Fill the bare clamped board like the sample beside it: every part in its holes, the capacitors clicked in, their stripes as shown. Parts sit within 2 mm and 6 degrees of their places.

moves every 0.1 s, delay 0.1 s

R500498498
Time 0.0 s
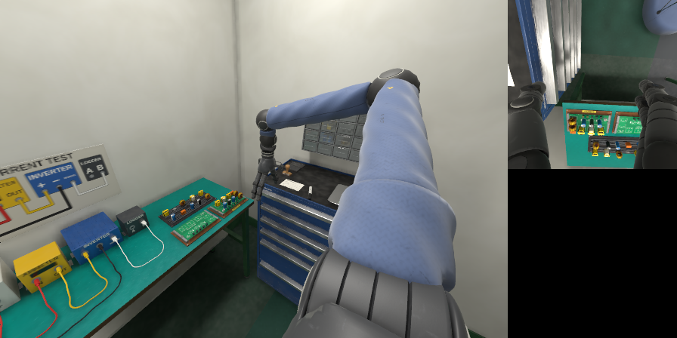C526 R518633459500600500440500420153t500408677i515590678m485590678e597511391

R500498498 B504499500
B514496500
B526492500
B537489500
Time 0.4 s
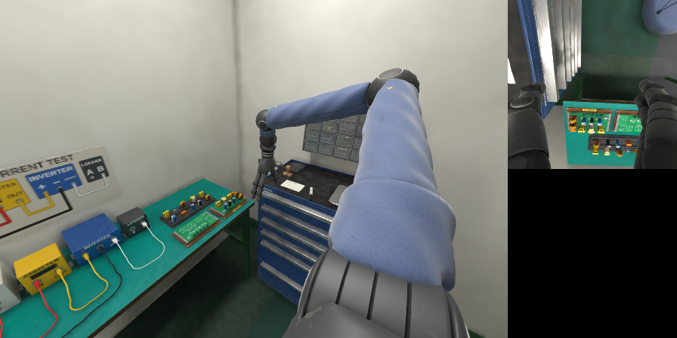C526 R517632460500600500440500420153t500408677i515590678m485590678e597511392

B545487500
B547487500
B543487500
B535489500
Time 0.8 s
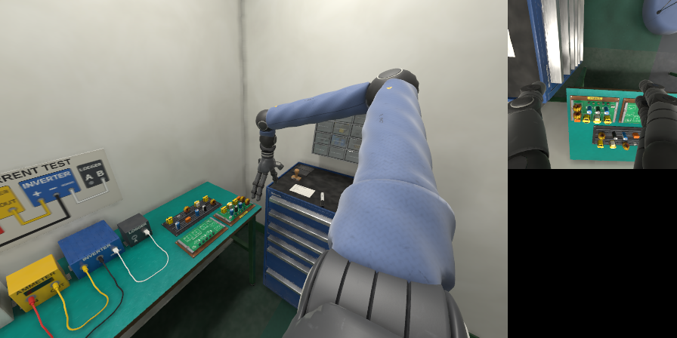C527 R518633459500600499440500420153t500408677i515590678m485590678e598511391

B524493501
B511497501
hold
hold
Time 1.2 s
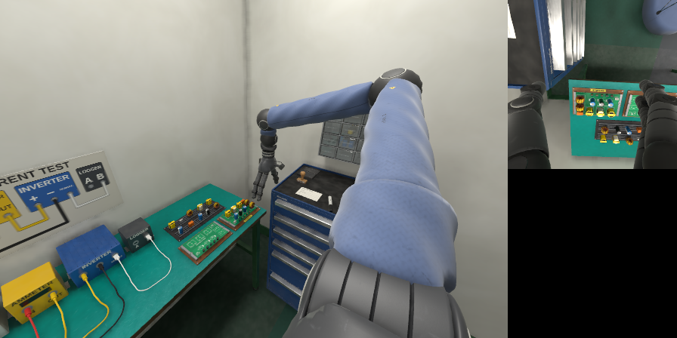C527 R518632458500600500440500420153t500408677i515590678m485590678e599511390

hold
hold
R499500500
hold
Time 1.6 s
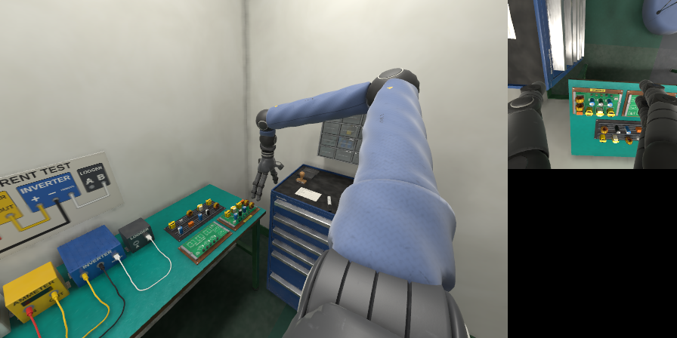C526 R518633459500600500440500420153t500408677i515590678m485590678e597511391

hold
R502497497
R502498498
R503499499500501501500
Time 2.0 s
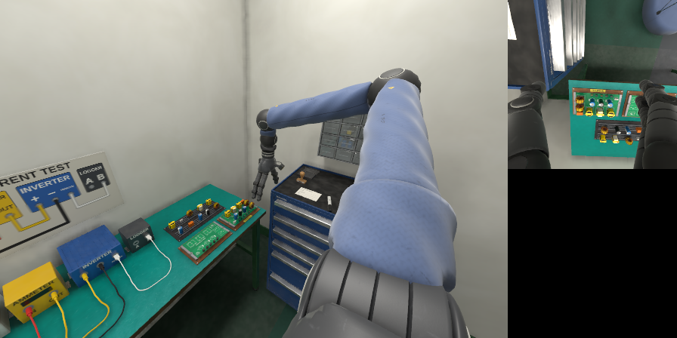C526 R518632459500600500440500420153t500408677i515590678m485590678e598511391

R503500498
R504500498
R504500497501501500500
R504500497501502501500
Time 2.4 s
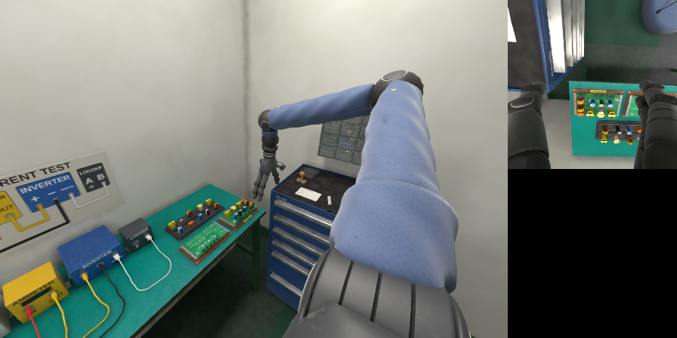C526 R520633459499600500439499421153t500408677i515590678m485590678e599512391

R505500497500502501500
R506501497500502501500
R505502497
R505502496500502501500e507512500
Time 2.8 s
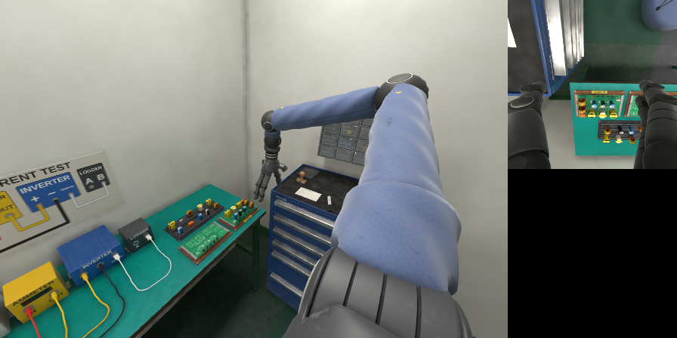C526 R522634458497600500437499422153t500408677i515590678m485590678e603515389

R505502496500502501500e508514500
R505503496500502501500e508514500
R505504496500502501500e507512500
R504504495e508514500
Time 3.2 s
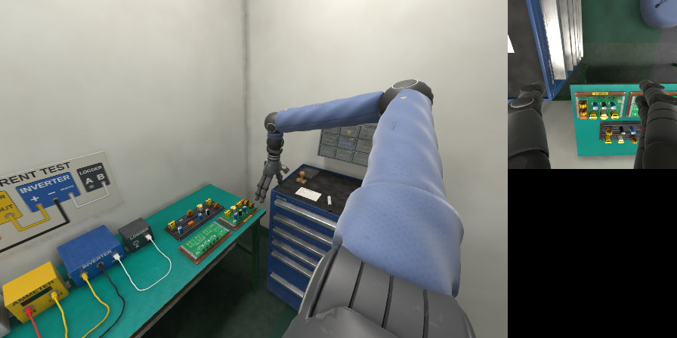C526 R523636458496600500435498424153t500408677i515590678m485590678e606518389

R503505495500502501500e508515500
R503505495500502502500e508516500
R502506494500502502500e508517500
R501506493e508517500
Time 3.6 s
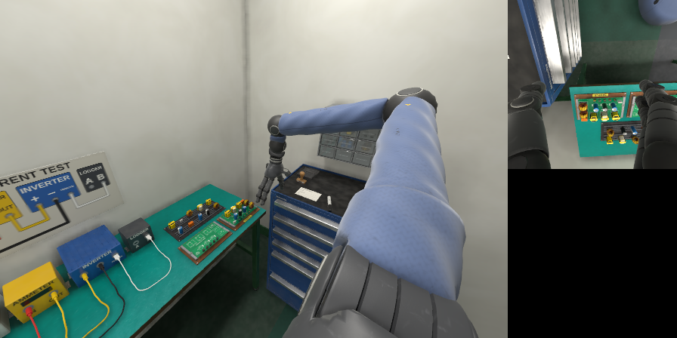C526 R525639456494600500433496426153t500408677i515590678m485590678e610523388

R500507493500501502500e506519501
R499507494500502502500e506519501
R497507494500502502500e506520501
R496507493499501502500e506520501
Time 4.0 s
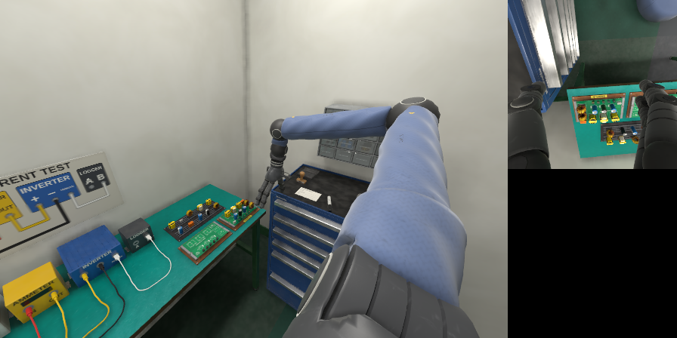C526 R524643454491600500431494428153t500408677i515590678m485590678e614529387

R495508492499501502500e504521502
R494508492e504520502
R492508492500501502500e501520503
R490507493e502522503
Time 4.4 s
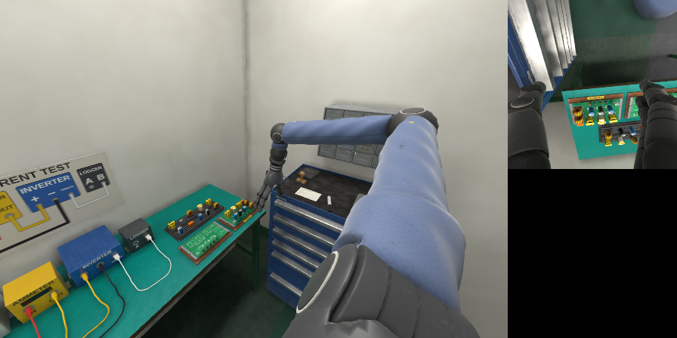C526 R521647451488599499430491429153t500408677i515590678m485590678e616537387

R489508492500500502500e501521503
R489507492500500502500e500520503
R487507492500500502500e498520504
R485505492500499502500e496519505
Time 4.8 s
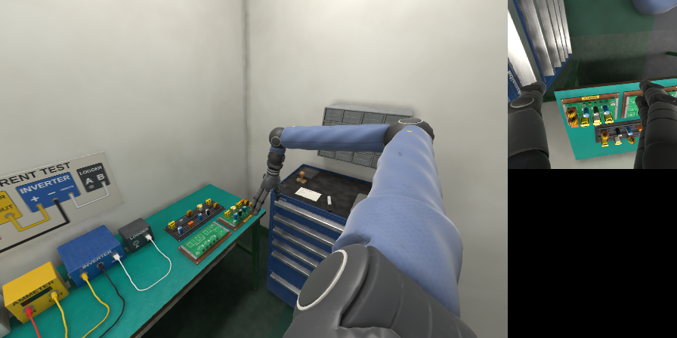C526 R516651449485599499430489429153t500408677i515590678m485590678e616545388

R484505492500499502500e496519505
R483505492500499502500e496519505
R483504492500499502500e496517505
R482504492500499502500e494517506
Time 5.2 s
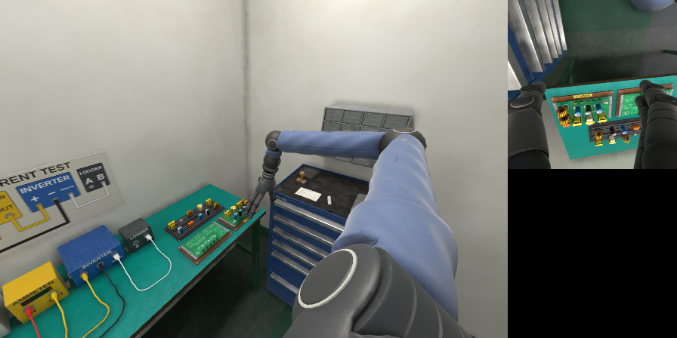C526 R509653446482598499432487428153t500408677i515590678m485590678e615552390

R481502493
R481502492500499501500
R481502492500498502500
R480501492
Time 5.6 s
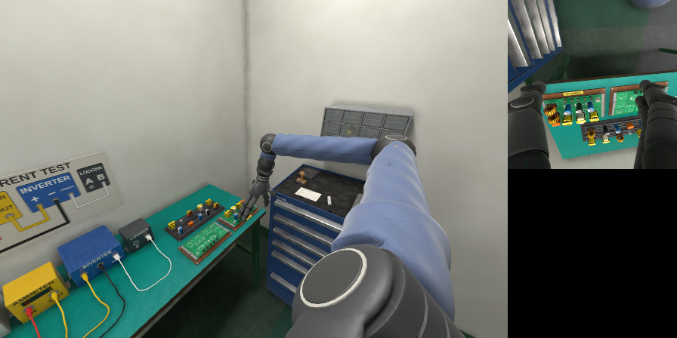C526 R501655443480598498433485427153t500408677i515590678m485590678e612558393

R479499492501498502500
R479498493
R480498493501498501500
R480498493501498501500
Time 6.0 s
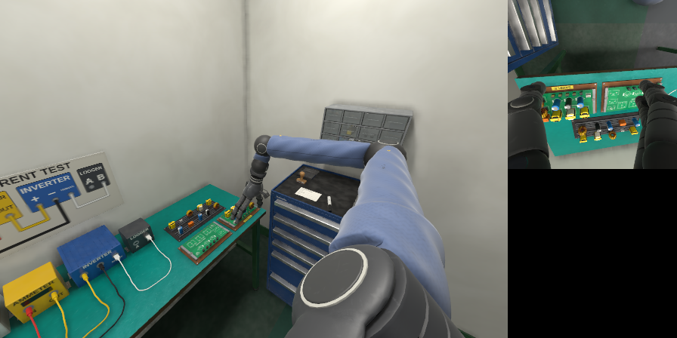C526 R493655441479598499435485425153t500408677i515590678m485590678e609562395

R481497494501498501500
R481496494501498501500
R482496494502498501500
R482495494502498501500e491500506
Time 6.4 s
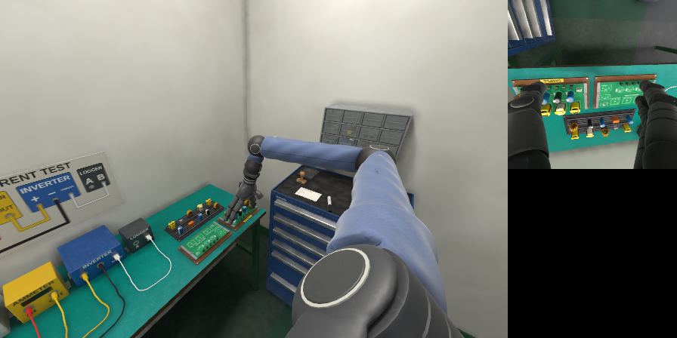C526 R485655439477597500438486423153t500408677i515590678m485590678e603568398

R483494494
R482493494501498501500e490493507
R483495494501498501500e491494506
R484494495502498501500
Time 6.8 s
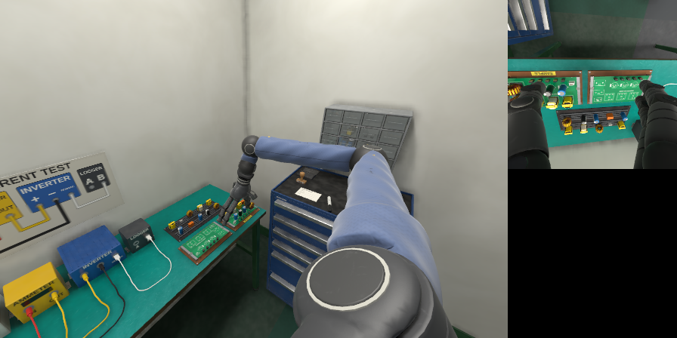C526 R479654437477597501439486422153t500408677i515590678m485590678e600568400

R483493494502498501500
R485493495502498501500
R489495496
R490494496501499500500
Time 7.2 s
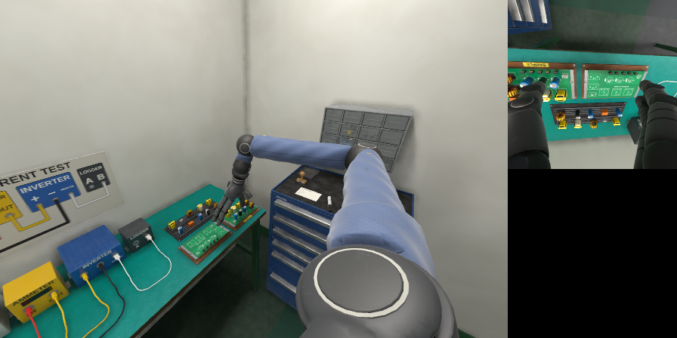C526 R472651436475597503442487420153t500408677i515590678m485590678e596567402

R491495496501499500500e493497504
R492495497501499500500e496497502
R493494497501499501500e496499502
R494496497501499500500e496501502
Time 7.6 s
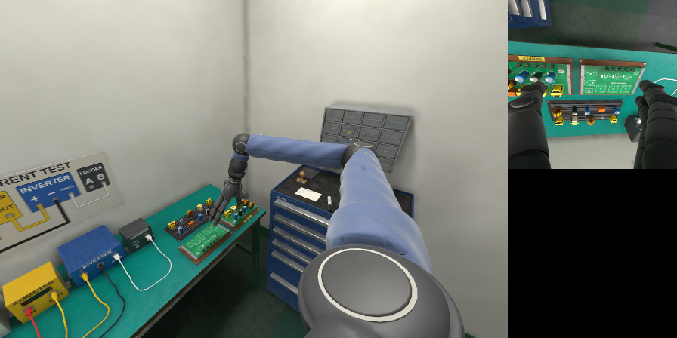C526 R469650435475597503443488419153t500408677i515590678m485590678e593567403

R495496498501499500500
R496496497
R497497497
R498497498
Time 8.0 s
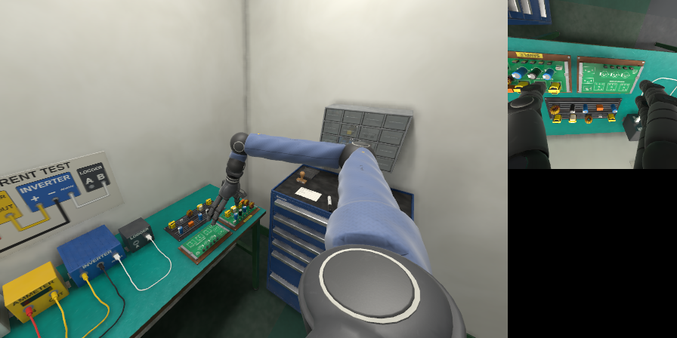C526 R467649434475597504444489418153t500408677i515590678m485590678e592567404

hold
hold
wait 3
R499497497
hold
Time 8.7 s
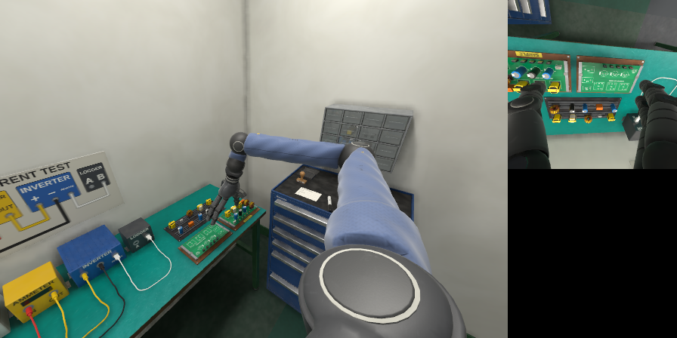C526 R466649434475597504444489418153t500408677i515590678m485590678e592567404

hold
hold
R490495499500500498500t500507500i500494500m500494500
R479493501500500496500t500512500i500488500m500488500e469503513
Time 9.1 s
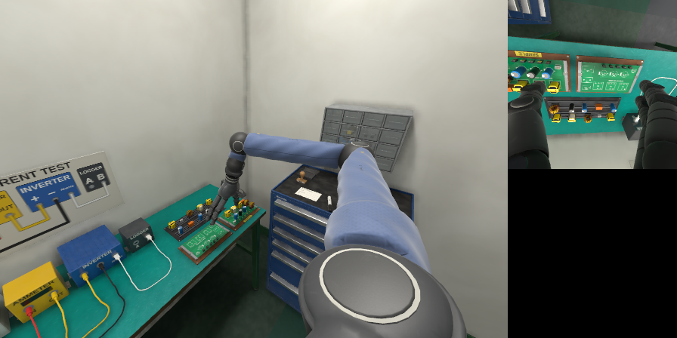C526 R465648434476597504444489418153t500410677i515589678m485589678e589567405

R475495501499501494500t500511500i500489500m500489500e462501515
R478497501499501494500t500509499i500490499m500490499e465494513
R480498501500501495500t500507499i500490499m500490499e469488511
R481498501500500496500t500506500i500489500m500489500e471483510
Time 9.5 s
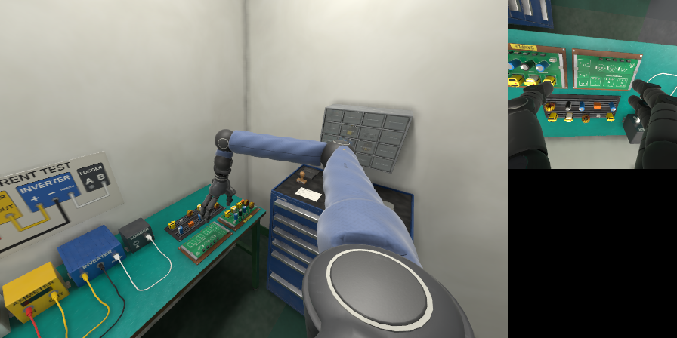C526 R456648435483599503442492419128t500423677i515574678m485574678e575565410

R480499501499500495500t500506500i500488500m500488500e466483510
R474500502499501494500t500507500i500488500m500488500
R468502502499501493500t500508500i500488500m500488500
R467505502500501492500t500508500i500488500m500488500e443472508
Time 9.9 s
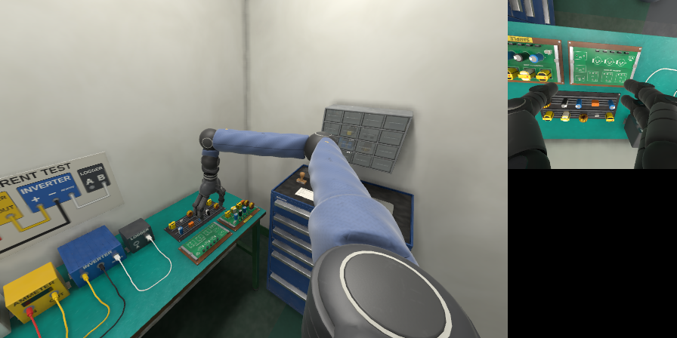C526 R445650437492600501441495419106t500432677i515559678m485559678e557559415

R469504503500501493500t500508500i500488500m500488500e446467505
R477504501500501494500t500509500i500488500m500488500e458478503
R489501500t500509500i500488500m500488500e477490501
Rt500510500i500488500m500488500
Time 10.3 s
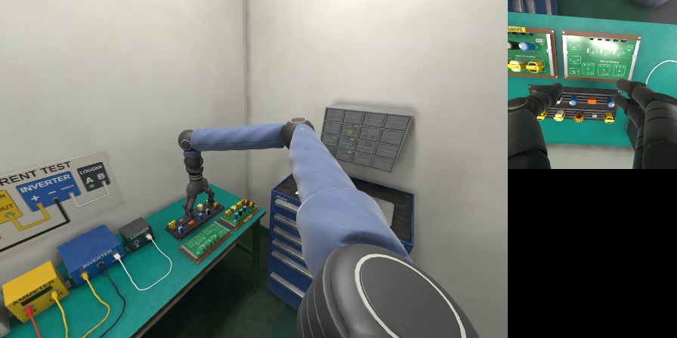C526 R436652438500600500440500420081t500442677i515545678m485545678e541548416

Rt500509500i500488500m500488500
Rt500511500i500489500m500489500
Rt500512500i500495500m500495500
R499499498t500512500i500496500m500496500
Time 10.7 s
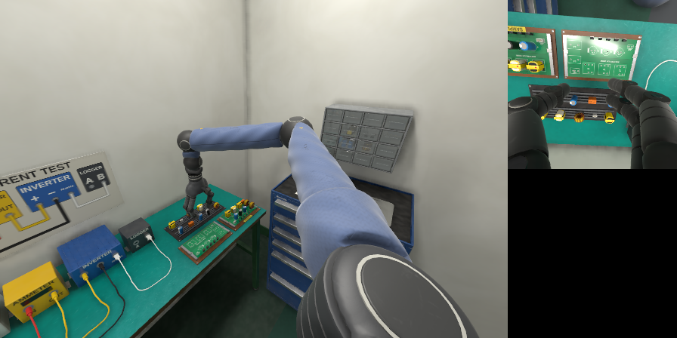C526 R436651438500600500440500420056t500454677i515533678m485533678e540547416

R499499498t500512500
Rt500503499i500496499m500496499
Rt500514496i500487497m500487497
Rt500501500i500499500m500499500
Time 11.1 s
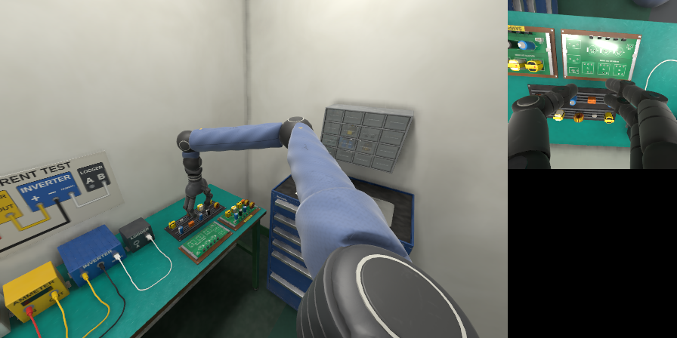C526 R436651438500600500440500420041t500465676i515528677m485528677e540548416

Rt500513497i500492498m500492498
R499499499500501500500t500498502i500506502m500506502
R496500507500508500500i500505501m500505501e492495500
R493501517500518500500e486485499
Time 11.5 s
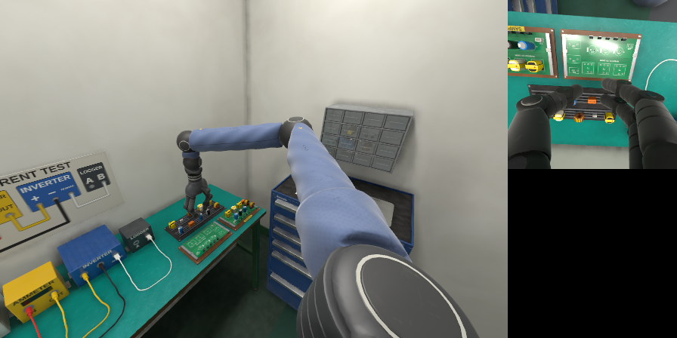C526 R435652439500600500436500423036t500470676i515528678m485528678e539547416

R489506528500528500500e475479498
R486512538501536500500e467490499
R484515544501541500500e464506500
R484519545501543500500e462518500
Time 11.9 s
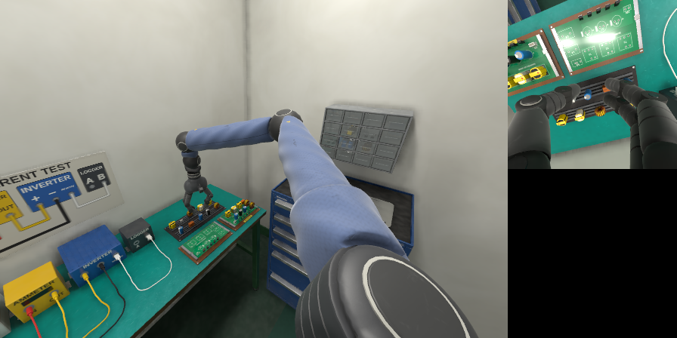C526 R430657454500600499408500462040t500468677i515530678m485531678e527543416

R484520544501543500500e462523499
R484520544502542501500e457523497
R484519543502542501500
R484519541502541500500
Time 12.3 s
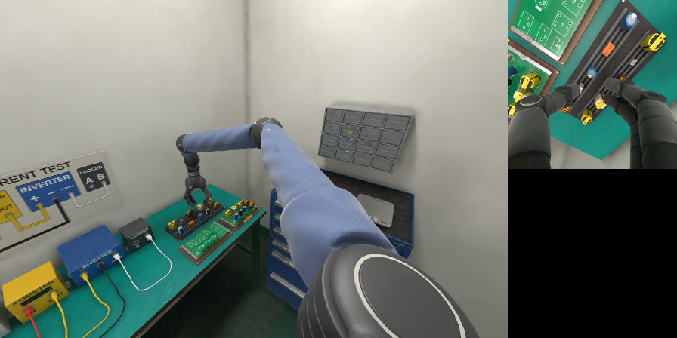C527 R423665474500600499403500523040t500468677i515531678m485531678e510549414

R486516535501535500500
R489514527502527500500
R495507514502516500500
R499501503
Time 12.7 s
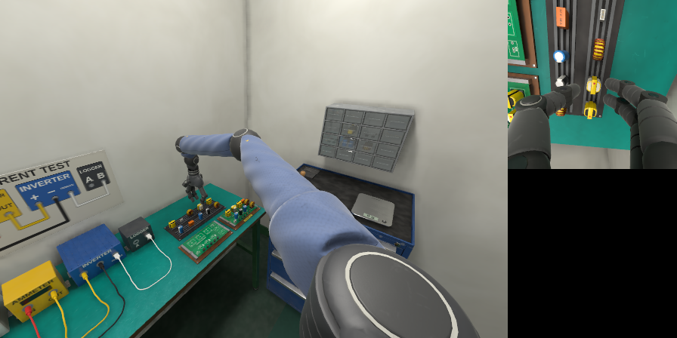C527 R418671486501600499419501559040t500468677i515531678m485531678e494558411

hold
hold
hold
hold
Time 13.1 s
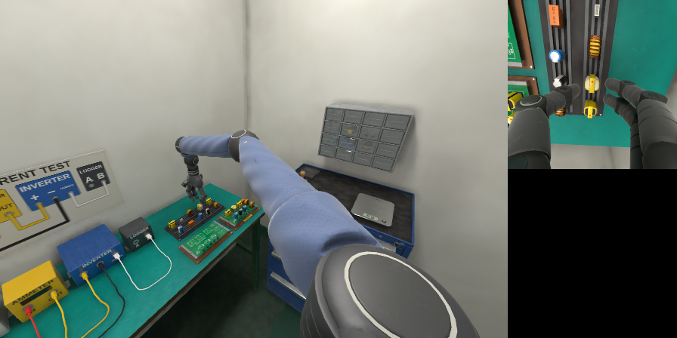C527 R418671486501600500420500560040t500468677i515531678m485531678e494558411

R502506499
R504513500
R504518500
R502518499
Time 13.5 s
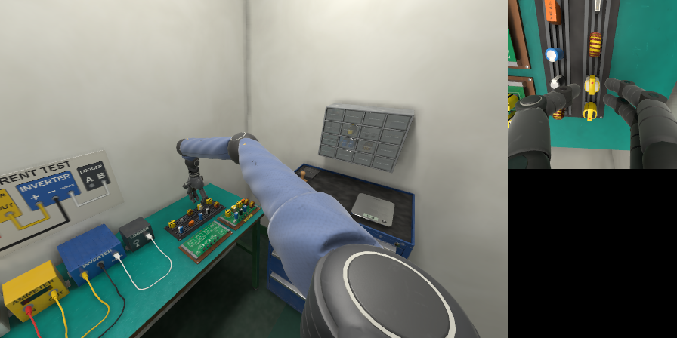C527 R419676487501600500420500560040t500468677i515531678m485531678e494562411

R501514498
R501510498
R501505498
hold
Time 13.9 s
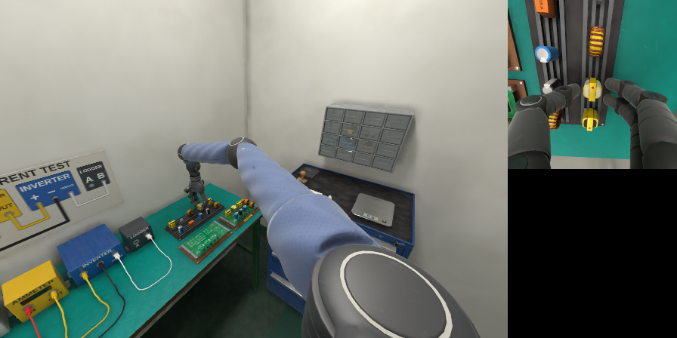C527 R419682487501600500420501560040t500468677i515531678m485531678e493564410

hold
hold
R500498498t500508500i500492500m500492500
Rt500512500i500488500m500488500
Rt500511500
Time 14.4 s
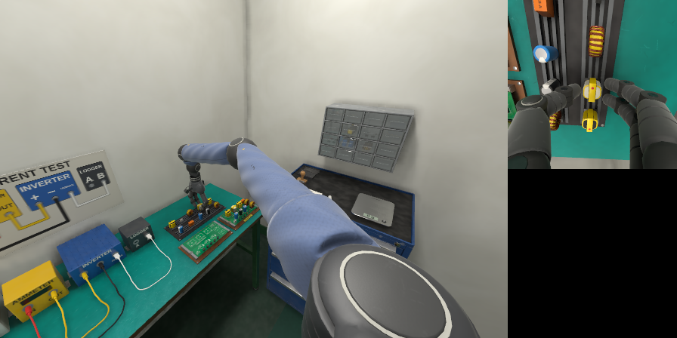C527 R419682487501600500420500560029t500474677i515525678m485525678e492565410

Rt500501499i500499499m500500499
Rt500505497i500498498m500498498
Rt500509496i500495497m500495497
R501492497t500508497
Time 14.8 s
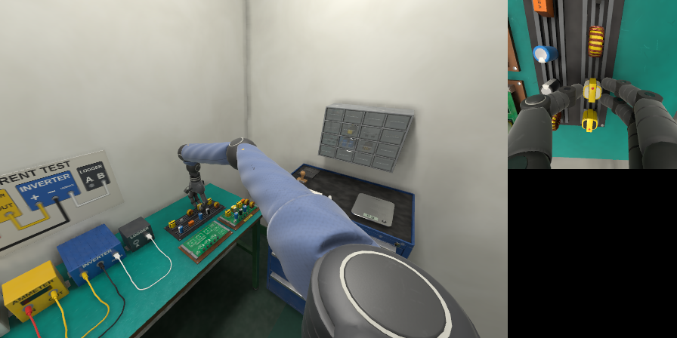C527 R419682487501600500420500560027t500475676i515525678m485525678e492565410

R501480497t500509497i500493498m500493498
R503471489
R506469475e524478508
R511474462e535474508
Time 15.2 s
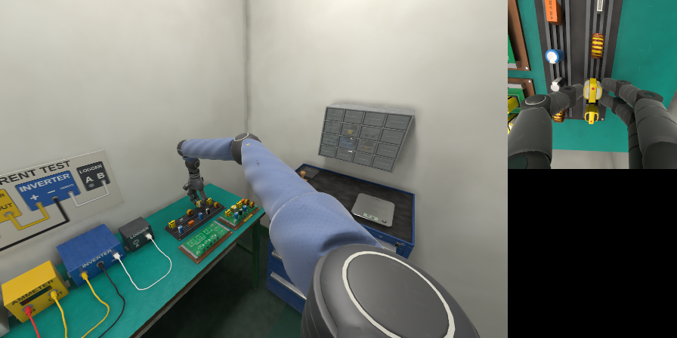C527 R420673482500600501420500560027t500475676i515524678m485524677e501558413

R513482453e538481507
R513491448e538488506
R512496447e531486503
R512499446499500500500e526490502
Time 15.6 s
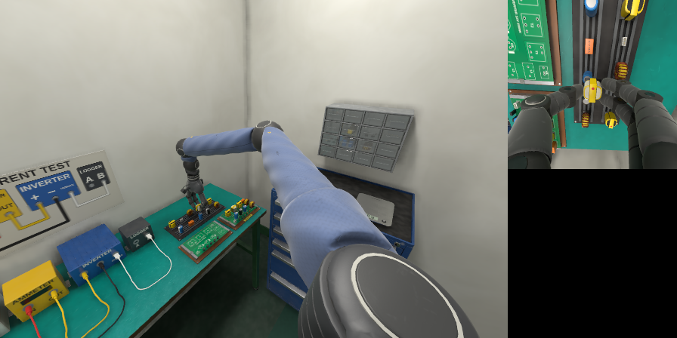C526 R424668462500600502420499560027t500475676i515524678m485524677e518549415

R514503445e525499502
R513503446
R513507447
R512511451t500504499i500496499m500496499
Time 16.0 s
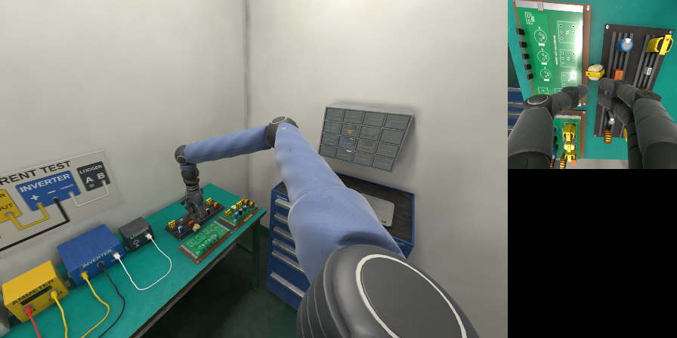C526 R430670441500600502420499560013t500483673i515519676m485519676e530548416

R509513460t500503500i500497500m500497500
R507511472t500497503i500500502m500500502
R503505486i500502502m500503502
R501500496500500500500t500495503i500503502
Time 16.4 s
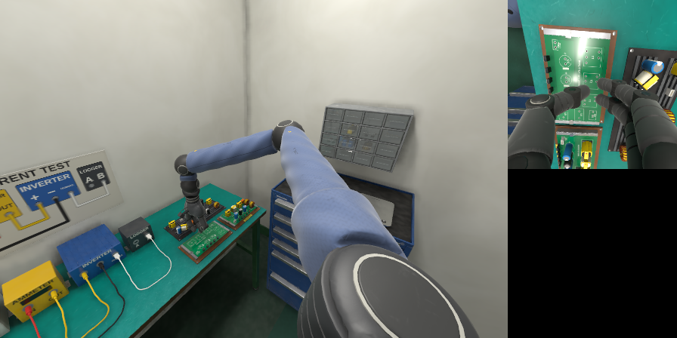C526 R433674429500600501420499560013t500482675i515518677m485518677e534551417

Rt500500501i500500501m500500501
Rt500499501i500500501m500501501
R499497501i500499500m500499500
R494493507t500498500i500501500m500501500
R487490515t500496500i500504500m500503500
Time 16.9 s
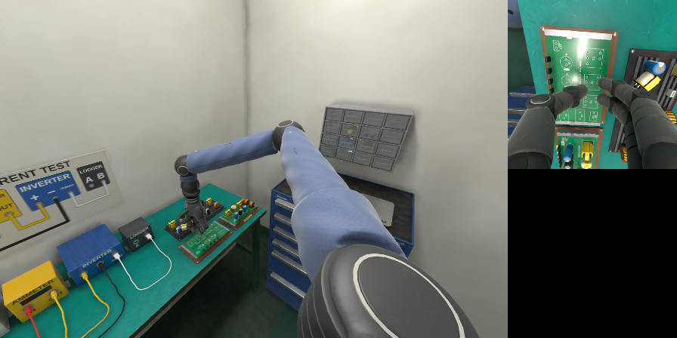C526 R433674430500600501420499560016t500480677i515519678m485519678e533551417

R479491524t500495500i500505500m500505500
R475494530500500500500
R474496533e466501498
R475496532500500500500e466501497
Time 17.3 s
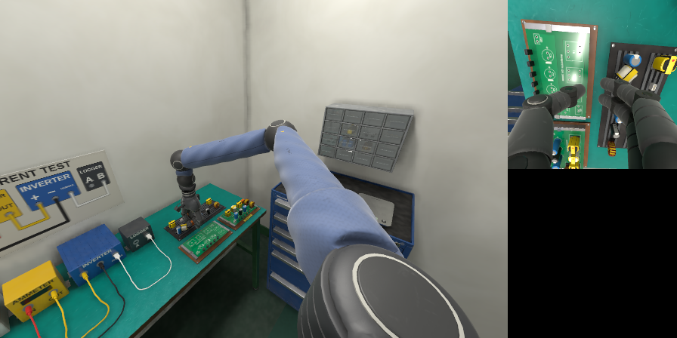C526 R425672439500600501420500560024t500476677i515523678m485523678e525551416

R478497528e466500496
R484498520
R491497510501500501500
hold
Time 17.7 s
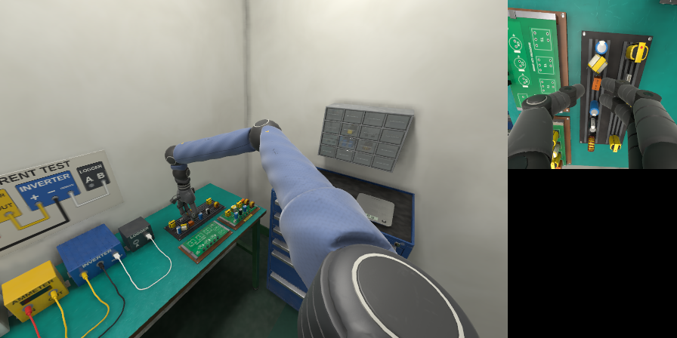C527 R415671451500600500420501560026t500475677i515523678m485524678e512550415

R501498499
hold
R500498499500500500500
hold
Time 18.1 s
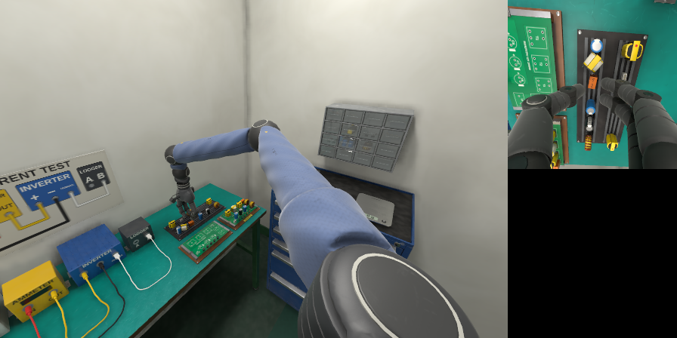C526 R415671452500600500420500560026t500475677i515523678m485524678e512550415

R500504499500503500500
R501511498500507500500
R501518499500509500500
R500520499500508500500
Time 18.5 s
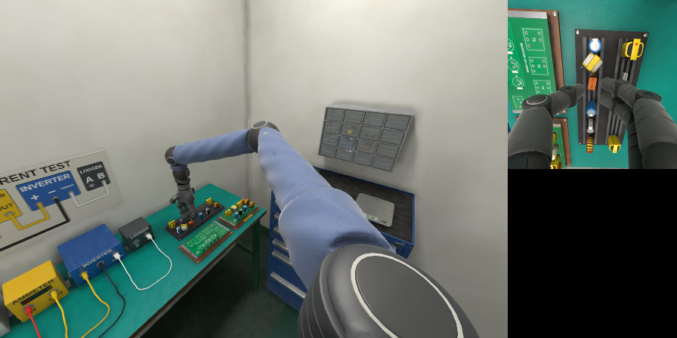C526 R415675452500600500424500565026t500475677i515523678m485524678e511553415

R500518499500506500500
R500515498
R500508498
R501502498
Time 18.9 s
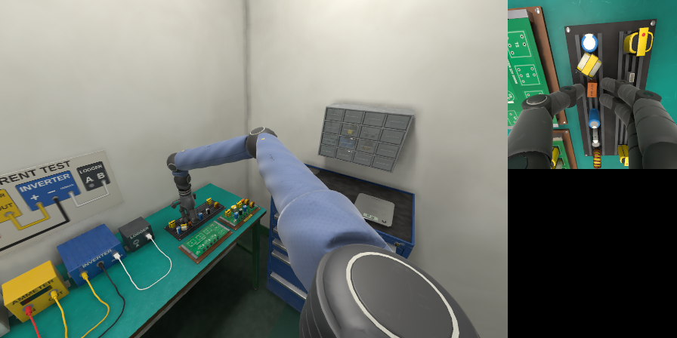C527 R415683452500600499428501570026t500475677i515523678m485524678e510558415

hold
hold
hold
hold
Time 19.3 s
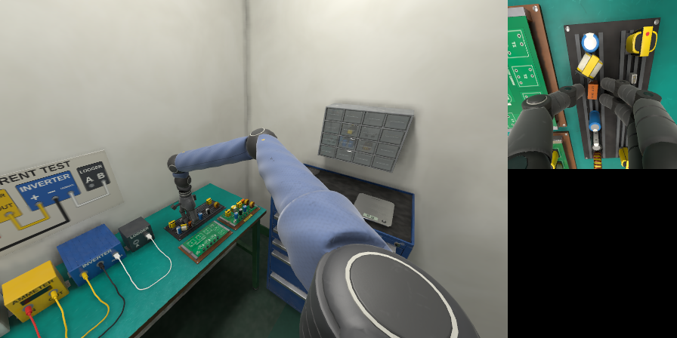C526 R415683452500600500428500570026t500475677i515523678m485524678e510558415

hold
R501498499
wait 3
Rt500506500i500494500m500495500
hold
Rt500506500
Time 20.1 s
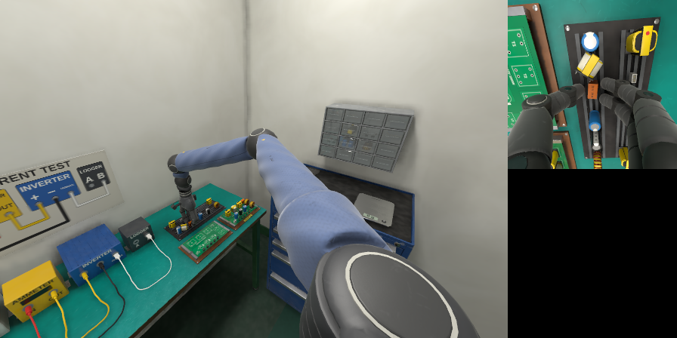C526 R415683452500600500428500570021t500478677i515521678m485522678e511558415

Rt500506500i500494500m500495500
Rt500506500i500494500m500495500
Rt500501499i500499499m500499500
Rt500504498i500497498m500498499
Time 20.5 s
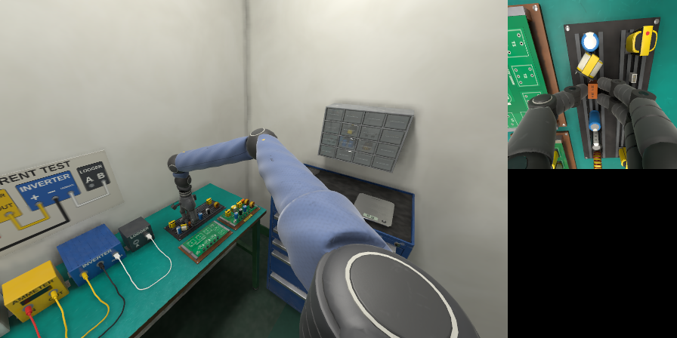C526 R415683452500600500428500570013t500482678i515517679m485518679e511558415

Rt500508496i500494497m500495498
Rt500511495i500492497m500493497
hold
R501494498t500510496m500493497
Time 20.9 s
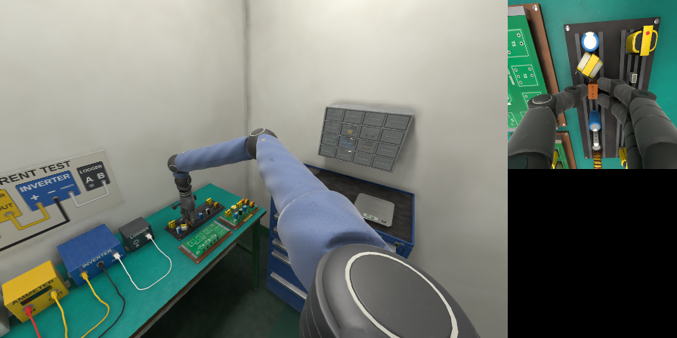C526 R415683452500600500428500570011t500484676i515517678m485518678e511558415

R502484498t500509497i500492497
R509477498501499500500e509490501
R527481496501497500500e526489503
R545488494501495500500e546494505
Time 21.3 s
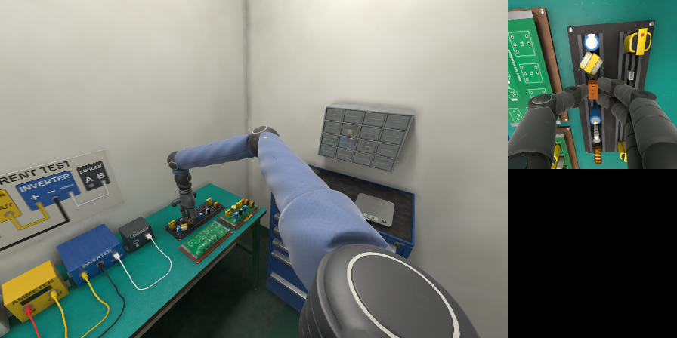C526 R418676452500600501428500569011t500484676i515517678m485518678e518553416

R554493494500493501500e554498504
R553497494500493501500e551500501
R544500494500495500500e541501500
R532500494500496500500
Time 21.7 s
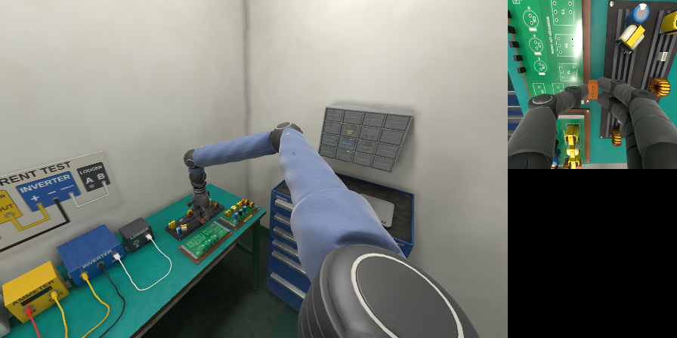C526 R437675450498600502422498563011t500484676i515517678m485518678e535552417

R516497496
hold
hold
hold
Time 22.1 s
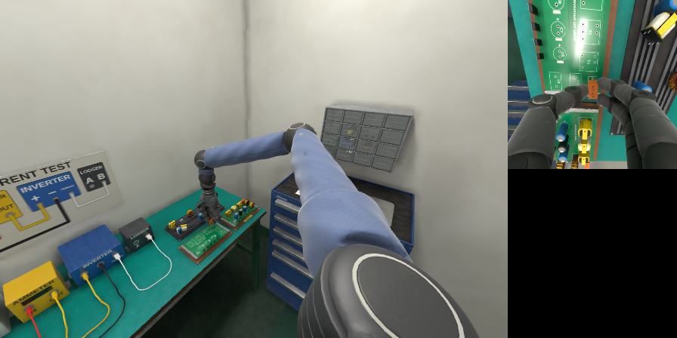C526 R445676449498600502420497560011t500484676i515517678m485518678e544553416

hold
R501503499500504501500
R502507498501508502500
R502508498501506502500
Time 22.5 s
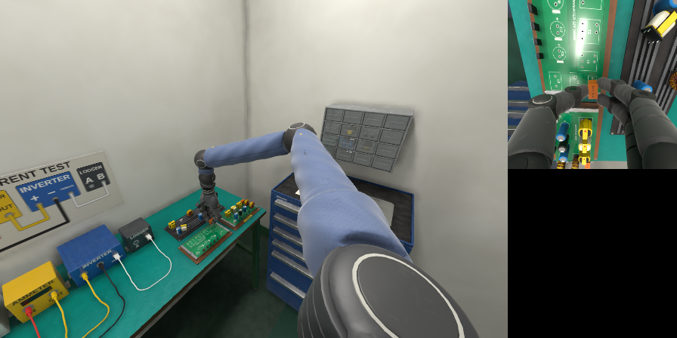C526 R445677449498600502422497563011t500484676i515517678m485518678e545554416

R501506499
R500504499
R500503499
R500502499
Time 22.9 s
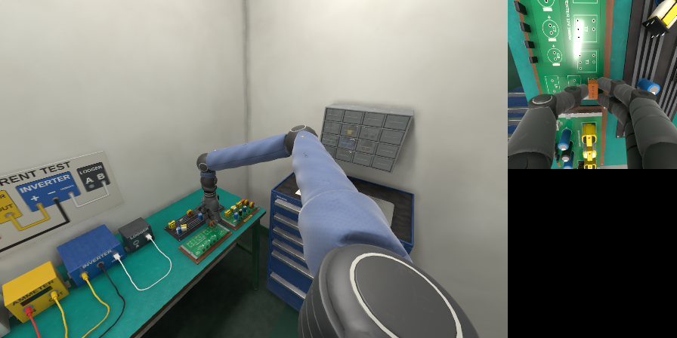C526 R446680449496600502425496566011t500484676i515516678m485518678e546555416

R500502499
hold
hold
Rt500507497i500494498m500494498
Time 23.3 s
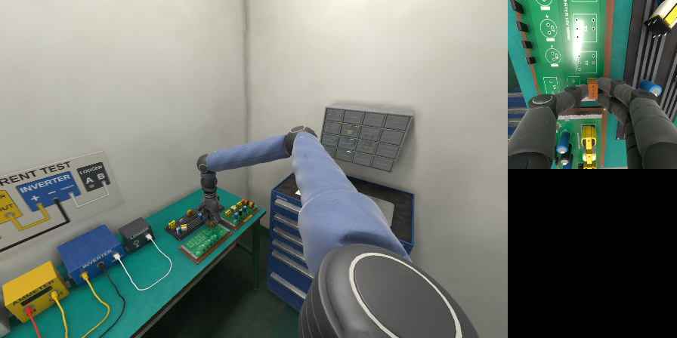C526 R446681449496600502425496566011t500484676i515516678m485518678e546556416

Rt500502499i500498499m500498499
R500498499t500499500i500501500m500501500
R500497499t500498500i500502500m500502500
Rt500497500i500503500m500503500
R500495498t500497500i500503500m500503500
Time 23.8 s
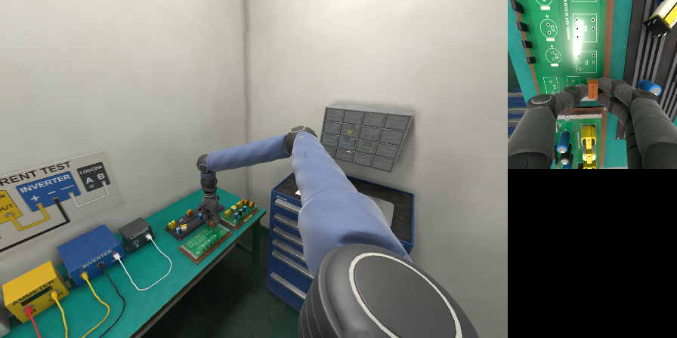C526 R446681449496600502425496566015t500482677i515518678m485520678e546556416

R500489498t500497500
R500482498t500497500m500500501
R500476499i500501500m500499500
R501474499m500499500e501490499
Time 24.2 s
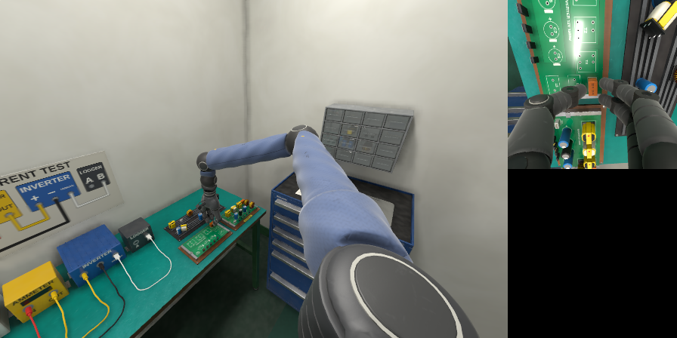C527 R446677449496600502425495565021t500478677i515521678m485522678e547554416

R501483499
hold
R500498498
R500499498
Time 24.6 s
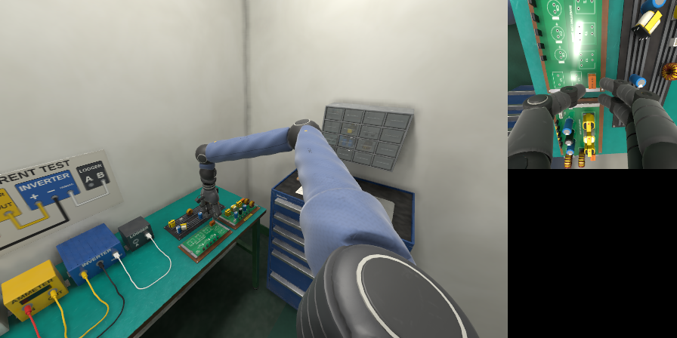C526 R446669449496600503425495566022t500477677i515521678m485521678e548550416

Rt500494500i500504500m500497501
Rm500492498
Rt500494500
Rt500494500i500504500m500492497
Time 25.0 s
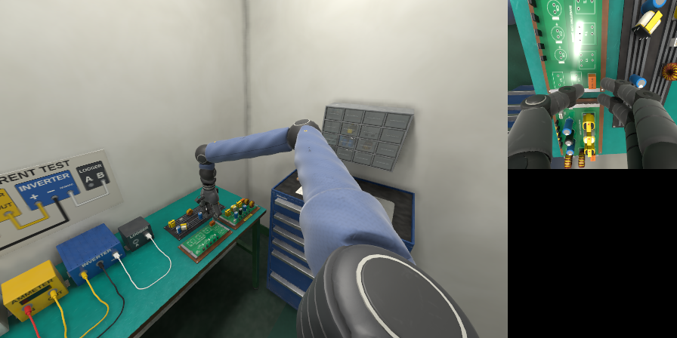C526 R446670449496600502425496565026t500472677i515524678m485517678e547550416

Rt500493500i500504500m500493497
Rt500493500i500504500m500493497
Rt500494500i500505500m500493497
Ri500505500m500493497
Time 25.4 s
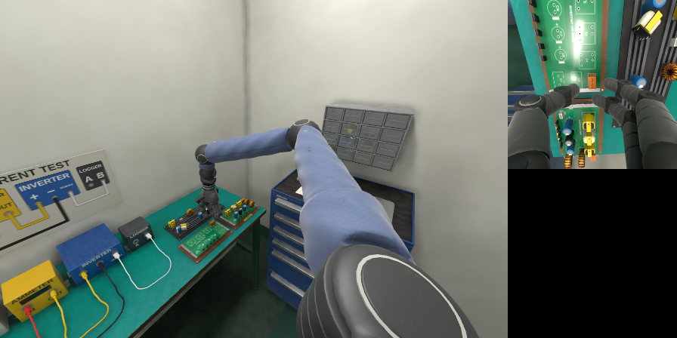C526 R446670449496600502425496565031t500466677i515528678m485509674e547550416

Ri500505500m500493497
Ri500505500m500493496
Ri500504500m500493496
Rm500493496
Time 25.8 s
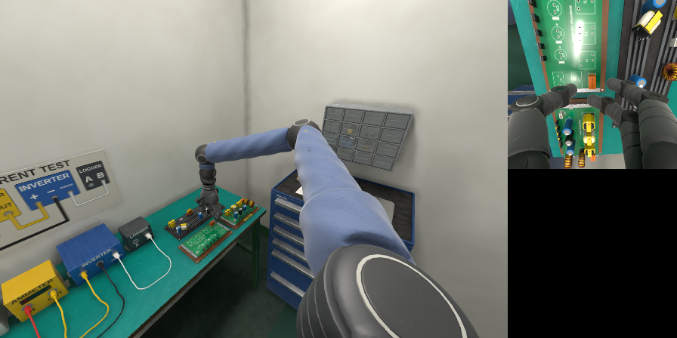C526 R446670449496600502425496565033t500462677i515534678m485500670e547550416

Rm500493496
R499498498500498500500m500493496
R493496498499489499500m500494496
R486495497499477499500m500494496
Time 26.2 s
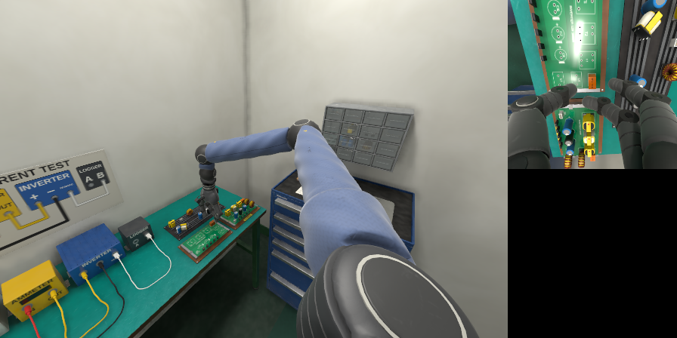C526 R445670449496600502423496563030t500462677i515536678m485492665e546550416

R478496497498464498500m500494496
R474498496497456498500m500494495e460491501
R471500496496452499500m500494495
R471501496496451500500m500494495
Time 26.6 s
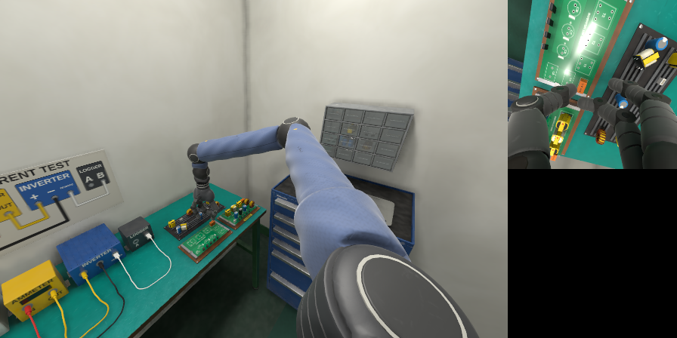C527 R436670448499600497401499514026t500462677i515536678m485485660e532547416

R472502496496451501500m500494495e455495497
R472501496495452502500m500495495e455495496
R471501496495452503500e452495494
R471503495495451504500m500498497
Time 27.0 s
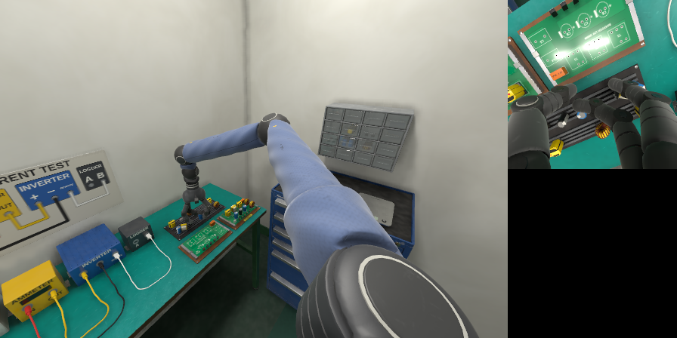C527 R424672447502599489416496446023t500462677i515536678m485479654e514544414

R471503496495452504500m500498497
R471502496494452505500
R474503496494456505500m500499497
R479502496495463505500e462509490
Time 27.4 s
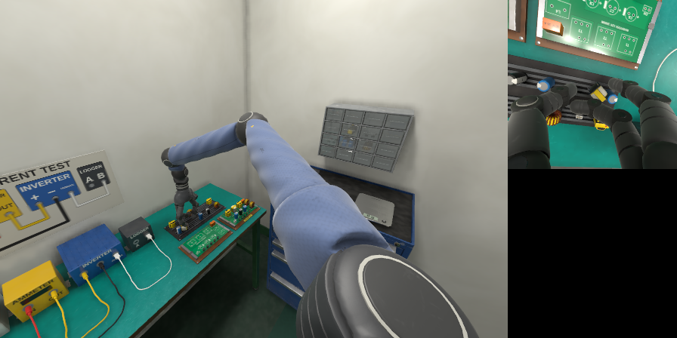C526 R412674445505598483471485406022t500462677i515536678m485477651e495543410

R486500497497475504500m500499498e474510493
R495500498499489502500m500499498
Rm500499498
Rt500501500m500499498
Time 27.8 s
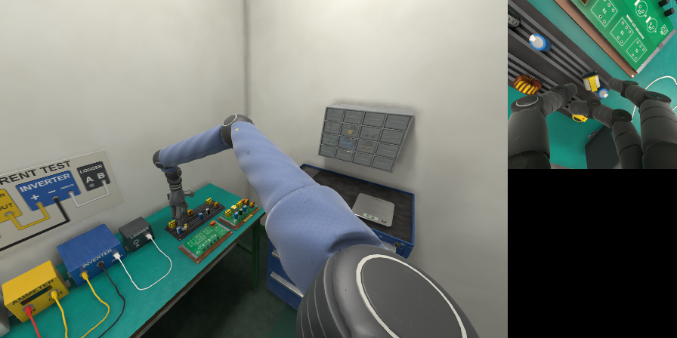C526 R407675445506598480501480402021t500462677i515536678m485476649e490544409

Rt500503499m500500498
Rt500502499m500500498
R500498499500500500500m500500498
Rt500501499m500499498
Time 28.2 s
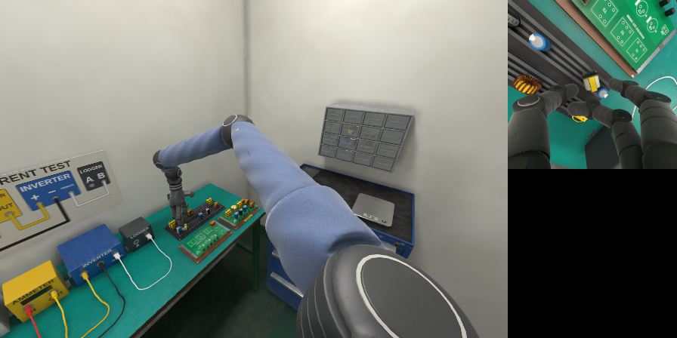C526 R407675445506598480500480402019t500464675i515536678m485475646e490544409

Rt500500499m500499497
hold
Rt500500499m500500498
Rt500500499m500500498
Rt500500499m500500498
Rm500500497
Rt500500499
Rt500501499m500499497
Rm500499497
Rt500501499
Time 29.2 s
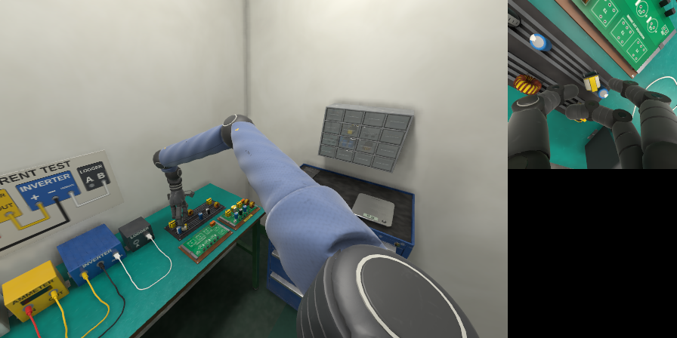C526 R407675445506598480500480402016t500466672i515536678m485474636e490544409

Rt500501499m500500497
Rt500502499
Rm500500498
Rt500502499m500500498
Rm500500497
hold
Rt500502499m500500497
Rm500500497
hold
Rt500501499m500500498
Rt500501499m500500498
Rt500501499m500500498
Rt500502499m500500498
Rm500500498
Rt500502499m500500498
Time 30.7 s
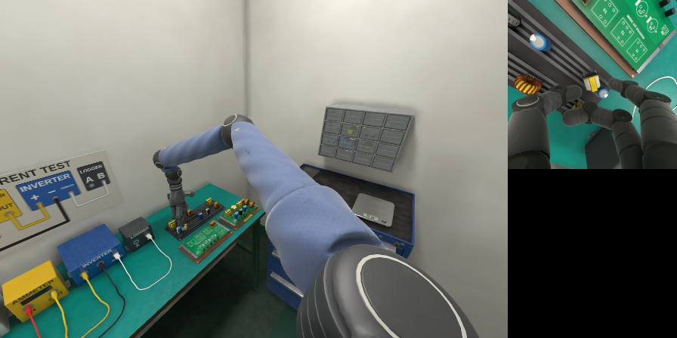C526 R407675445506598480500480402010t500473668i515536678m485474627e490544409

Rm500500498
Rt500501499m500500498
R500502498t500501499m500500497
R500508498
R500513498m500500497
R500514498m500500497
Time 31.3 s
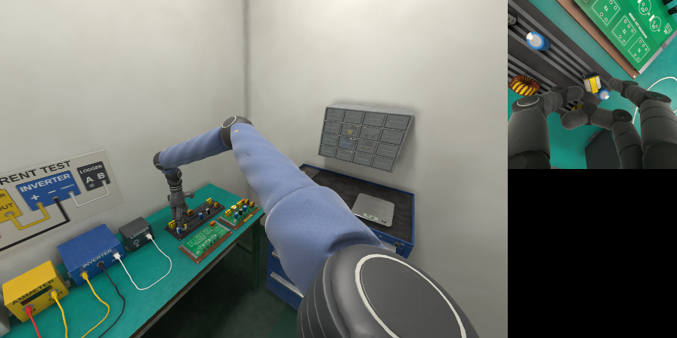C526 R407677445506598480500480402009t500474667i515536678m485474624e489545409

R500514498
R500513498m500501498
R500508498m500501498e496516500
R500503498m500501498e497513500
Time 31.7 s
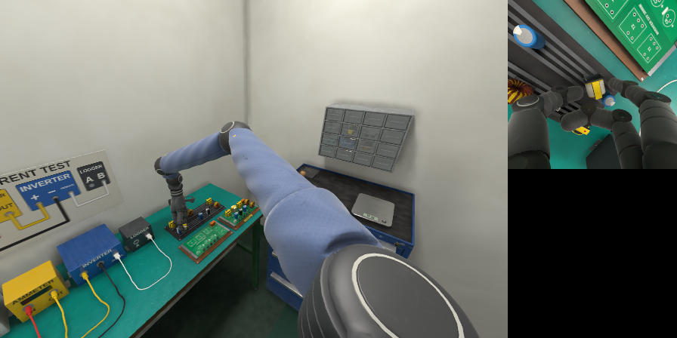C526 R407684444506598480500480402009t500474667i515536678m485474621e488550409

Re495507499
Rm500500499
hold
Rt500507501i500495501
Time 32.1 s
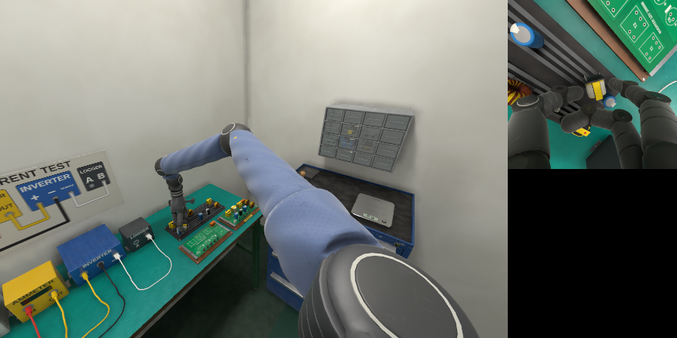C526 R407685444506598480500480402009t500474667i515536678m485475619e488552409

hold
Rt500507500i500495500
Rt500508499i500493500
Rt500508499i500493500
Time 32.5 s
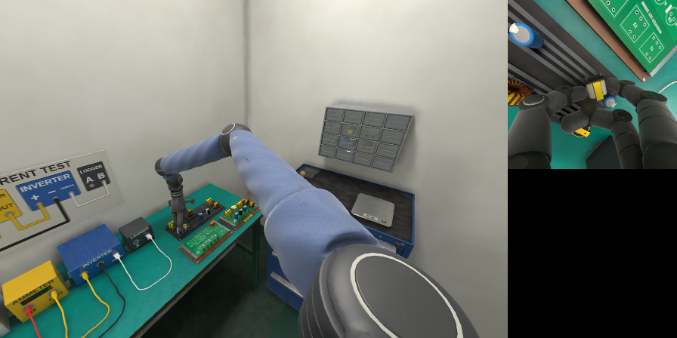C526 R407685444506598480500480402000t500482668i515531679m485475619e488551409

Rt500509498i500493499
Rt500510496i500492498
Rt500510496
Rt500510496
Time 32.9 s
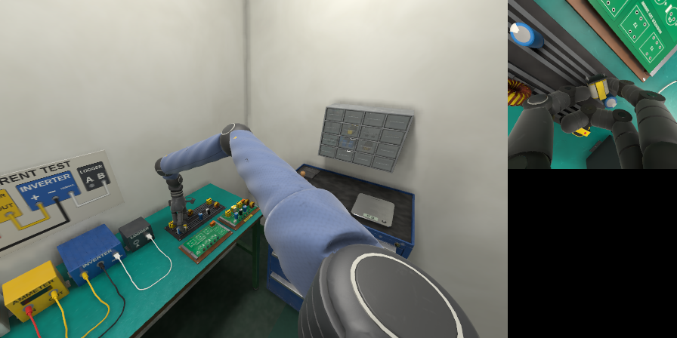C526 R407685444506598480501480402000t500486668i515532680m485475619e488551409

R501498498t500510496
Rt500510496
Rt500510496
hold
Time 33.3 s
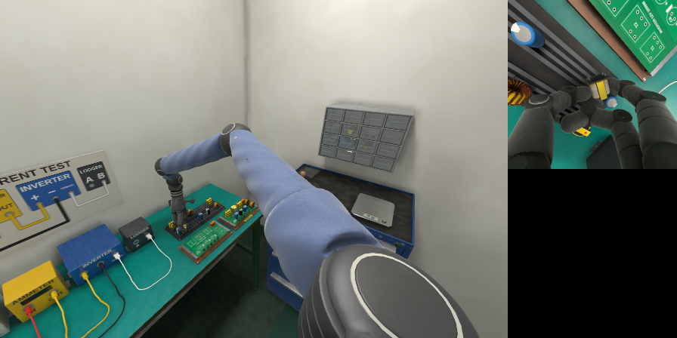C527 R407684445506598481501481402000t500487668i515533680m485475619e488551409

R502494498500499500500
R502488498500496500500
R503485500501485501500
R505488502502470502500e492498497
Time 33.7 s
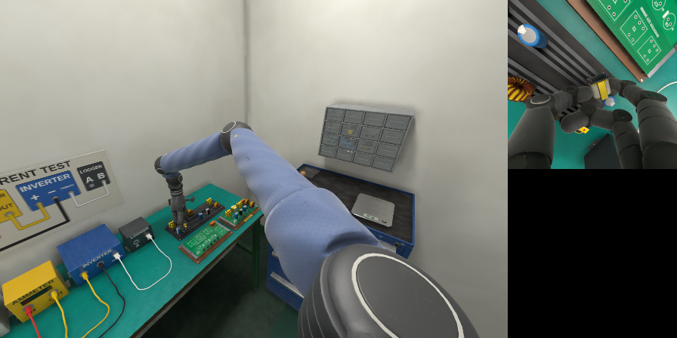C527 R407681445507598482510481402000t500489668i515534680m485475619e489548409

R506492505502460502500
R507497506502457501500e489500496
R506498506502456500500e487499495
R507499505501455499500e489501496
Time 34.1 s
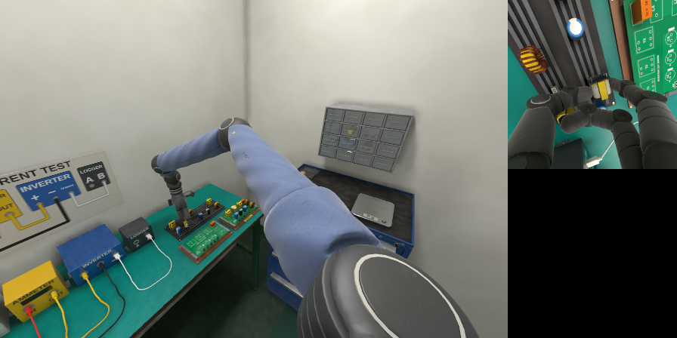C526 R410680448512599489558484420000t500489668i515534680m485475619e488546408

R506498504501459498500e489500496
R506499503500466498500e491503497
R504499502500477498500e491504497
R502499501500489499500e493506498
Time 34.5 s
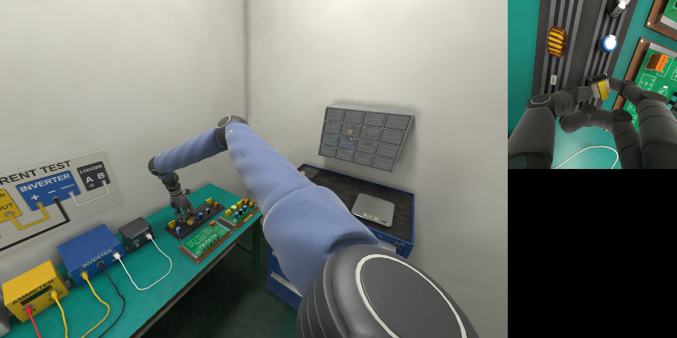C526 R413680450518598499592483465000t500489668i515534680m485475619e485544407

hold
hold
R500497498501501500500
hold
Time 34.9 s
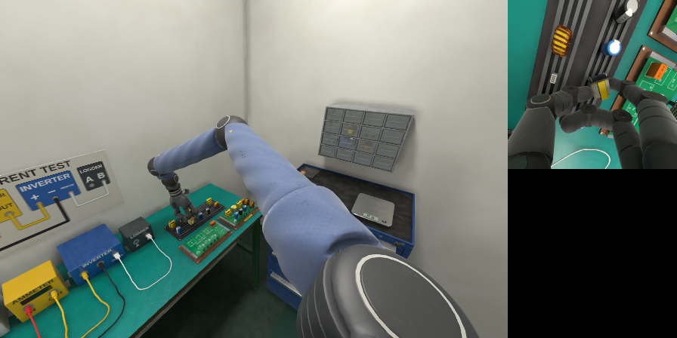C526 R413680450518598499593482468000t500489668i515534680m485475619e485545407

hold
R500504500500502498500
R498508501500504496500
R498509500500504497500
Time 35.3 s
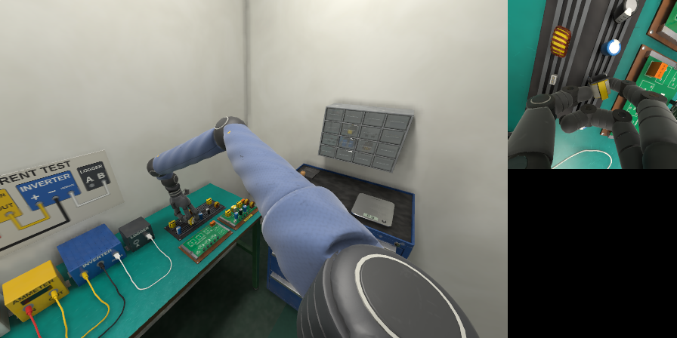C526 R412682451521598499591480465000t500489668i515534680m485475619e481547406

R499505498
R502502498
R501500498
hold
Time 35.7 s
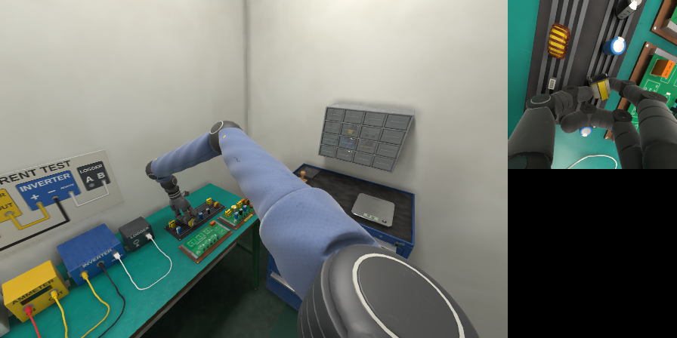C526 R412684451522598498591479463000t500489668i515534680m485475619e480549406

R500499499
hold
hold
Rt500495500i500505500
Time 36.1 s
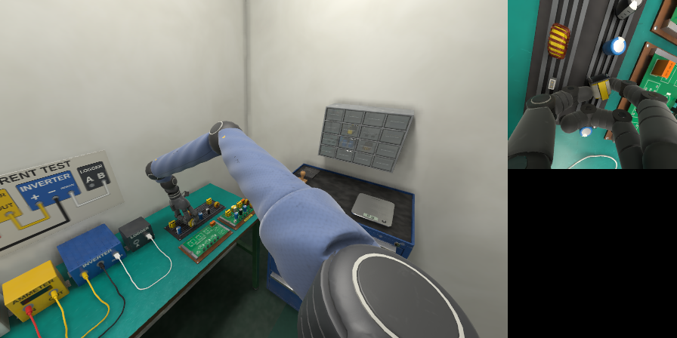C526 R412685451522598498591479463000t500489668i515535680m485475619e480549406

Ri500505499
Ri500504499
Rt500495500i500504499
Rt500495500i500502499
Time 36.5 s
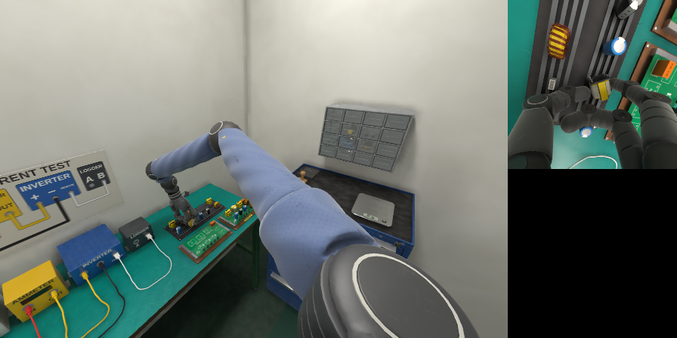C526 R412685451522598498591479463000t500484668i515539679m485475619e480549405

Rt500495500
Rt500495500
Rt500495500
Rt500495500
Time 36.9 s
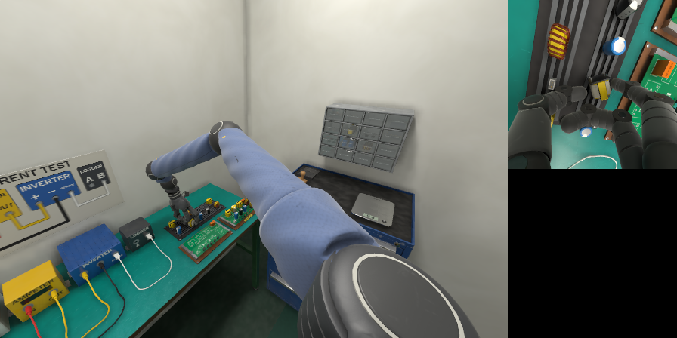C526 R412685451522598498591479463007t500478668i515540678m485475619e480549406

Rt500495500
Rt500496500
hold
R500497498
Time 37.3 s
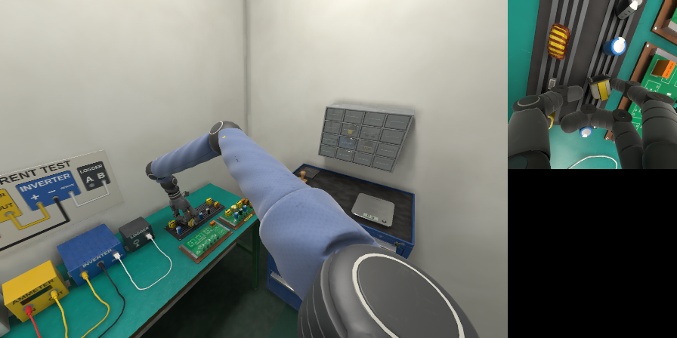C526 R412685451522598498591479463012t500473668i515540678m485475619e480549406

R500491498
R501482499t500499499
R501472499
R501467498t500500499
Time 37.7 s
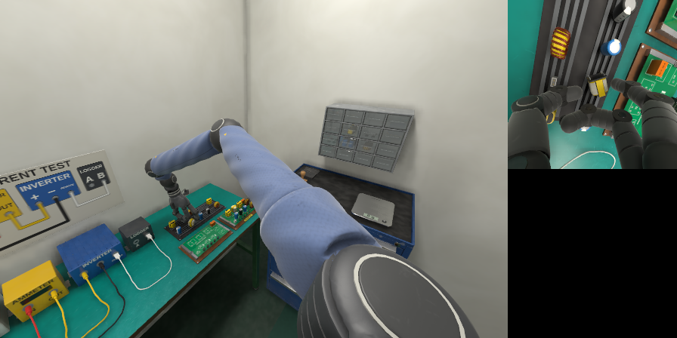C526 R412679451522598499591479463013t500472667i515540678m485475619e482545406

R500468498
R500475498
R500486498
hold
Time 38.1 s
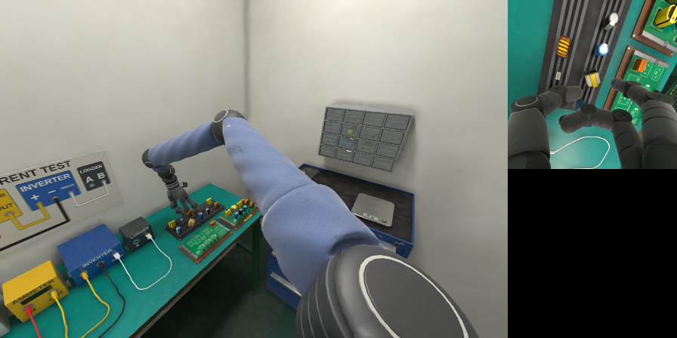C526 R412669451521598499591480463013t500472667i515541678m485475619e484539406

hold
hold
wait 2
R501497498
hold
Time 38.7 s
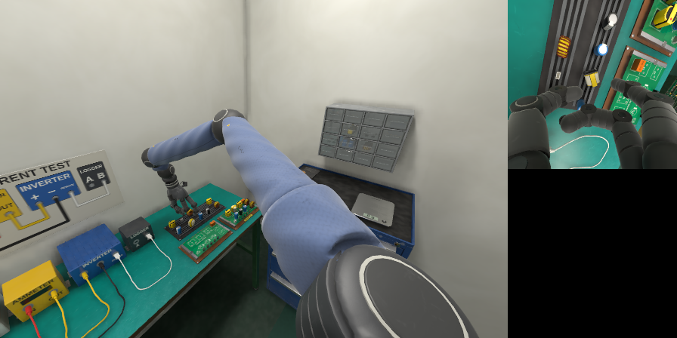C526 R412669451522598498591479463013t500472667i515541678m485475619e483539406

hold
hold
Rt500502500i500496500
hold
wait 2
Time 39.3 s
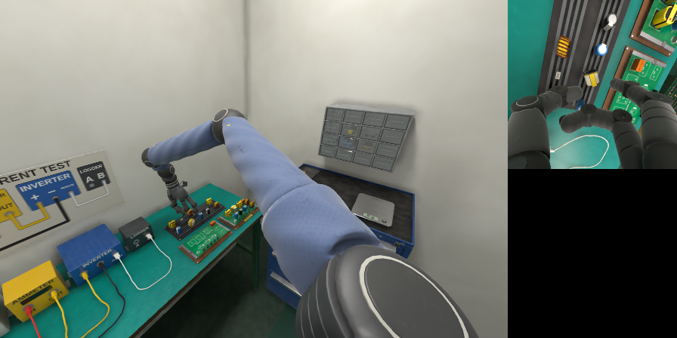C526 R412668451522598498591479463011t500474667i515538678m485475619e484539406

hold
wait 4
R501496498505509501500
R502494498511519503500
R503494498514525505500
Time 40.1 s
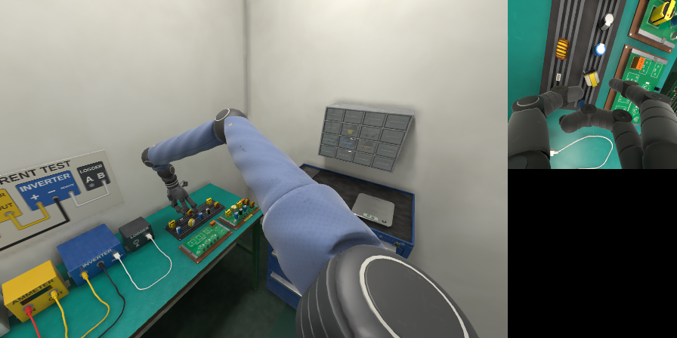C526 R412668451521598501587482455009t500474667i515537678m485475619e485539406

R504496498514528506500e521501507
R503497498514529507500
R502498498514528508500
R502499498514528509500
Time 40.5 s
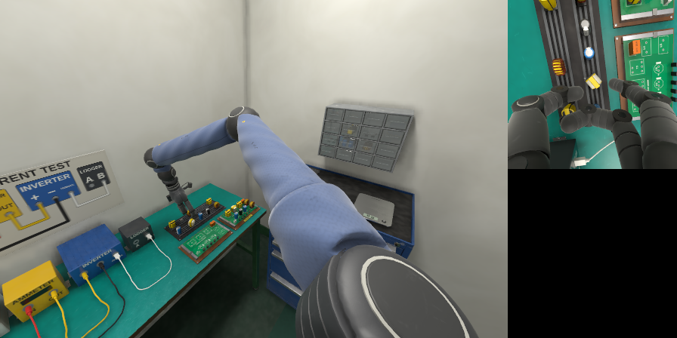C526 R413667451515598514563502422009t500474667i515537678m485475619e495538410

R502499498513528510500
R503499498512528511500
R503499498512528512500e513507504
R503500498512528513500
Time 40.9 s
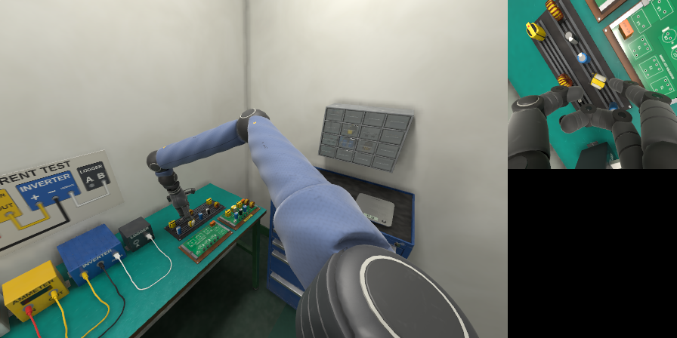C526 R414667451509596528524525406009t500474667i515537678m485475619e503540412

R502499497511527514500
R503500497511527515500
R503501498511527515500
R502501498510526516500e508508502
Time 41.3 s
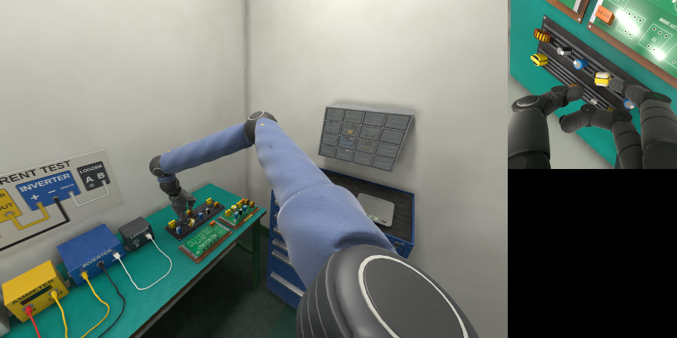C526 R415668451503591542474541413009t500474667i515537678m485475619e510544414

R502500498509526518500
R503500498509525519500
R503500498509524519500
R503502498509524520500
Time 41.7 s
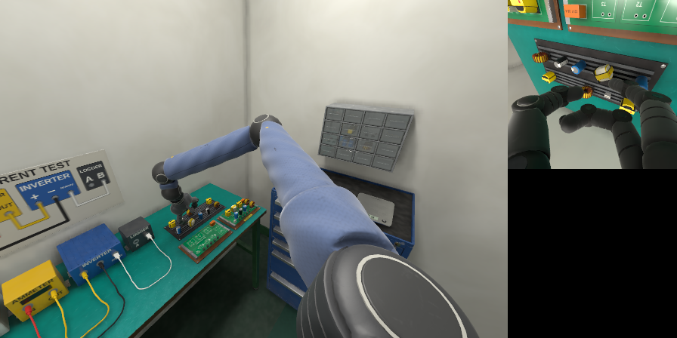C526 R415668451498585552439540432009t500474667i515537678m485475619e514545415

R502502498508524521500
R502502498508523521500e504514502
R503502498508523522500
R502502498507522523500
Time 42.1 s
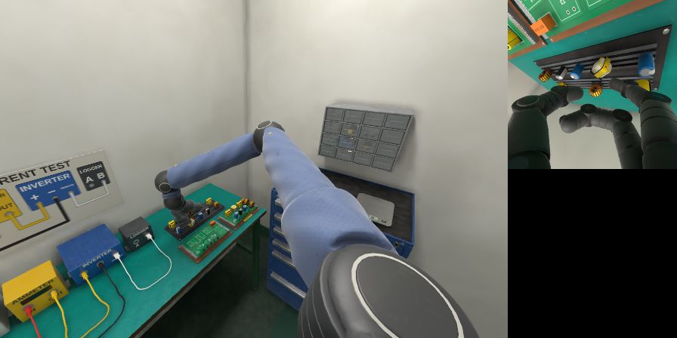C526 R416670452493577563410523462009t500474667i515537678m485475619e517552416

R503503498507521524500e507516500
R503503499507520525500
R503504498507519525500
R502506498506517524500
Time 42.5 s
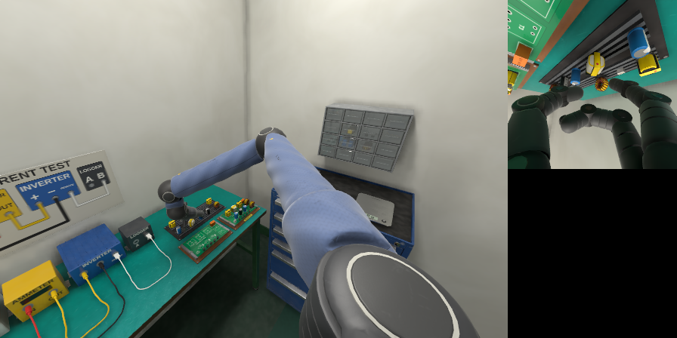C526 R417671452489568573401491493009t500474667i515537678m485475619e519557416

R501507497504514521500e504516500
R501504498503508513500
hold
hold
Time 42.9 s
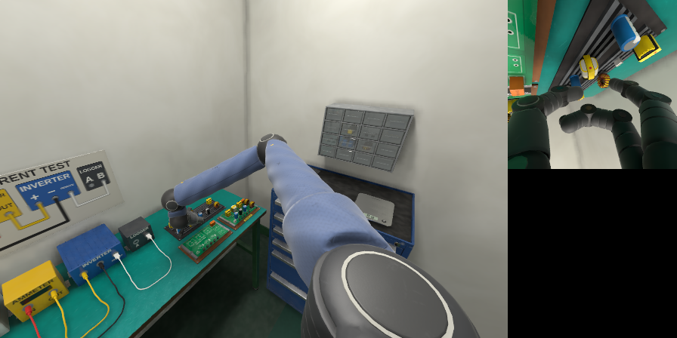C526 R417673452486560578406467508009t500474667i515537678m485475619e520563416

R500499498500500500500
hold
hold
R501504499
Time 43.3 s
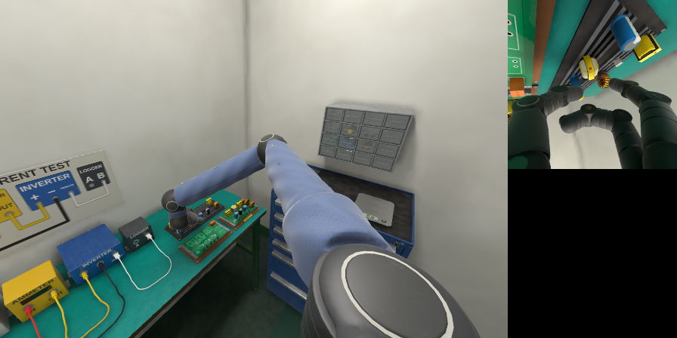C526 R417674452486561578406467508009t500474667i515537678m485475619e520563416

R501510499500501500500
R501514499
R500514499500501500500
R500513499
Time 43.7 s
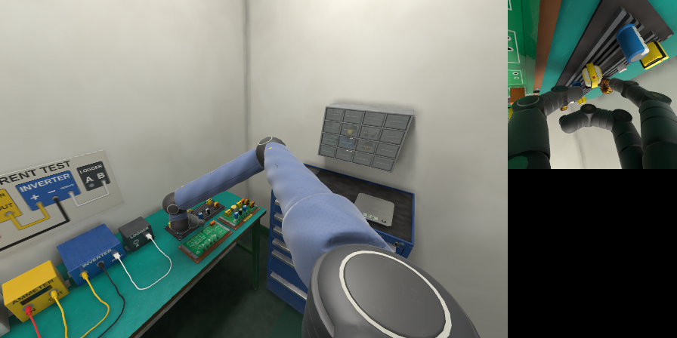C526 R418680452487561578406467510009t500474667i515537678m485475619e519567416

R500511498e496505499
R501505498
R500500498
hold
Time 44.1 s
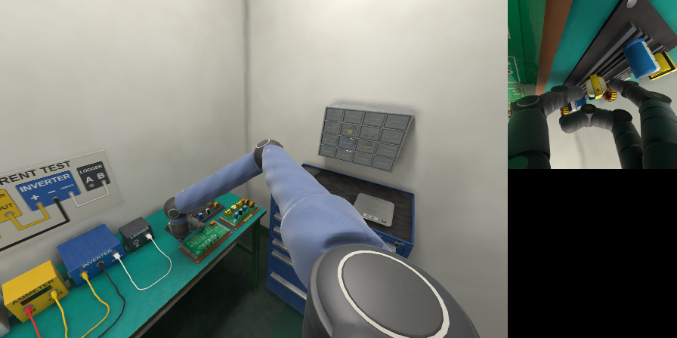C526 R418683452487561578406467510009t500474667i515537678m485475619e517568416

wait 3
Rt500507501i500495501
hold
Rt500507500i500494500
Rt500508499i500493499
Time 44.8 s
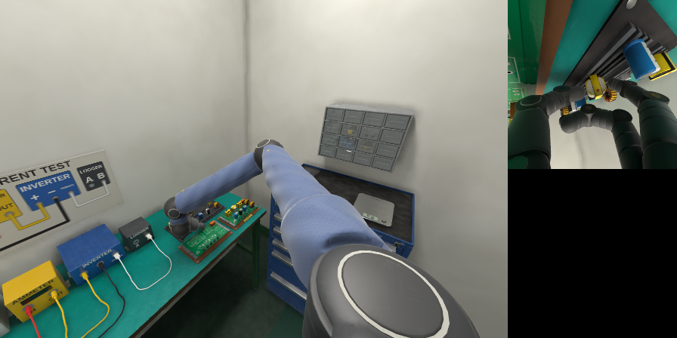C526 R418683452487561578406467510002t500480668i515533679m485475619e517568416

Rt500508499i500493499
Rt500508499i500493500
Rt500510497
Rt500510496
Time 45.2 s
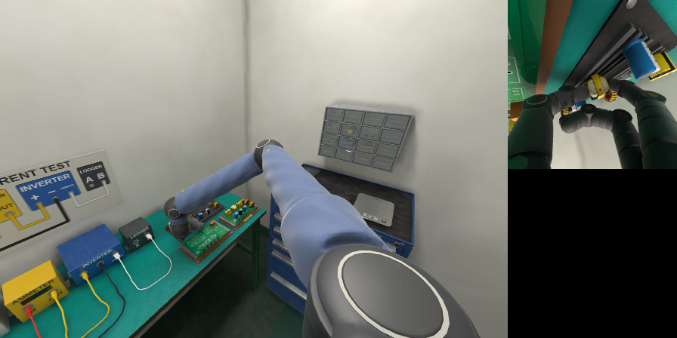C526 R418683452487561578406467510000t500486668i515531680m485475619e517568416

Rt500510496i500492498
Rt500510496
hold
hold
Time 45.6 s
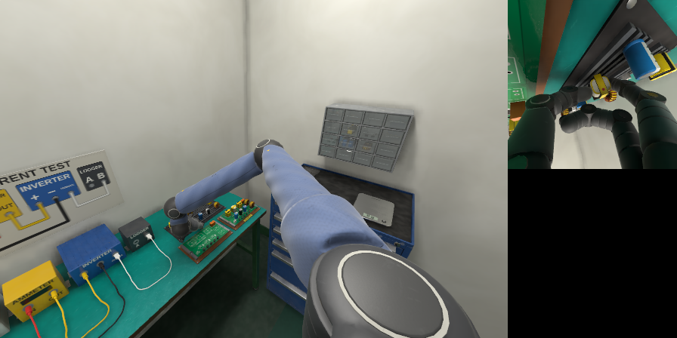C526 R418683452487561578406467510000t500489668i515535681m485475619e517568416

R500491498497501502500
R501485498493501504500
R501486497485502509500
R501492496477504514500e548492503
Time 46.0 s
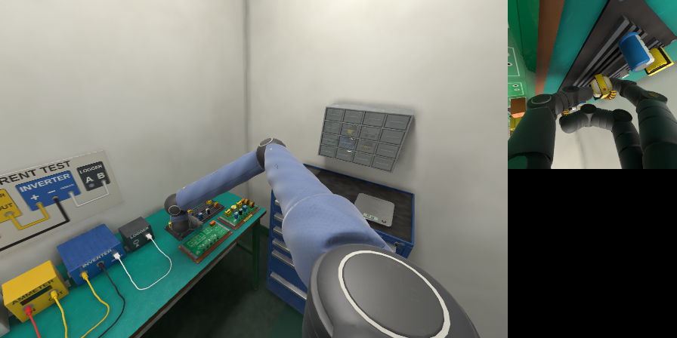C526 R418680452485566574408464514000t500490668i515536681m485475619e525566417

R500494497473505516500e550494502
R499496497472505516500e545498499
R498497497471505515500
R499498497471506514500
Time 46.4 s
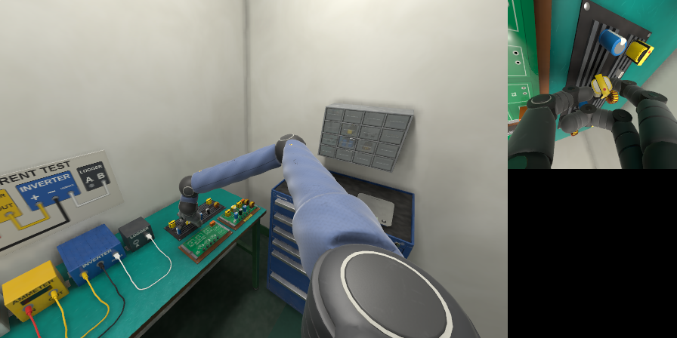C526 R417679450474584547419454536000t500490668i515536681m485475619e542563417

R500498497470507512500
R500500497470507511500e516507498
R500500497469507511500
R500501497469507510500
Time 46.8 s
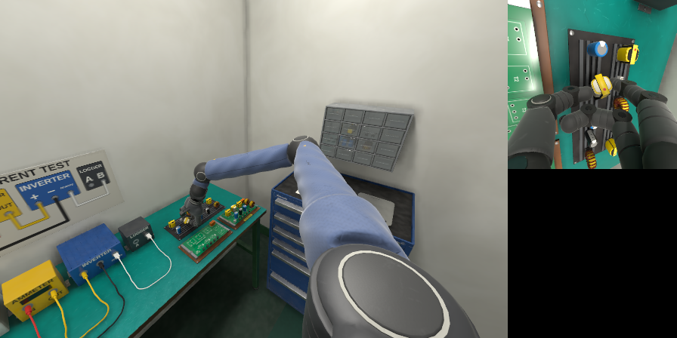C526 R416680448462592513431463562000t500490668i515536681m485475619e550566416

R500502497469507509500
R499502498470507507500
R500502498471506506500e487516500
R500502497474505505500
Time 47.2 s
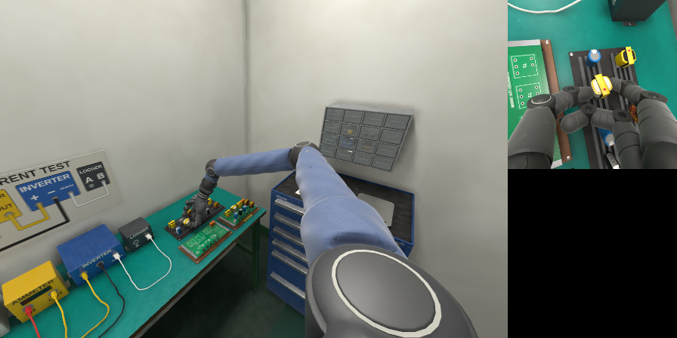C526 R415681447452585478441488580000t500490668i515536681m485475619e549572415

R500500497484503503500
hold
hold
R501499499500500500500
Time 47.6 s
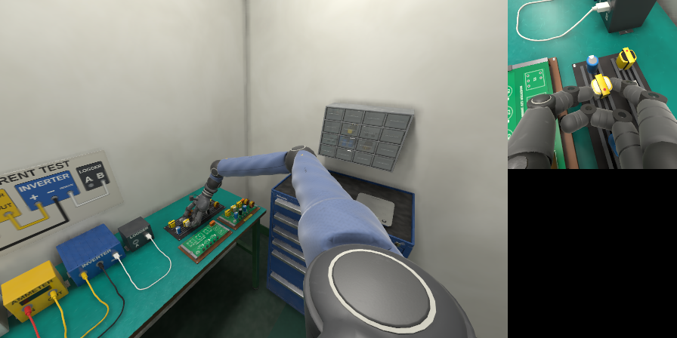C527 R415681446448577464444501583000t500490668i515536681m485475619e547574415

hold
R500499499
hold
hold
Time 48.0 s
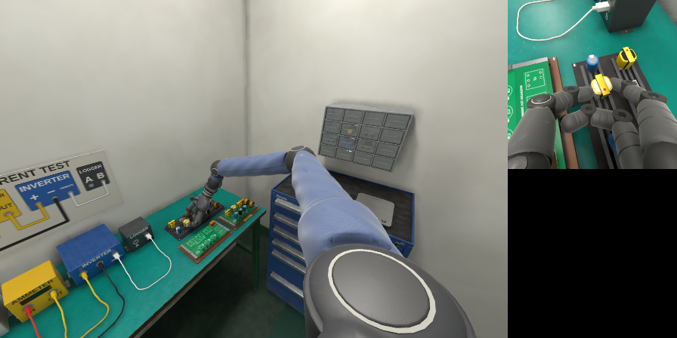C527 R415681446448577464445502583000t500490668i515536681m485475619e547574415

R501502497503504501500
R501506496505507502500
R502506496504505502500
R499503497
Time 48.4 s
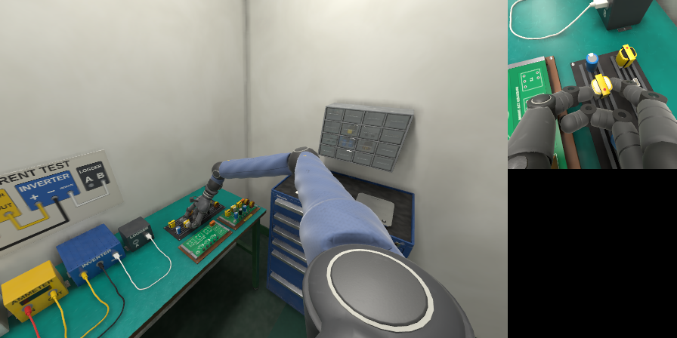C527 R416683446445578470449497586000t500490668i515536681m485475619e552576415

R499503499
R500502499
hold
hold
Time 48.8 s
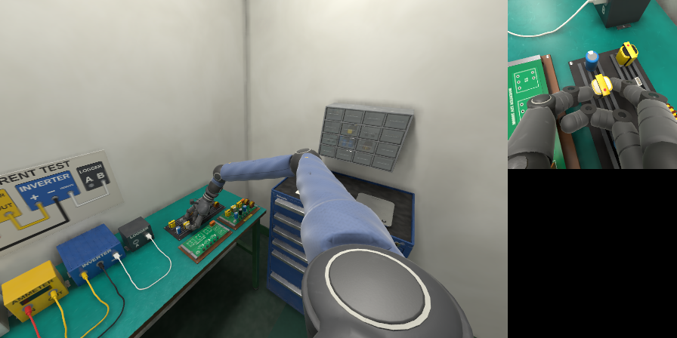C526 R415685446444578471450496586000t500490668i515536681m485475619e552577414

Rt500495500i500504500
R500499499i500504499
hold
Rt500495500i500504499
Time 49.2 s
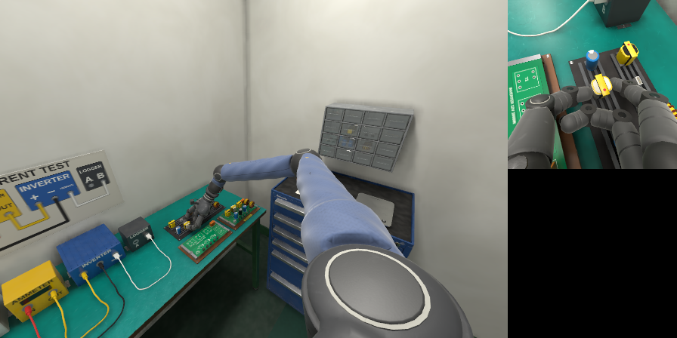C526 R415685446444578471450496586000t500488667i515538680m485475619e552577415

Rt500495500i500502499
Rt500495500i500501499
Rt500495500i500500499
Rt500495500
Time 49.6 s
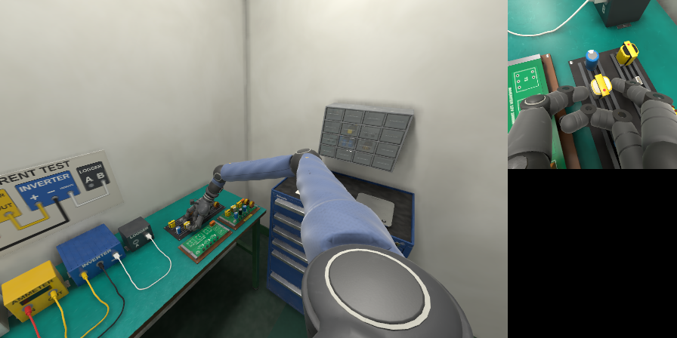C526 R415685446444578471450496586004t500481668i515541679m485475619e552577414

Rt500495500
Rt500494500
Rt500494500
Rt500496500
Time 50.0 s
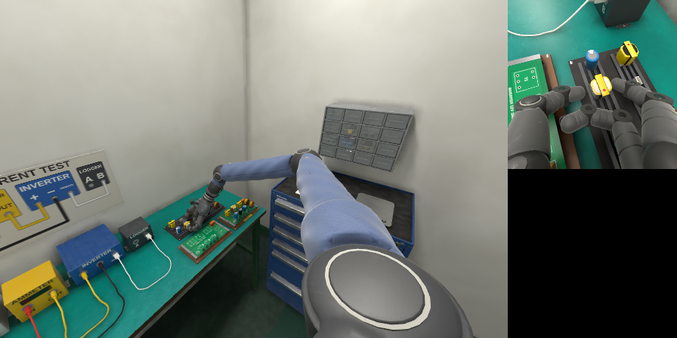C527 R415685446444578471450496586011t500475668i515541679m485475619e552577414

R500497498
R500491499
R500482499
R501472499e502489501
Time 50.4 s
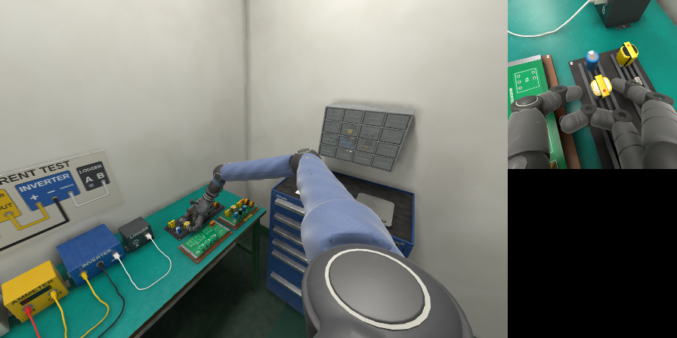C527 R415683446444578471450496586013t500472668i515541679m485475619e553576414

R501466498e503487501
R500468498500500500500e502488500
R499475498
R499485499
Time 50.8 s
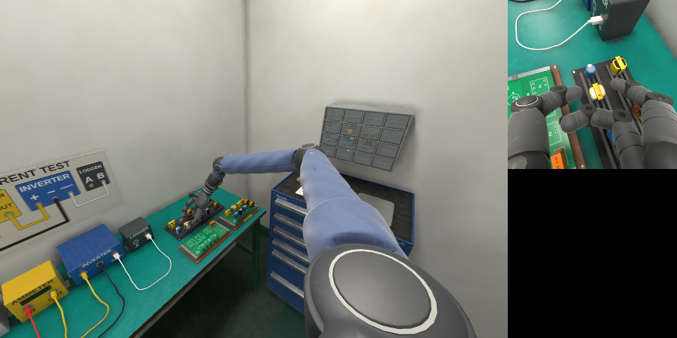C526 R415672446444578471450496587013t500472668i515541679m485475619e555572415

hold
hold
hold
R498495498506496494500t500476508i500495499m500512528
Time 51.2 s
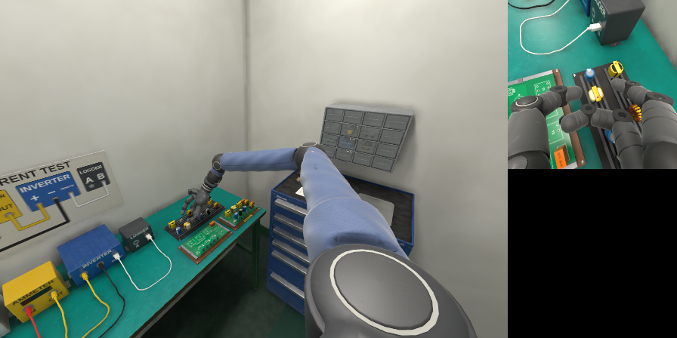C527 R415670446444578471450496587013t500472668i515541679m485475619e556571415

R496493498512492488500t500464509i500494500m500556559
R493494498516489483500t500467507
R494498499517488481500t500480502i500495500
R493500499517487479500t500489500i500495500
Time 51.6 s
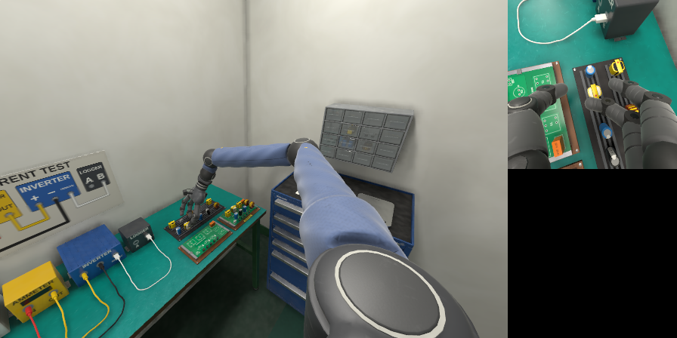C526 R414669446461590479439492579067t500438677i515535678m485520675e541564417

R494502499516486478500t500493500
R493503499515486478500t500486500m500501500e428478496
R494503499513487479500t500499500i500495499m500497499e430477493
R496499499508492486500t500512499i500499500m500501500e450484493
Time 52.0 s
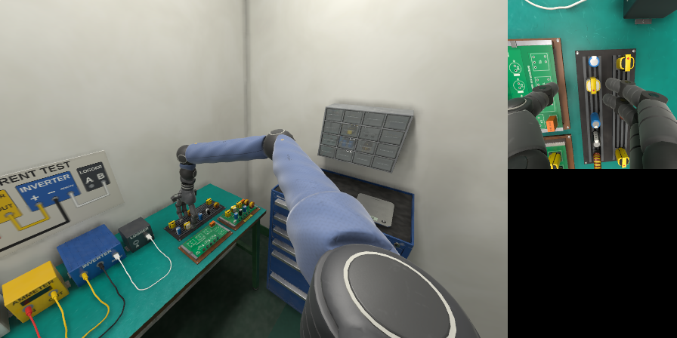C527 R412671446491599495423496564083t500425677i515531678m485530678e516554416

Rt500521499
Rt500518499i500502500
Rt500514500
Rt500512500
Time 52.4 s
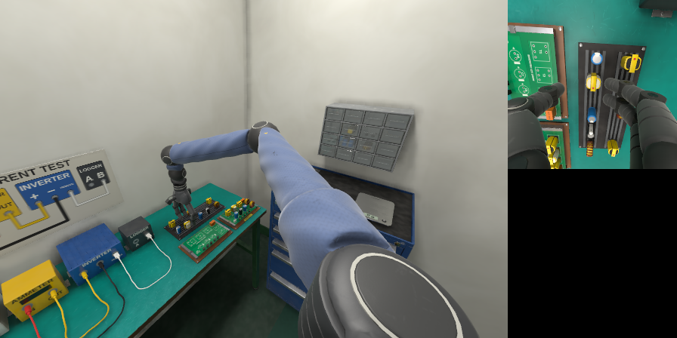C526 R412670447500600499420500561063t500445677i515530678m485531678e512551415

Rt500512500
R498499498t500512500
R498498499t500512500
R499498499t500502500i500498500m500499500
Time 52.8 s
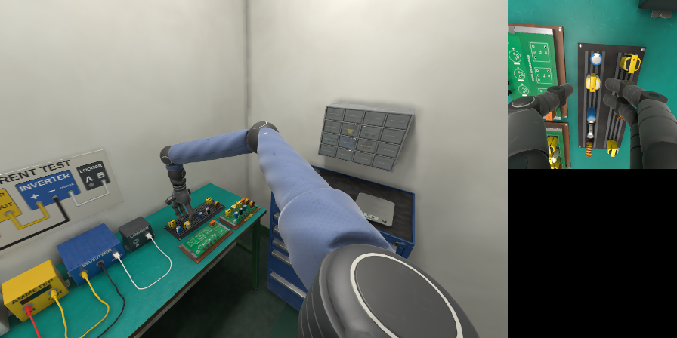C526 R412671447500600499420500561049t500459677i515531678m485531678e511552415

Rt500505499i500495499m500495499
Rt500501500i500500501m500500501
Rt500506499i500498499m500498499
Rt500501500i500502500m500502500
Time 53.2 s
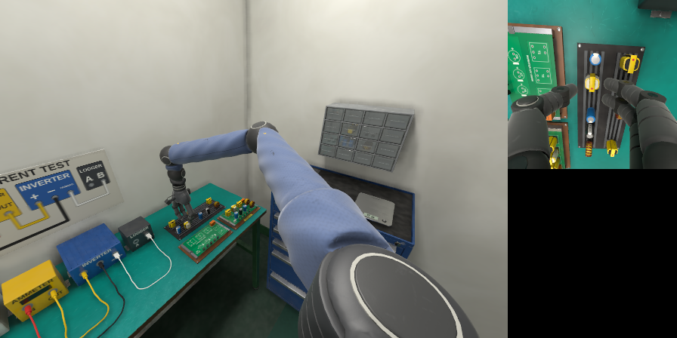C526 R412670447500600499420500561042t500464676i515528678m485528678e511552415

Rt500503500i500502500m500502500
hold
hold
hold
R500505498
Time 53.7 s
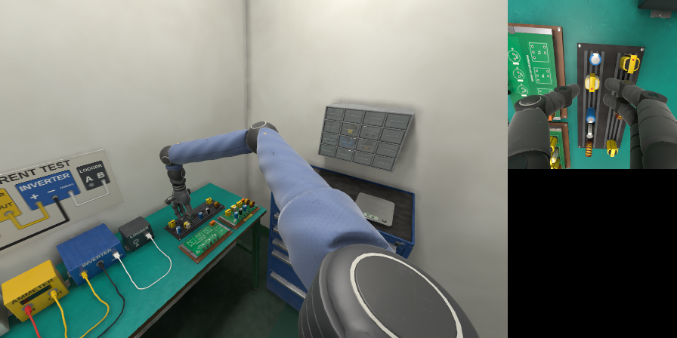C526 R412670447500600499420500560041t500467676i515531678m485531678e511552415

R500512498501500500500
R501517499
R501517499
R501515498
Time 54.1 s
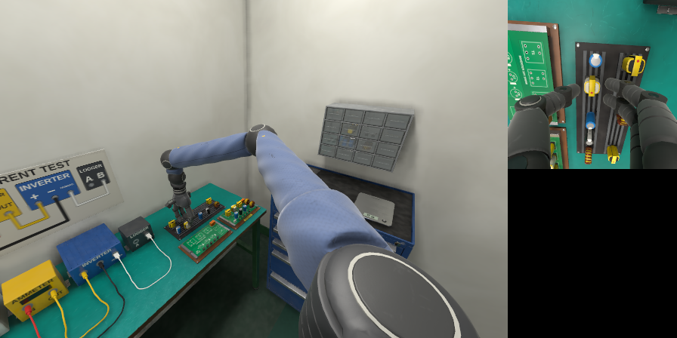C526 R412676447500600500420500560041t500468676i515531678m485531678e510554415

R500510498
hold
R501500499
hold
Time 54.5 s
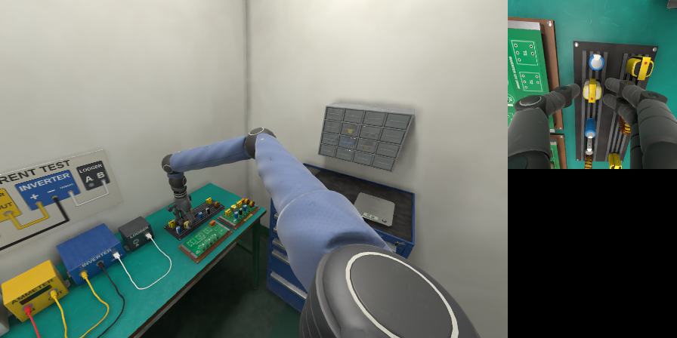C526 R412680447500600500420500560041t500468676i515531678m485531678e509557415

hold
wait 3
R501498499
hold
hold
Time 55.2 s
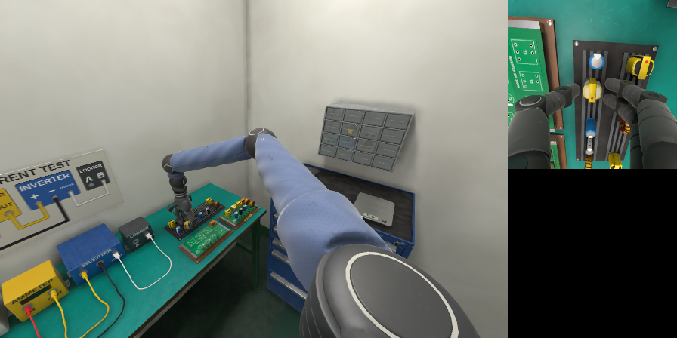C526 R412681447500600500420500561041t500468676i515531678m485531678e510557415

R501498498
hold
Rt500508500i500492500m500492500
Rt500511500i500488500m500488500
Rt500511500
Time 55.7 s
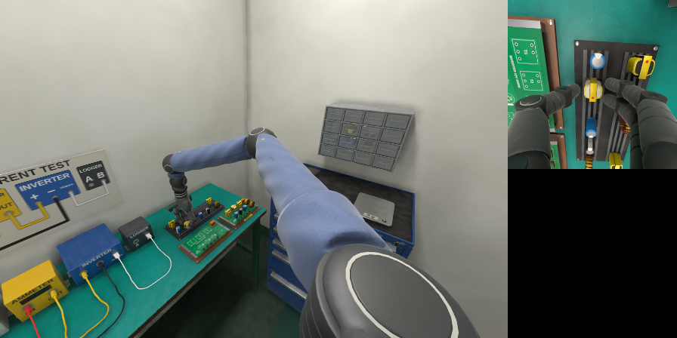C526 R412681447500600500420500561034t500471676i515527678m485527678e510557415

Rt500501499i500499499m500498499
Rt500504498i500497498m500497498
Rt500508496i500494497m500494497
R500492499500499500500t500509497
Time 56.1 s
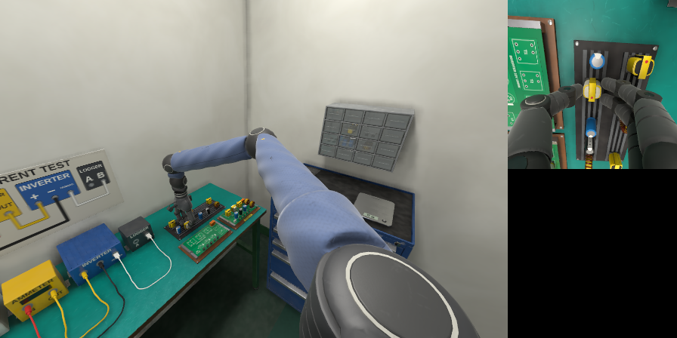C526 R412681447500600500420500560028t500474676i515524678m485524678e510557415

R500481499t500509497i500493498m500493498e499491500
R503475496500488500500e502485500
R507478492500470500500e504484500
R511485490500457499500e505486500
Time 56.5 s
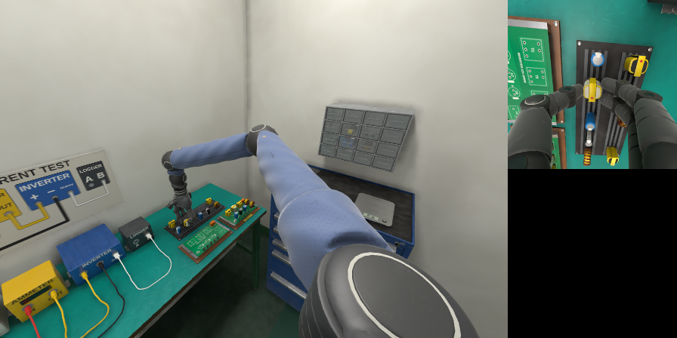C527 R413675446500600500416500555027t500475676i515524678m485524678e511553415

R512491490499452499500e506488500
R512495489499451500500e506489500
R512496489499451500500
R512497488500450500500
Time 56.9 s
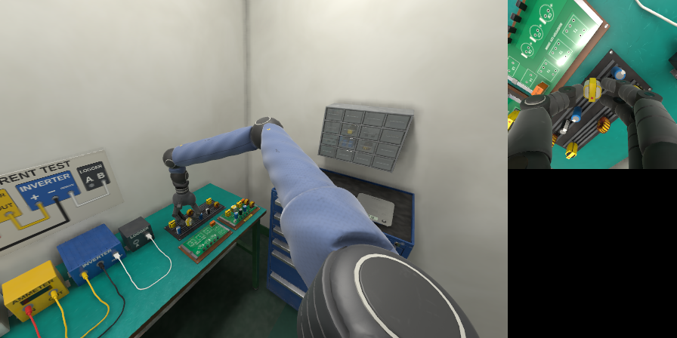C526 R418672442500600499402500482027t500475676i515524678m485524678e517546415

R512498489500450500500
R512499489499451500500e503489499
R512499489499451500500
R512499489499451500500
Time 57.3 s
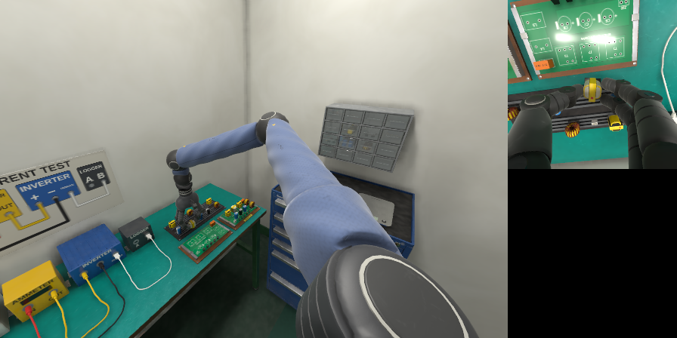C526 R423672438500600499438499422027t500475676i515524678m485524678e520540415

R512500489499451500500
R512500489499451500500e503491499
R511500489499450500500e502487498
R511500488499450501500e502488498
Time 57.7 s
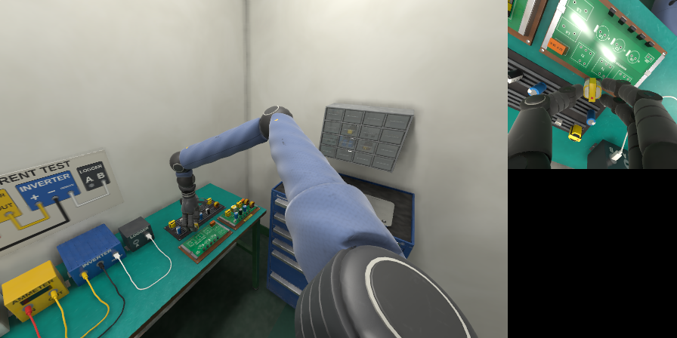C526 R428673434501600498505498400027t500475676i515524678m485524678e523536414

R511500489500451501500
R511500490500455501500e508501501
R510501490499461500500e513517504
R508501493499472500500e511520504
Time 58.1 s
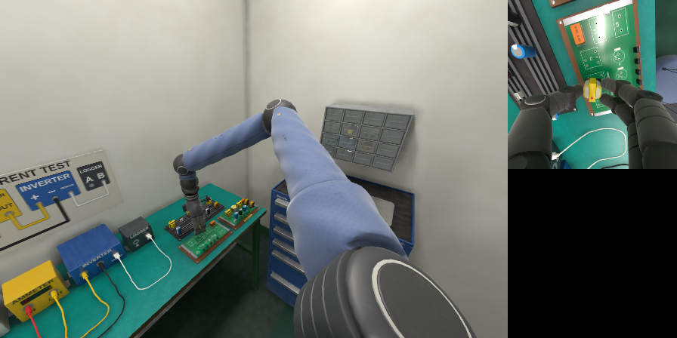C526 R432674430500600498568498426027t500475676i515524678m485524678e527536415

R504500497500487500500e505512502
Re501506501
hold
hold
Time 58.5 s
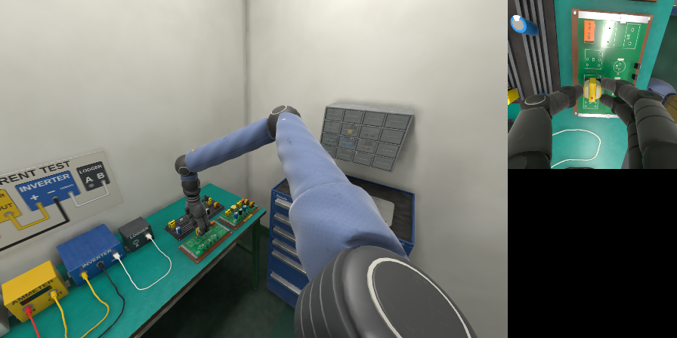C527 R433674429501600498580498440027t500475676i515524678m485524678e529538415

R500502497
R500506497500500501500e502514502
R500508497e501516502
R500506498e502515502
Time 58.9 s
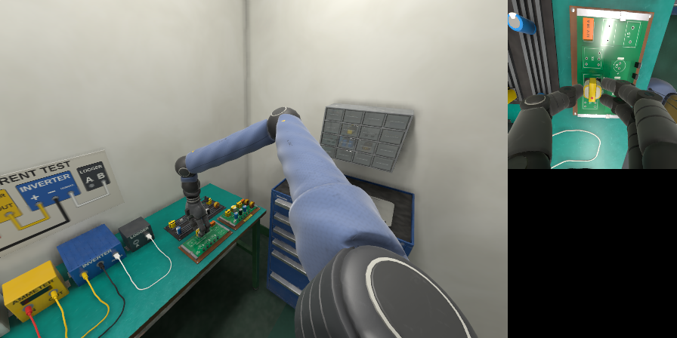C526 R433676429500600498580499440027t500475676i515524678m485524678e530542416

R499503498
R500503498501500500500
R500502498
R500503498
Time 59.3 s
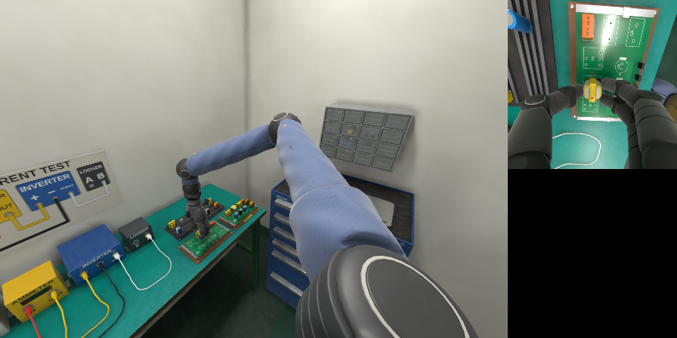C526 R433678428500600498580499440026t500475676i515524678m485524678e530544416

R500503499
R500503499
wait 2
R500498499
R500495499
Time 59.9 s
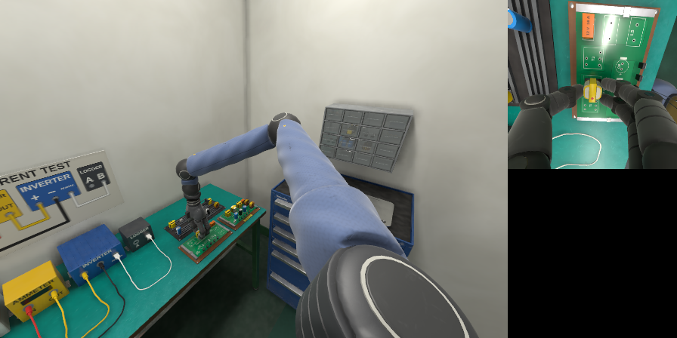C526 R433679429500600499580499440026t500475675i515524677m485524678e530544416

hold
R500498499500500500500
R501501498
R500502498
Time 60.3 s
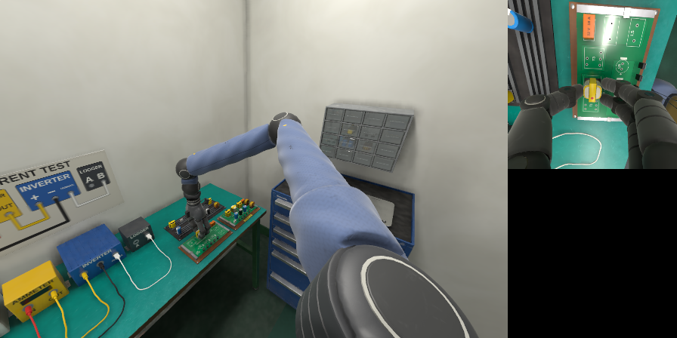C526 R433678428500600498580499440027t500475676i515524678m485524678e530544416

R500502498
R500502499
hold
hold
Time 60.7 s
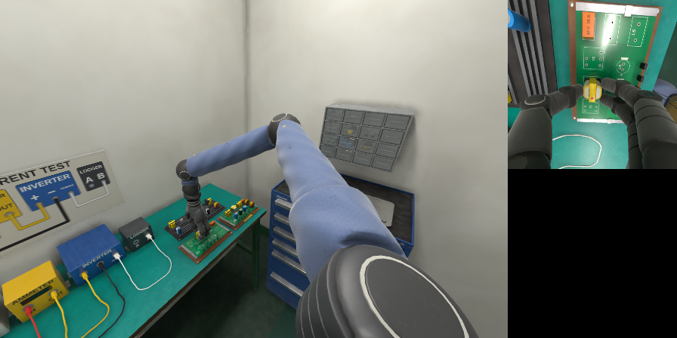C526 R433680429500600498580499440027t500475676i515524678m485524678e530545416

Rt500506499i500495499m500494499
R500499498t500502500i500498500m500498500
R500498498t500499500i500501500m500501500
R501496499t500498500i500502500m500502500
R501488499t500498500i500503500m500503500
R499478499
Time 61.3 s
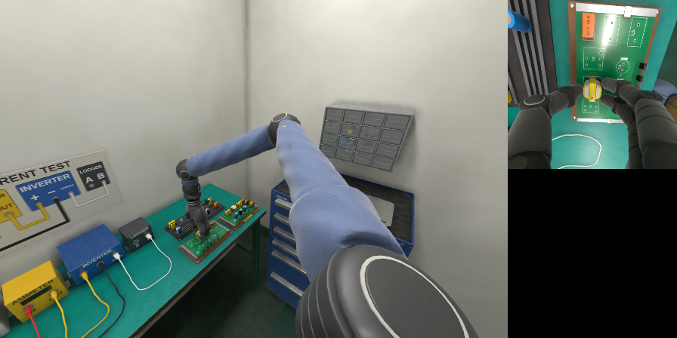C526 R433678428500600498580499440031t500473676i515526678m485526678e530544416

R490467502
R480464507t500499500e481484497
R467474514t500498500i500501500m500501500
R456488519
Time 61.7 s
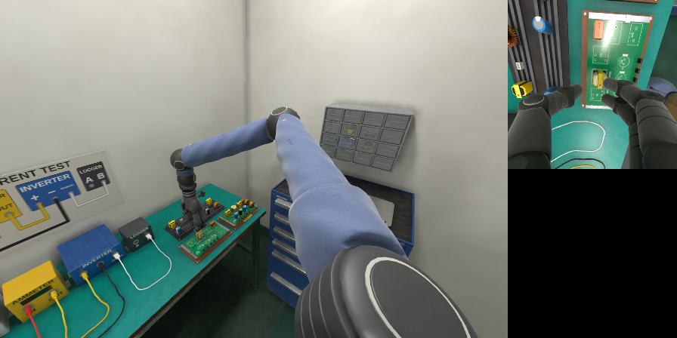C526 R427666431500600498580499440033t500472676i515528678m485528678e528539415

R451500522501501500500
R451505522
R453506521502501500500e443510490
R454508520e442510487
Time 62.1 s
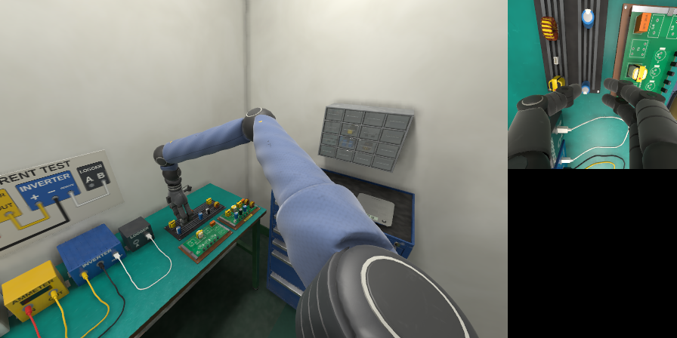C527 R405667442501600498579498439036t500470676i515528678m485528678e502540412

R458508518502501501500
R466508515
R480504509
hold
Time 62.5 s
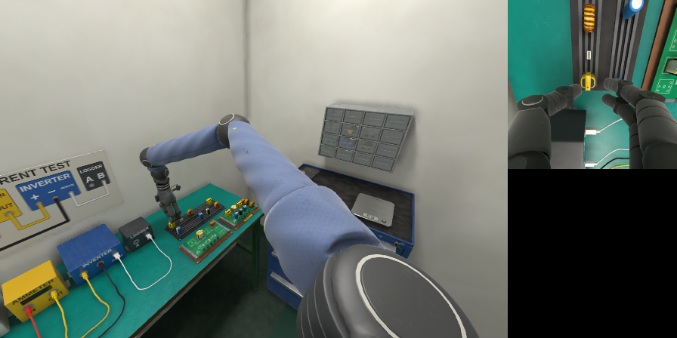C526 R391671448500600499579499438036t500470676i515528678m485528678e487544408

hold
hold
R501506499501499500500t500497500i500503500m500503500
R500513499500498500500
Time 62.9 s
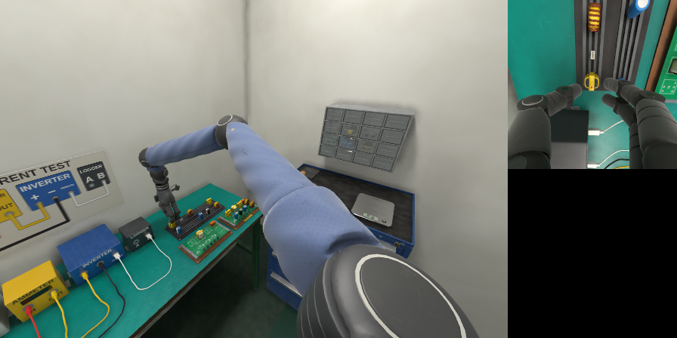C526 R390672449500600500579500438037t500470676i515529678m485529678e485545407

R500518499500498500500
R501518499
R501515499
R500509499
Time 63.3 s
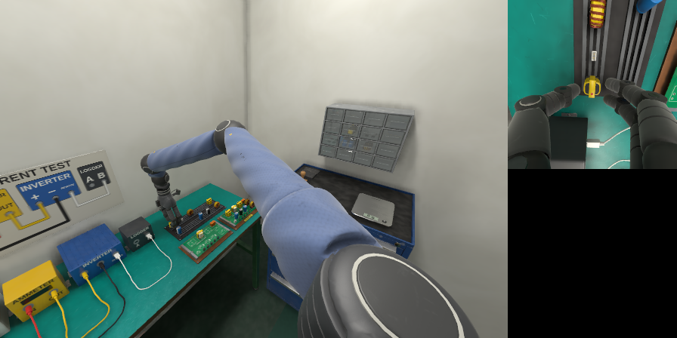C526 R391680449500600500580500440041t500468676i515531678m485531678e484549407

R500504498
hold
hold
hold
Rt500508500i500491500m500491500
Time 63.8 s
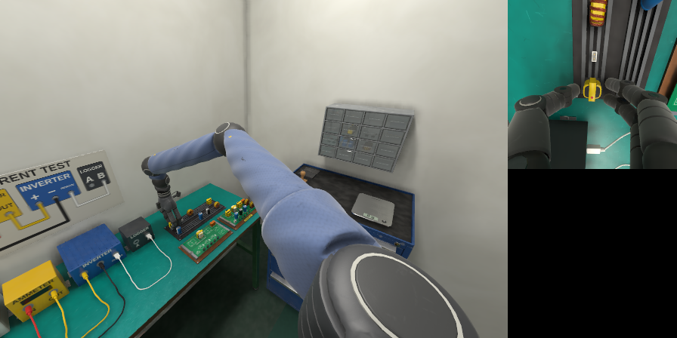C526 R391681449500600500580500440041t500467676i515531678m485531678e483550407

Rt500511500i500488500m500487500
Rt500511500i500488500
Rt500501499i500499499m500498499
Rt500505498i500498498m500497498
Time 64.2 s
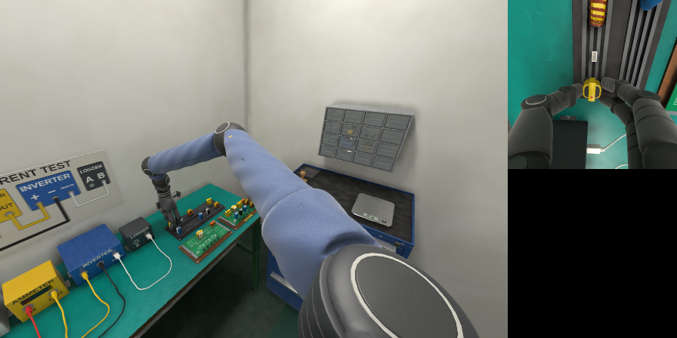C526 R390681449500600500580500440028t500474677i515524679m485524679e483550407

Rt500509496i500495497m500494497
R501492499i500494498
R501481498t500510497i500492498m500492498
R505470494
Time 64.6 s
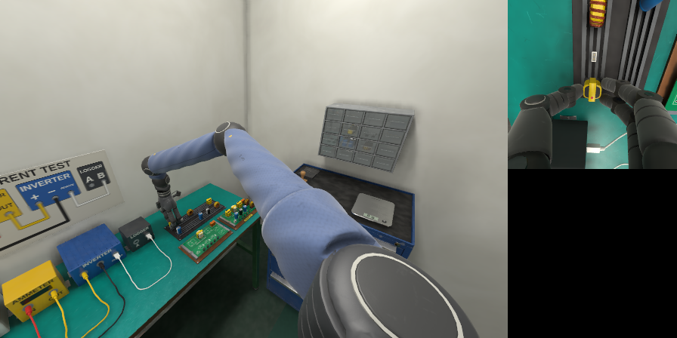C527 R391680449500600500580500440027t500475676i515524678m485524678e484550407

R514464487
R525469478i500493498
R534483470e538488510
R539497465e540495510
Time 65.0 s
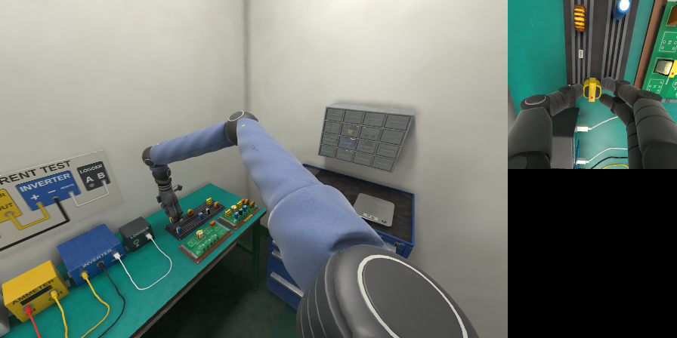C526 R398668442499600501580501440027t500475676i515524678m485524678e494542410

R540504465e539501509
R540509465e536503507
R539510465
R536510467
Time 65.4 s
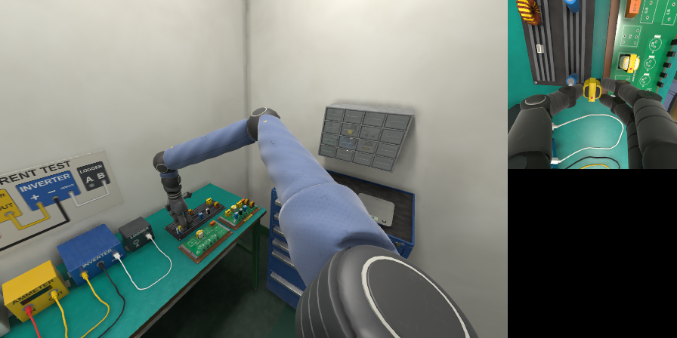C526 R416670426499600501580501440027t500475676i515524678m485524678e516539414

R531509472
R521507480
R509503490
R502500497499500499500
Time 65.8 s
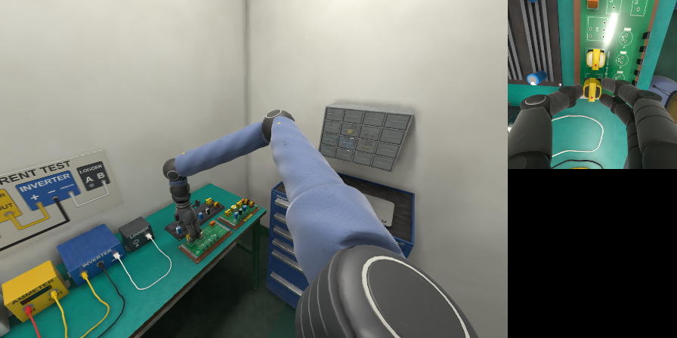C526 R425674418500600500580501440027t500475676i515524678m485524678e524542416

hold
hold
R501502499499500500500
R501506499
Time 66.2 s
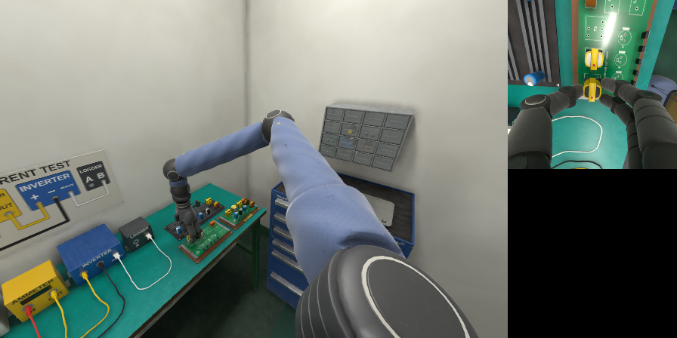C526 R426674419500600499580499440027t500475676i515524678m485524678e524542416

R500507499
R499505499500499500500
R500503498
R501503498
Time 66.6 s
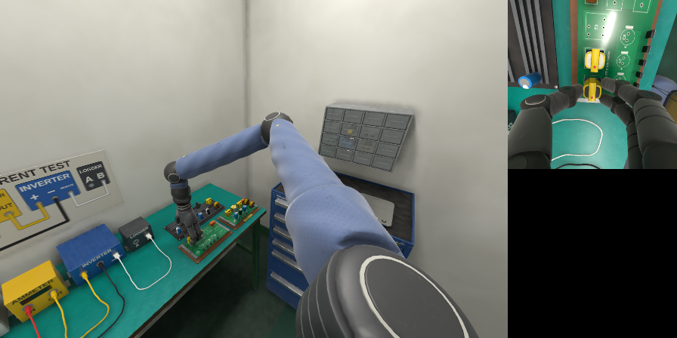C526 R425677419500600499580499441027t500475676i515524678m485524678e523544416

R501502498
R500502499
hold
hold
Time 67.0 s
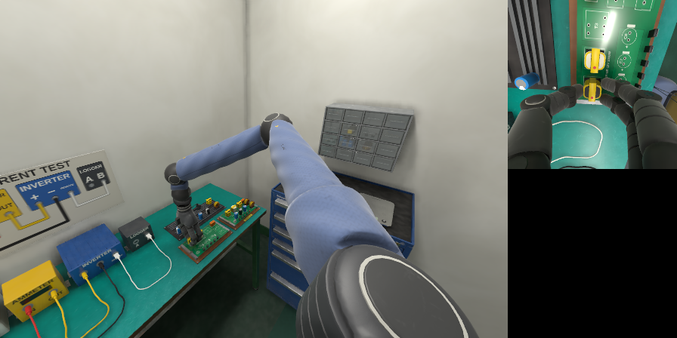C526 R425679419500600499580499441026t500475676i515524678m485524678e523545416

hold
R501499498t500507498i500495499m500494498
R501498498t500502499i500498499m500498499
Rt500499500i500501500m500501500
R500496499t500498500i500502500m500502500
R500488499t500497500i500503500m500503500
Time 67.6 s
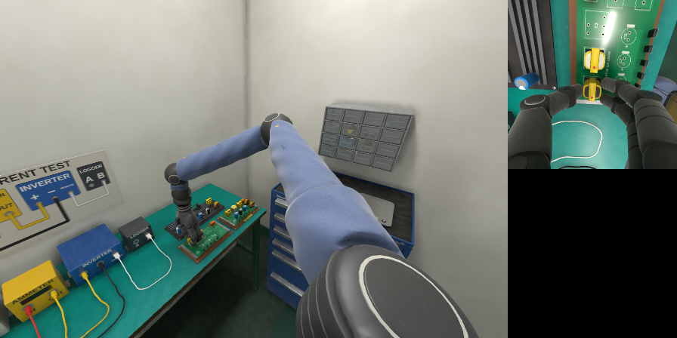C526 R426679418500600499580499441029t500473676i515525678m485525678e523544416

R500480501i500503500m500503500e500491499
R502477512m500503500e502489499
R503478526
R506487539i500501500
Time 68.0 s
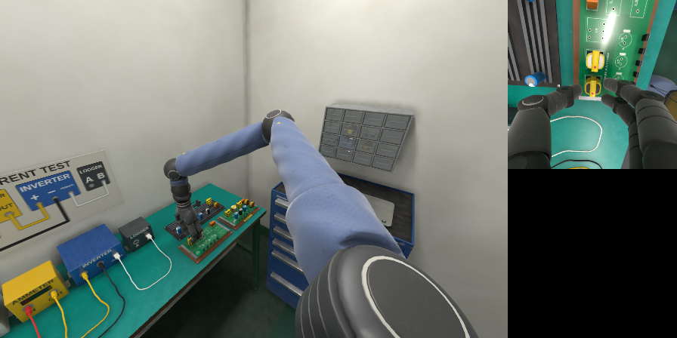C526 R426672422500600499580499441035t500471676i515528678m485528679e525541416

R506494547t500499500
R506498550
R506499550e492503500
R507499549502500500500e489501499
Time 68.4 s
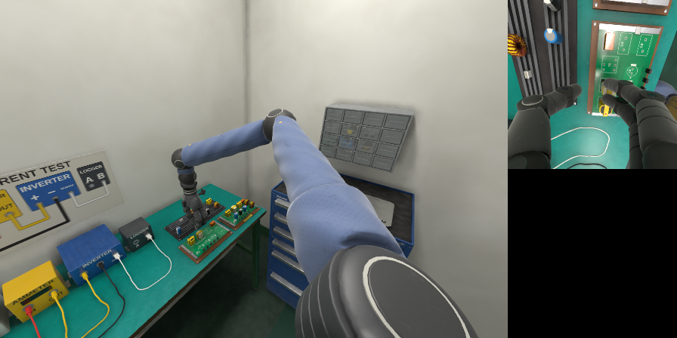C526 R428670440500600498580499441036t500470676i515528678m485529679e525541415

R507499549
R507499549e487515501
R506499549e485519501
R506502543
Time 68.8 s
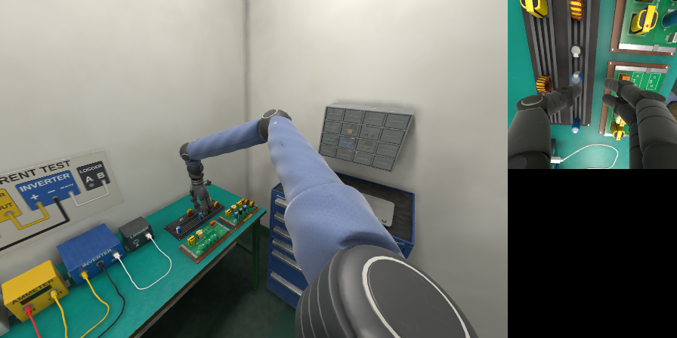C526 R431670461500600499580499441036t500470676i515528678m485529679e521543415

R504501535
R502498520
hold
hold
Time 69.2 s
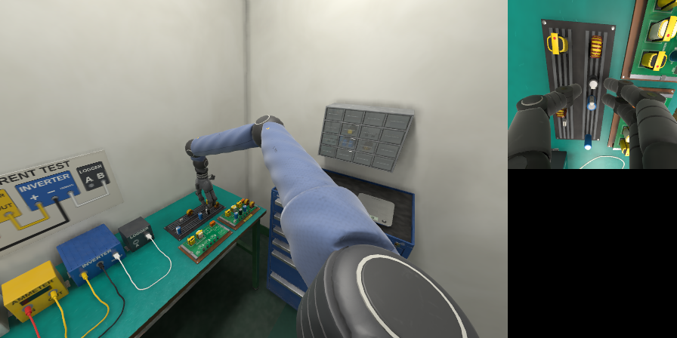C527 R433671476500600499580499441036t500470676i515528678m485529679e516546415

hold
R500508498t500503500i500496500m500495499
R500518498501500501500t500504500i500495500m500494499
R500521498t500504500i500495500m500494500
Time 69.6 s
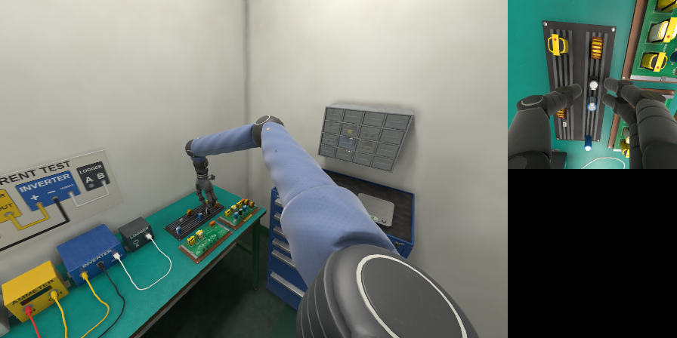C526 R432674476500600499580500441033t500471676i515527678m485527678e515549415

R500515499t500504500i500496500m500496500
R500508498t500501500i500499500m500499500
Rt500504499i500496499m500497499
Rt500501500i500499500m500499500
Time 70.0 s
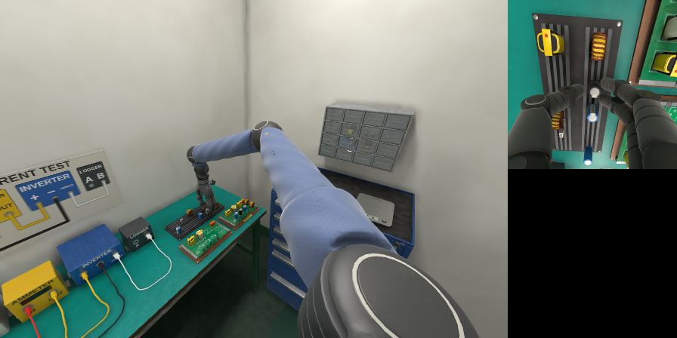C527 R432680476500600500580500441025t500475676i515523678m485522678e515551415

Rt500504499i500496499m500496499
Rt500502501i500497501m500497501
Rt500503501i500496501m500496501
Rt500503501i500496501m500496501
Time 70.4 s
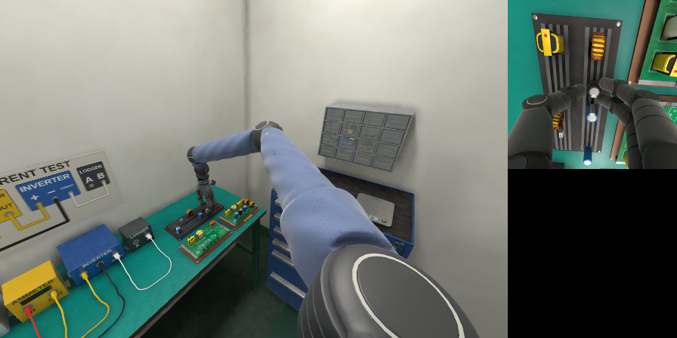C527 R432680476499600500580501441019t500478676i515519678m485519678e515551415

Rt500504500i500494500m500494500
Rt500505500i500494499m500494499
Rt500501500i500498499m500494499
Rt500510496i500492497m500493497
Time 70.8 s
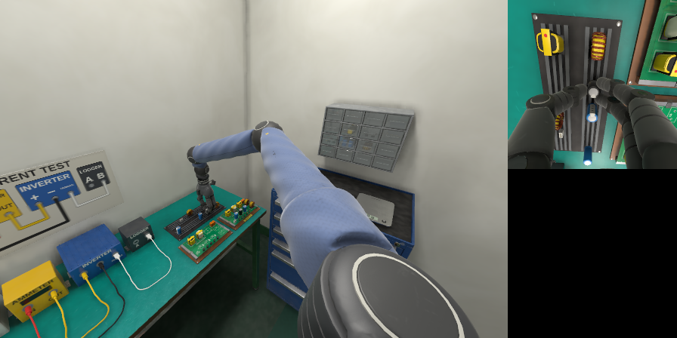C527 R432680476499600500580501441012t500481677i515516679m485515679e515551415

Rt500519491i500485493m500487494
R500496499t500527486i500479490m500481491
R500487498500501500500
R501476496500505500500t500525488i500479491
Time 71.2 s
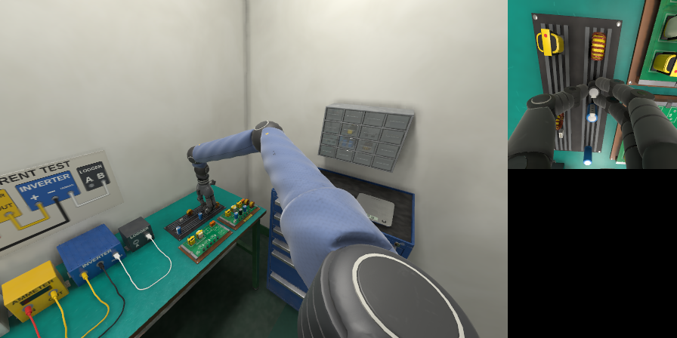C527 R432679476499600500580500440007t500484675i515514678m485512677e516550415

R503474486500520500500
R505479475500535500500
R507485471500543500500e521503502
R506489471500544500500e519503501
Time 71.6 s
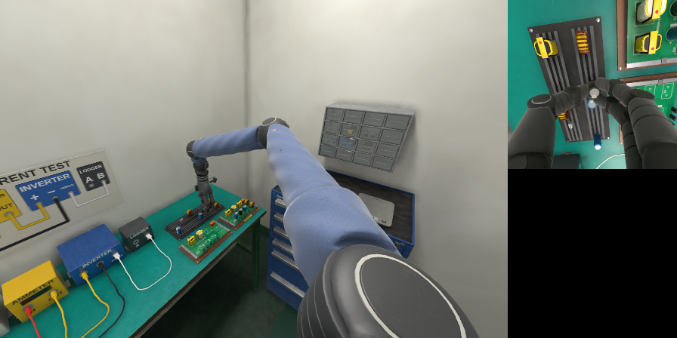C526 R434670470499600501555501416007t500484675i515514678m485512677e525548416

R506492471500544501500
R506493471499544501500
R506494472499544501500
R506495472499543501500e513508501
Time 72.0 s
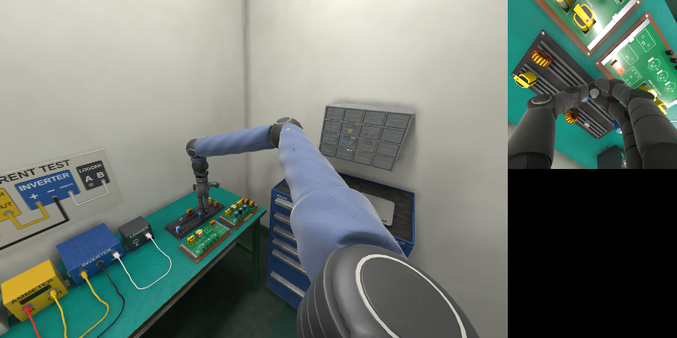C527 R436666459499600502494502400007t500484675i515514678m485512677e535550416

R506496472499543501500e513506500
R505497472499542501500e512506500
R506499471499542501500e513512500
R505495473499542501500e512507500
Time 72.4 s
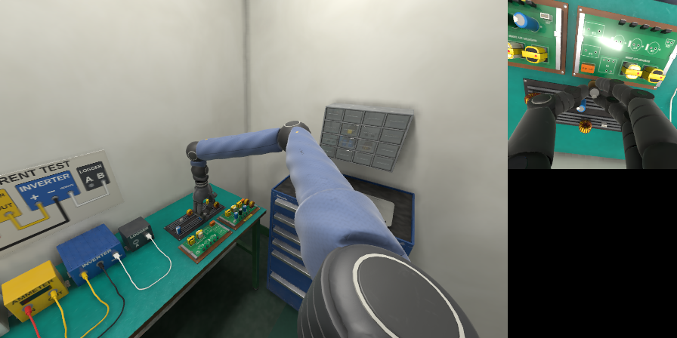C527 R438666447498600502437500423007t500484675i515514678m485512677e542553416

R507500472499543501500e511508499
R506499472499543501500e511507500
R506499472499542501500e511508500
R504500473499542502500e510506500
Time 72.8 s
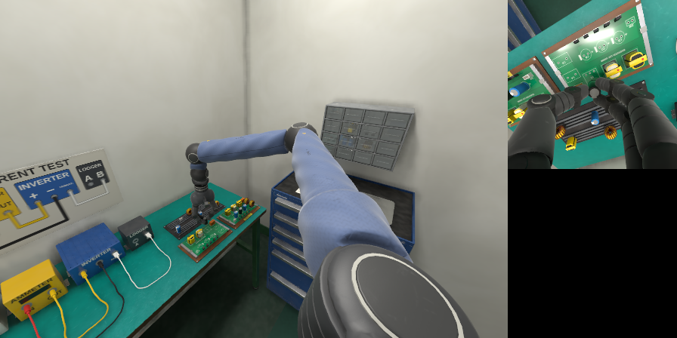C527 R441666436498600503403499474007t500484675i515514678m485512677e547555416

R506505472498543502500e510509499
R506504472498543502500
R506508473499540501500e506506500
R504513479499532501500e502499500
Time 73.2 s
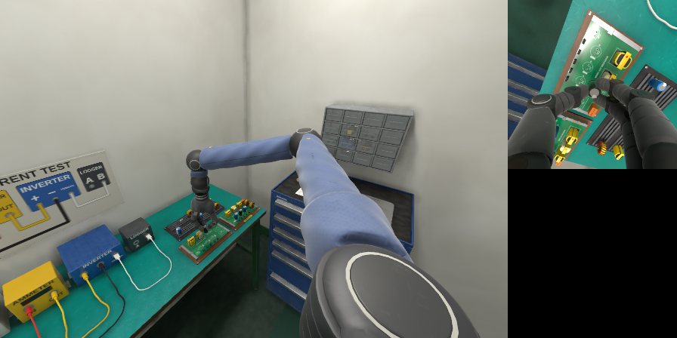C526 R443669425497600503406496535007t500484675i515514678m485512677e550558416

R502512485499522501500e500499500
R502506492499511500500
hold
hold
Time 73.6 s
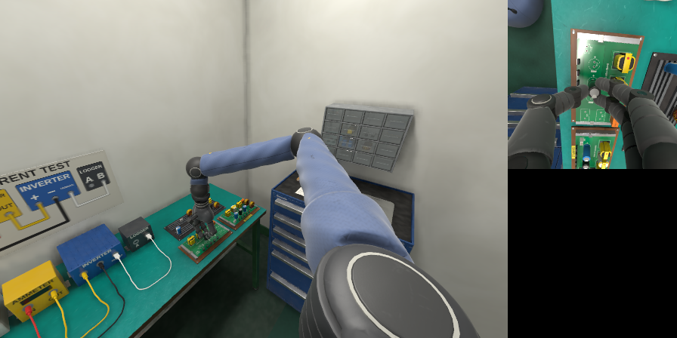C526 R444673420497600503419496559007t500484675i515514678m485512677e550557416

hold
R500502499500502501500
R501506500501504502500
R502507500
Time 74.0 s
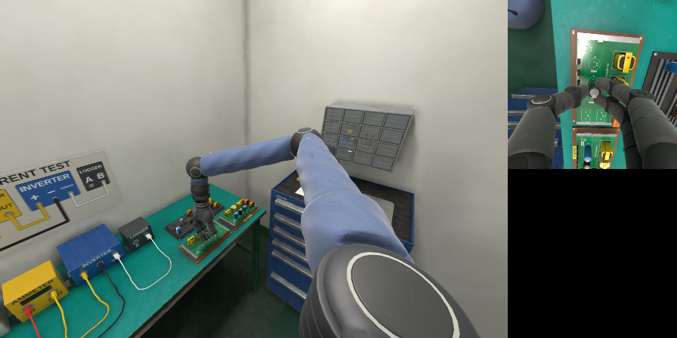C526 R444674420496600503421496561007t500484675i515514678m485512677e551558416

R501506499
R500505499
R500505499
R500504499
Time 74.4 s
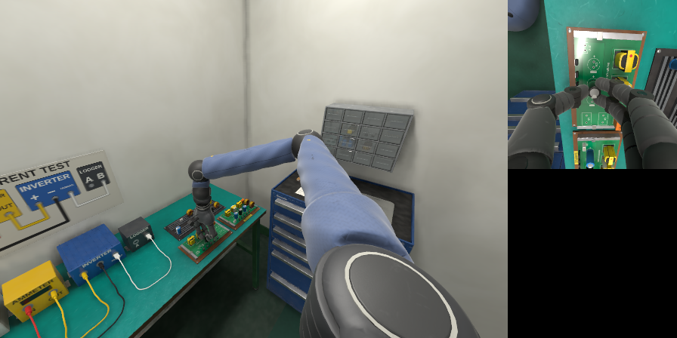C526 R444677421495600503422494562007t500484675i515514678m485512677e551559416

hold
hold
R501507499
R501510499500500501500
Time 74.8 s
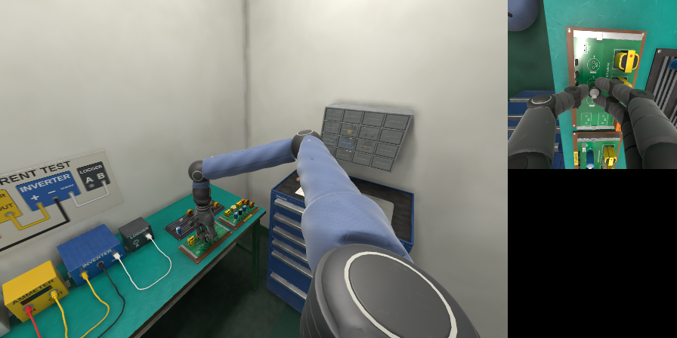C526 R444677421495600503422494562007t500484675i515514678m485512677e551560416

R501512498
R501512499
R500513499
R500511499
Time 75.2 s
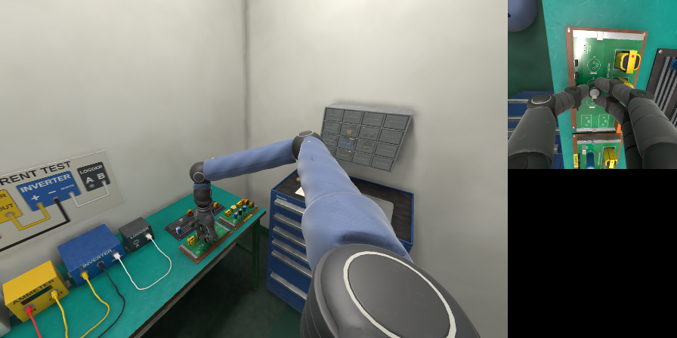C526 R444678421494600503422493562006t500484675i515514677m485512677e551560417

R500506499
R500502499
R500501499
hold
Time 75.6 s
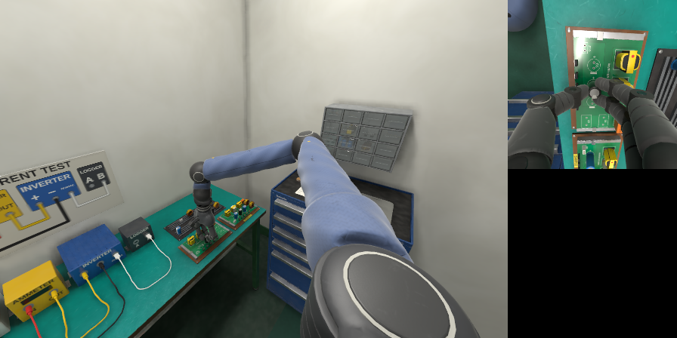C526 R444678421495600503422494562006t500484675i515514678m485512677e552560416

R500501499
hold
Rt500518492i500485494m500486494
Rt500506498i500495498m500495498
R500500499t500499500i500501500m500501500
R500499499t500498500i500502500m500502500
Rt500497500i500503500m500503500
R500498499i500504500m500504500
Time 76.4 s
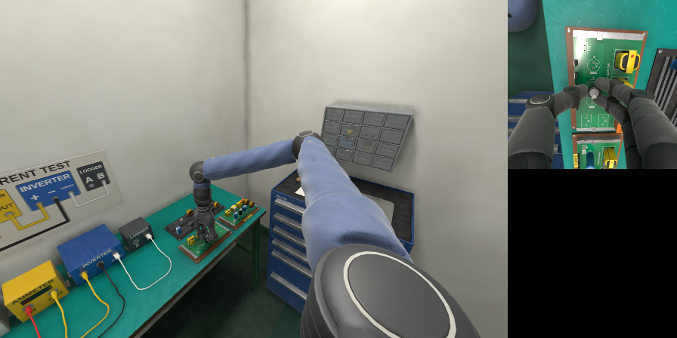C526 R444678421495600503422494562011t500481676i515516678m485514677e552560416

R501496498t500498500
R501487498m500503500e502493500
R499478500i500502500m500503500
R490472512t500501500i500502500
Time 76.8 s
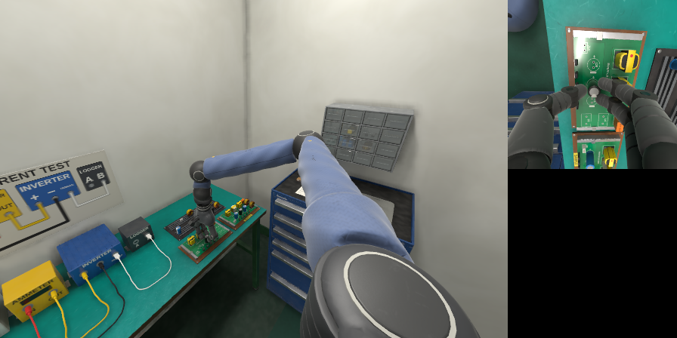C527 R445676420494600503422494562017t500479676i515519678m485517677e553559416

R481472525500500499500t500500501m500503500e480489502
R473480536499500498500t500499501m500502501e466482503
R469490542i500501500e456481502
R467496544500500499500m500501501e453482501
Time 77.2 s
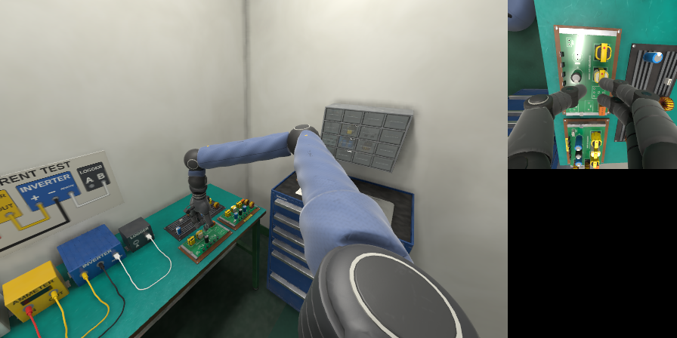C526 R436666433496600502422496562020t500478676i515520678m485520678e540551417

R468499543500501499500t500499500e449488499
R469501543500501499500e448497498
R469504543501500499500e447507497
R468505544501500499500e442507494
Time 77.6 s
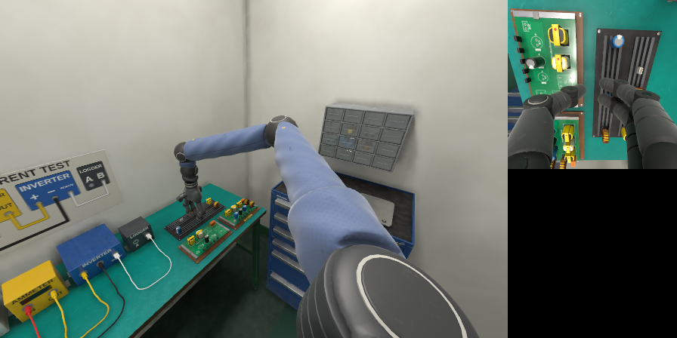C526 R424666449498600500422498562021t500478676i515521678m485521678e525547416

R469507542501500499500
R472507538501500499500
R477505531
R487503517
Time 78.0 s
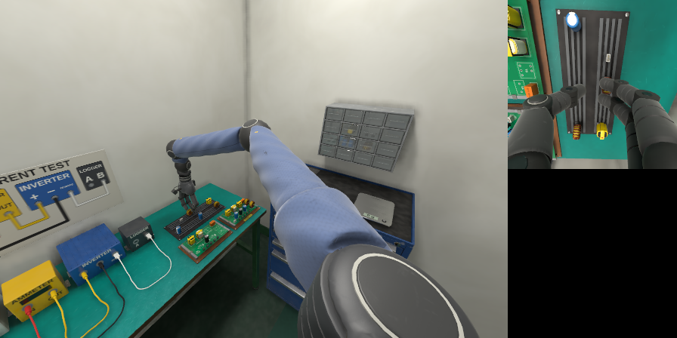C527 R410670469500600499422501562021t500477676i515521678m485521678e497551411

R496500505
hold
hold
hold
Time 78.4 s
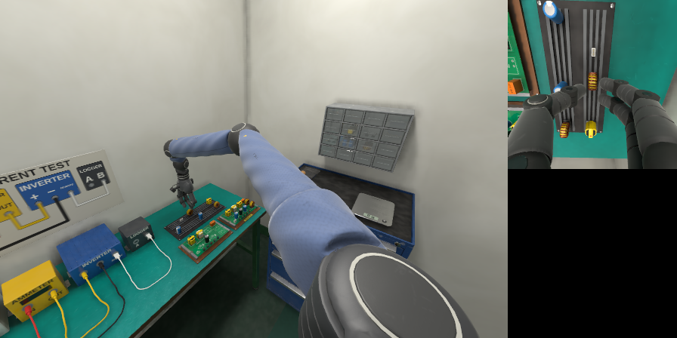C527 R408670472500600500422500562021t500477676i515521678m485521678e495552411

hold
R500500498
R500500498
hold
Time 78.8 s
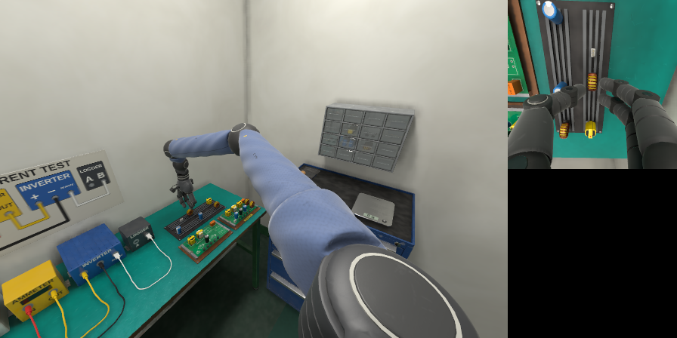C527 R408671472500600500422500562021t500477676i515521678m485521678e495552411

hold
R501505499500499500500t500496500i500504500m500504500
R500512499500497500500
R500517498
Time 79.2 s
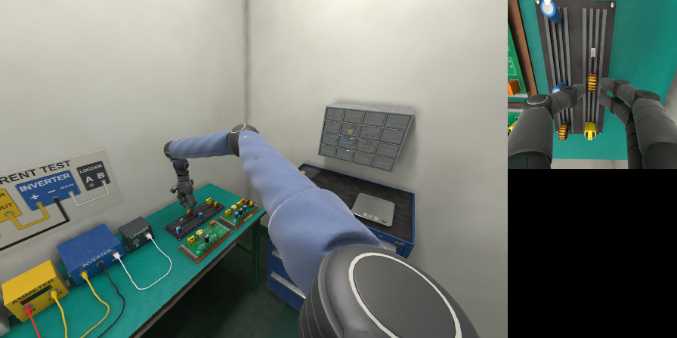C526 R408674472500600500421500561026t500475677i515524678m485523678e494554411

R500517498
R501514498
R501510498500500500500
R501505498
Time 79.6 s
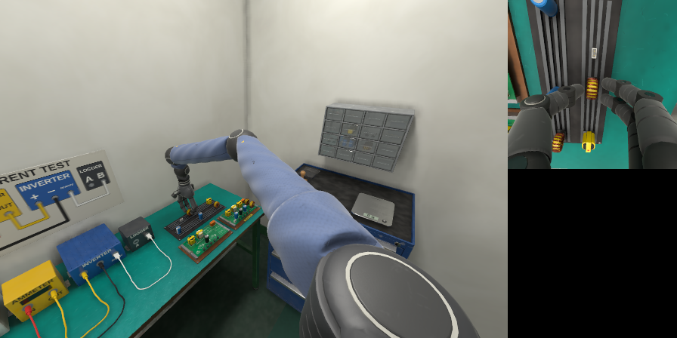C527 R408681472500600500420500560029t500474677i515525678m485525678e493558410

hold
hold
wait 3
R501497499
hold
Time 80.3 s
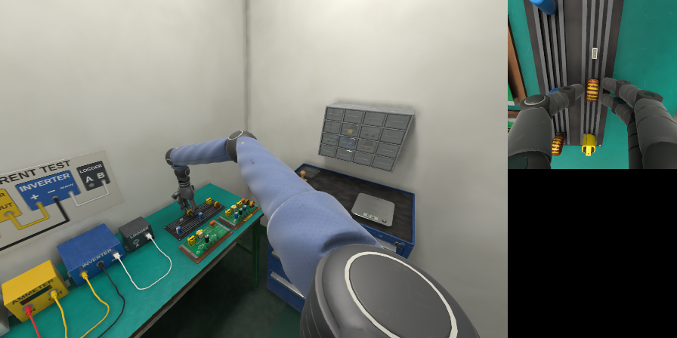C527 R408681472500600500420500560029t500474677i515525678m485525678e493558411

R501497498
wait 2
Rt500504500i500496500m500495500
Rt500512500i500488500m500488500
Rt500503499i500498499m500497499
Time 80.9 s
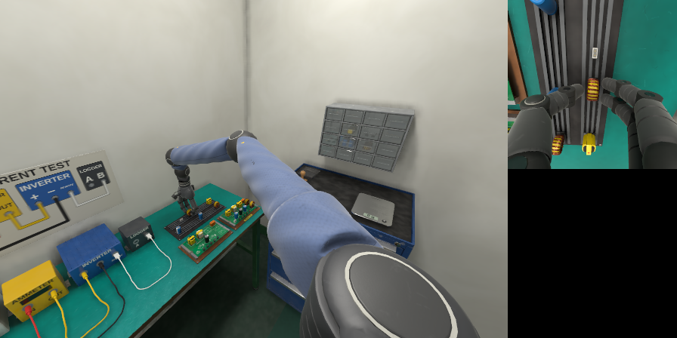C527 R408681472500600500420500560025t500475677i515523678m485523678e493558411

Rt500502500i500498500m500497500
Rt500503499i500498499m500497499
Rt500507498i500494499m500494498
Rt500510497i500492498m500491498
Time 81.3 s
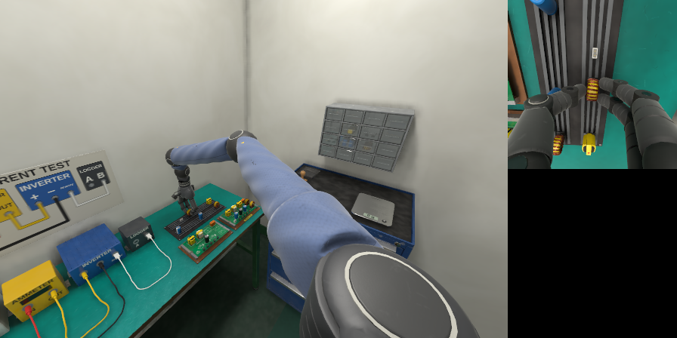C527 R408681472500600500420500560017t500480676i515519678m485518678e493558411

Rt500510496i500492497m500491497
R500496498i500493498
R501486498e494494498
R503474497i500493498
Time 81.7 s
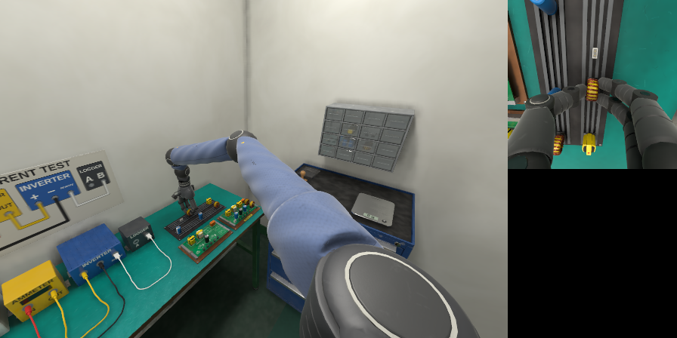C527 R408680472500600500420500560015t500481676i515518678m485517678e493557411

R516467488
R531471478
R543478473
R546487470e555493508
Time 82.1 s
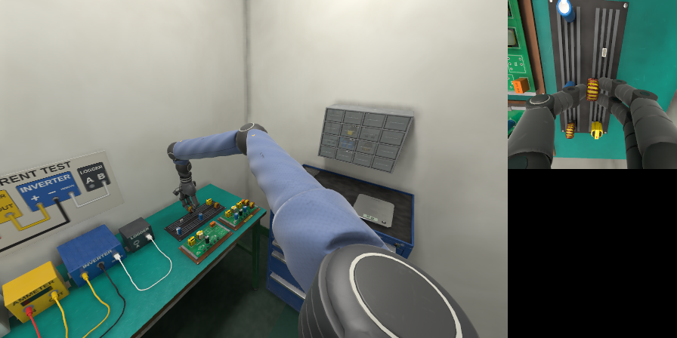C526 R417670467500600501420499560014t500481676i515518678m485517678e512550415

R547495468e553495505
R546498467
R547500468
R548503468
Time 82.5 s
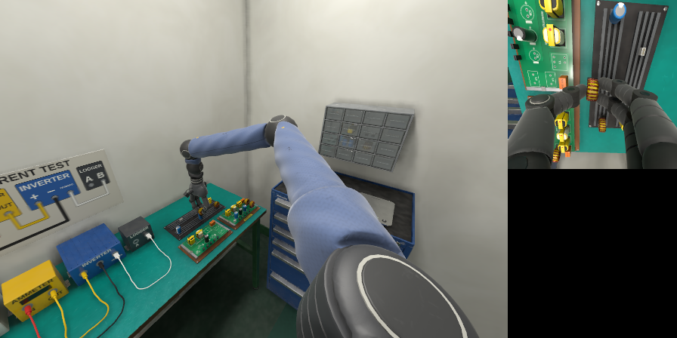C527 R435667454499600501420499560014t500481676i515518678m485517678e536547416

R548506468e547506498
R546508469e545505496
R538510473
R530512479
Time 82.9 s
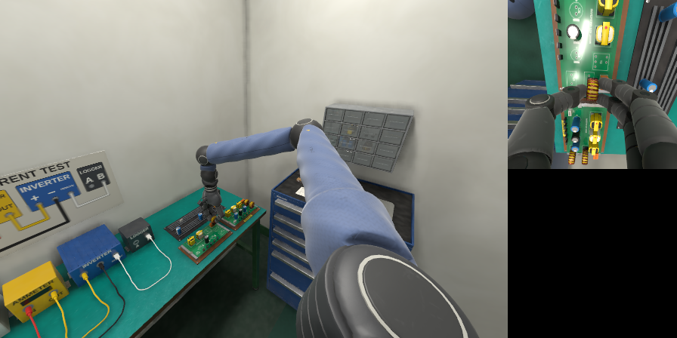C526 R452670443499600501420499560014t500481676i515518678m485517678e552549415

R516506488
hold
R500498498
hold
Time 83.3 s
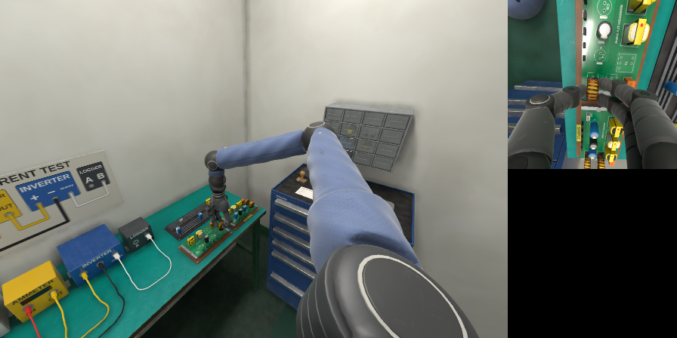C526 R460673438499600500420499560014t500481676i515518678m485517678e560551414

R501499499500499500500
R500502498501498500500
R500506498501497501500
R500507498
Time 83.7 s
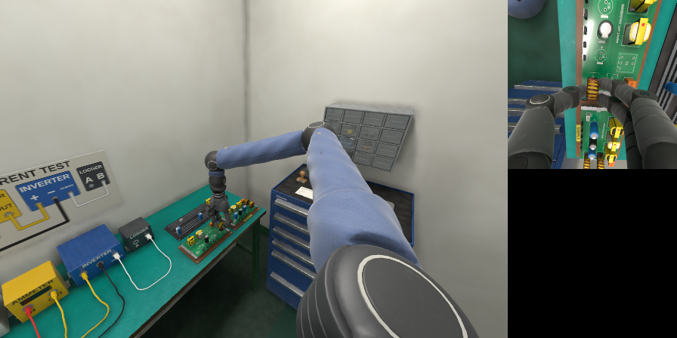C526 R460675438500600501419499559014t500481676i515518678m485517678e560552414

R501506499
R500504499
R500503499
R500501499
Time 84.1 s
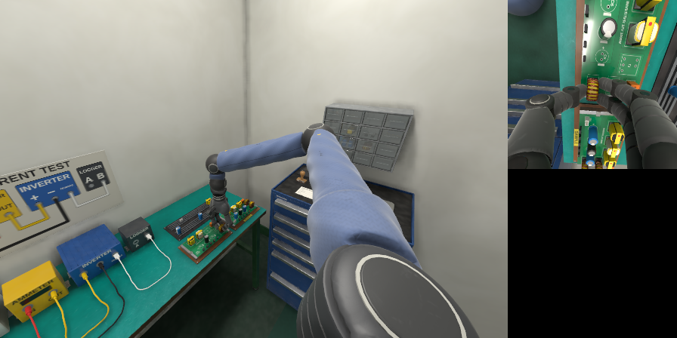C526 R460678438499600501418499558014t500481676i515518678m485517678e560553414

R500502499
R500503499
hold
hold
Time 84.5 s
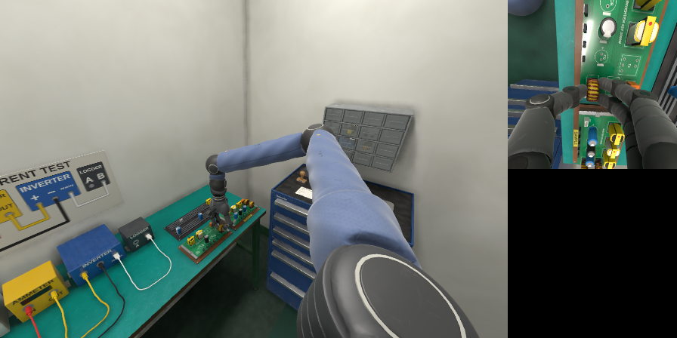C526 R460678438499600501418498558014t500481675i515518678m485517678e560553415

R501498498501500501500
R502495498502501501500
hold
R500498498
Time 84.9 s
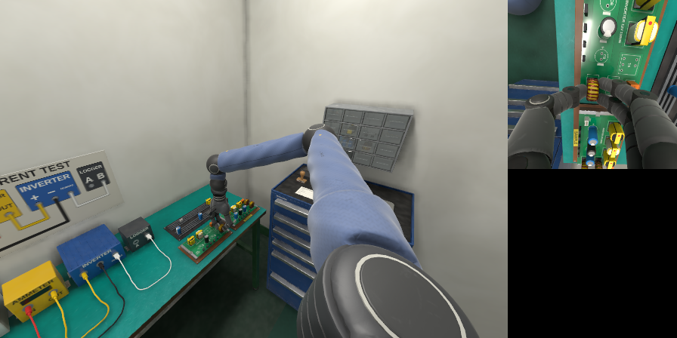C526 R460677438498600502419497558014t500481676i515518678m485517678e561553414

R500501498
R500502499
R500503499
R500504499t500508498i500492497
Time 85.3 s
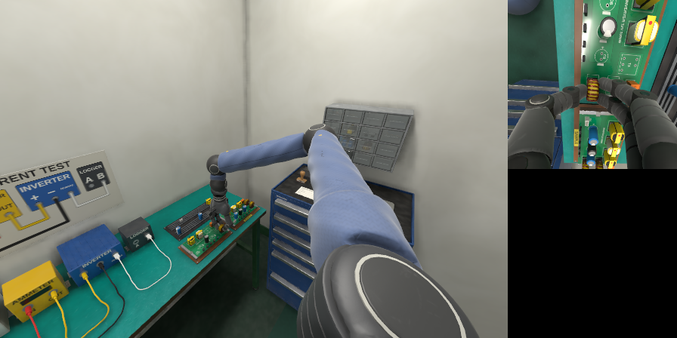C526 R460678438498600503419497558014t500481676i515518678m485517678e561554414

hold
hold
R501496498e501497500
R501489498501500501500e503495499
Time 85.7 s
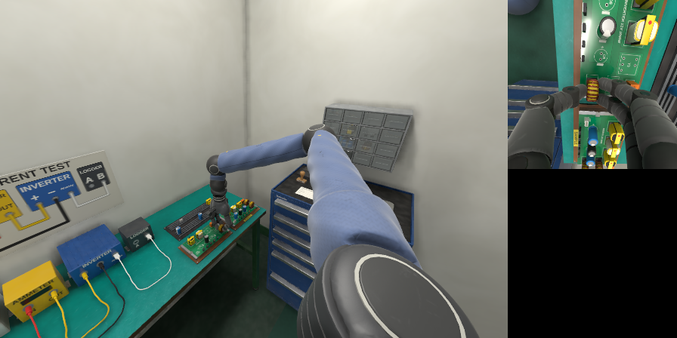C526 R460678438498600502419497558014t500481676i515517677m485517678e561553414

R501489498
hold
hold
hold
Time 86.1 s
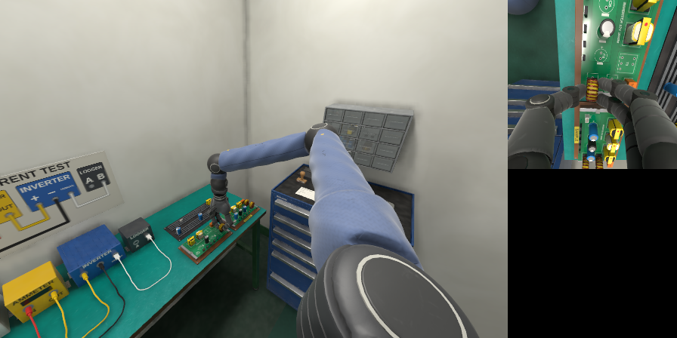C526 R461676438497600503419495558015t500480677i515517677m485517678e563553414

hold
hold
R499499499500499499500
R498501499
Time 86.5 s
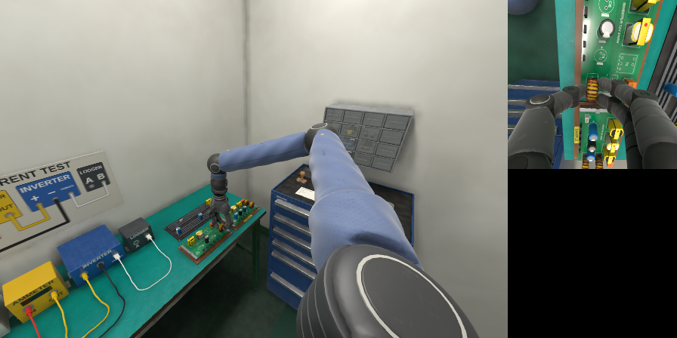C526 R461676438497600503419496558015t500480677i515517677m485517678e562553414

R498503499
R500504499
R501503499500500500500t500510496m500493498
R501502499
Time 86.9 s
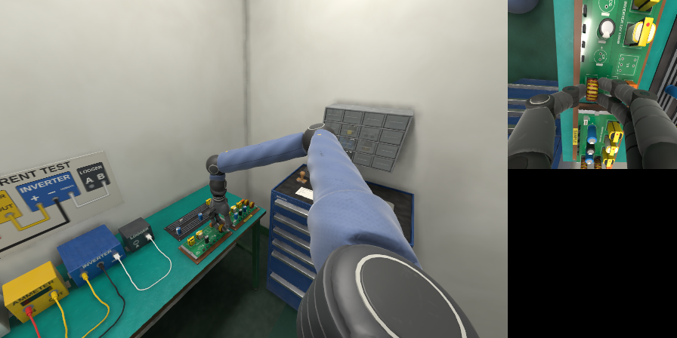C526 R460678438498600503418496558015t500480677i515517677m485517678e561553414

R500502499
R500501499
hold
R501499498
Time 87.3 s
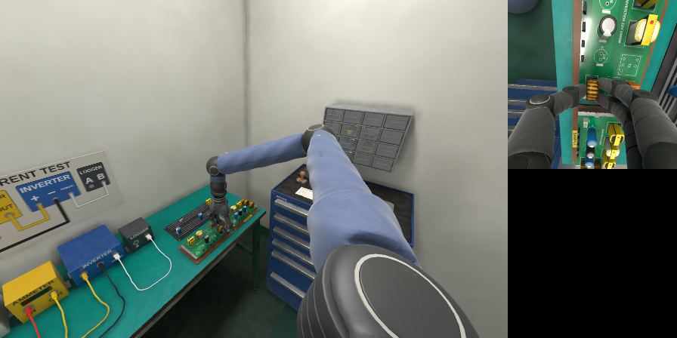C526 R460680438498600503418497558014t500480676i515517677m485517678e560554414

hold
hold
Rt500507497i500495498m500495498
R500498499t500502499i500498499m500498499
R500497499t500499500i500501500m500501500
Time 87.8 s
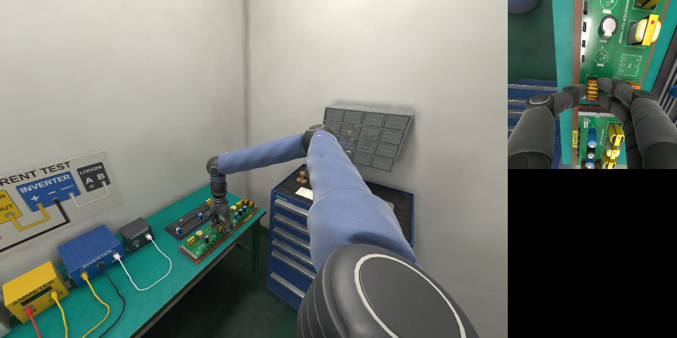C526 R460680438498600503418496558015t500480676i515518677m485517678e560554414

R500495499t500498500i500502500m500502500
R500487498t500497500i500503500m500503500
R500477499500499500500t500497500i500503500m500503500
R499466503500496500500t500498500m500504500
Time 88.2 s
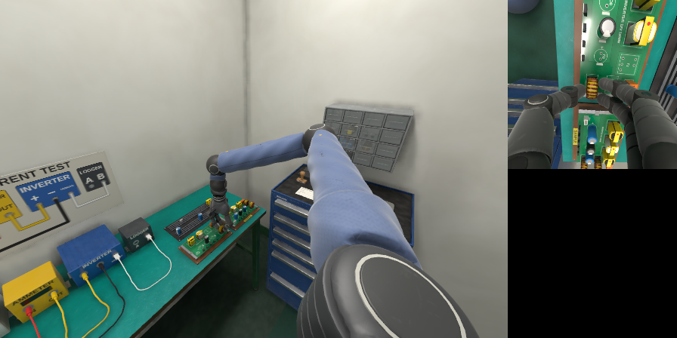C527 R460675438498600503418496557021t500477677i515520677m485520678e562553414

R497461509500491499500e498484499
R491474524500479499500i500501500e482483502
R487491539500467498500e471486504
R485502546500461498500i500501500
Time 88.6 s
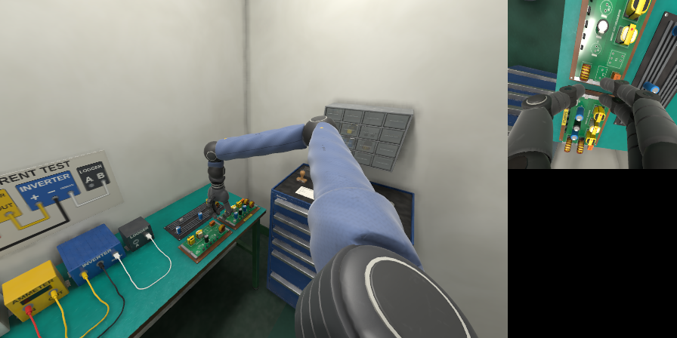C526 R457664448498600502405497531024t500476677i515522678m485523678e556545415

R485505547500460498500
R485504547501460499500
R486505546501460499500e455497503
R486505546501459499500e449498502
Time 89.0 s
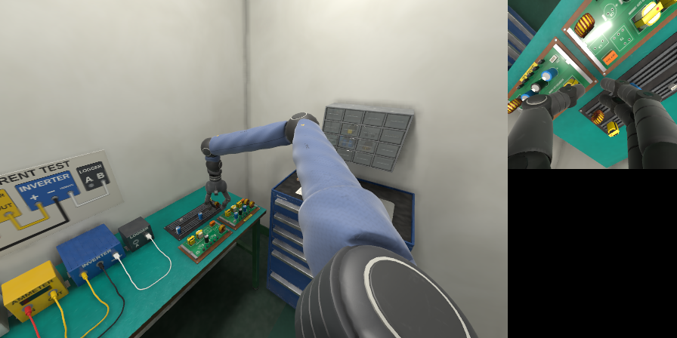C527 R451667468499600500404499474025t500476677i515523678m485523678e541543415

R484505547501459499500e445500500
R485506544501461500500e447507499
R488505538501467500500e455518499
R492503526501476500500e467522499
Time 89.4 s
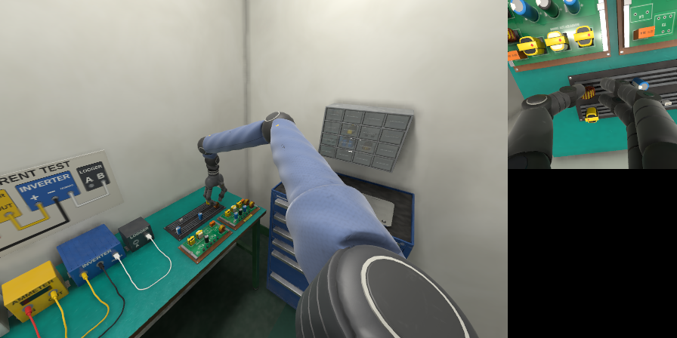C527 R445670485500600499428499430025t500476677i515523678m485523678e524543415

R497502512501488500500
hold
R500497498502500500500
hold
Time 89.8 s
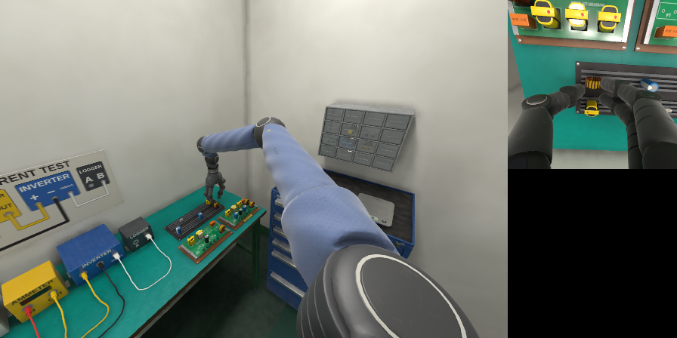C527 R444671490500600499440499420025t500476677i515523678m485523678e517548415

hold
hold
hold
R501499499
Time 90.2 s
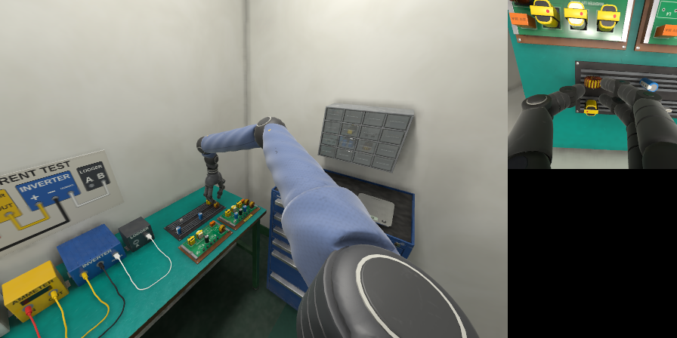C527 R444671490500600500440500420025t500476677i515523678m485523678e518547415

R501499498
R501499498
hold
hold
R500505498t500497500i500503500m500503500
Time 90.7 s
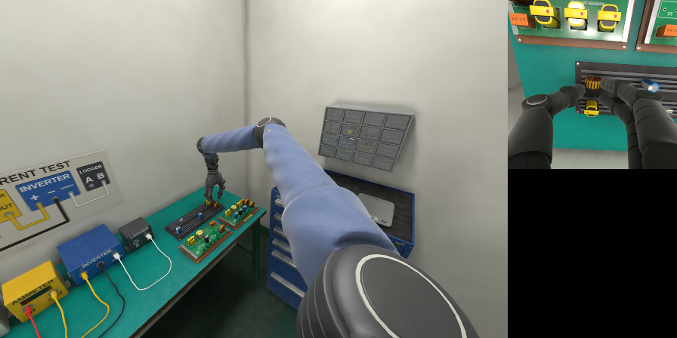C527 R444672490500600500440500420025t500476677i515523678m485523678e518548415

R500512497500501500500t500490500i500510500m500510500
R500516497t500490500
R500517498e490524499
R500515498500500500500e491522500
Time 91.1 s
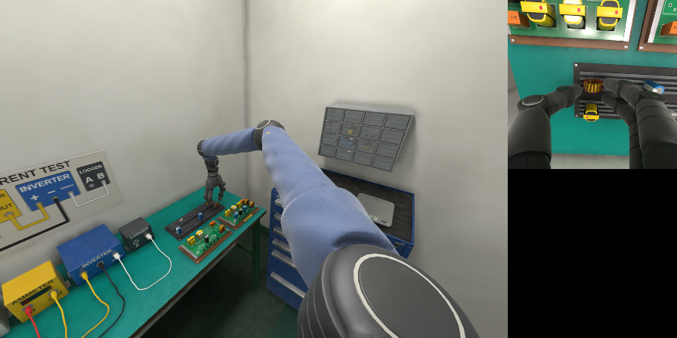C527 R444677490500600500439500421042t500467677i515531678m485531678e516553415

R501511498e492517500
hold
R501500498
hold
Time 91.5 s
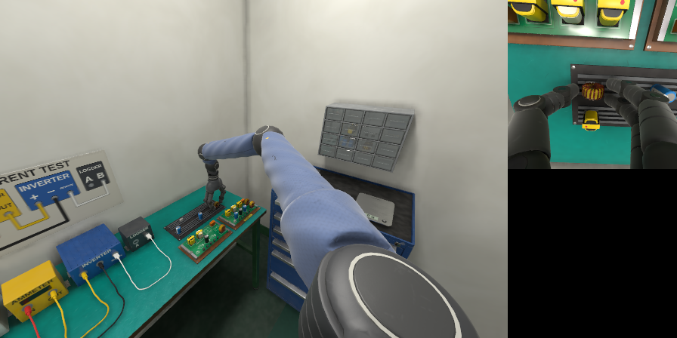C527 R444681490500600500439500421045t500466677i515532678m485533678e516555415

hold
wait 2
R500497498
R500496498
hold
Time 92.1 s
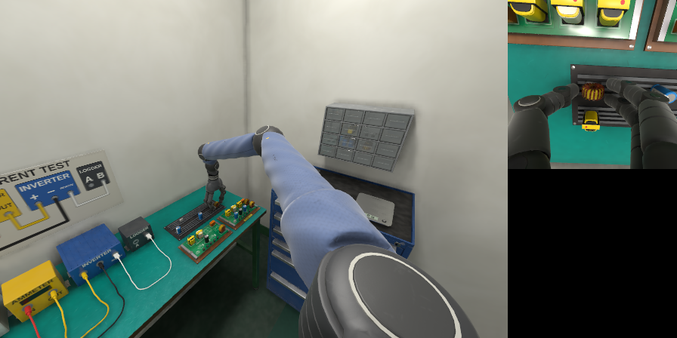C527 R444681490500600500439500421045t500466677i515532678m485533678e516555415

hold
hold
Rt500508500i500492500m500491500
Rt500512500i500489500m500488500
Rt500512500i500489500m500488500
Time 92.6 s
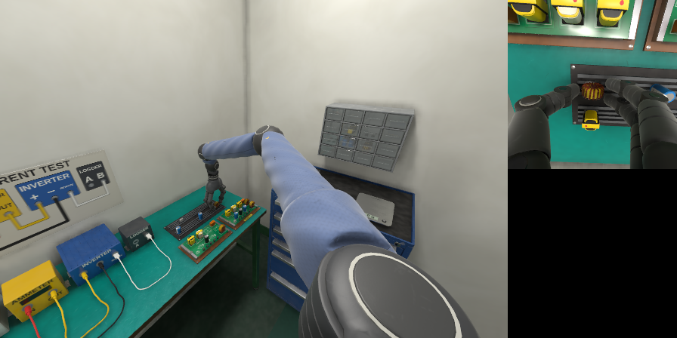C527 R444681490500600500439500421034t500471677i515528678m485527678e516555415

Rt500501500i500501500m500500499
Rt500504497i500498498m500498498
Rt500508496i500495497m500495497
R500493498t500509497i500493498m500493498
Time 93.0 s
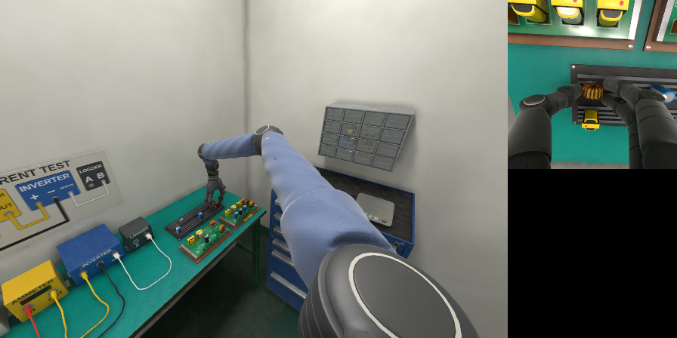C527 R444681490500600500439500421032t500472676i515527678m485526678e516555415

R500482498t500509497i500492498m500493498
R502475488
R506475470m500493498
R510480455
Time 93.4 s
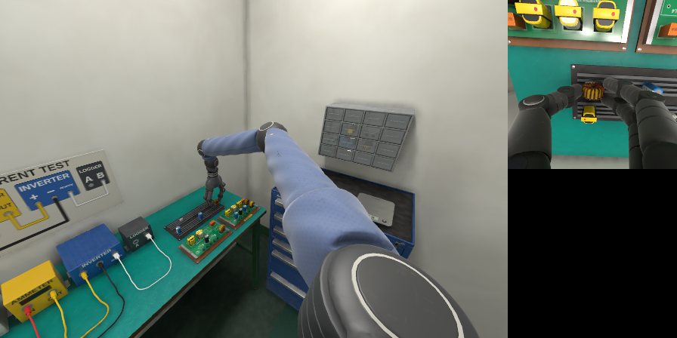C527 R445674485500600500439500421031t500473676i515527677m485526678e524550416

R511484450
R509488449e530494500
R509492449499499500500e527494499
R509495448
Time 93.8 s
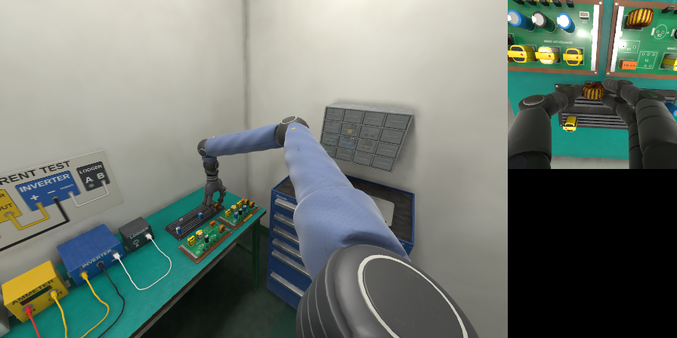C527 R448669464500600501440501420031t500473676i515527677m485526678e540547416

R510499448
R509505455
R506513466
R503514478
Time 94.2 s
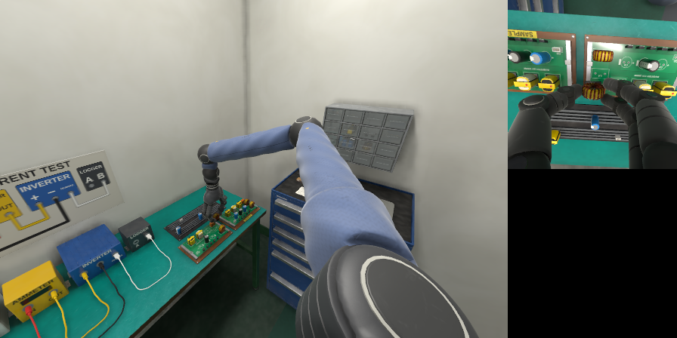C526 R452671446500600501440501420031t500473676i515527677m485526678e550548416

R501507490
hold
hold
R501501498499501499500
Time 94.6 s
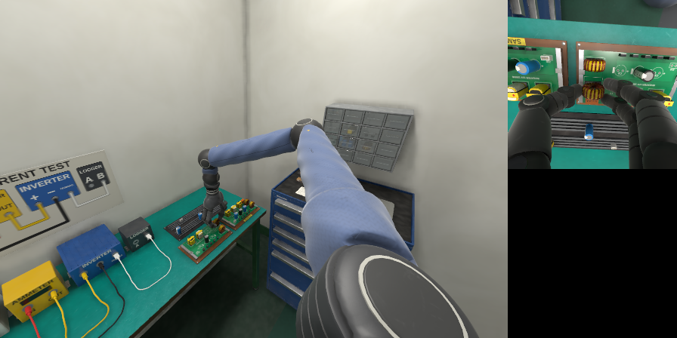C527 R452674444500600500440500420031t500473676i515527677m485526678e550549415

R500506498
R499508498500501499500
R500506499
R500503499
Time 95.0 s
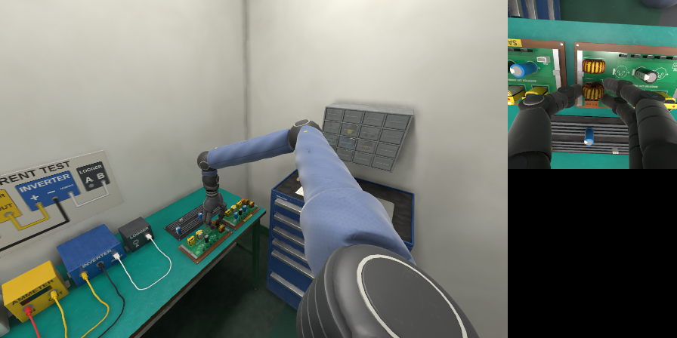C526 R452677444501600500439500421031t500473676i515527677m485526678e548550416

R501502499
R500502498
R500502498
hold
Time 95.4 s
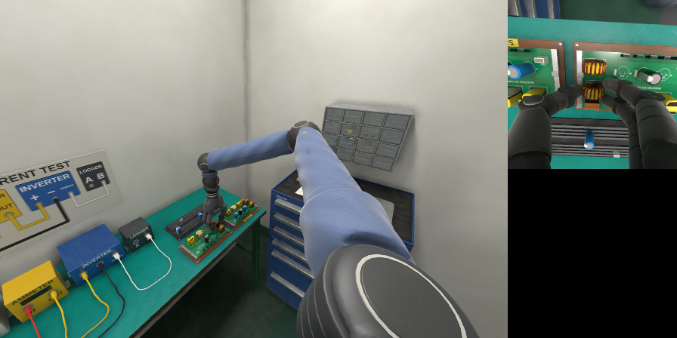C526 R452679444501600500439500421031t500473676i515527677m485526678e548551416

hold
hold
Rt500504499i500496499m500497499
R500497499t500499500i500499500m500499500
Rt500499500i500502500m500502500
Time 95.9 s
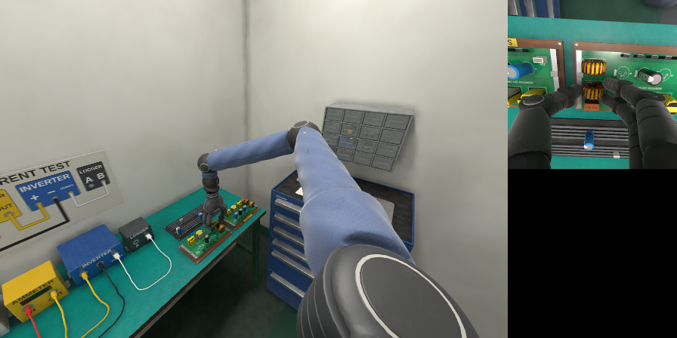C526 R452679444501600500439500421033t500472676i515527678m485526678e548551416

R500495499t500498500i500503500m500503500
R500487498e500496500
R499477501500498500500e501490499
R495471513500488500500t500499500m500502500e493489500
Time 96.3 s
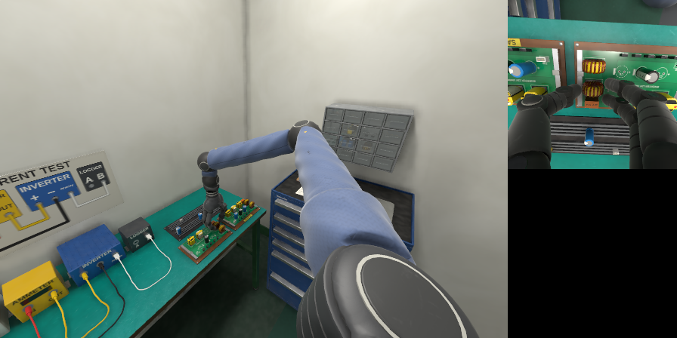C527 R452676444501600500439500421037t500470676i515530678m485529678e548551416

R489472528500477500500t500499500e481489501
R483479540500468500500t500498500e470486501
R481490545500464500500
R481496547500462500500
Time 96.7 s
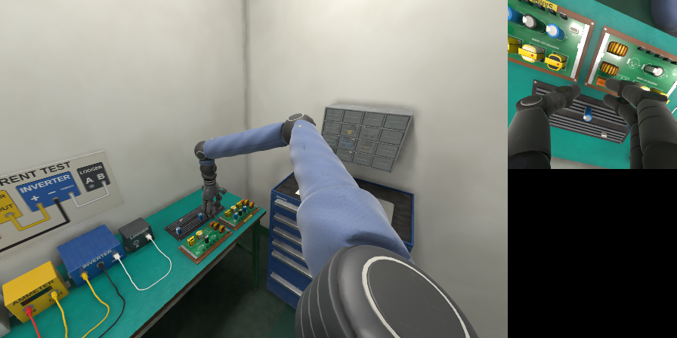C526 R446666460500600499478499403040t500468676i515530678m485530678e538543416

R481498547501461500500
R481501548501460500500e446499497
R481503549501459500500
R480504549502459500500
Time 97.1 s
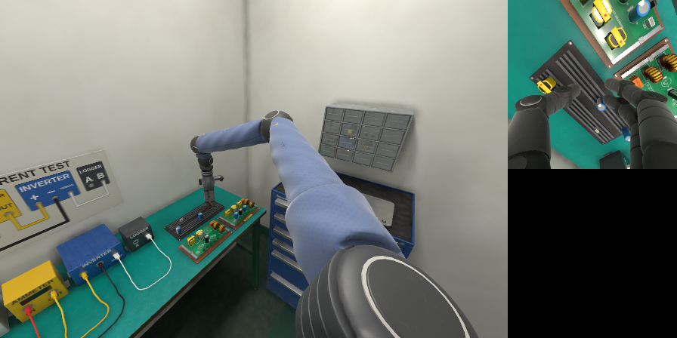C527 R438667481501600498535498406040t500468676i515530678m485530678e516542415

R480506549502460501500
R483505542502465501500
R486504533502472500500e438538486
R492502519502483500500e457533490
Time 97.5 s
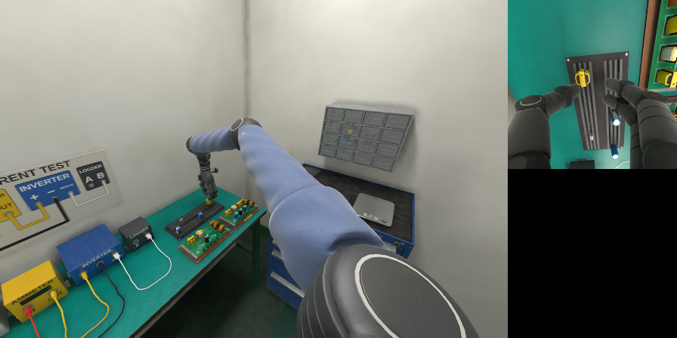C527 R430670499500600499576499435040t500468676i515530678m485530678e491551410

R498501505e479521494
hold
hold
R501506496501500500500i500501500m500501500e490520498
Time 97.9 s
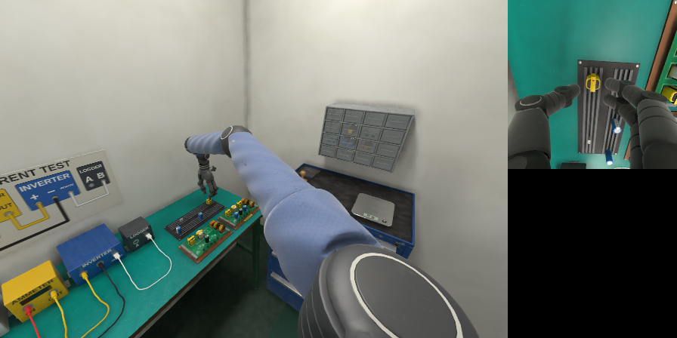C527 R429670501500600500580500440040t500468676i515530678m485530678e488553409

R500514495e489527497
R501520495e488530495
R502519496500500500500e486530495
R502516496
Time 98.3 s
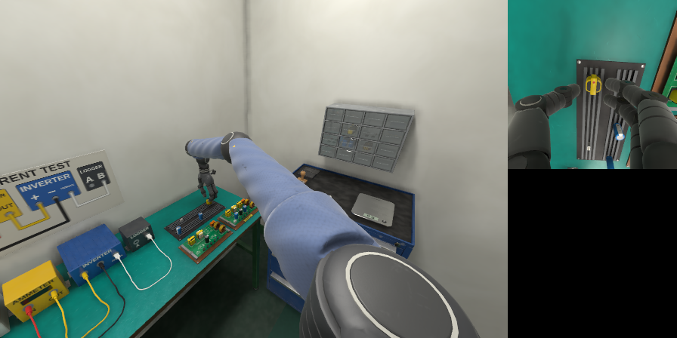C527 R429678500500600500580500440041t500468676i515531678m485531678e488561409

R502511496
hold
R501500497
R501498497
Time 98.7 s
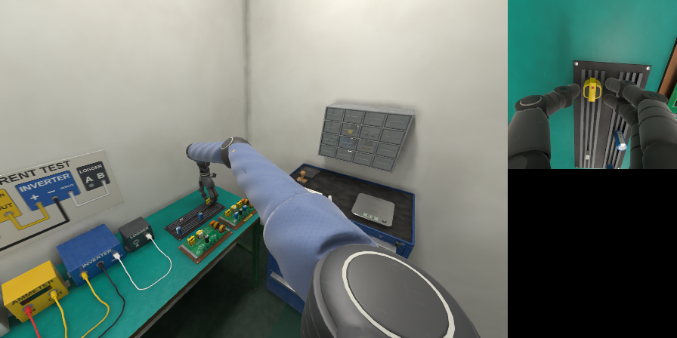C527 R429682500500600500580500440041t500468676i515531678m485531678e487563408

hold
Rt500504500i500497500m500496500
Rt500511500i500489500m500488500
Rt500511500
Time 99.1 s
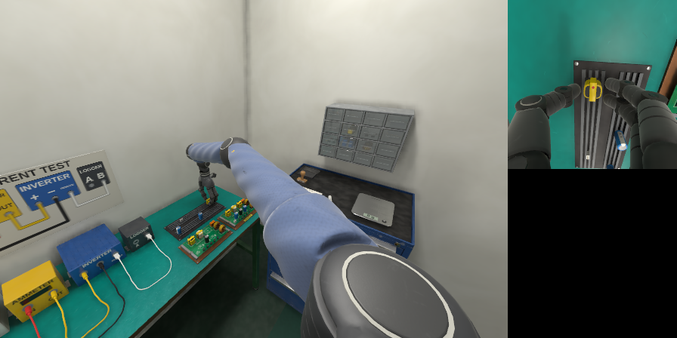C527 R429682500500600500580500440034t500472676i515528678m485527678e487564408

Rt500503500i500498500m500498500
Rt500502499i500500499m500499499
Rt500506497i500497498m500497498
R502496496t500509497i500494498m500494498
R502486496500501500500t500508497
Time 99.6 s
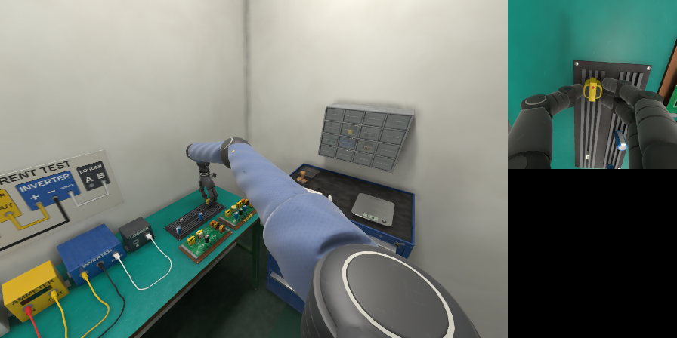C527 R429682500500600500580500440028t500475676i515525678m485525678e487563409

R502476494500505500500t500509497i500493498m500492498
R505475484500519500500
R507480473500533500500
R508485469500541500500
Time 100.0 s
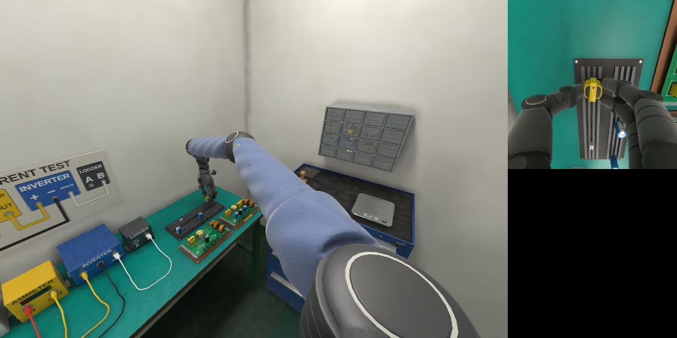C527 R430674497500600501568500426027t500476676i515525678m485524678e500556412

R507489469499543500500
R505492469499543500500
R505493469499543500500
R505494469499542500500
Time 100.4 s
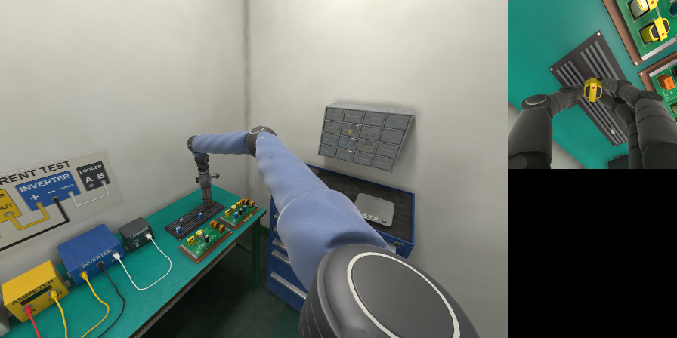C527 R432669484500600501512501401027t500476676i515525678m485524678e515556415

R506495469499542501500e522505502
R506496469500543501500
R506495470499543500500
R505497470499542500500
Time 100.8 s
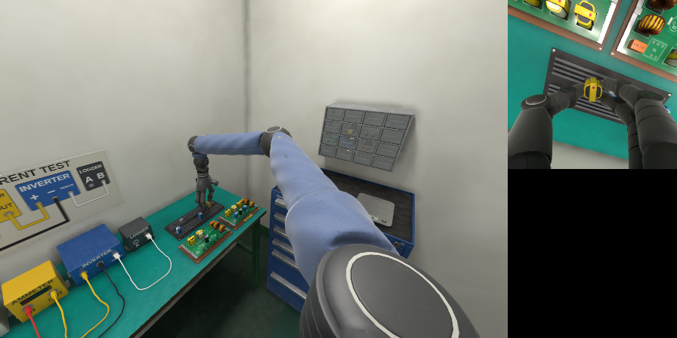C527 R434668472500600501452501412027t500476676i515525678m485524678e527557417

R505497470499542500500
R506498469499543500500e514507501
R506498470499543500500
R505499470499542501500
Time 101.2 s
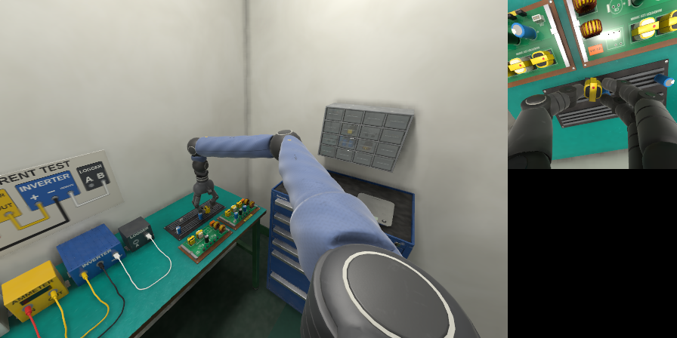C527 R437667461500600501414501450027t500476676i515525678m485524678e533560417

R505500470499542501500
R506502470499542500500
R506503470499543500500e509507500
R505506471500541500500e510506499
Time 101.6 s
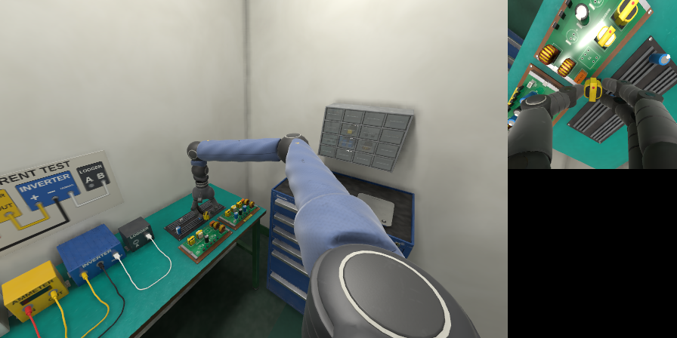C527 R439668448500600500401500517027t500476676i515525678m485524678e541564417

R504510475500535500500e505501500
R504513481499526500500e502496500
R502507490499515500500e498493500
hold
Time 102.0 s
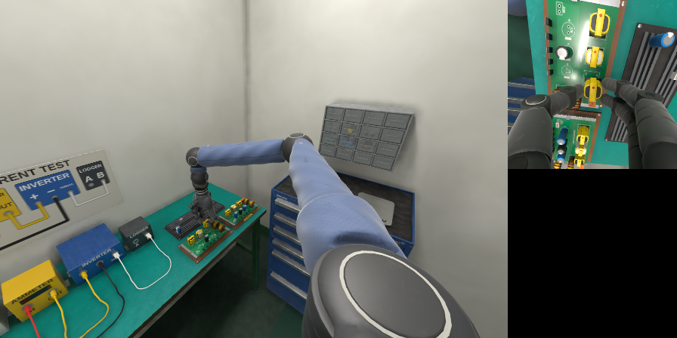C526 R441672439500600500419500559027t500476676i515525678m485524678e543561417

hold
hold
R501502498501499501500
R501507498501498502500e501499501
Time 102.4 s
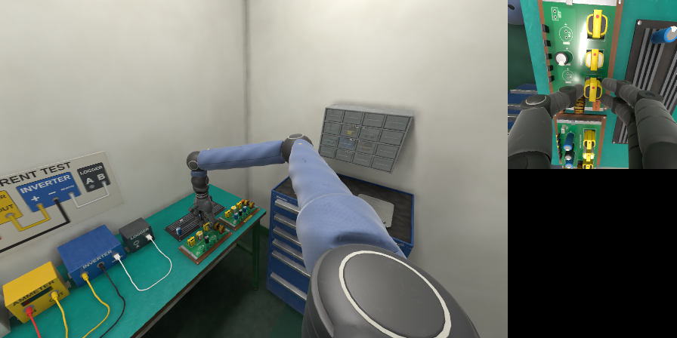C526 R441675439500600500420500560027t500476676i515525678m485524678e543563417

R501508498e500497500
R500505499e498497500
R501504499e498499500
R501503499
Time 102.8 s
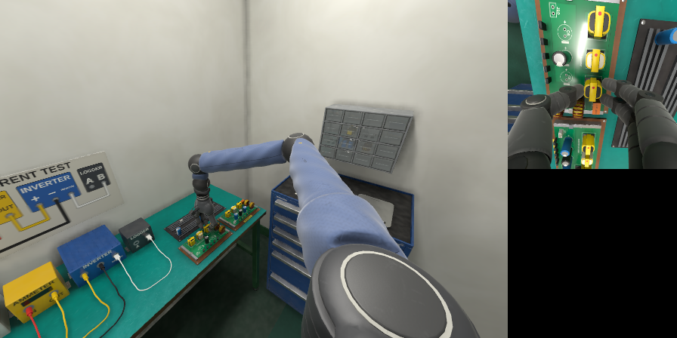C526 R441679439499600500419499559027t500476676i515525678m485524678e543562417

R501502499
R500501499
hold
hold
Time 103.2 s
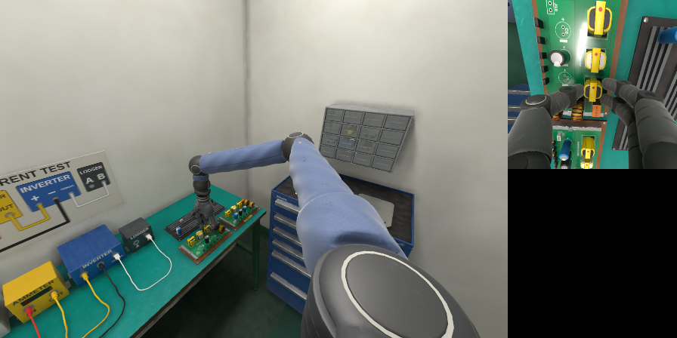C526 R441680439498600500419499559027t500476676i515525677m485524678e543562417

Rt500506498i500495499m500494498
Rt500502500i500498500m500498500
R501498498t500499500i500501500m500501500
R501496498t500498500i500502500m500502500
R500491499t500497500i500503500m500503500
R499483501
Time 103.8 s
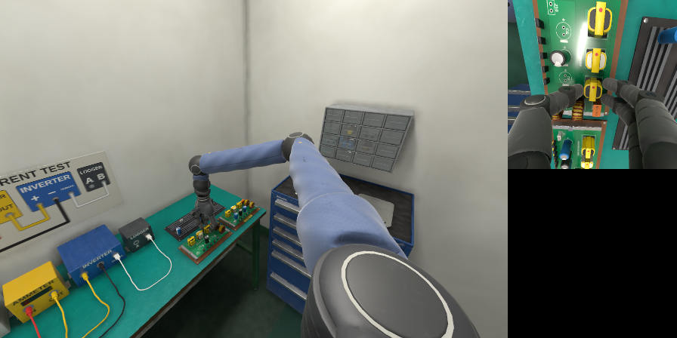C526 R441679439498600500419499559031t500473676i515527678m485527678e544561416

R495473507i500501500
R490468515t500499500
R483475526500501499500t500499500
R479487534t500498500e460469500
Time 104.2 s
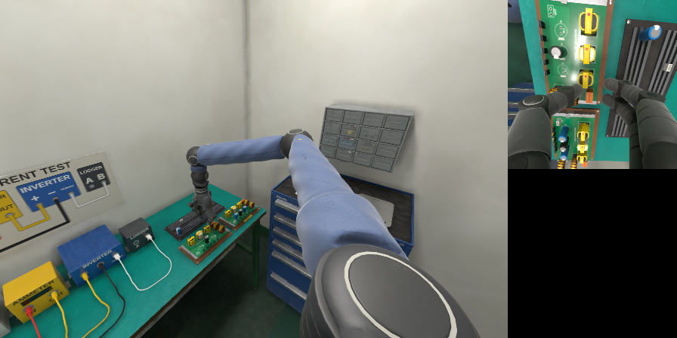C526 R437668446498600500420499559034t500472676i515528678m485528678e539558417

R477499537e452472499
R477503539e453488498
R481509532501501499500e459509498
R486509525501501500500e469510498
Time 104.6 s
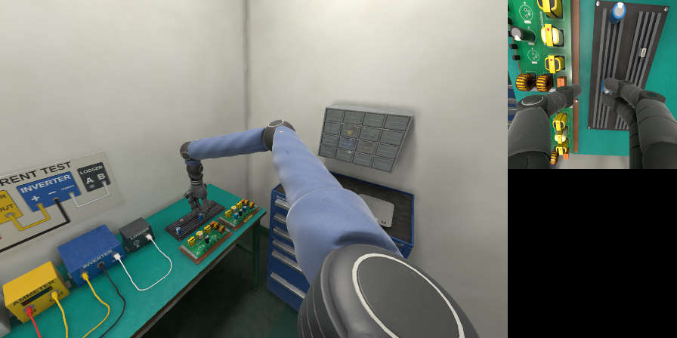C526 R428670461500600499420501560036t500470676i515528678m485528678e522552416

R492506513e479507498
Re491505499
hold
hold
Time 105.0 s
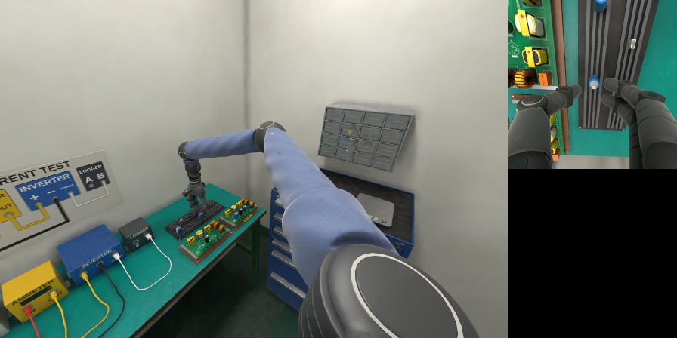C527 R426671465500600500420500560036t500470676i515528678m485528678e518552416

hold
hold
R500499499
R500499499
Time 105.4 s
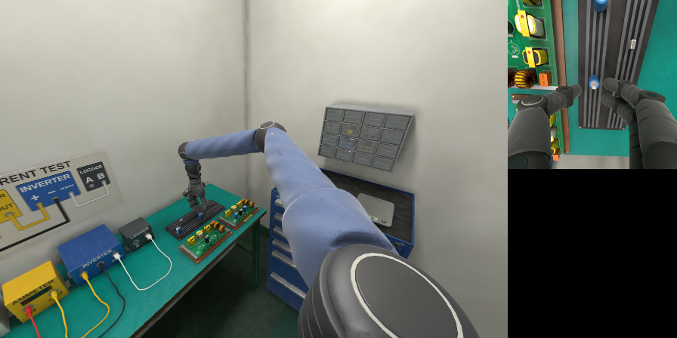C527 R426672465500600500420500560036t500470676i515528678m485528678e518552416

hold
hold
hold
R500508498t500505500i500496500m500495500
R500517497
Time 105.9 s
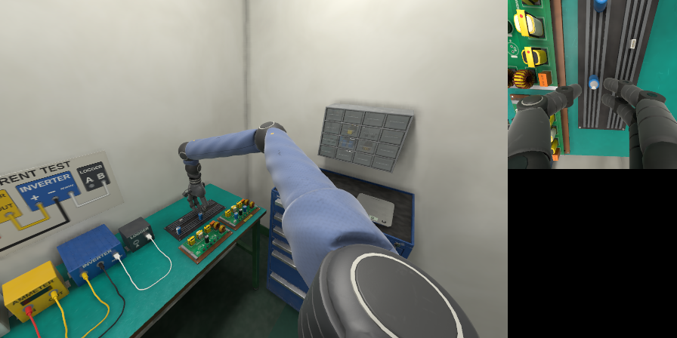C526 R426673465500600500420500560034t500471676i515528678m485527678e518553416

R500519498i500496500m500495500
R500514499t500500501i500500501m500499500
R500508498t500503499i500498499m500497499
R500501498500499500500t500502500i500497500m500498500
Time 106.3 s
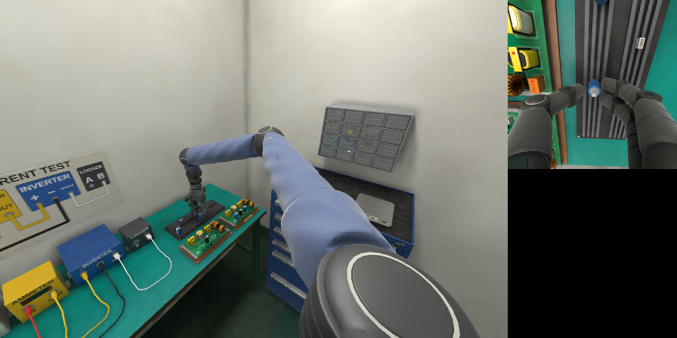C527 R426680464500600500420500560027t500474677i515525678m485523678e517556416

Rt500504499i500497499m500497499
R501498498500500500500t500506498i500495499m500495499
Rt500504500i500496500m500496500
R500498499t500503501m500496501
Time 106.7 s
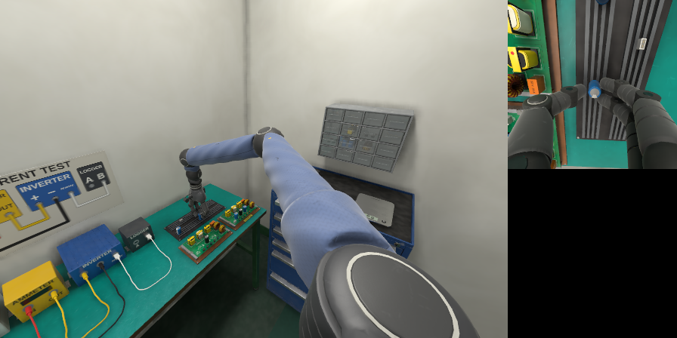C526 R426680464500600500420500560017t500480675i515520677m485519677e517557416

Ri500497501m500497501
Rt500503501i500496501m500496501
Rt500505500i500496500m500494500
Rt500500499i500499500m500498500
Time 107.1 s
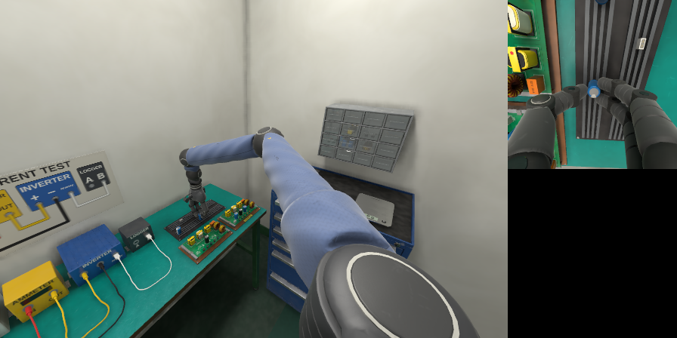C527 R426680465500600500420500560013t500481677i515517678m485516679e516557416

Rt500510496i500493497m500492496
Rt500519491i500485494m500485493
R501497498t500527487i500480491m500480490
R501487498t500525488i500480491
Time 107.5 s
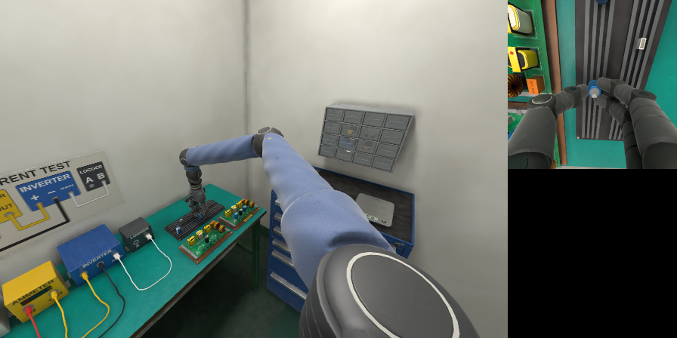C527 R426680464500600500420500560008t500485676i515516678m485513677e517556416

R503477495t500524488i500479491
R511474482
R521477468501500501500e534489502
R528481459
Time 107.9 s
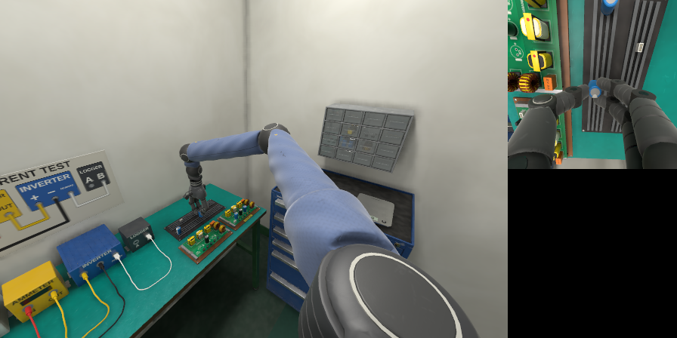C527 R430671458499600501420499560007t500485676i515516678m485513677e527551416

R529484457501500501500
R529488456
R529492456500499500500e539500499
R529497456500499501500e537501497
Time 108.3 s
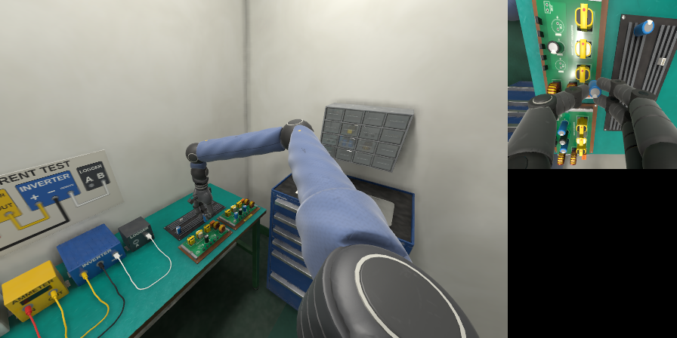C527 R442667440498600503420496559007t500485676i515516678m485513677e546551416

R527504458
R520517470
R510520484
R503516493
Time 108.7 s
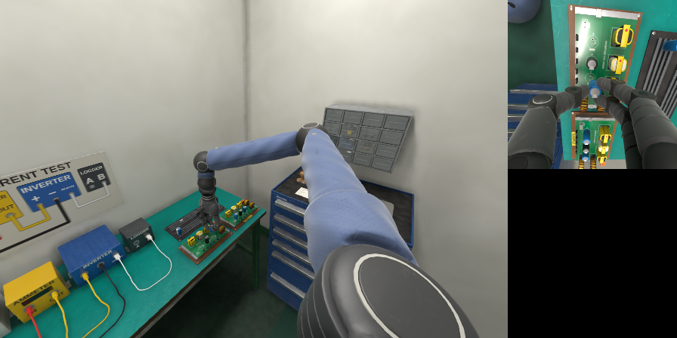C526 R450671429497600504420495559007t500485676i515516678m485513677e554553415

R500505497500500500500
R500499498
R501498498
hold
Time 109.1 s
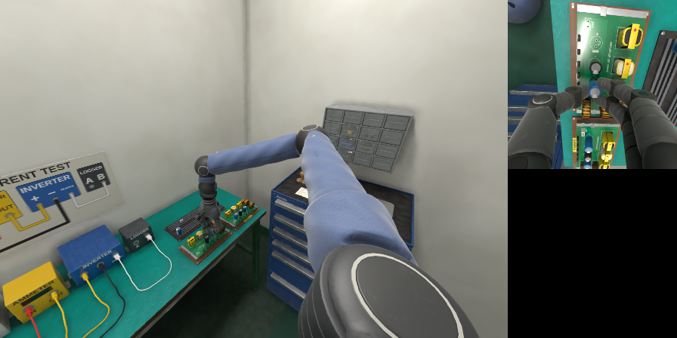C526 R450675428497600503420496559007t500485676i515516678m485513677e555555415

hold
R500498499
R500497499
R500497499
hold
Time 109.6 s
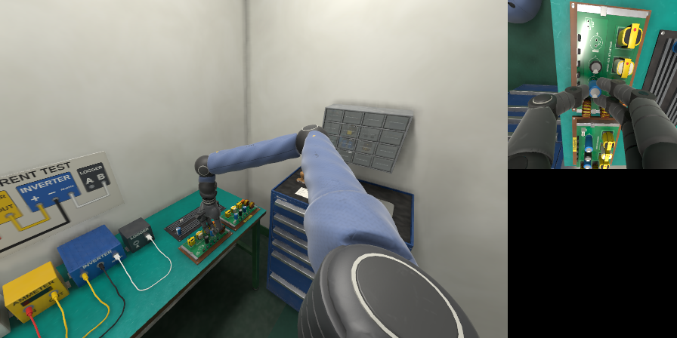C526 R450674428497600503420496559007t500485676i515516678m485513677e555555415

hold
R500501498499502501500
R500504498499503501500i500478490m500482492
R501506498
R501505499
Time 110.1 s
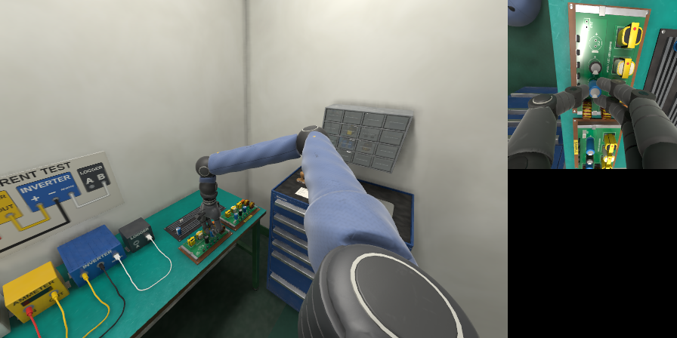C526 R450676428496600502421496561007t500485676i515516678m485513677e555556415

R500505499
R500505499
hold
R501502499
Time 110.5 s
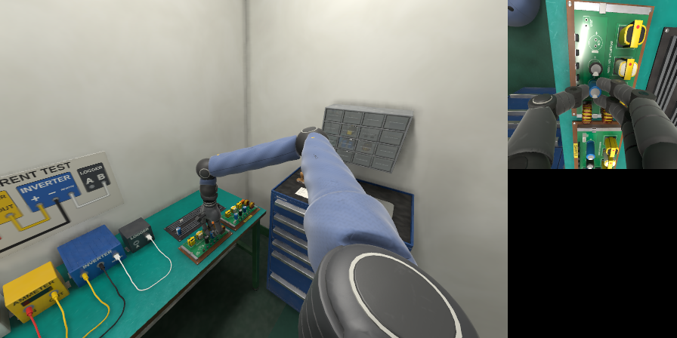C526 R450678428496600502421495561007t500485675i515516677m485513677e555556415

hold
hold
R501506499500501501500
R501509498
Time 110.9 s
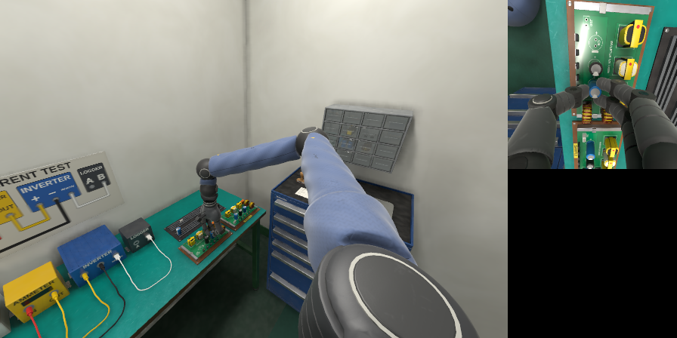C526 R450678428495600502421495562007t500485675i515516677m485513677e555557416

R501511498e497503500
R501513499i500480492m500481492
hold
hold
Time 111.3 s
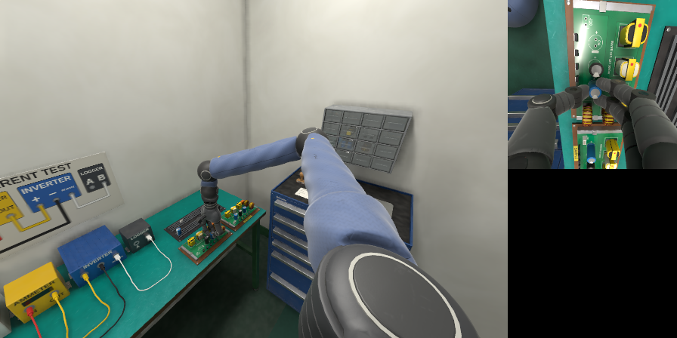C526 R450680429495600503422494562006t500485675i515515677m485513677e555557416

R500505499
R501500499
R500499499
hold
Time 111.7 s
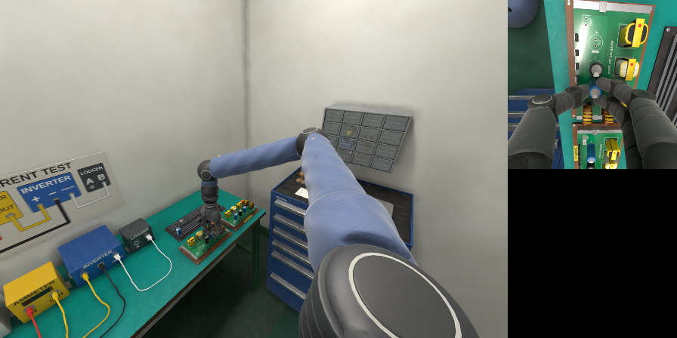C526 R450680428495600502422495562007t500485675i515515677m485513677e555557415

hold
R500499499t500512495i500490496m500490496
R500498499t500499500i500499500m500499500
Rt500498500i500501500m500501500
R500498498t500498500i500503500m500503500
R500497498t500497500i500504500m500504500
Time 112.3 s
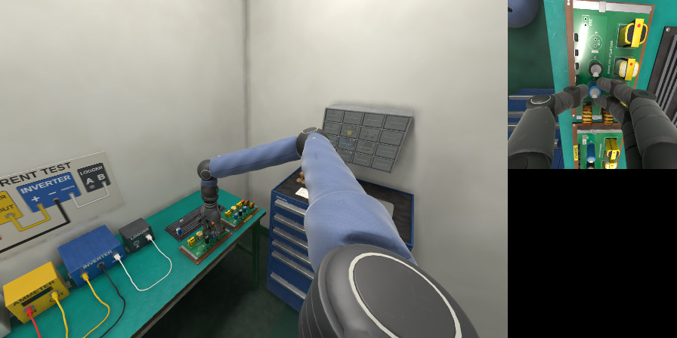C526 R450679428495600502422495562011t500482676i515518678m485514678e556557415

R500495498
R500487498m500502500
R498478500501497500500t500500499
R485475508501483499500m500501499
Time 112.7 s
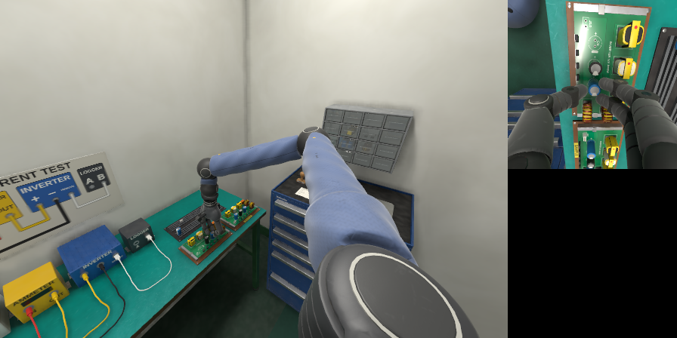C526 R450675428495600503421494561016t500480675i515520678m485517678e557555415

R471478517500468498500t500499500m500503500e467486504
R462485522500459498500t500498501e454485504
R461490524501456498500i500501500m500503501
R461494524501455499500t500498501
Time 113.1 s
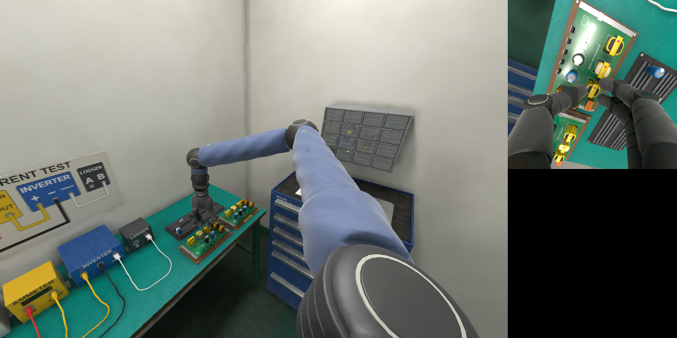C526 R436668437497600500401496511019t500479676i515520678m485520678e541549416

R462496523500455499500e450489500
R462498523500455500500e444485497
R461498523501456500500
R461500523501456500500
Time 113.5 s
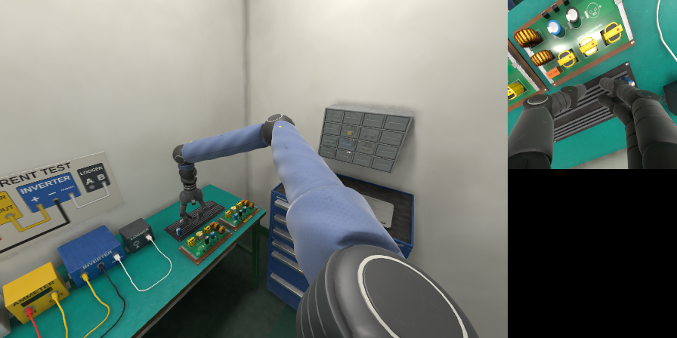C526 R422668446498600498411497455021t500478676i515521678m485521678e524545416

R461500523500455501500
R462503523500455501500
R467506520501461501500
R474507515501469501500e456513489
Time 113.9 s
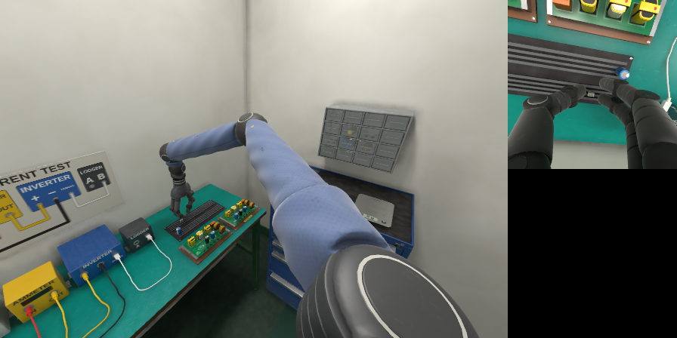C527 R404670457499600495461495408021t500478676i515521678m485521678e496544410

R486505508501482501500e472514493
R496502502e487511497
hold
hold
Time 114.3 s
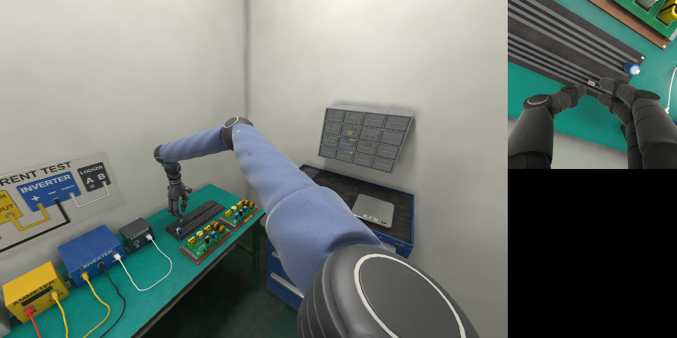C527 R401672460499600495476495403021t500478676i515521678m485521678e491546409

hold
hold
hold
R501499497
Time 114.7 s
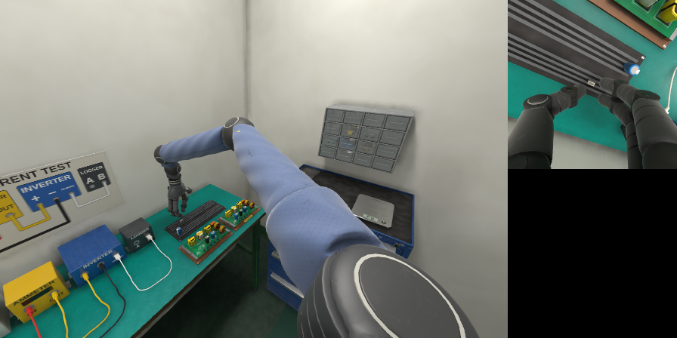C526 R401672460499600496476496403021t500478676i515521678m485521678e491546409

hold
hold
hold
R500507499500499500500t500501500i500499500m500499500
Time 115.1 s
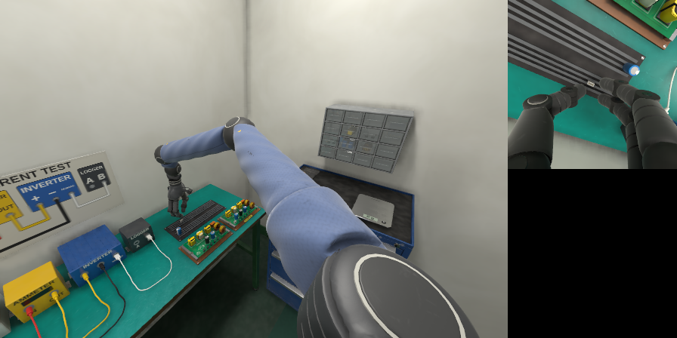C526 R401672459499600496476496403021t500478676i515521678m485521678e491546409

R499516498t500506498i500495498m500495498
R499523498t500502499i500498499m500498499
R499522499t500499501i500500501m500500501
R501520499500499500500i500502501m500502501
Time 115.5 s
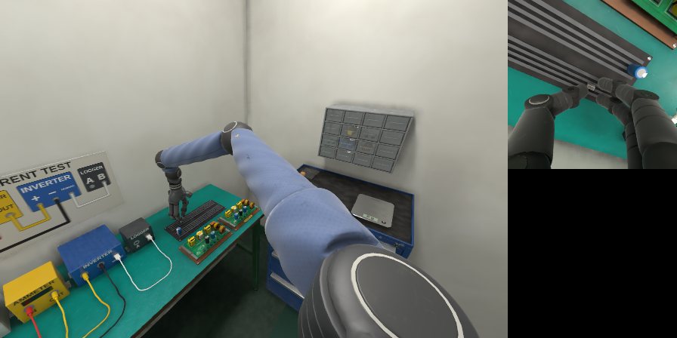C526 R400680459499600496477495403015t500481675i515518677m485518677e489550409

R501514499
R501507498
hold
hold
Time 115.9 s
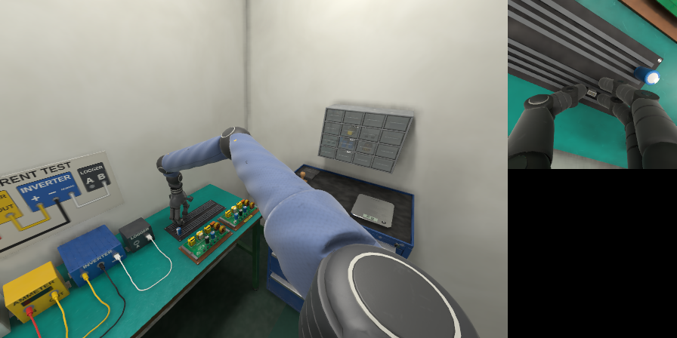C526 R400685459499600496478496403019t500478677i515520678m485520678e488554409

hold
Rt500504500i500496500m500496500
Rt500505500m500495500
Ri500496500
Rt500505500i500496500m500495500
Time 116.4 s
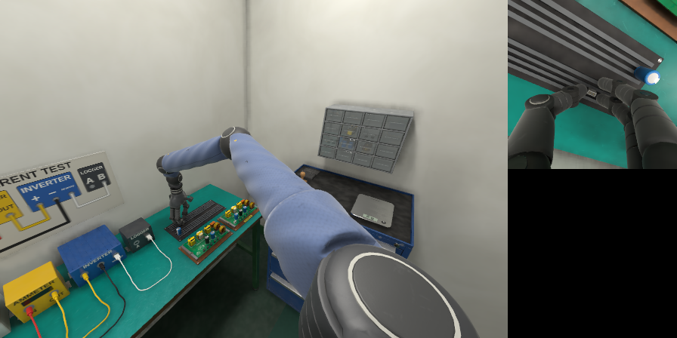C526 R400685460499600496478496403014t500481677i515517678m485516678e488554409

Rt500505500i500496500m500495500
Rt500503500i500496500m500499500
Rt500501499i500495500
Ri500495500m500501499
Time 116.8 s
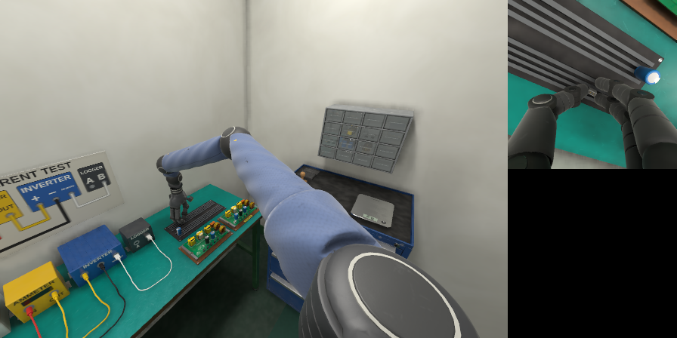C526 R400685460499600496478496403009t500482678i515513678m485514679e488554409

Ri500495500
Rt500502500i500500499m500498500
Rt500505498i500499499m500496499
Rt500506498i500499499m500495499
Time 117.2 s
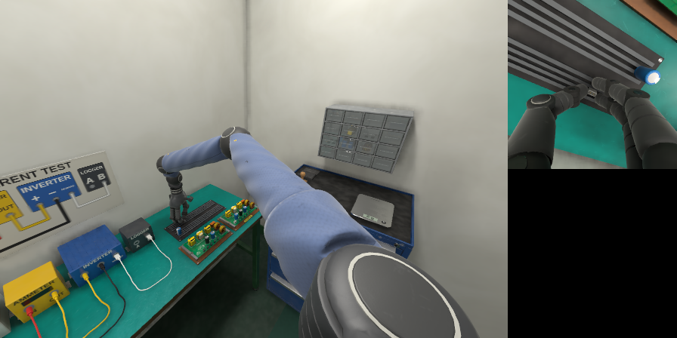C526 R400685460499600496478496403008t500481677i515508678m485515678e488554409

R501499498t500506498
R501489498
R503479494t500503499
R513474482t500501500i500501500
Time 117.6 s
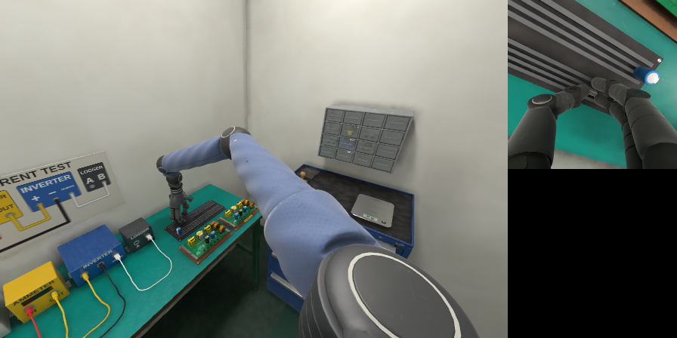C527 R400683459499600496478496403005t500484676i515508677m485515679e490552409

R523477467500499500500e535481509
R529481460500498500500e539484509
R529484458500498500500m500496498e537486507
R529487458499498499500t500503499m500495498e536492506
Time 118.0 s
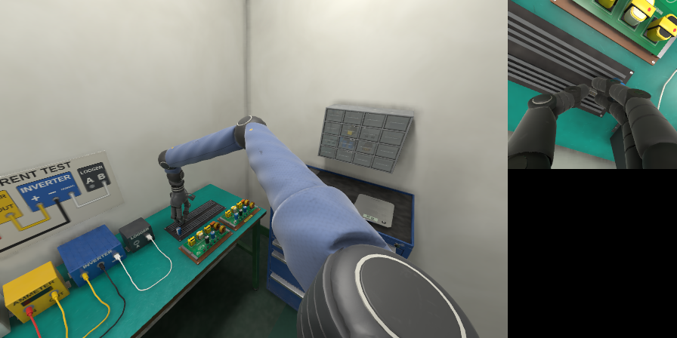C526 R409674446499600497479497402006t500483676i515509677m485515679e507543413

R530489457499498499500i500499500e536495505
R530490457499498499500t500504499e535497504
R530492456499498500500m500495498e533498503
R529493456499498500500e531499502
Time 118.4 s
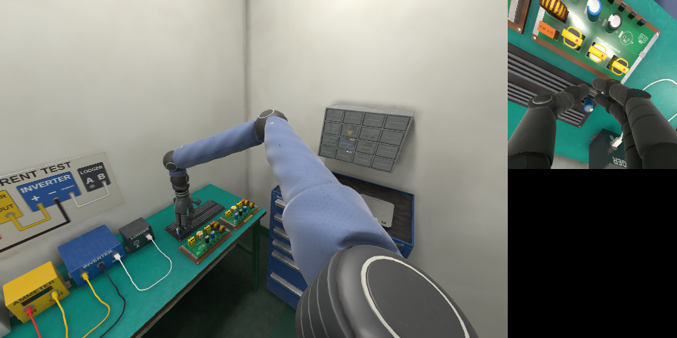C526 R422670429499600497482497402005t500484677i515508677m485514678e524540415

R530497456499498499500i500499500m500494498e530503502
R530503457499498499500e525505501
R528510459498498500500e523508501
R521518469
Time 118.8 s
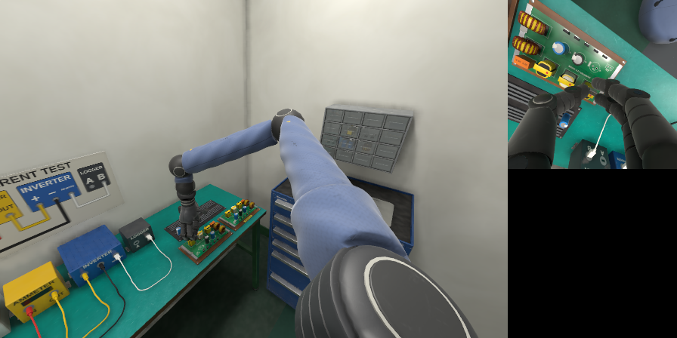C526 R434670411499600497485497401005t500484677i515507677m485514678e536541416

R513521480499499499500t500502499i500501500m500495498
R506515490
hold
hold
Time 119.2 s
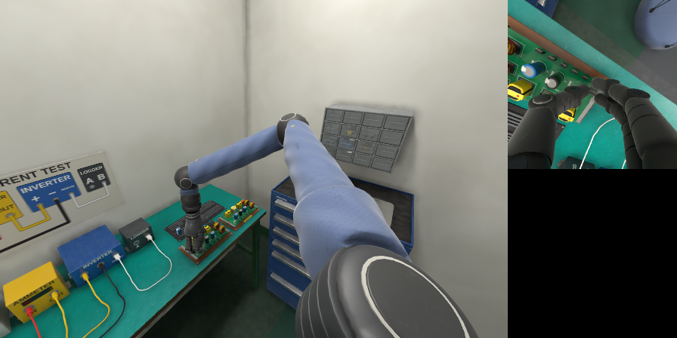C526 R439678404500600496486496401005t500483677i515508677m485514678e536545416

hold
hold
hold
R500498500
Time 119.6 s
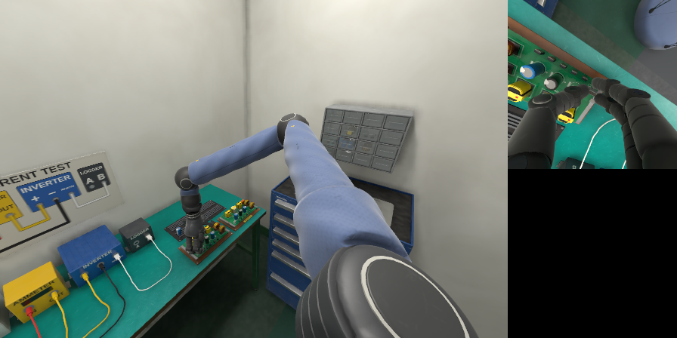C526 R439678404500600496486496401006t500483677i515508677m485514678e537545416

hold
R500498499
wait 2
R499503499499500501500
R498508499498501502500
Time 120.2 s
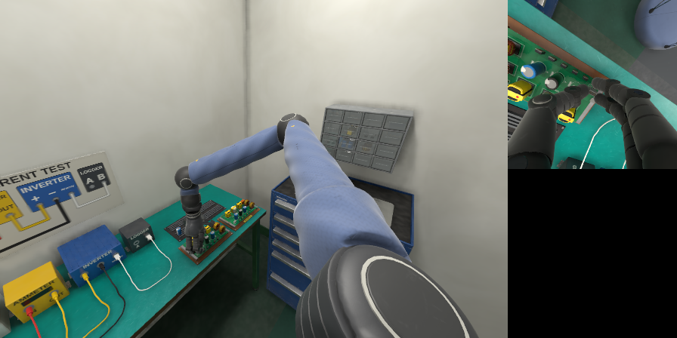C526 R439678405500600496486496401006t500483677i515508677m485514678e537545416

R499508499
R499505499
R499503498
R500503498
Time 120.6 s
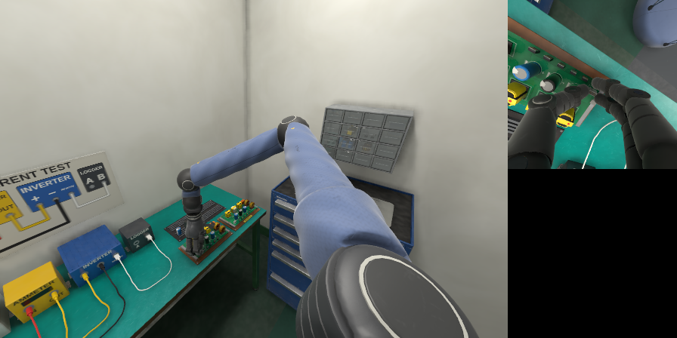C526 R438681405498600494485493401006t500483677i515508677m485514678e537547416

hold
R500499499
hold
hold
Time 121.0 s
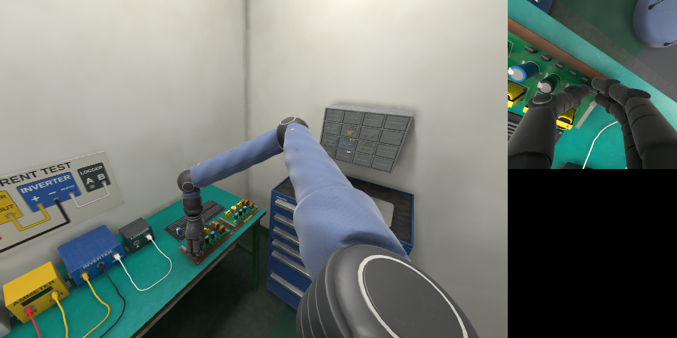C526 R438682405498600494485493401006t500483677i515508677m485514678e537548416

R500500498499505501500
R501501498499508502500
R501501499499506502500
R501500499
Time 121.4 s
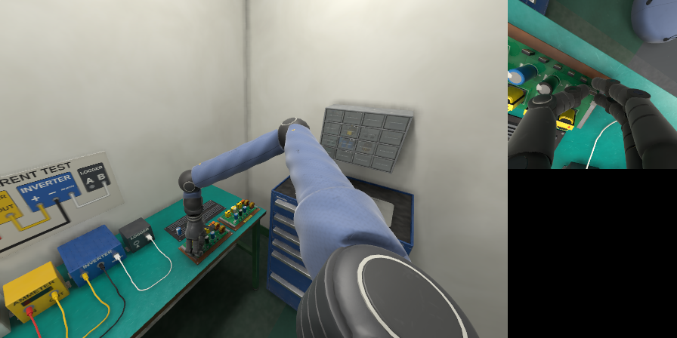C526 R438682405496600493478492403005t500483676i515508677m485513678e540549417

Rt500503499
hold
Rm500497499
Rt500501500m500499500
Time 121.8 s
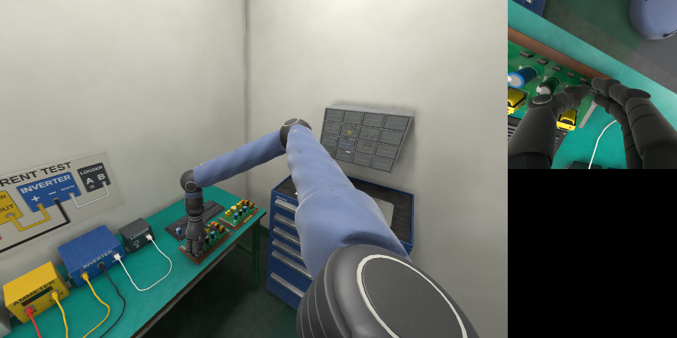C526 R438682405495600492478491403005t500483676i515508677m485513678e540549417

R501498498t500499500i500501500m500501500
Rt500497500i500503500m500502500
R500496499t500496500i500504500m500503500
R499489500i500504500m500503500e501494500
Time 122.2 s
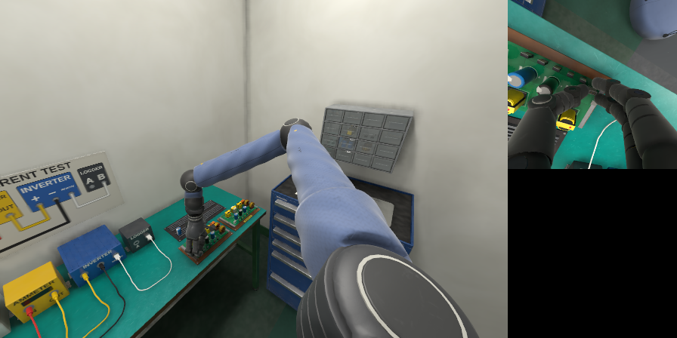C526 R438682404495600492478491403008t500482677i515509677m485515678e540549416

R497480502501498500500t500499500i500506500e499489499
R487474510502488500500i500506501
R477474520502478500500i500505501m500501500
R467479530503470500500i500503501m500501500
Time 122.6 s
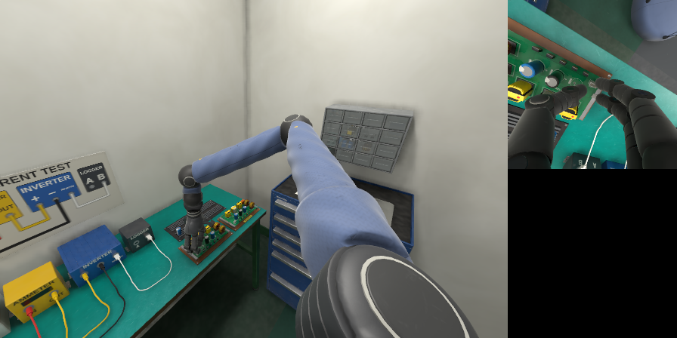C526 R436676407495600493484493402014t500480677i515515677m485517678e539545416

R463489533503466500500e456486497
R461494535504464500500i500501500e452488496
R461496536504464500500i500501500e454499496
R463500535504464500500e456509496
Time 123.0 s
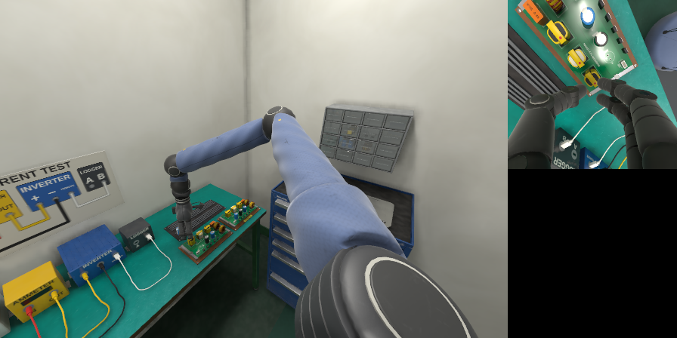C526 R421670421498600495531496405016t500480677i515518678m485518678e522538415

R464503533504466500500e455508494
R469503528503471500500e458506493
R476502522503477500500e469512495
R487501512502486500500e484514498
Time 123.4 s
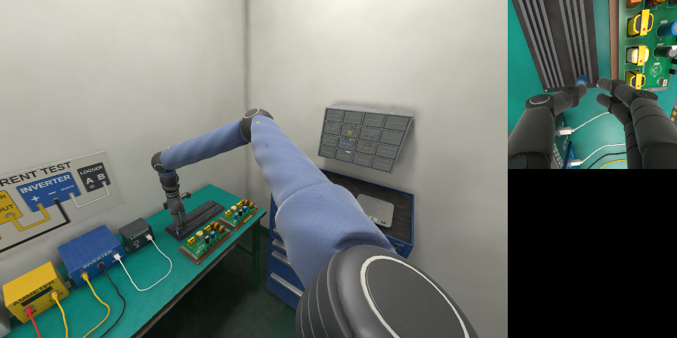C526 R405672436500600498575499434016t500480677i515518678m485518678e502541412

hold
hold
hold
R499508497501502500500t500497500i500503500m500503500
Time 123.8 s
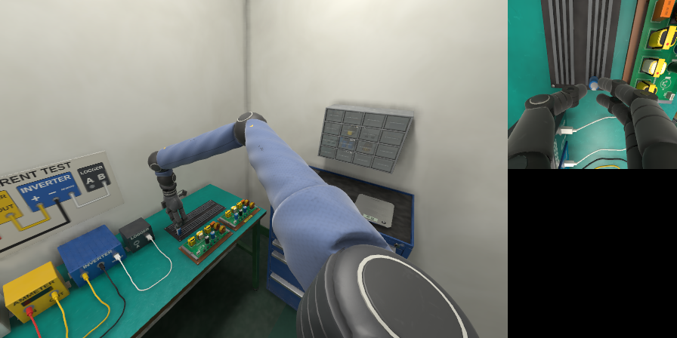C526 R403672438500600499580500440016t500480677i515518678m485518678e501543412

R499518496501503500500
R500521496i500503500m500503500
R501517498
R501509498
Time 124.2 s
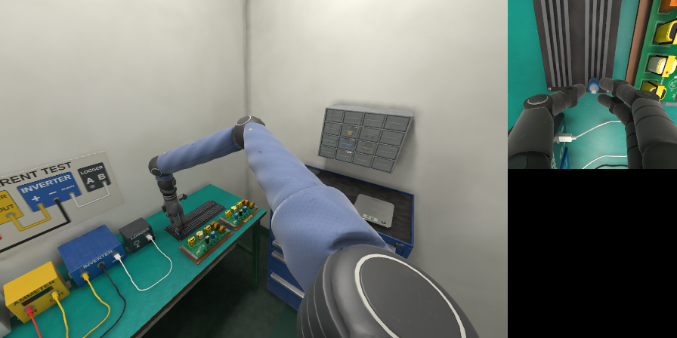C526 R403680438500600500578500438022t500477677i515521678m485521678e499548412

hold
hold
hold
R500498499t500504500i500496500m500496500
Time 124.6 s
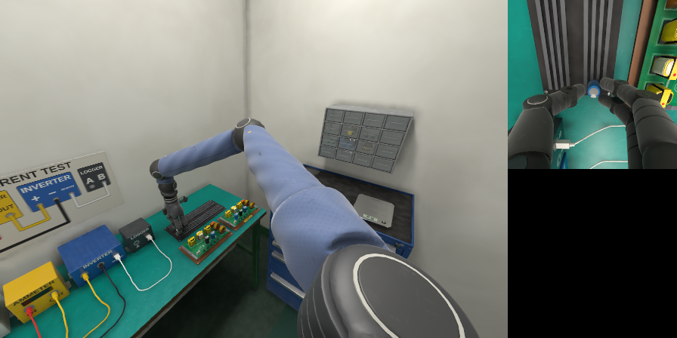C526 R403681437500600500578500438022t500477677i515521678m485521678e499548412

Rt500505500m500495500
Rt500505500i500495500
Rt500505500i500495500m500495500
Rt500502500i500499500m500495500
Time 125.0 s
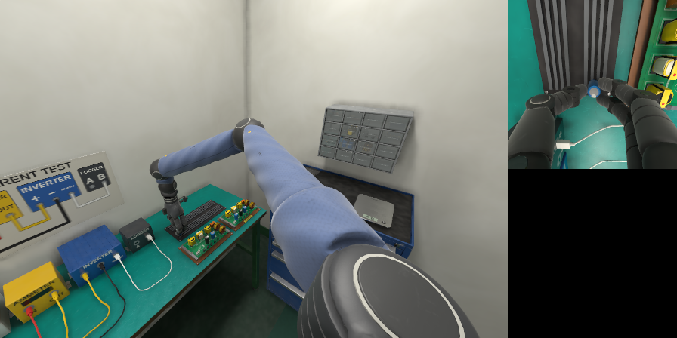C526 R403681438500600500578500438015t500481677i515518678m485518678e499548412

Rt500500499i500501500m500495500
Rt500505498i500496499m500497499
Rt500515494i500488496m500491496
R500496499t500521491i500483494m500487494
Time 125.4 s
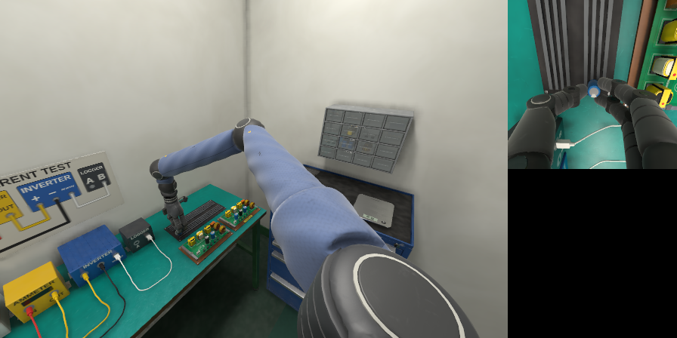C526 R403681438500600500578500438012t500481677i515518678m485514678e499548412

R501487498500501500500
R502478497500506500500t500518492
R509477492501521500500
R516481488501537500500e522502505
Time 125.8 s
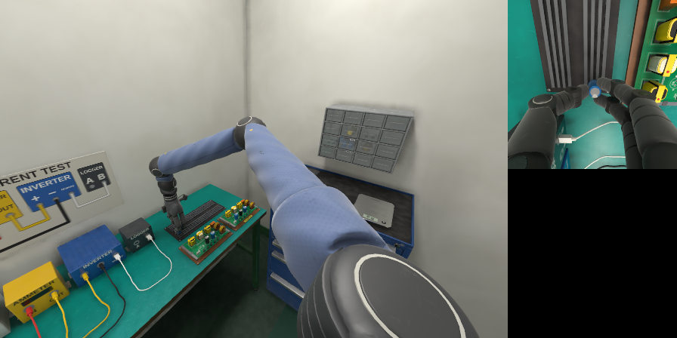C526 R404676437500600500574500433008t500485676i515517678m485513677e503546413

R519485486500545501500t500519492i500483493m500487494e523504505
R518488486500546501500t500522490i500480492m500484493e524507505
R518490485500546501500t500524488i500478490m500482492e521507504
R518491485499546501500
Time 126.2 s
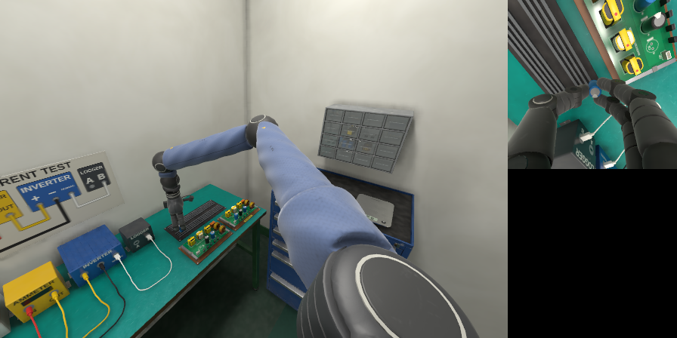C526 R411670432499600502519502402008t500485676i515517678m485513677e514547415

R518491486499546501500t500524488
R519492486499546500500
R519493486499546500500e518508502
R518494486499546501500e521507502
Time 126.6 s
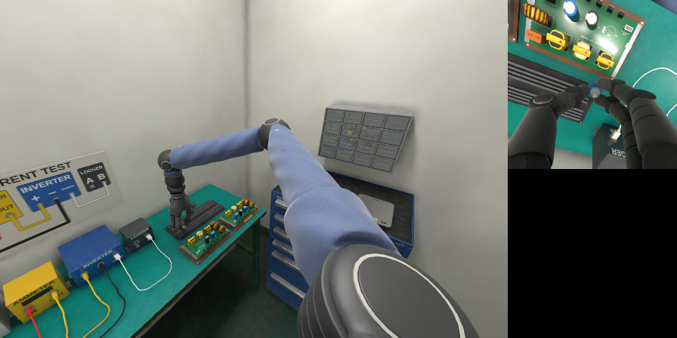C526 R419667426499600502453501412007t500485676i515516678m485513677e524550416

R518494485500546501500e519506501
R519496486499546501500e520506501
R518497485499546501500
R518497486499546502500
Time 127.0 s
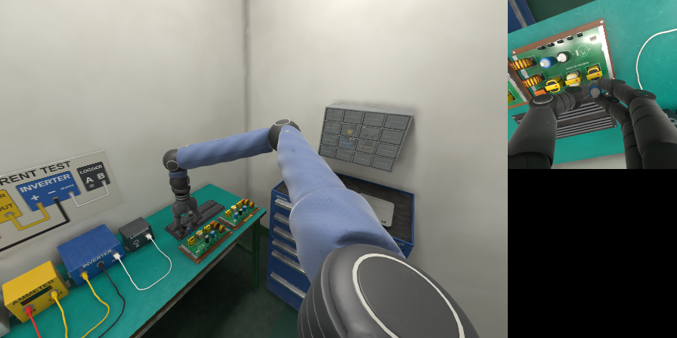C526 R426665421498600502412499453007t500485676i515516678m485513677e531551417

R519501485499546501500
R519503486499546502500e518509499
R518508486499547502500e517508499
R516514488499540502500e514505499
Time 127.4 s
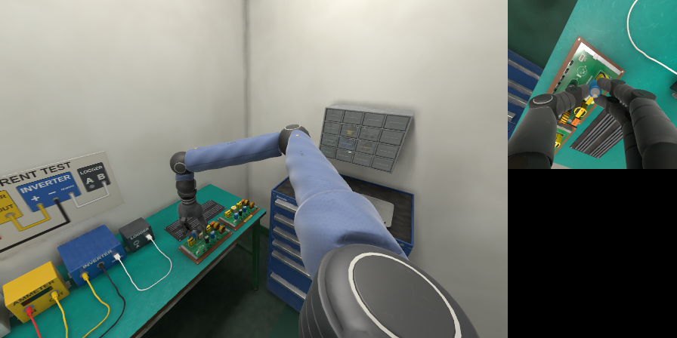C526 R434667416497600503404496527007t500485676i515516678m485513677e542555417

R511520491499529501500e507501500
R507516494499516500500e502502500
R503507496499506500500e502504500
Rt500521490i500479491m500484493e502502500
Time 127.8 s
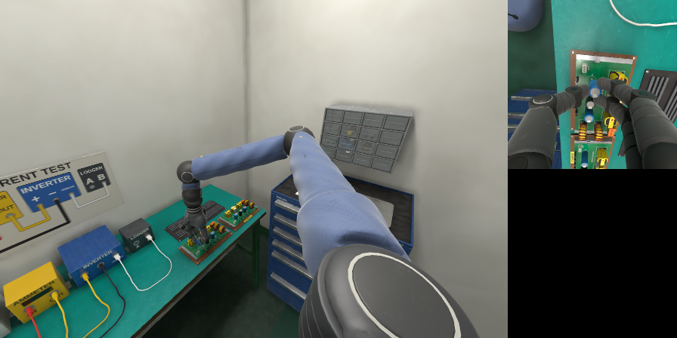C526 R438674413497600503420496559007t500485676i515516678m485513677e544556417

Rt500516493i500483493m500488495
hold
R500501499500503501500
R501504499500507501500
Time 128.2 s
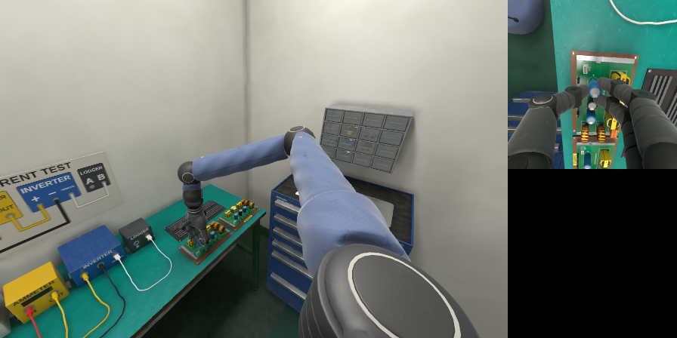C526 R438674412497600502420496560008t500485676i515516678m485513677e544556417

R502506499500506501500
R502505499
R501505499500501500500
R500506498
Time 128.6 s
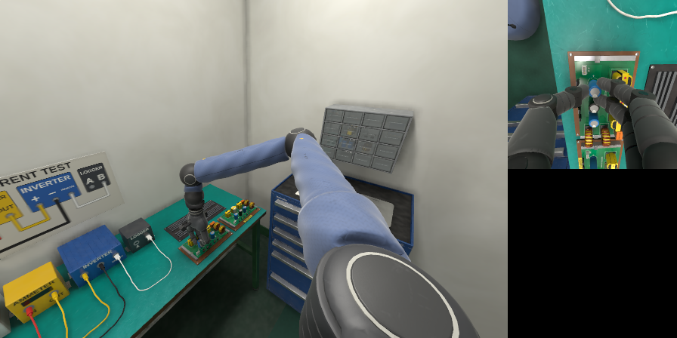C526 R439677413496600502424495565008t500485676i515516678m485513677e545558416

R500505498
Rt500519491i500481492m500486494
R500504499t500522490i500479491m500484493
Rt500524488i500477490m500482492
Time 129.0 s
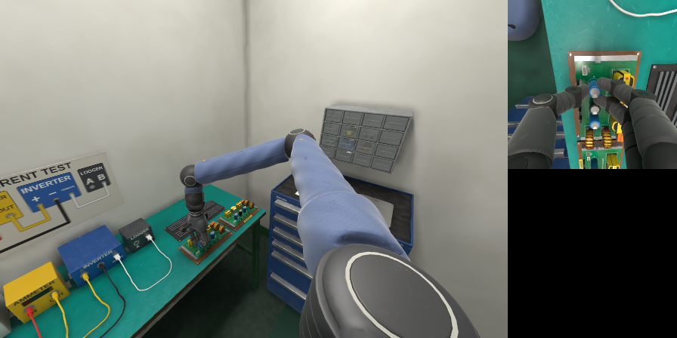C526 R439678413496600502425495566007t500485676i515516678m485513677e544558417

hold
R500506499
R500509499
R500512499t500524488i500479491
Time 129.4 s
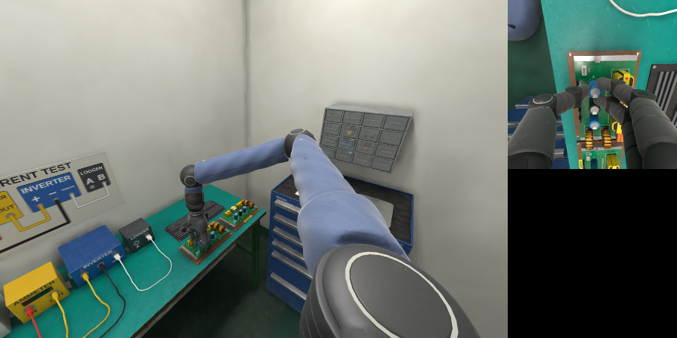C526 R439678413496600502425495566007t500486675i515516678m485513677e544559417

R500515498
R500516498500500500500
hold
R501512498500500500500
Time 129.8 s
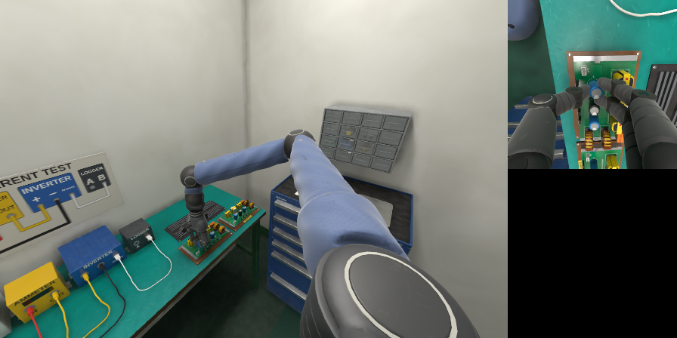C526 R438679414495600503425495565006t500488674i515517678m485514677e544559418

R501506498
R501504498
hold
hold
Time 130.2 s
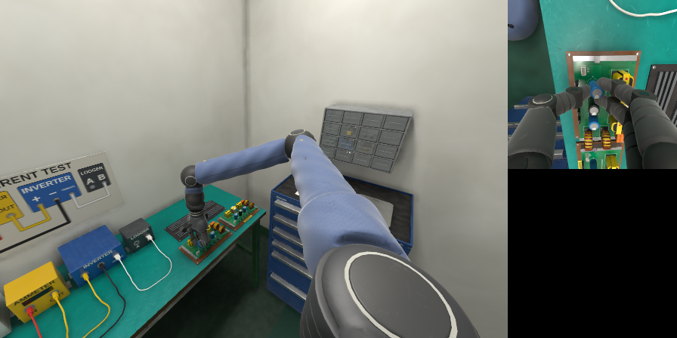C526 R438679413495600502424495565006t500488674i515517678m485514677e545559417

R502500497502499503500
R503497496504499505500
R503497496504499504500
R501499497t500521490i500480492m500483493
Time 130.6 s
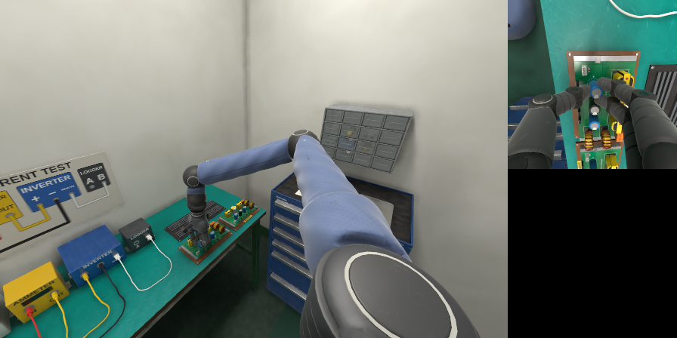C526 R439678413491599506424489564006t500487674i515517678m485514677e549559416

R499503498t500515493i500484494m500487495e498500501
R499506499t500517493i500483494m500486495e497501500
R500505499t500519491i500481492m500484493
Rt500522489i500479491m500482492
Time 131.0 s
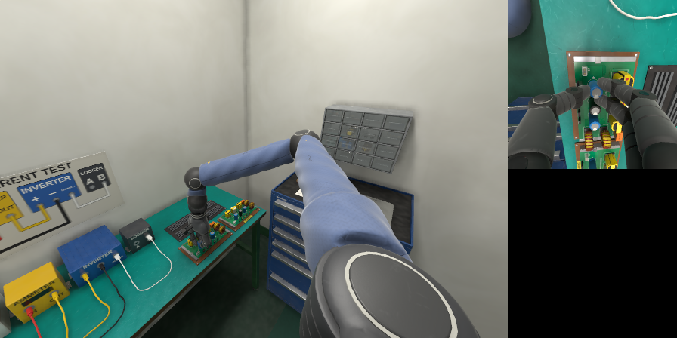C526 R439679413490599507424488564007t500487674i515517678m485514677e549559417

Rt500523489i500478491m500481492
hold
R500504499
R500506499501500501500
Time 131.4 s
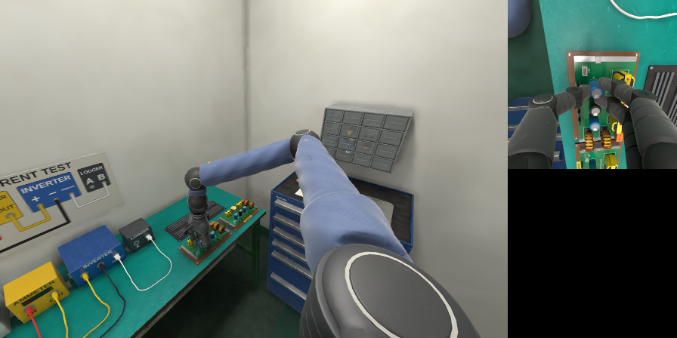C526 R439679413490599507424488564006t500487674i515517678m485514677e549559417

R500509499
R500511499501500501500
R500512500
R500512499
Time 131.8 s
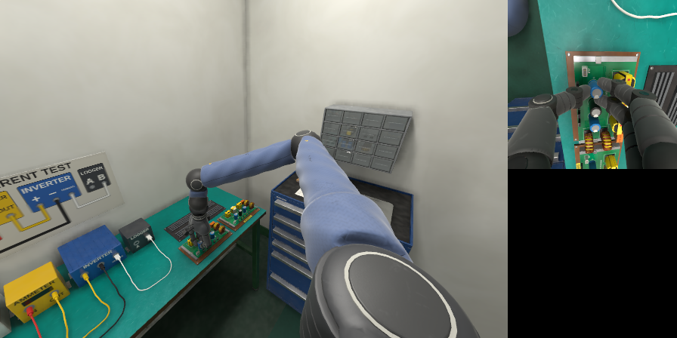C526 R439680413488599508424486563006t500487674i515517678m485514677e549560417

hold
R500506500
R500501500
R500501499
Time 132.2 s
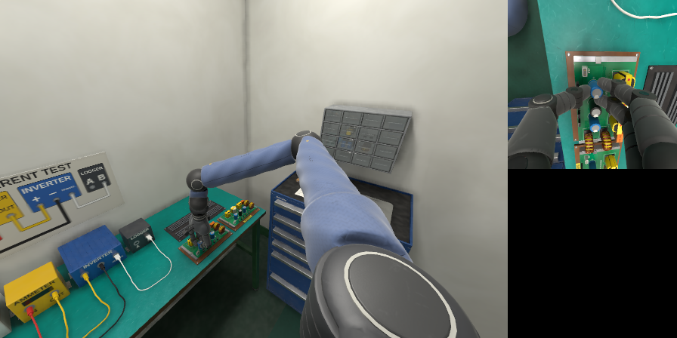C526 R439680413488599508424486563006t500487674i515517678m485514677e550560417

R500501499
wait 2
R499500499t500512495i500489496m500490496
Rt500499500i500499500m500499500
R499499499t500499500i500501500m500501500
Rt500498500i500503500m500503500
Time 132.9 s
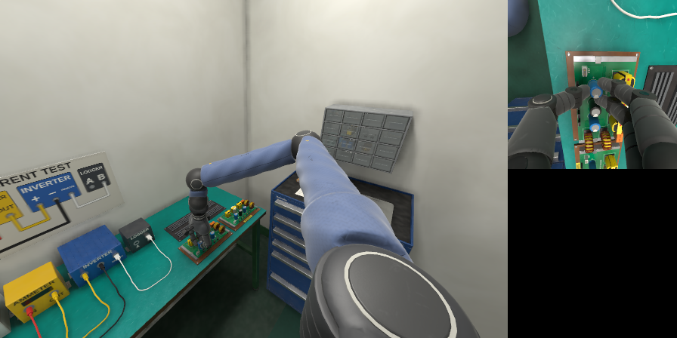C526 R439680412489599508424486563008t500485675i515518678m485514678e550560416

R500498499t500497500i500503500m500504500
R500495498
R500487498i500502500m500503500
R504477498i500500499m500501500
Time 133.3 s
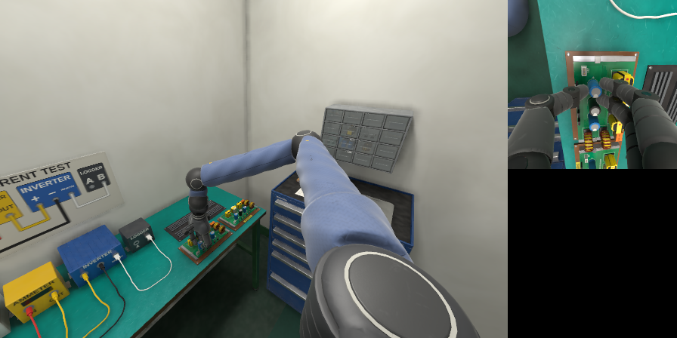C526 R439679412489599508424486563015t500482675i515521679m485518678e551560416

R518469498499499498500
R534465497498499496500t500498501m500501500e529486495
R544465496497498496500t500497501m500502500e536487493
R548466496496498495500t500496501
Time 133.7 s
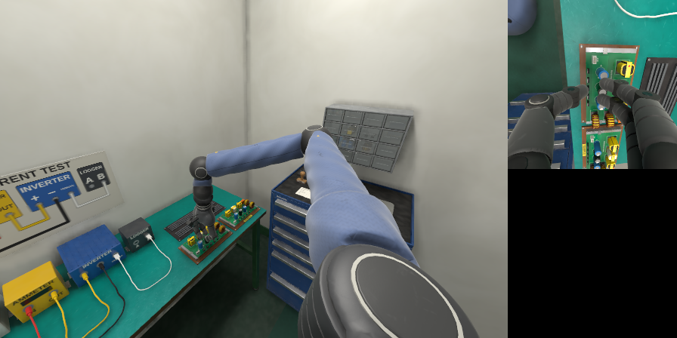C527 R451664412492599506422490562017t500481675i515521678m485520678e563554414

R548468497496498495500t500497501
R546472496497499495500
R539476497497499495500e529493491
R530480497498499496500e520487492
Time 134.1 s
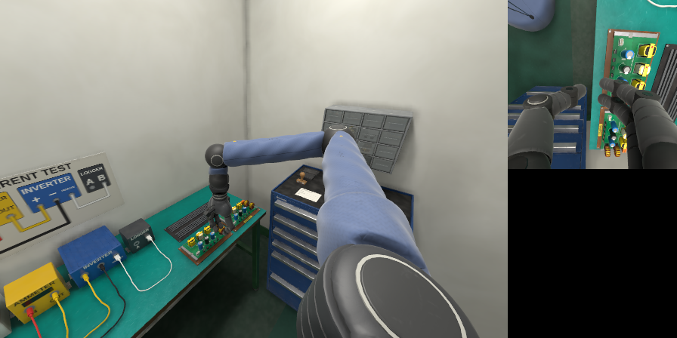C526 R470654411497600501421497561021t500478676i515521678m485521678e578553410

R519487498498499497500e511490495
R510493497e505493497
R503497498e500496499
Re499502500
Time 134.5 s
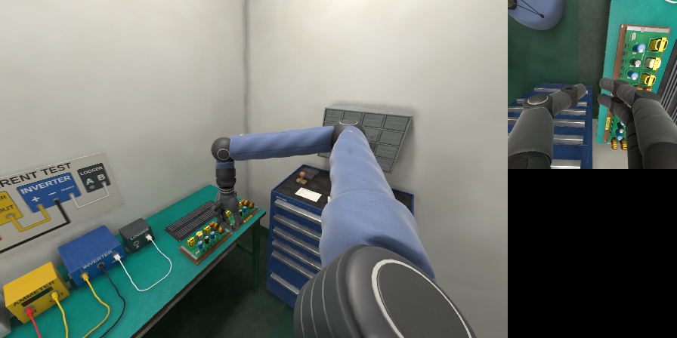C526 R475650410499600500420500560021t500478676i515521678m485521678e581548408

hold
hold
hold
hold
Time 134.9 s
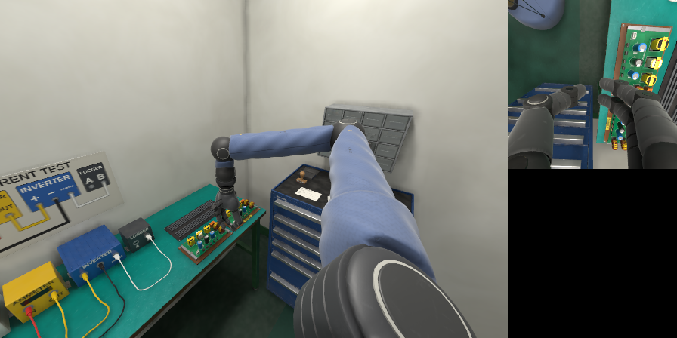C526 R475649410500600499420500560021t500478676i515521678m485521678e581548408

hold
hold
hold
hold
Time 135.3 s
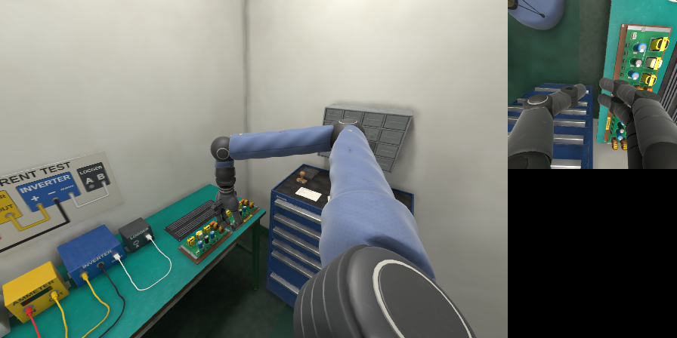C526 R475649410500600499420500560021t500478676i515521678m485521678e581548408

hold
hold
hold
hold
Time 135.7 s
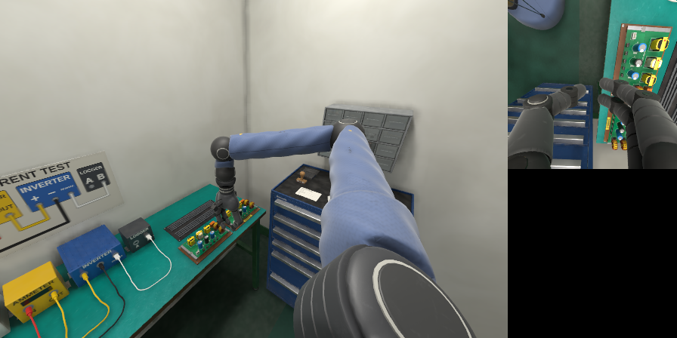C526 R475649410500600499420500560021t500478676i515521678m485521678e581548408

done
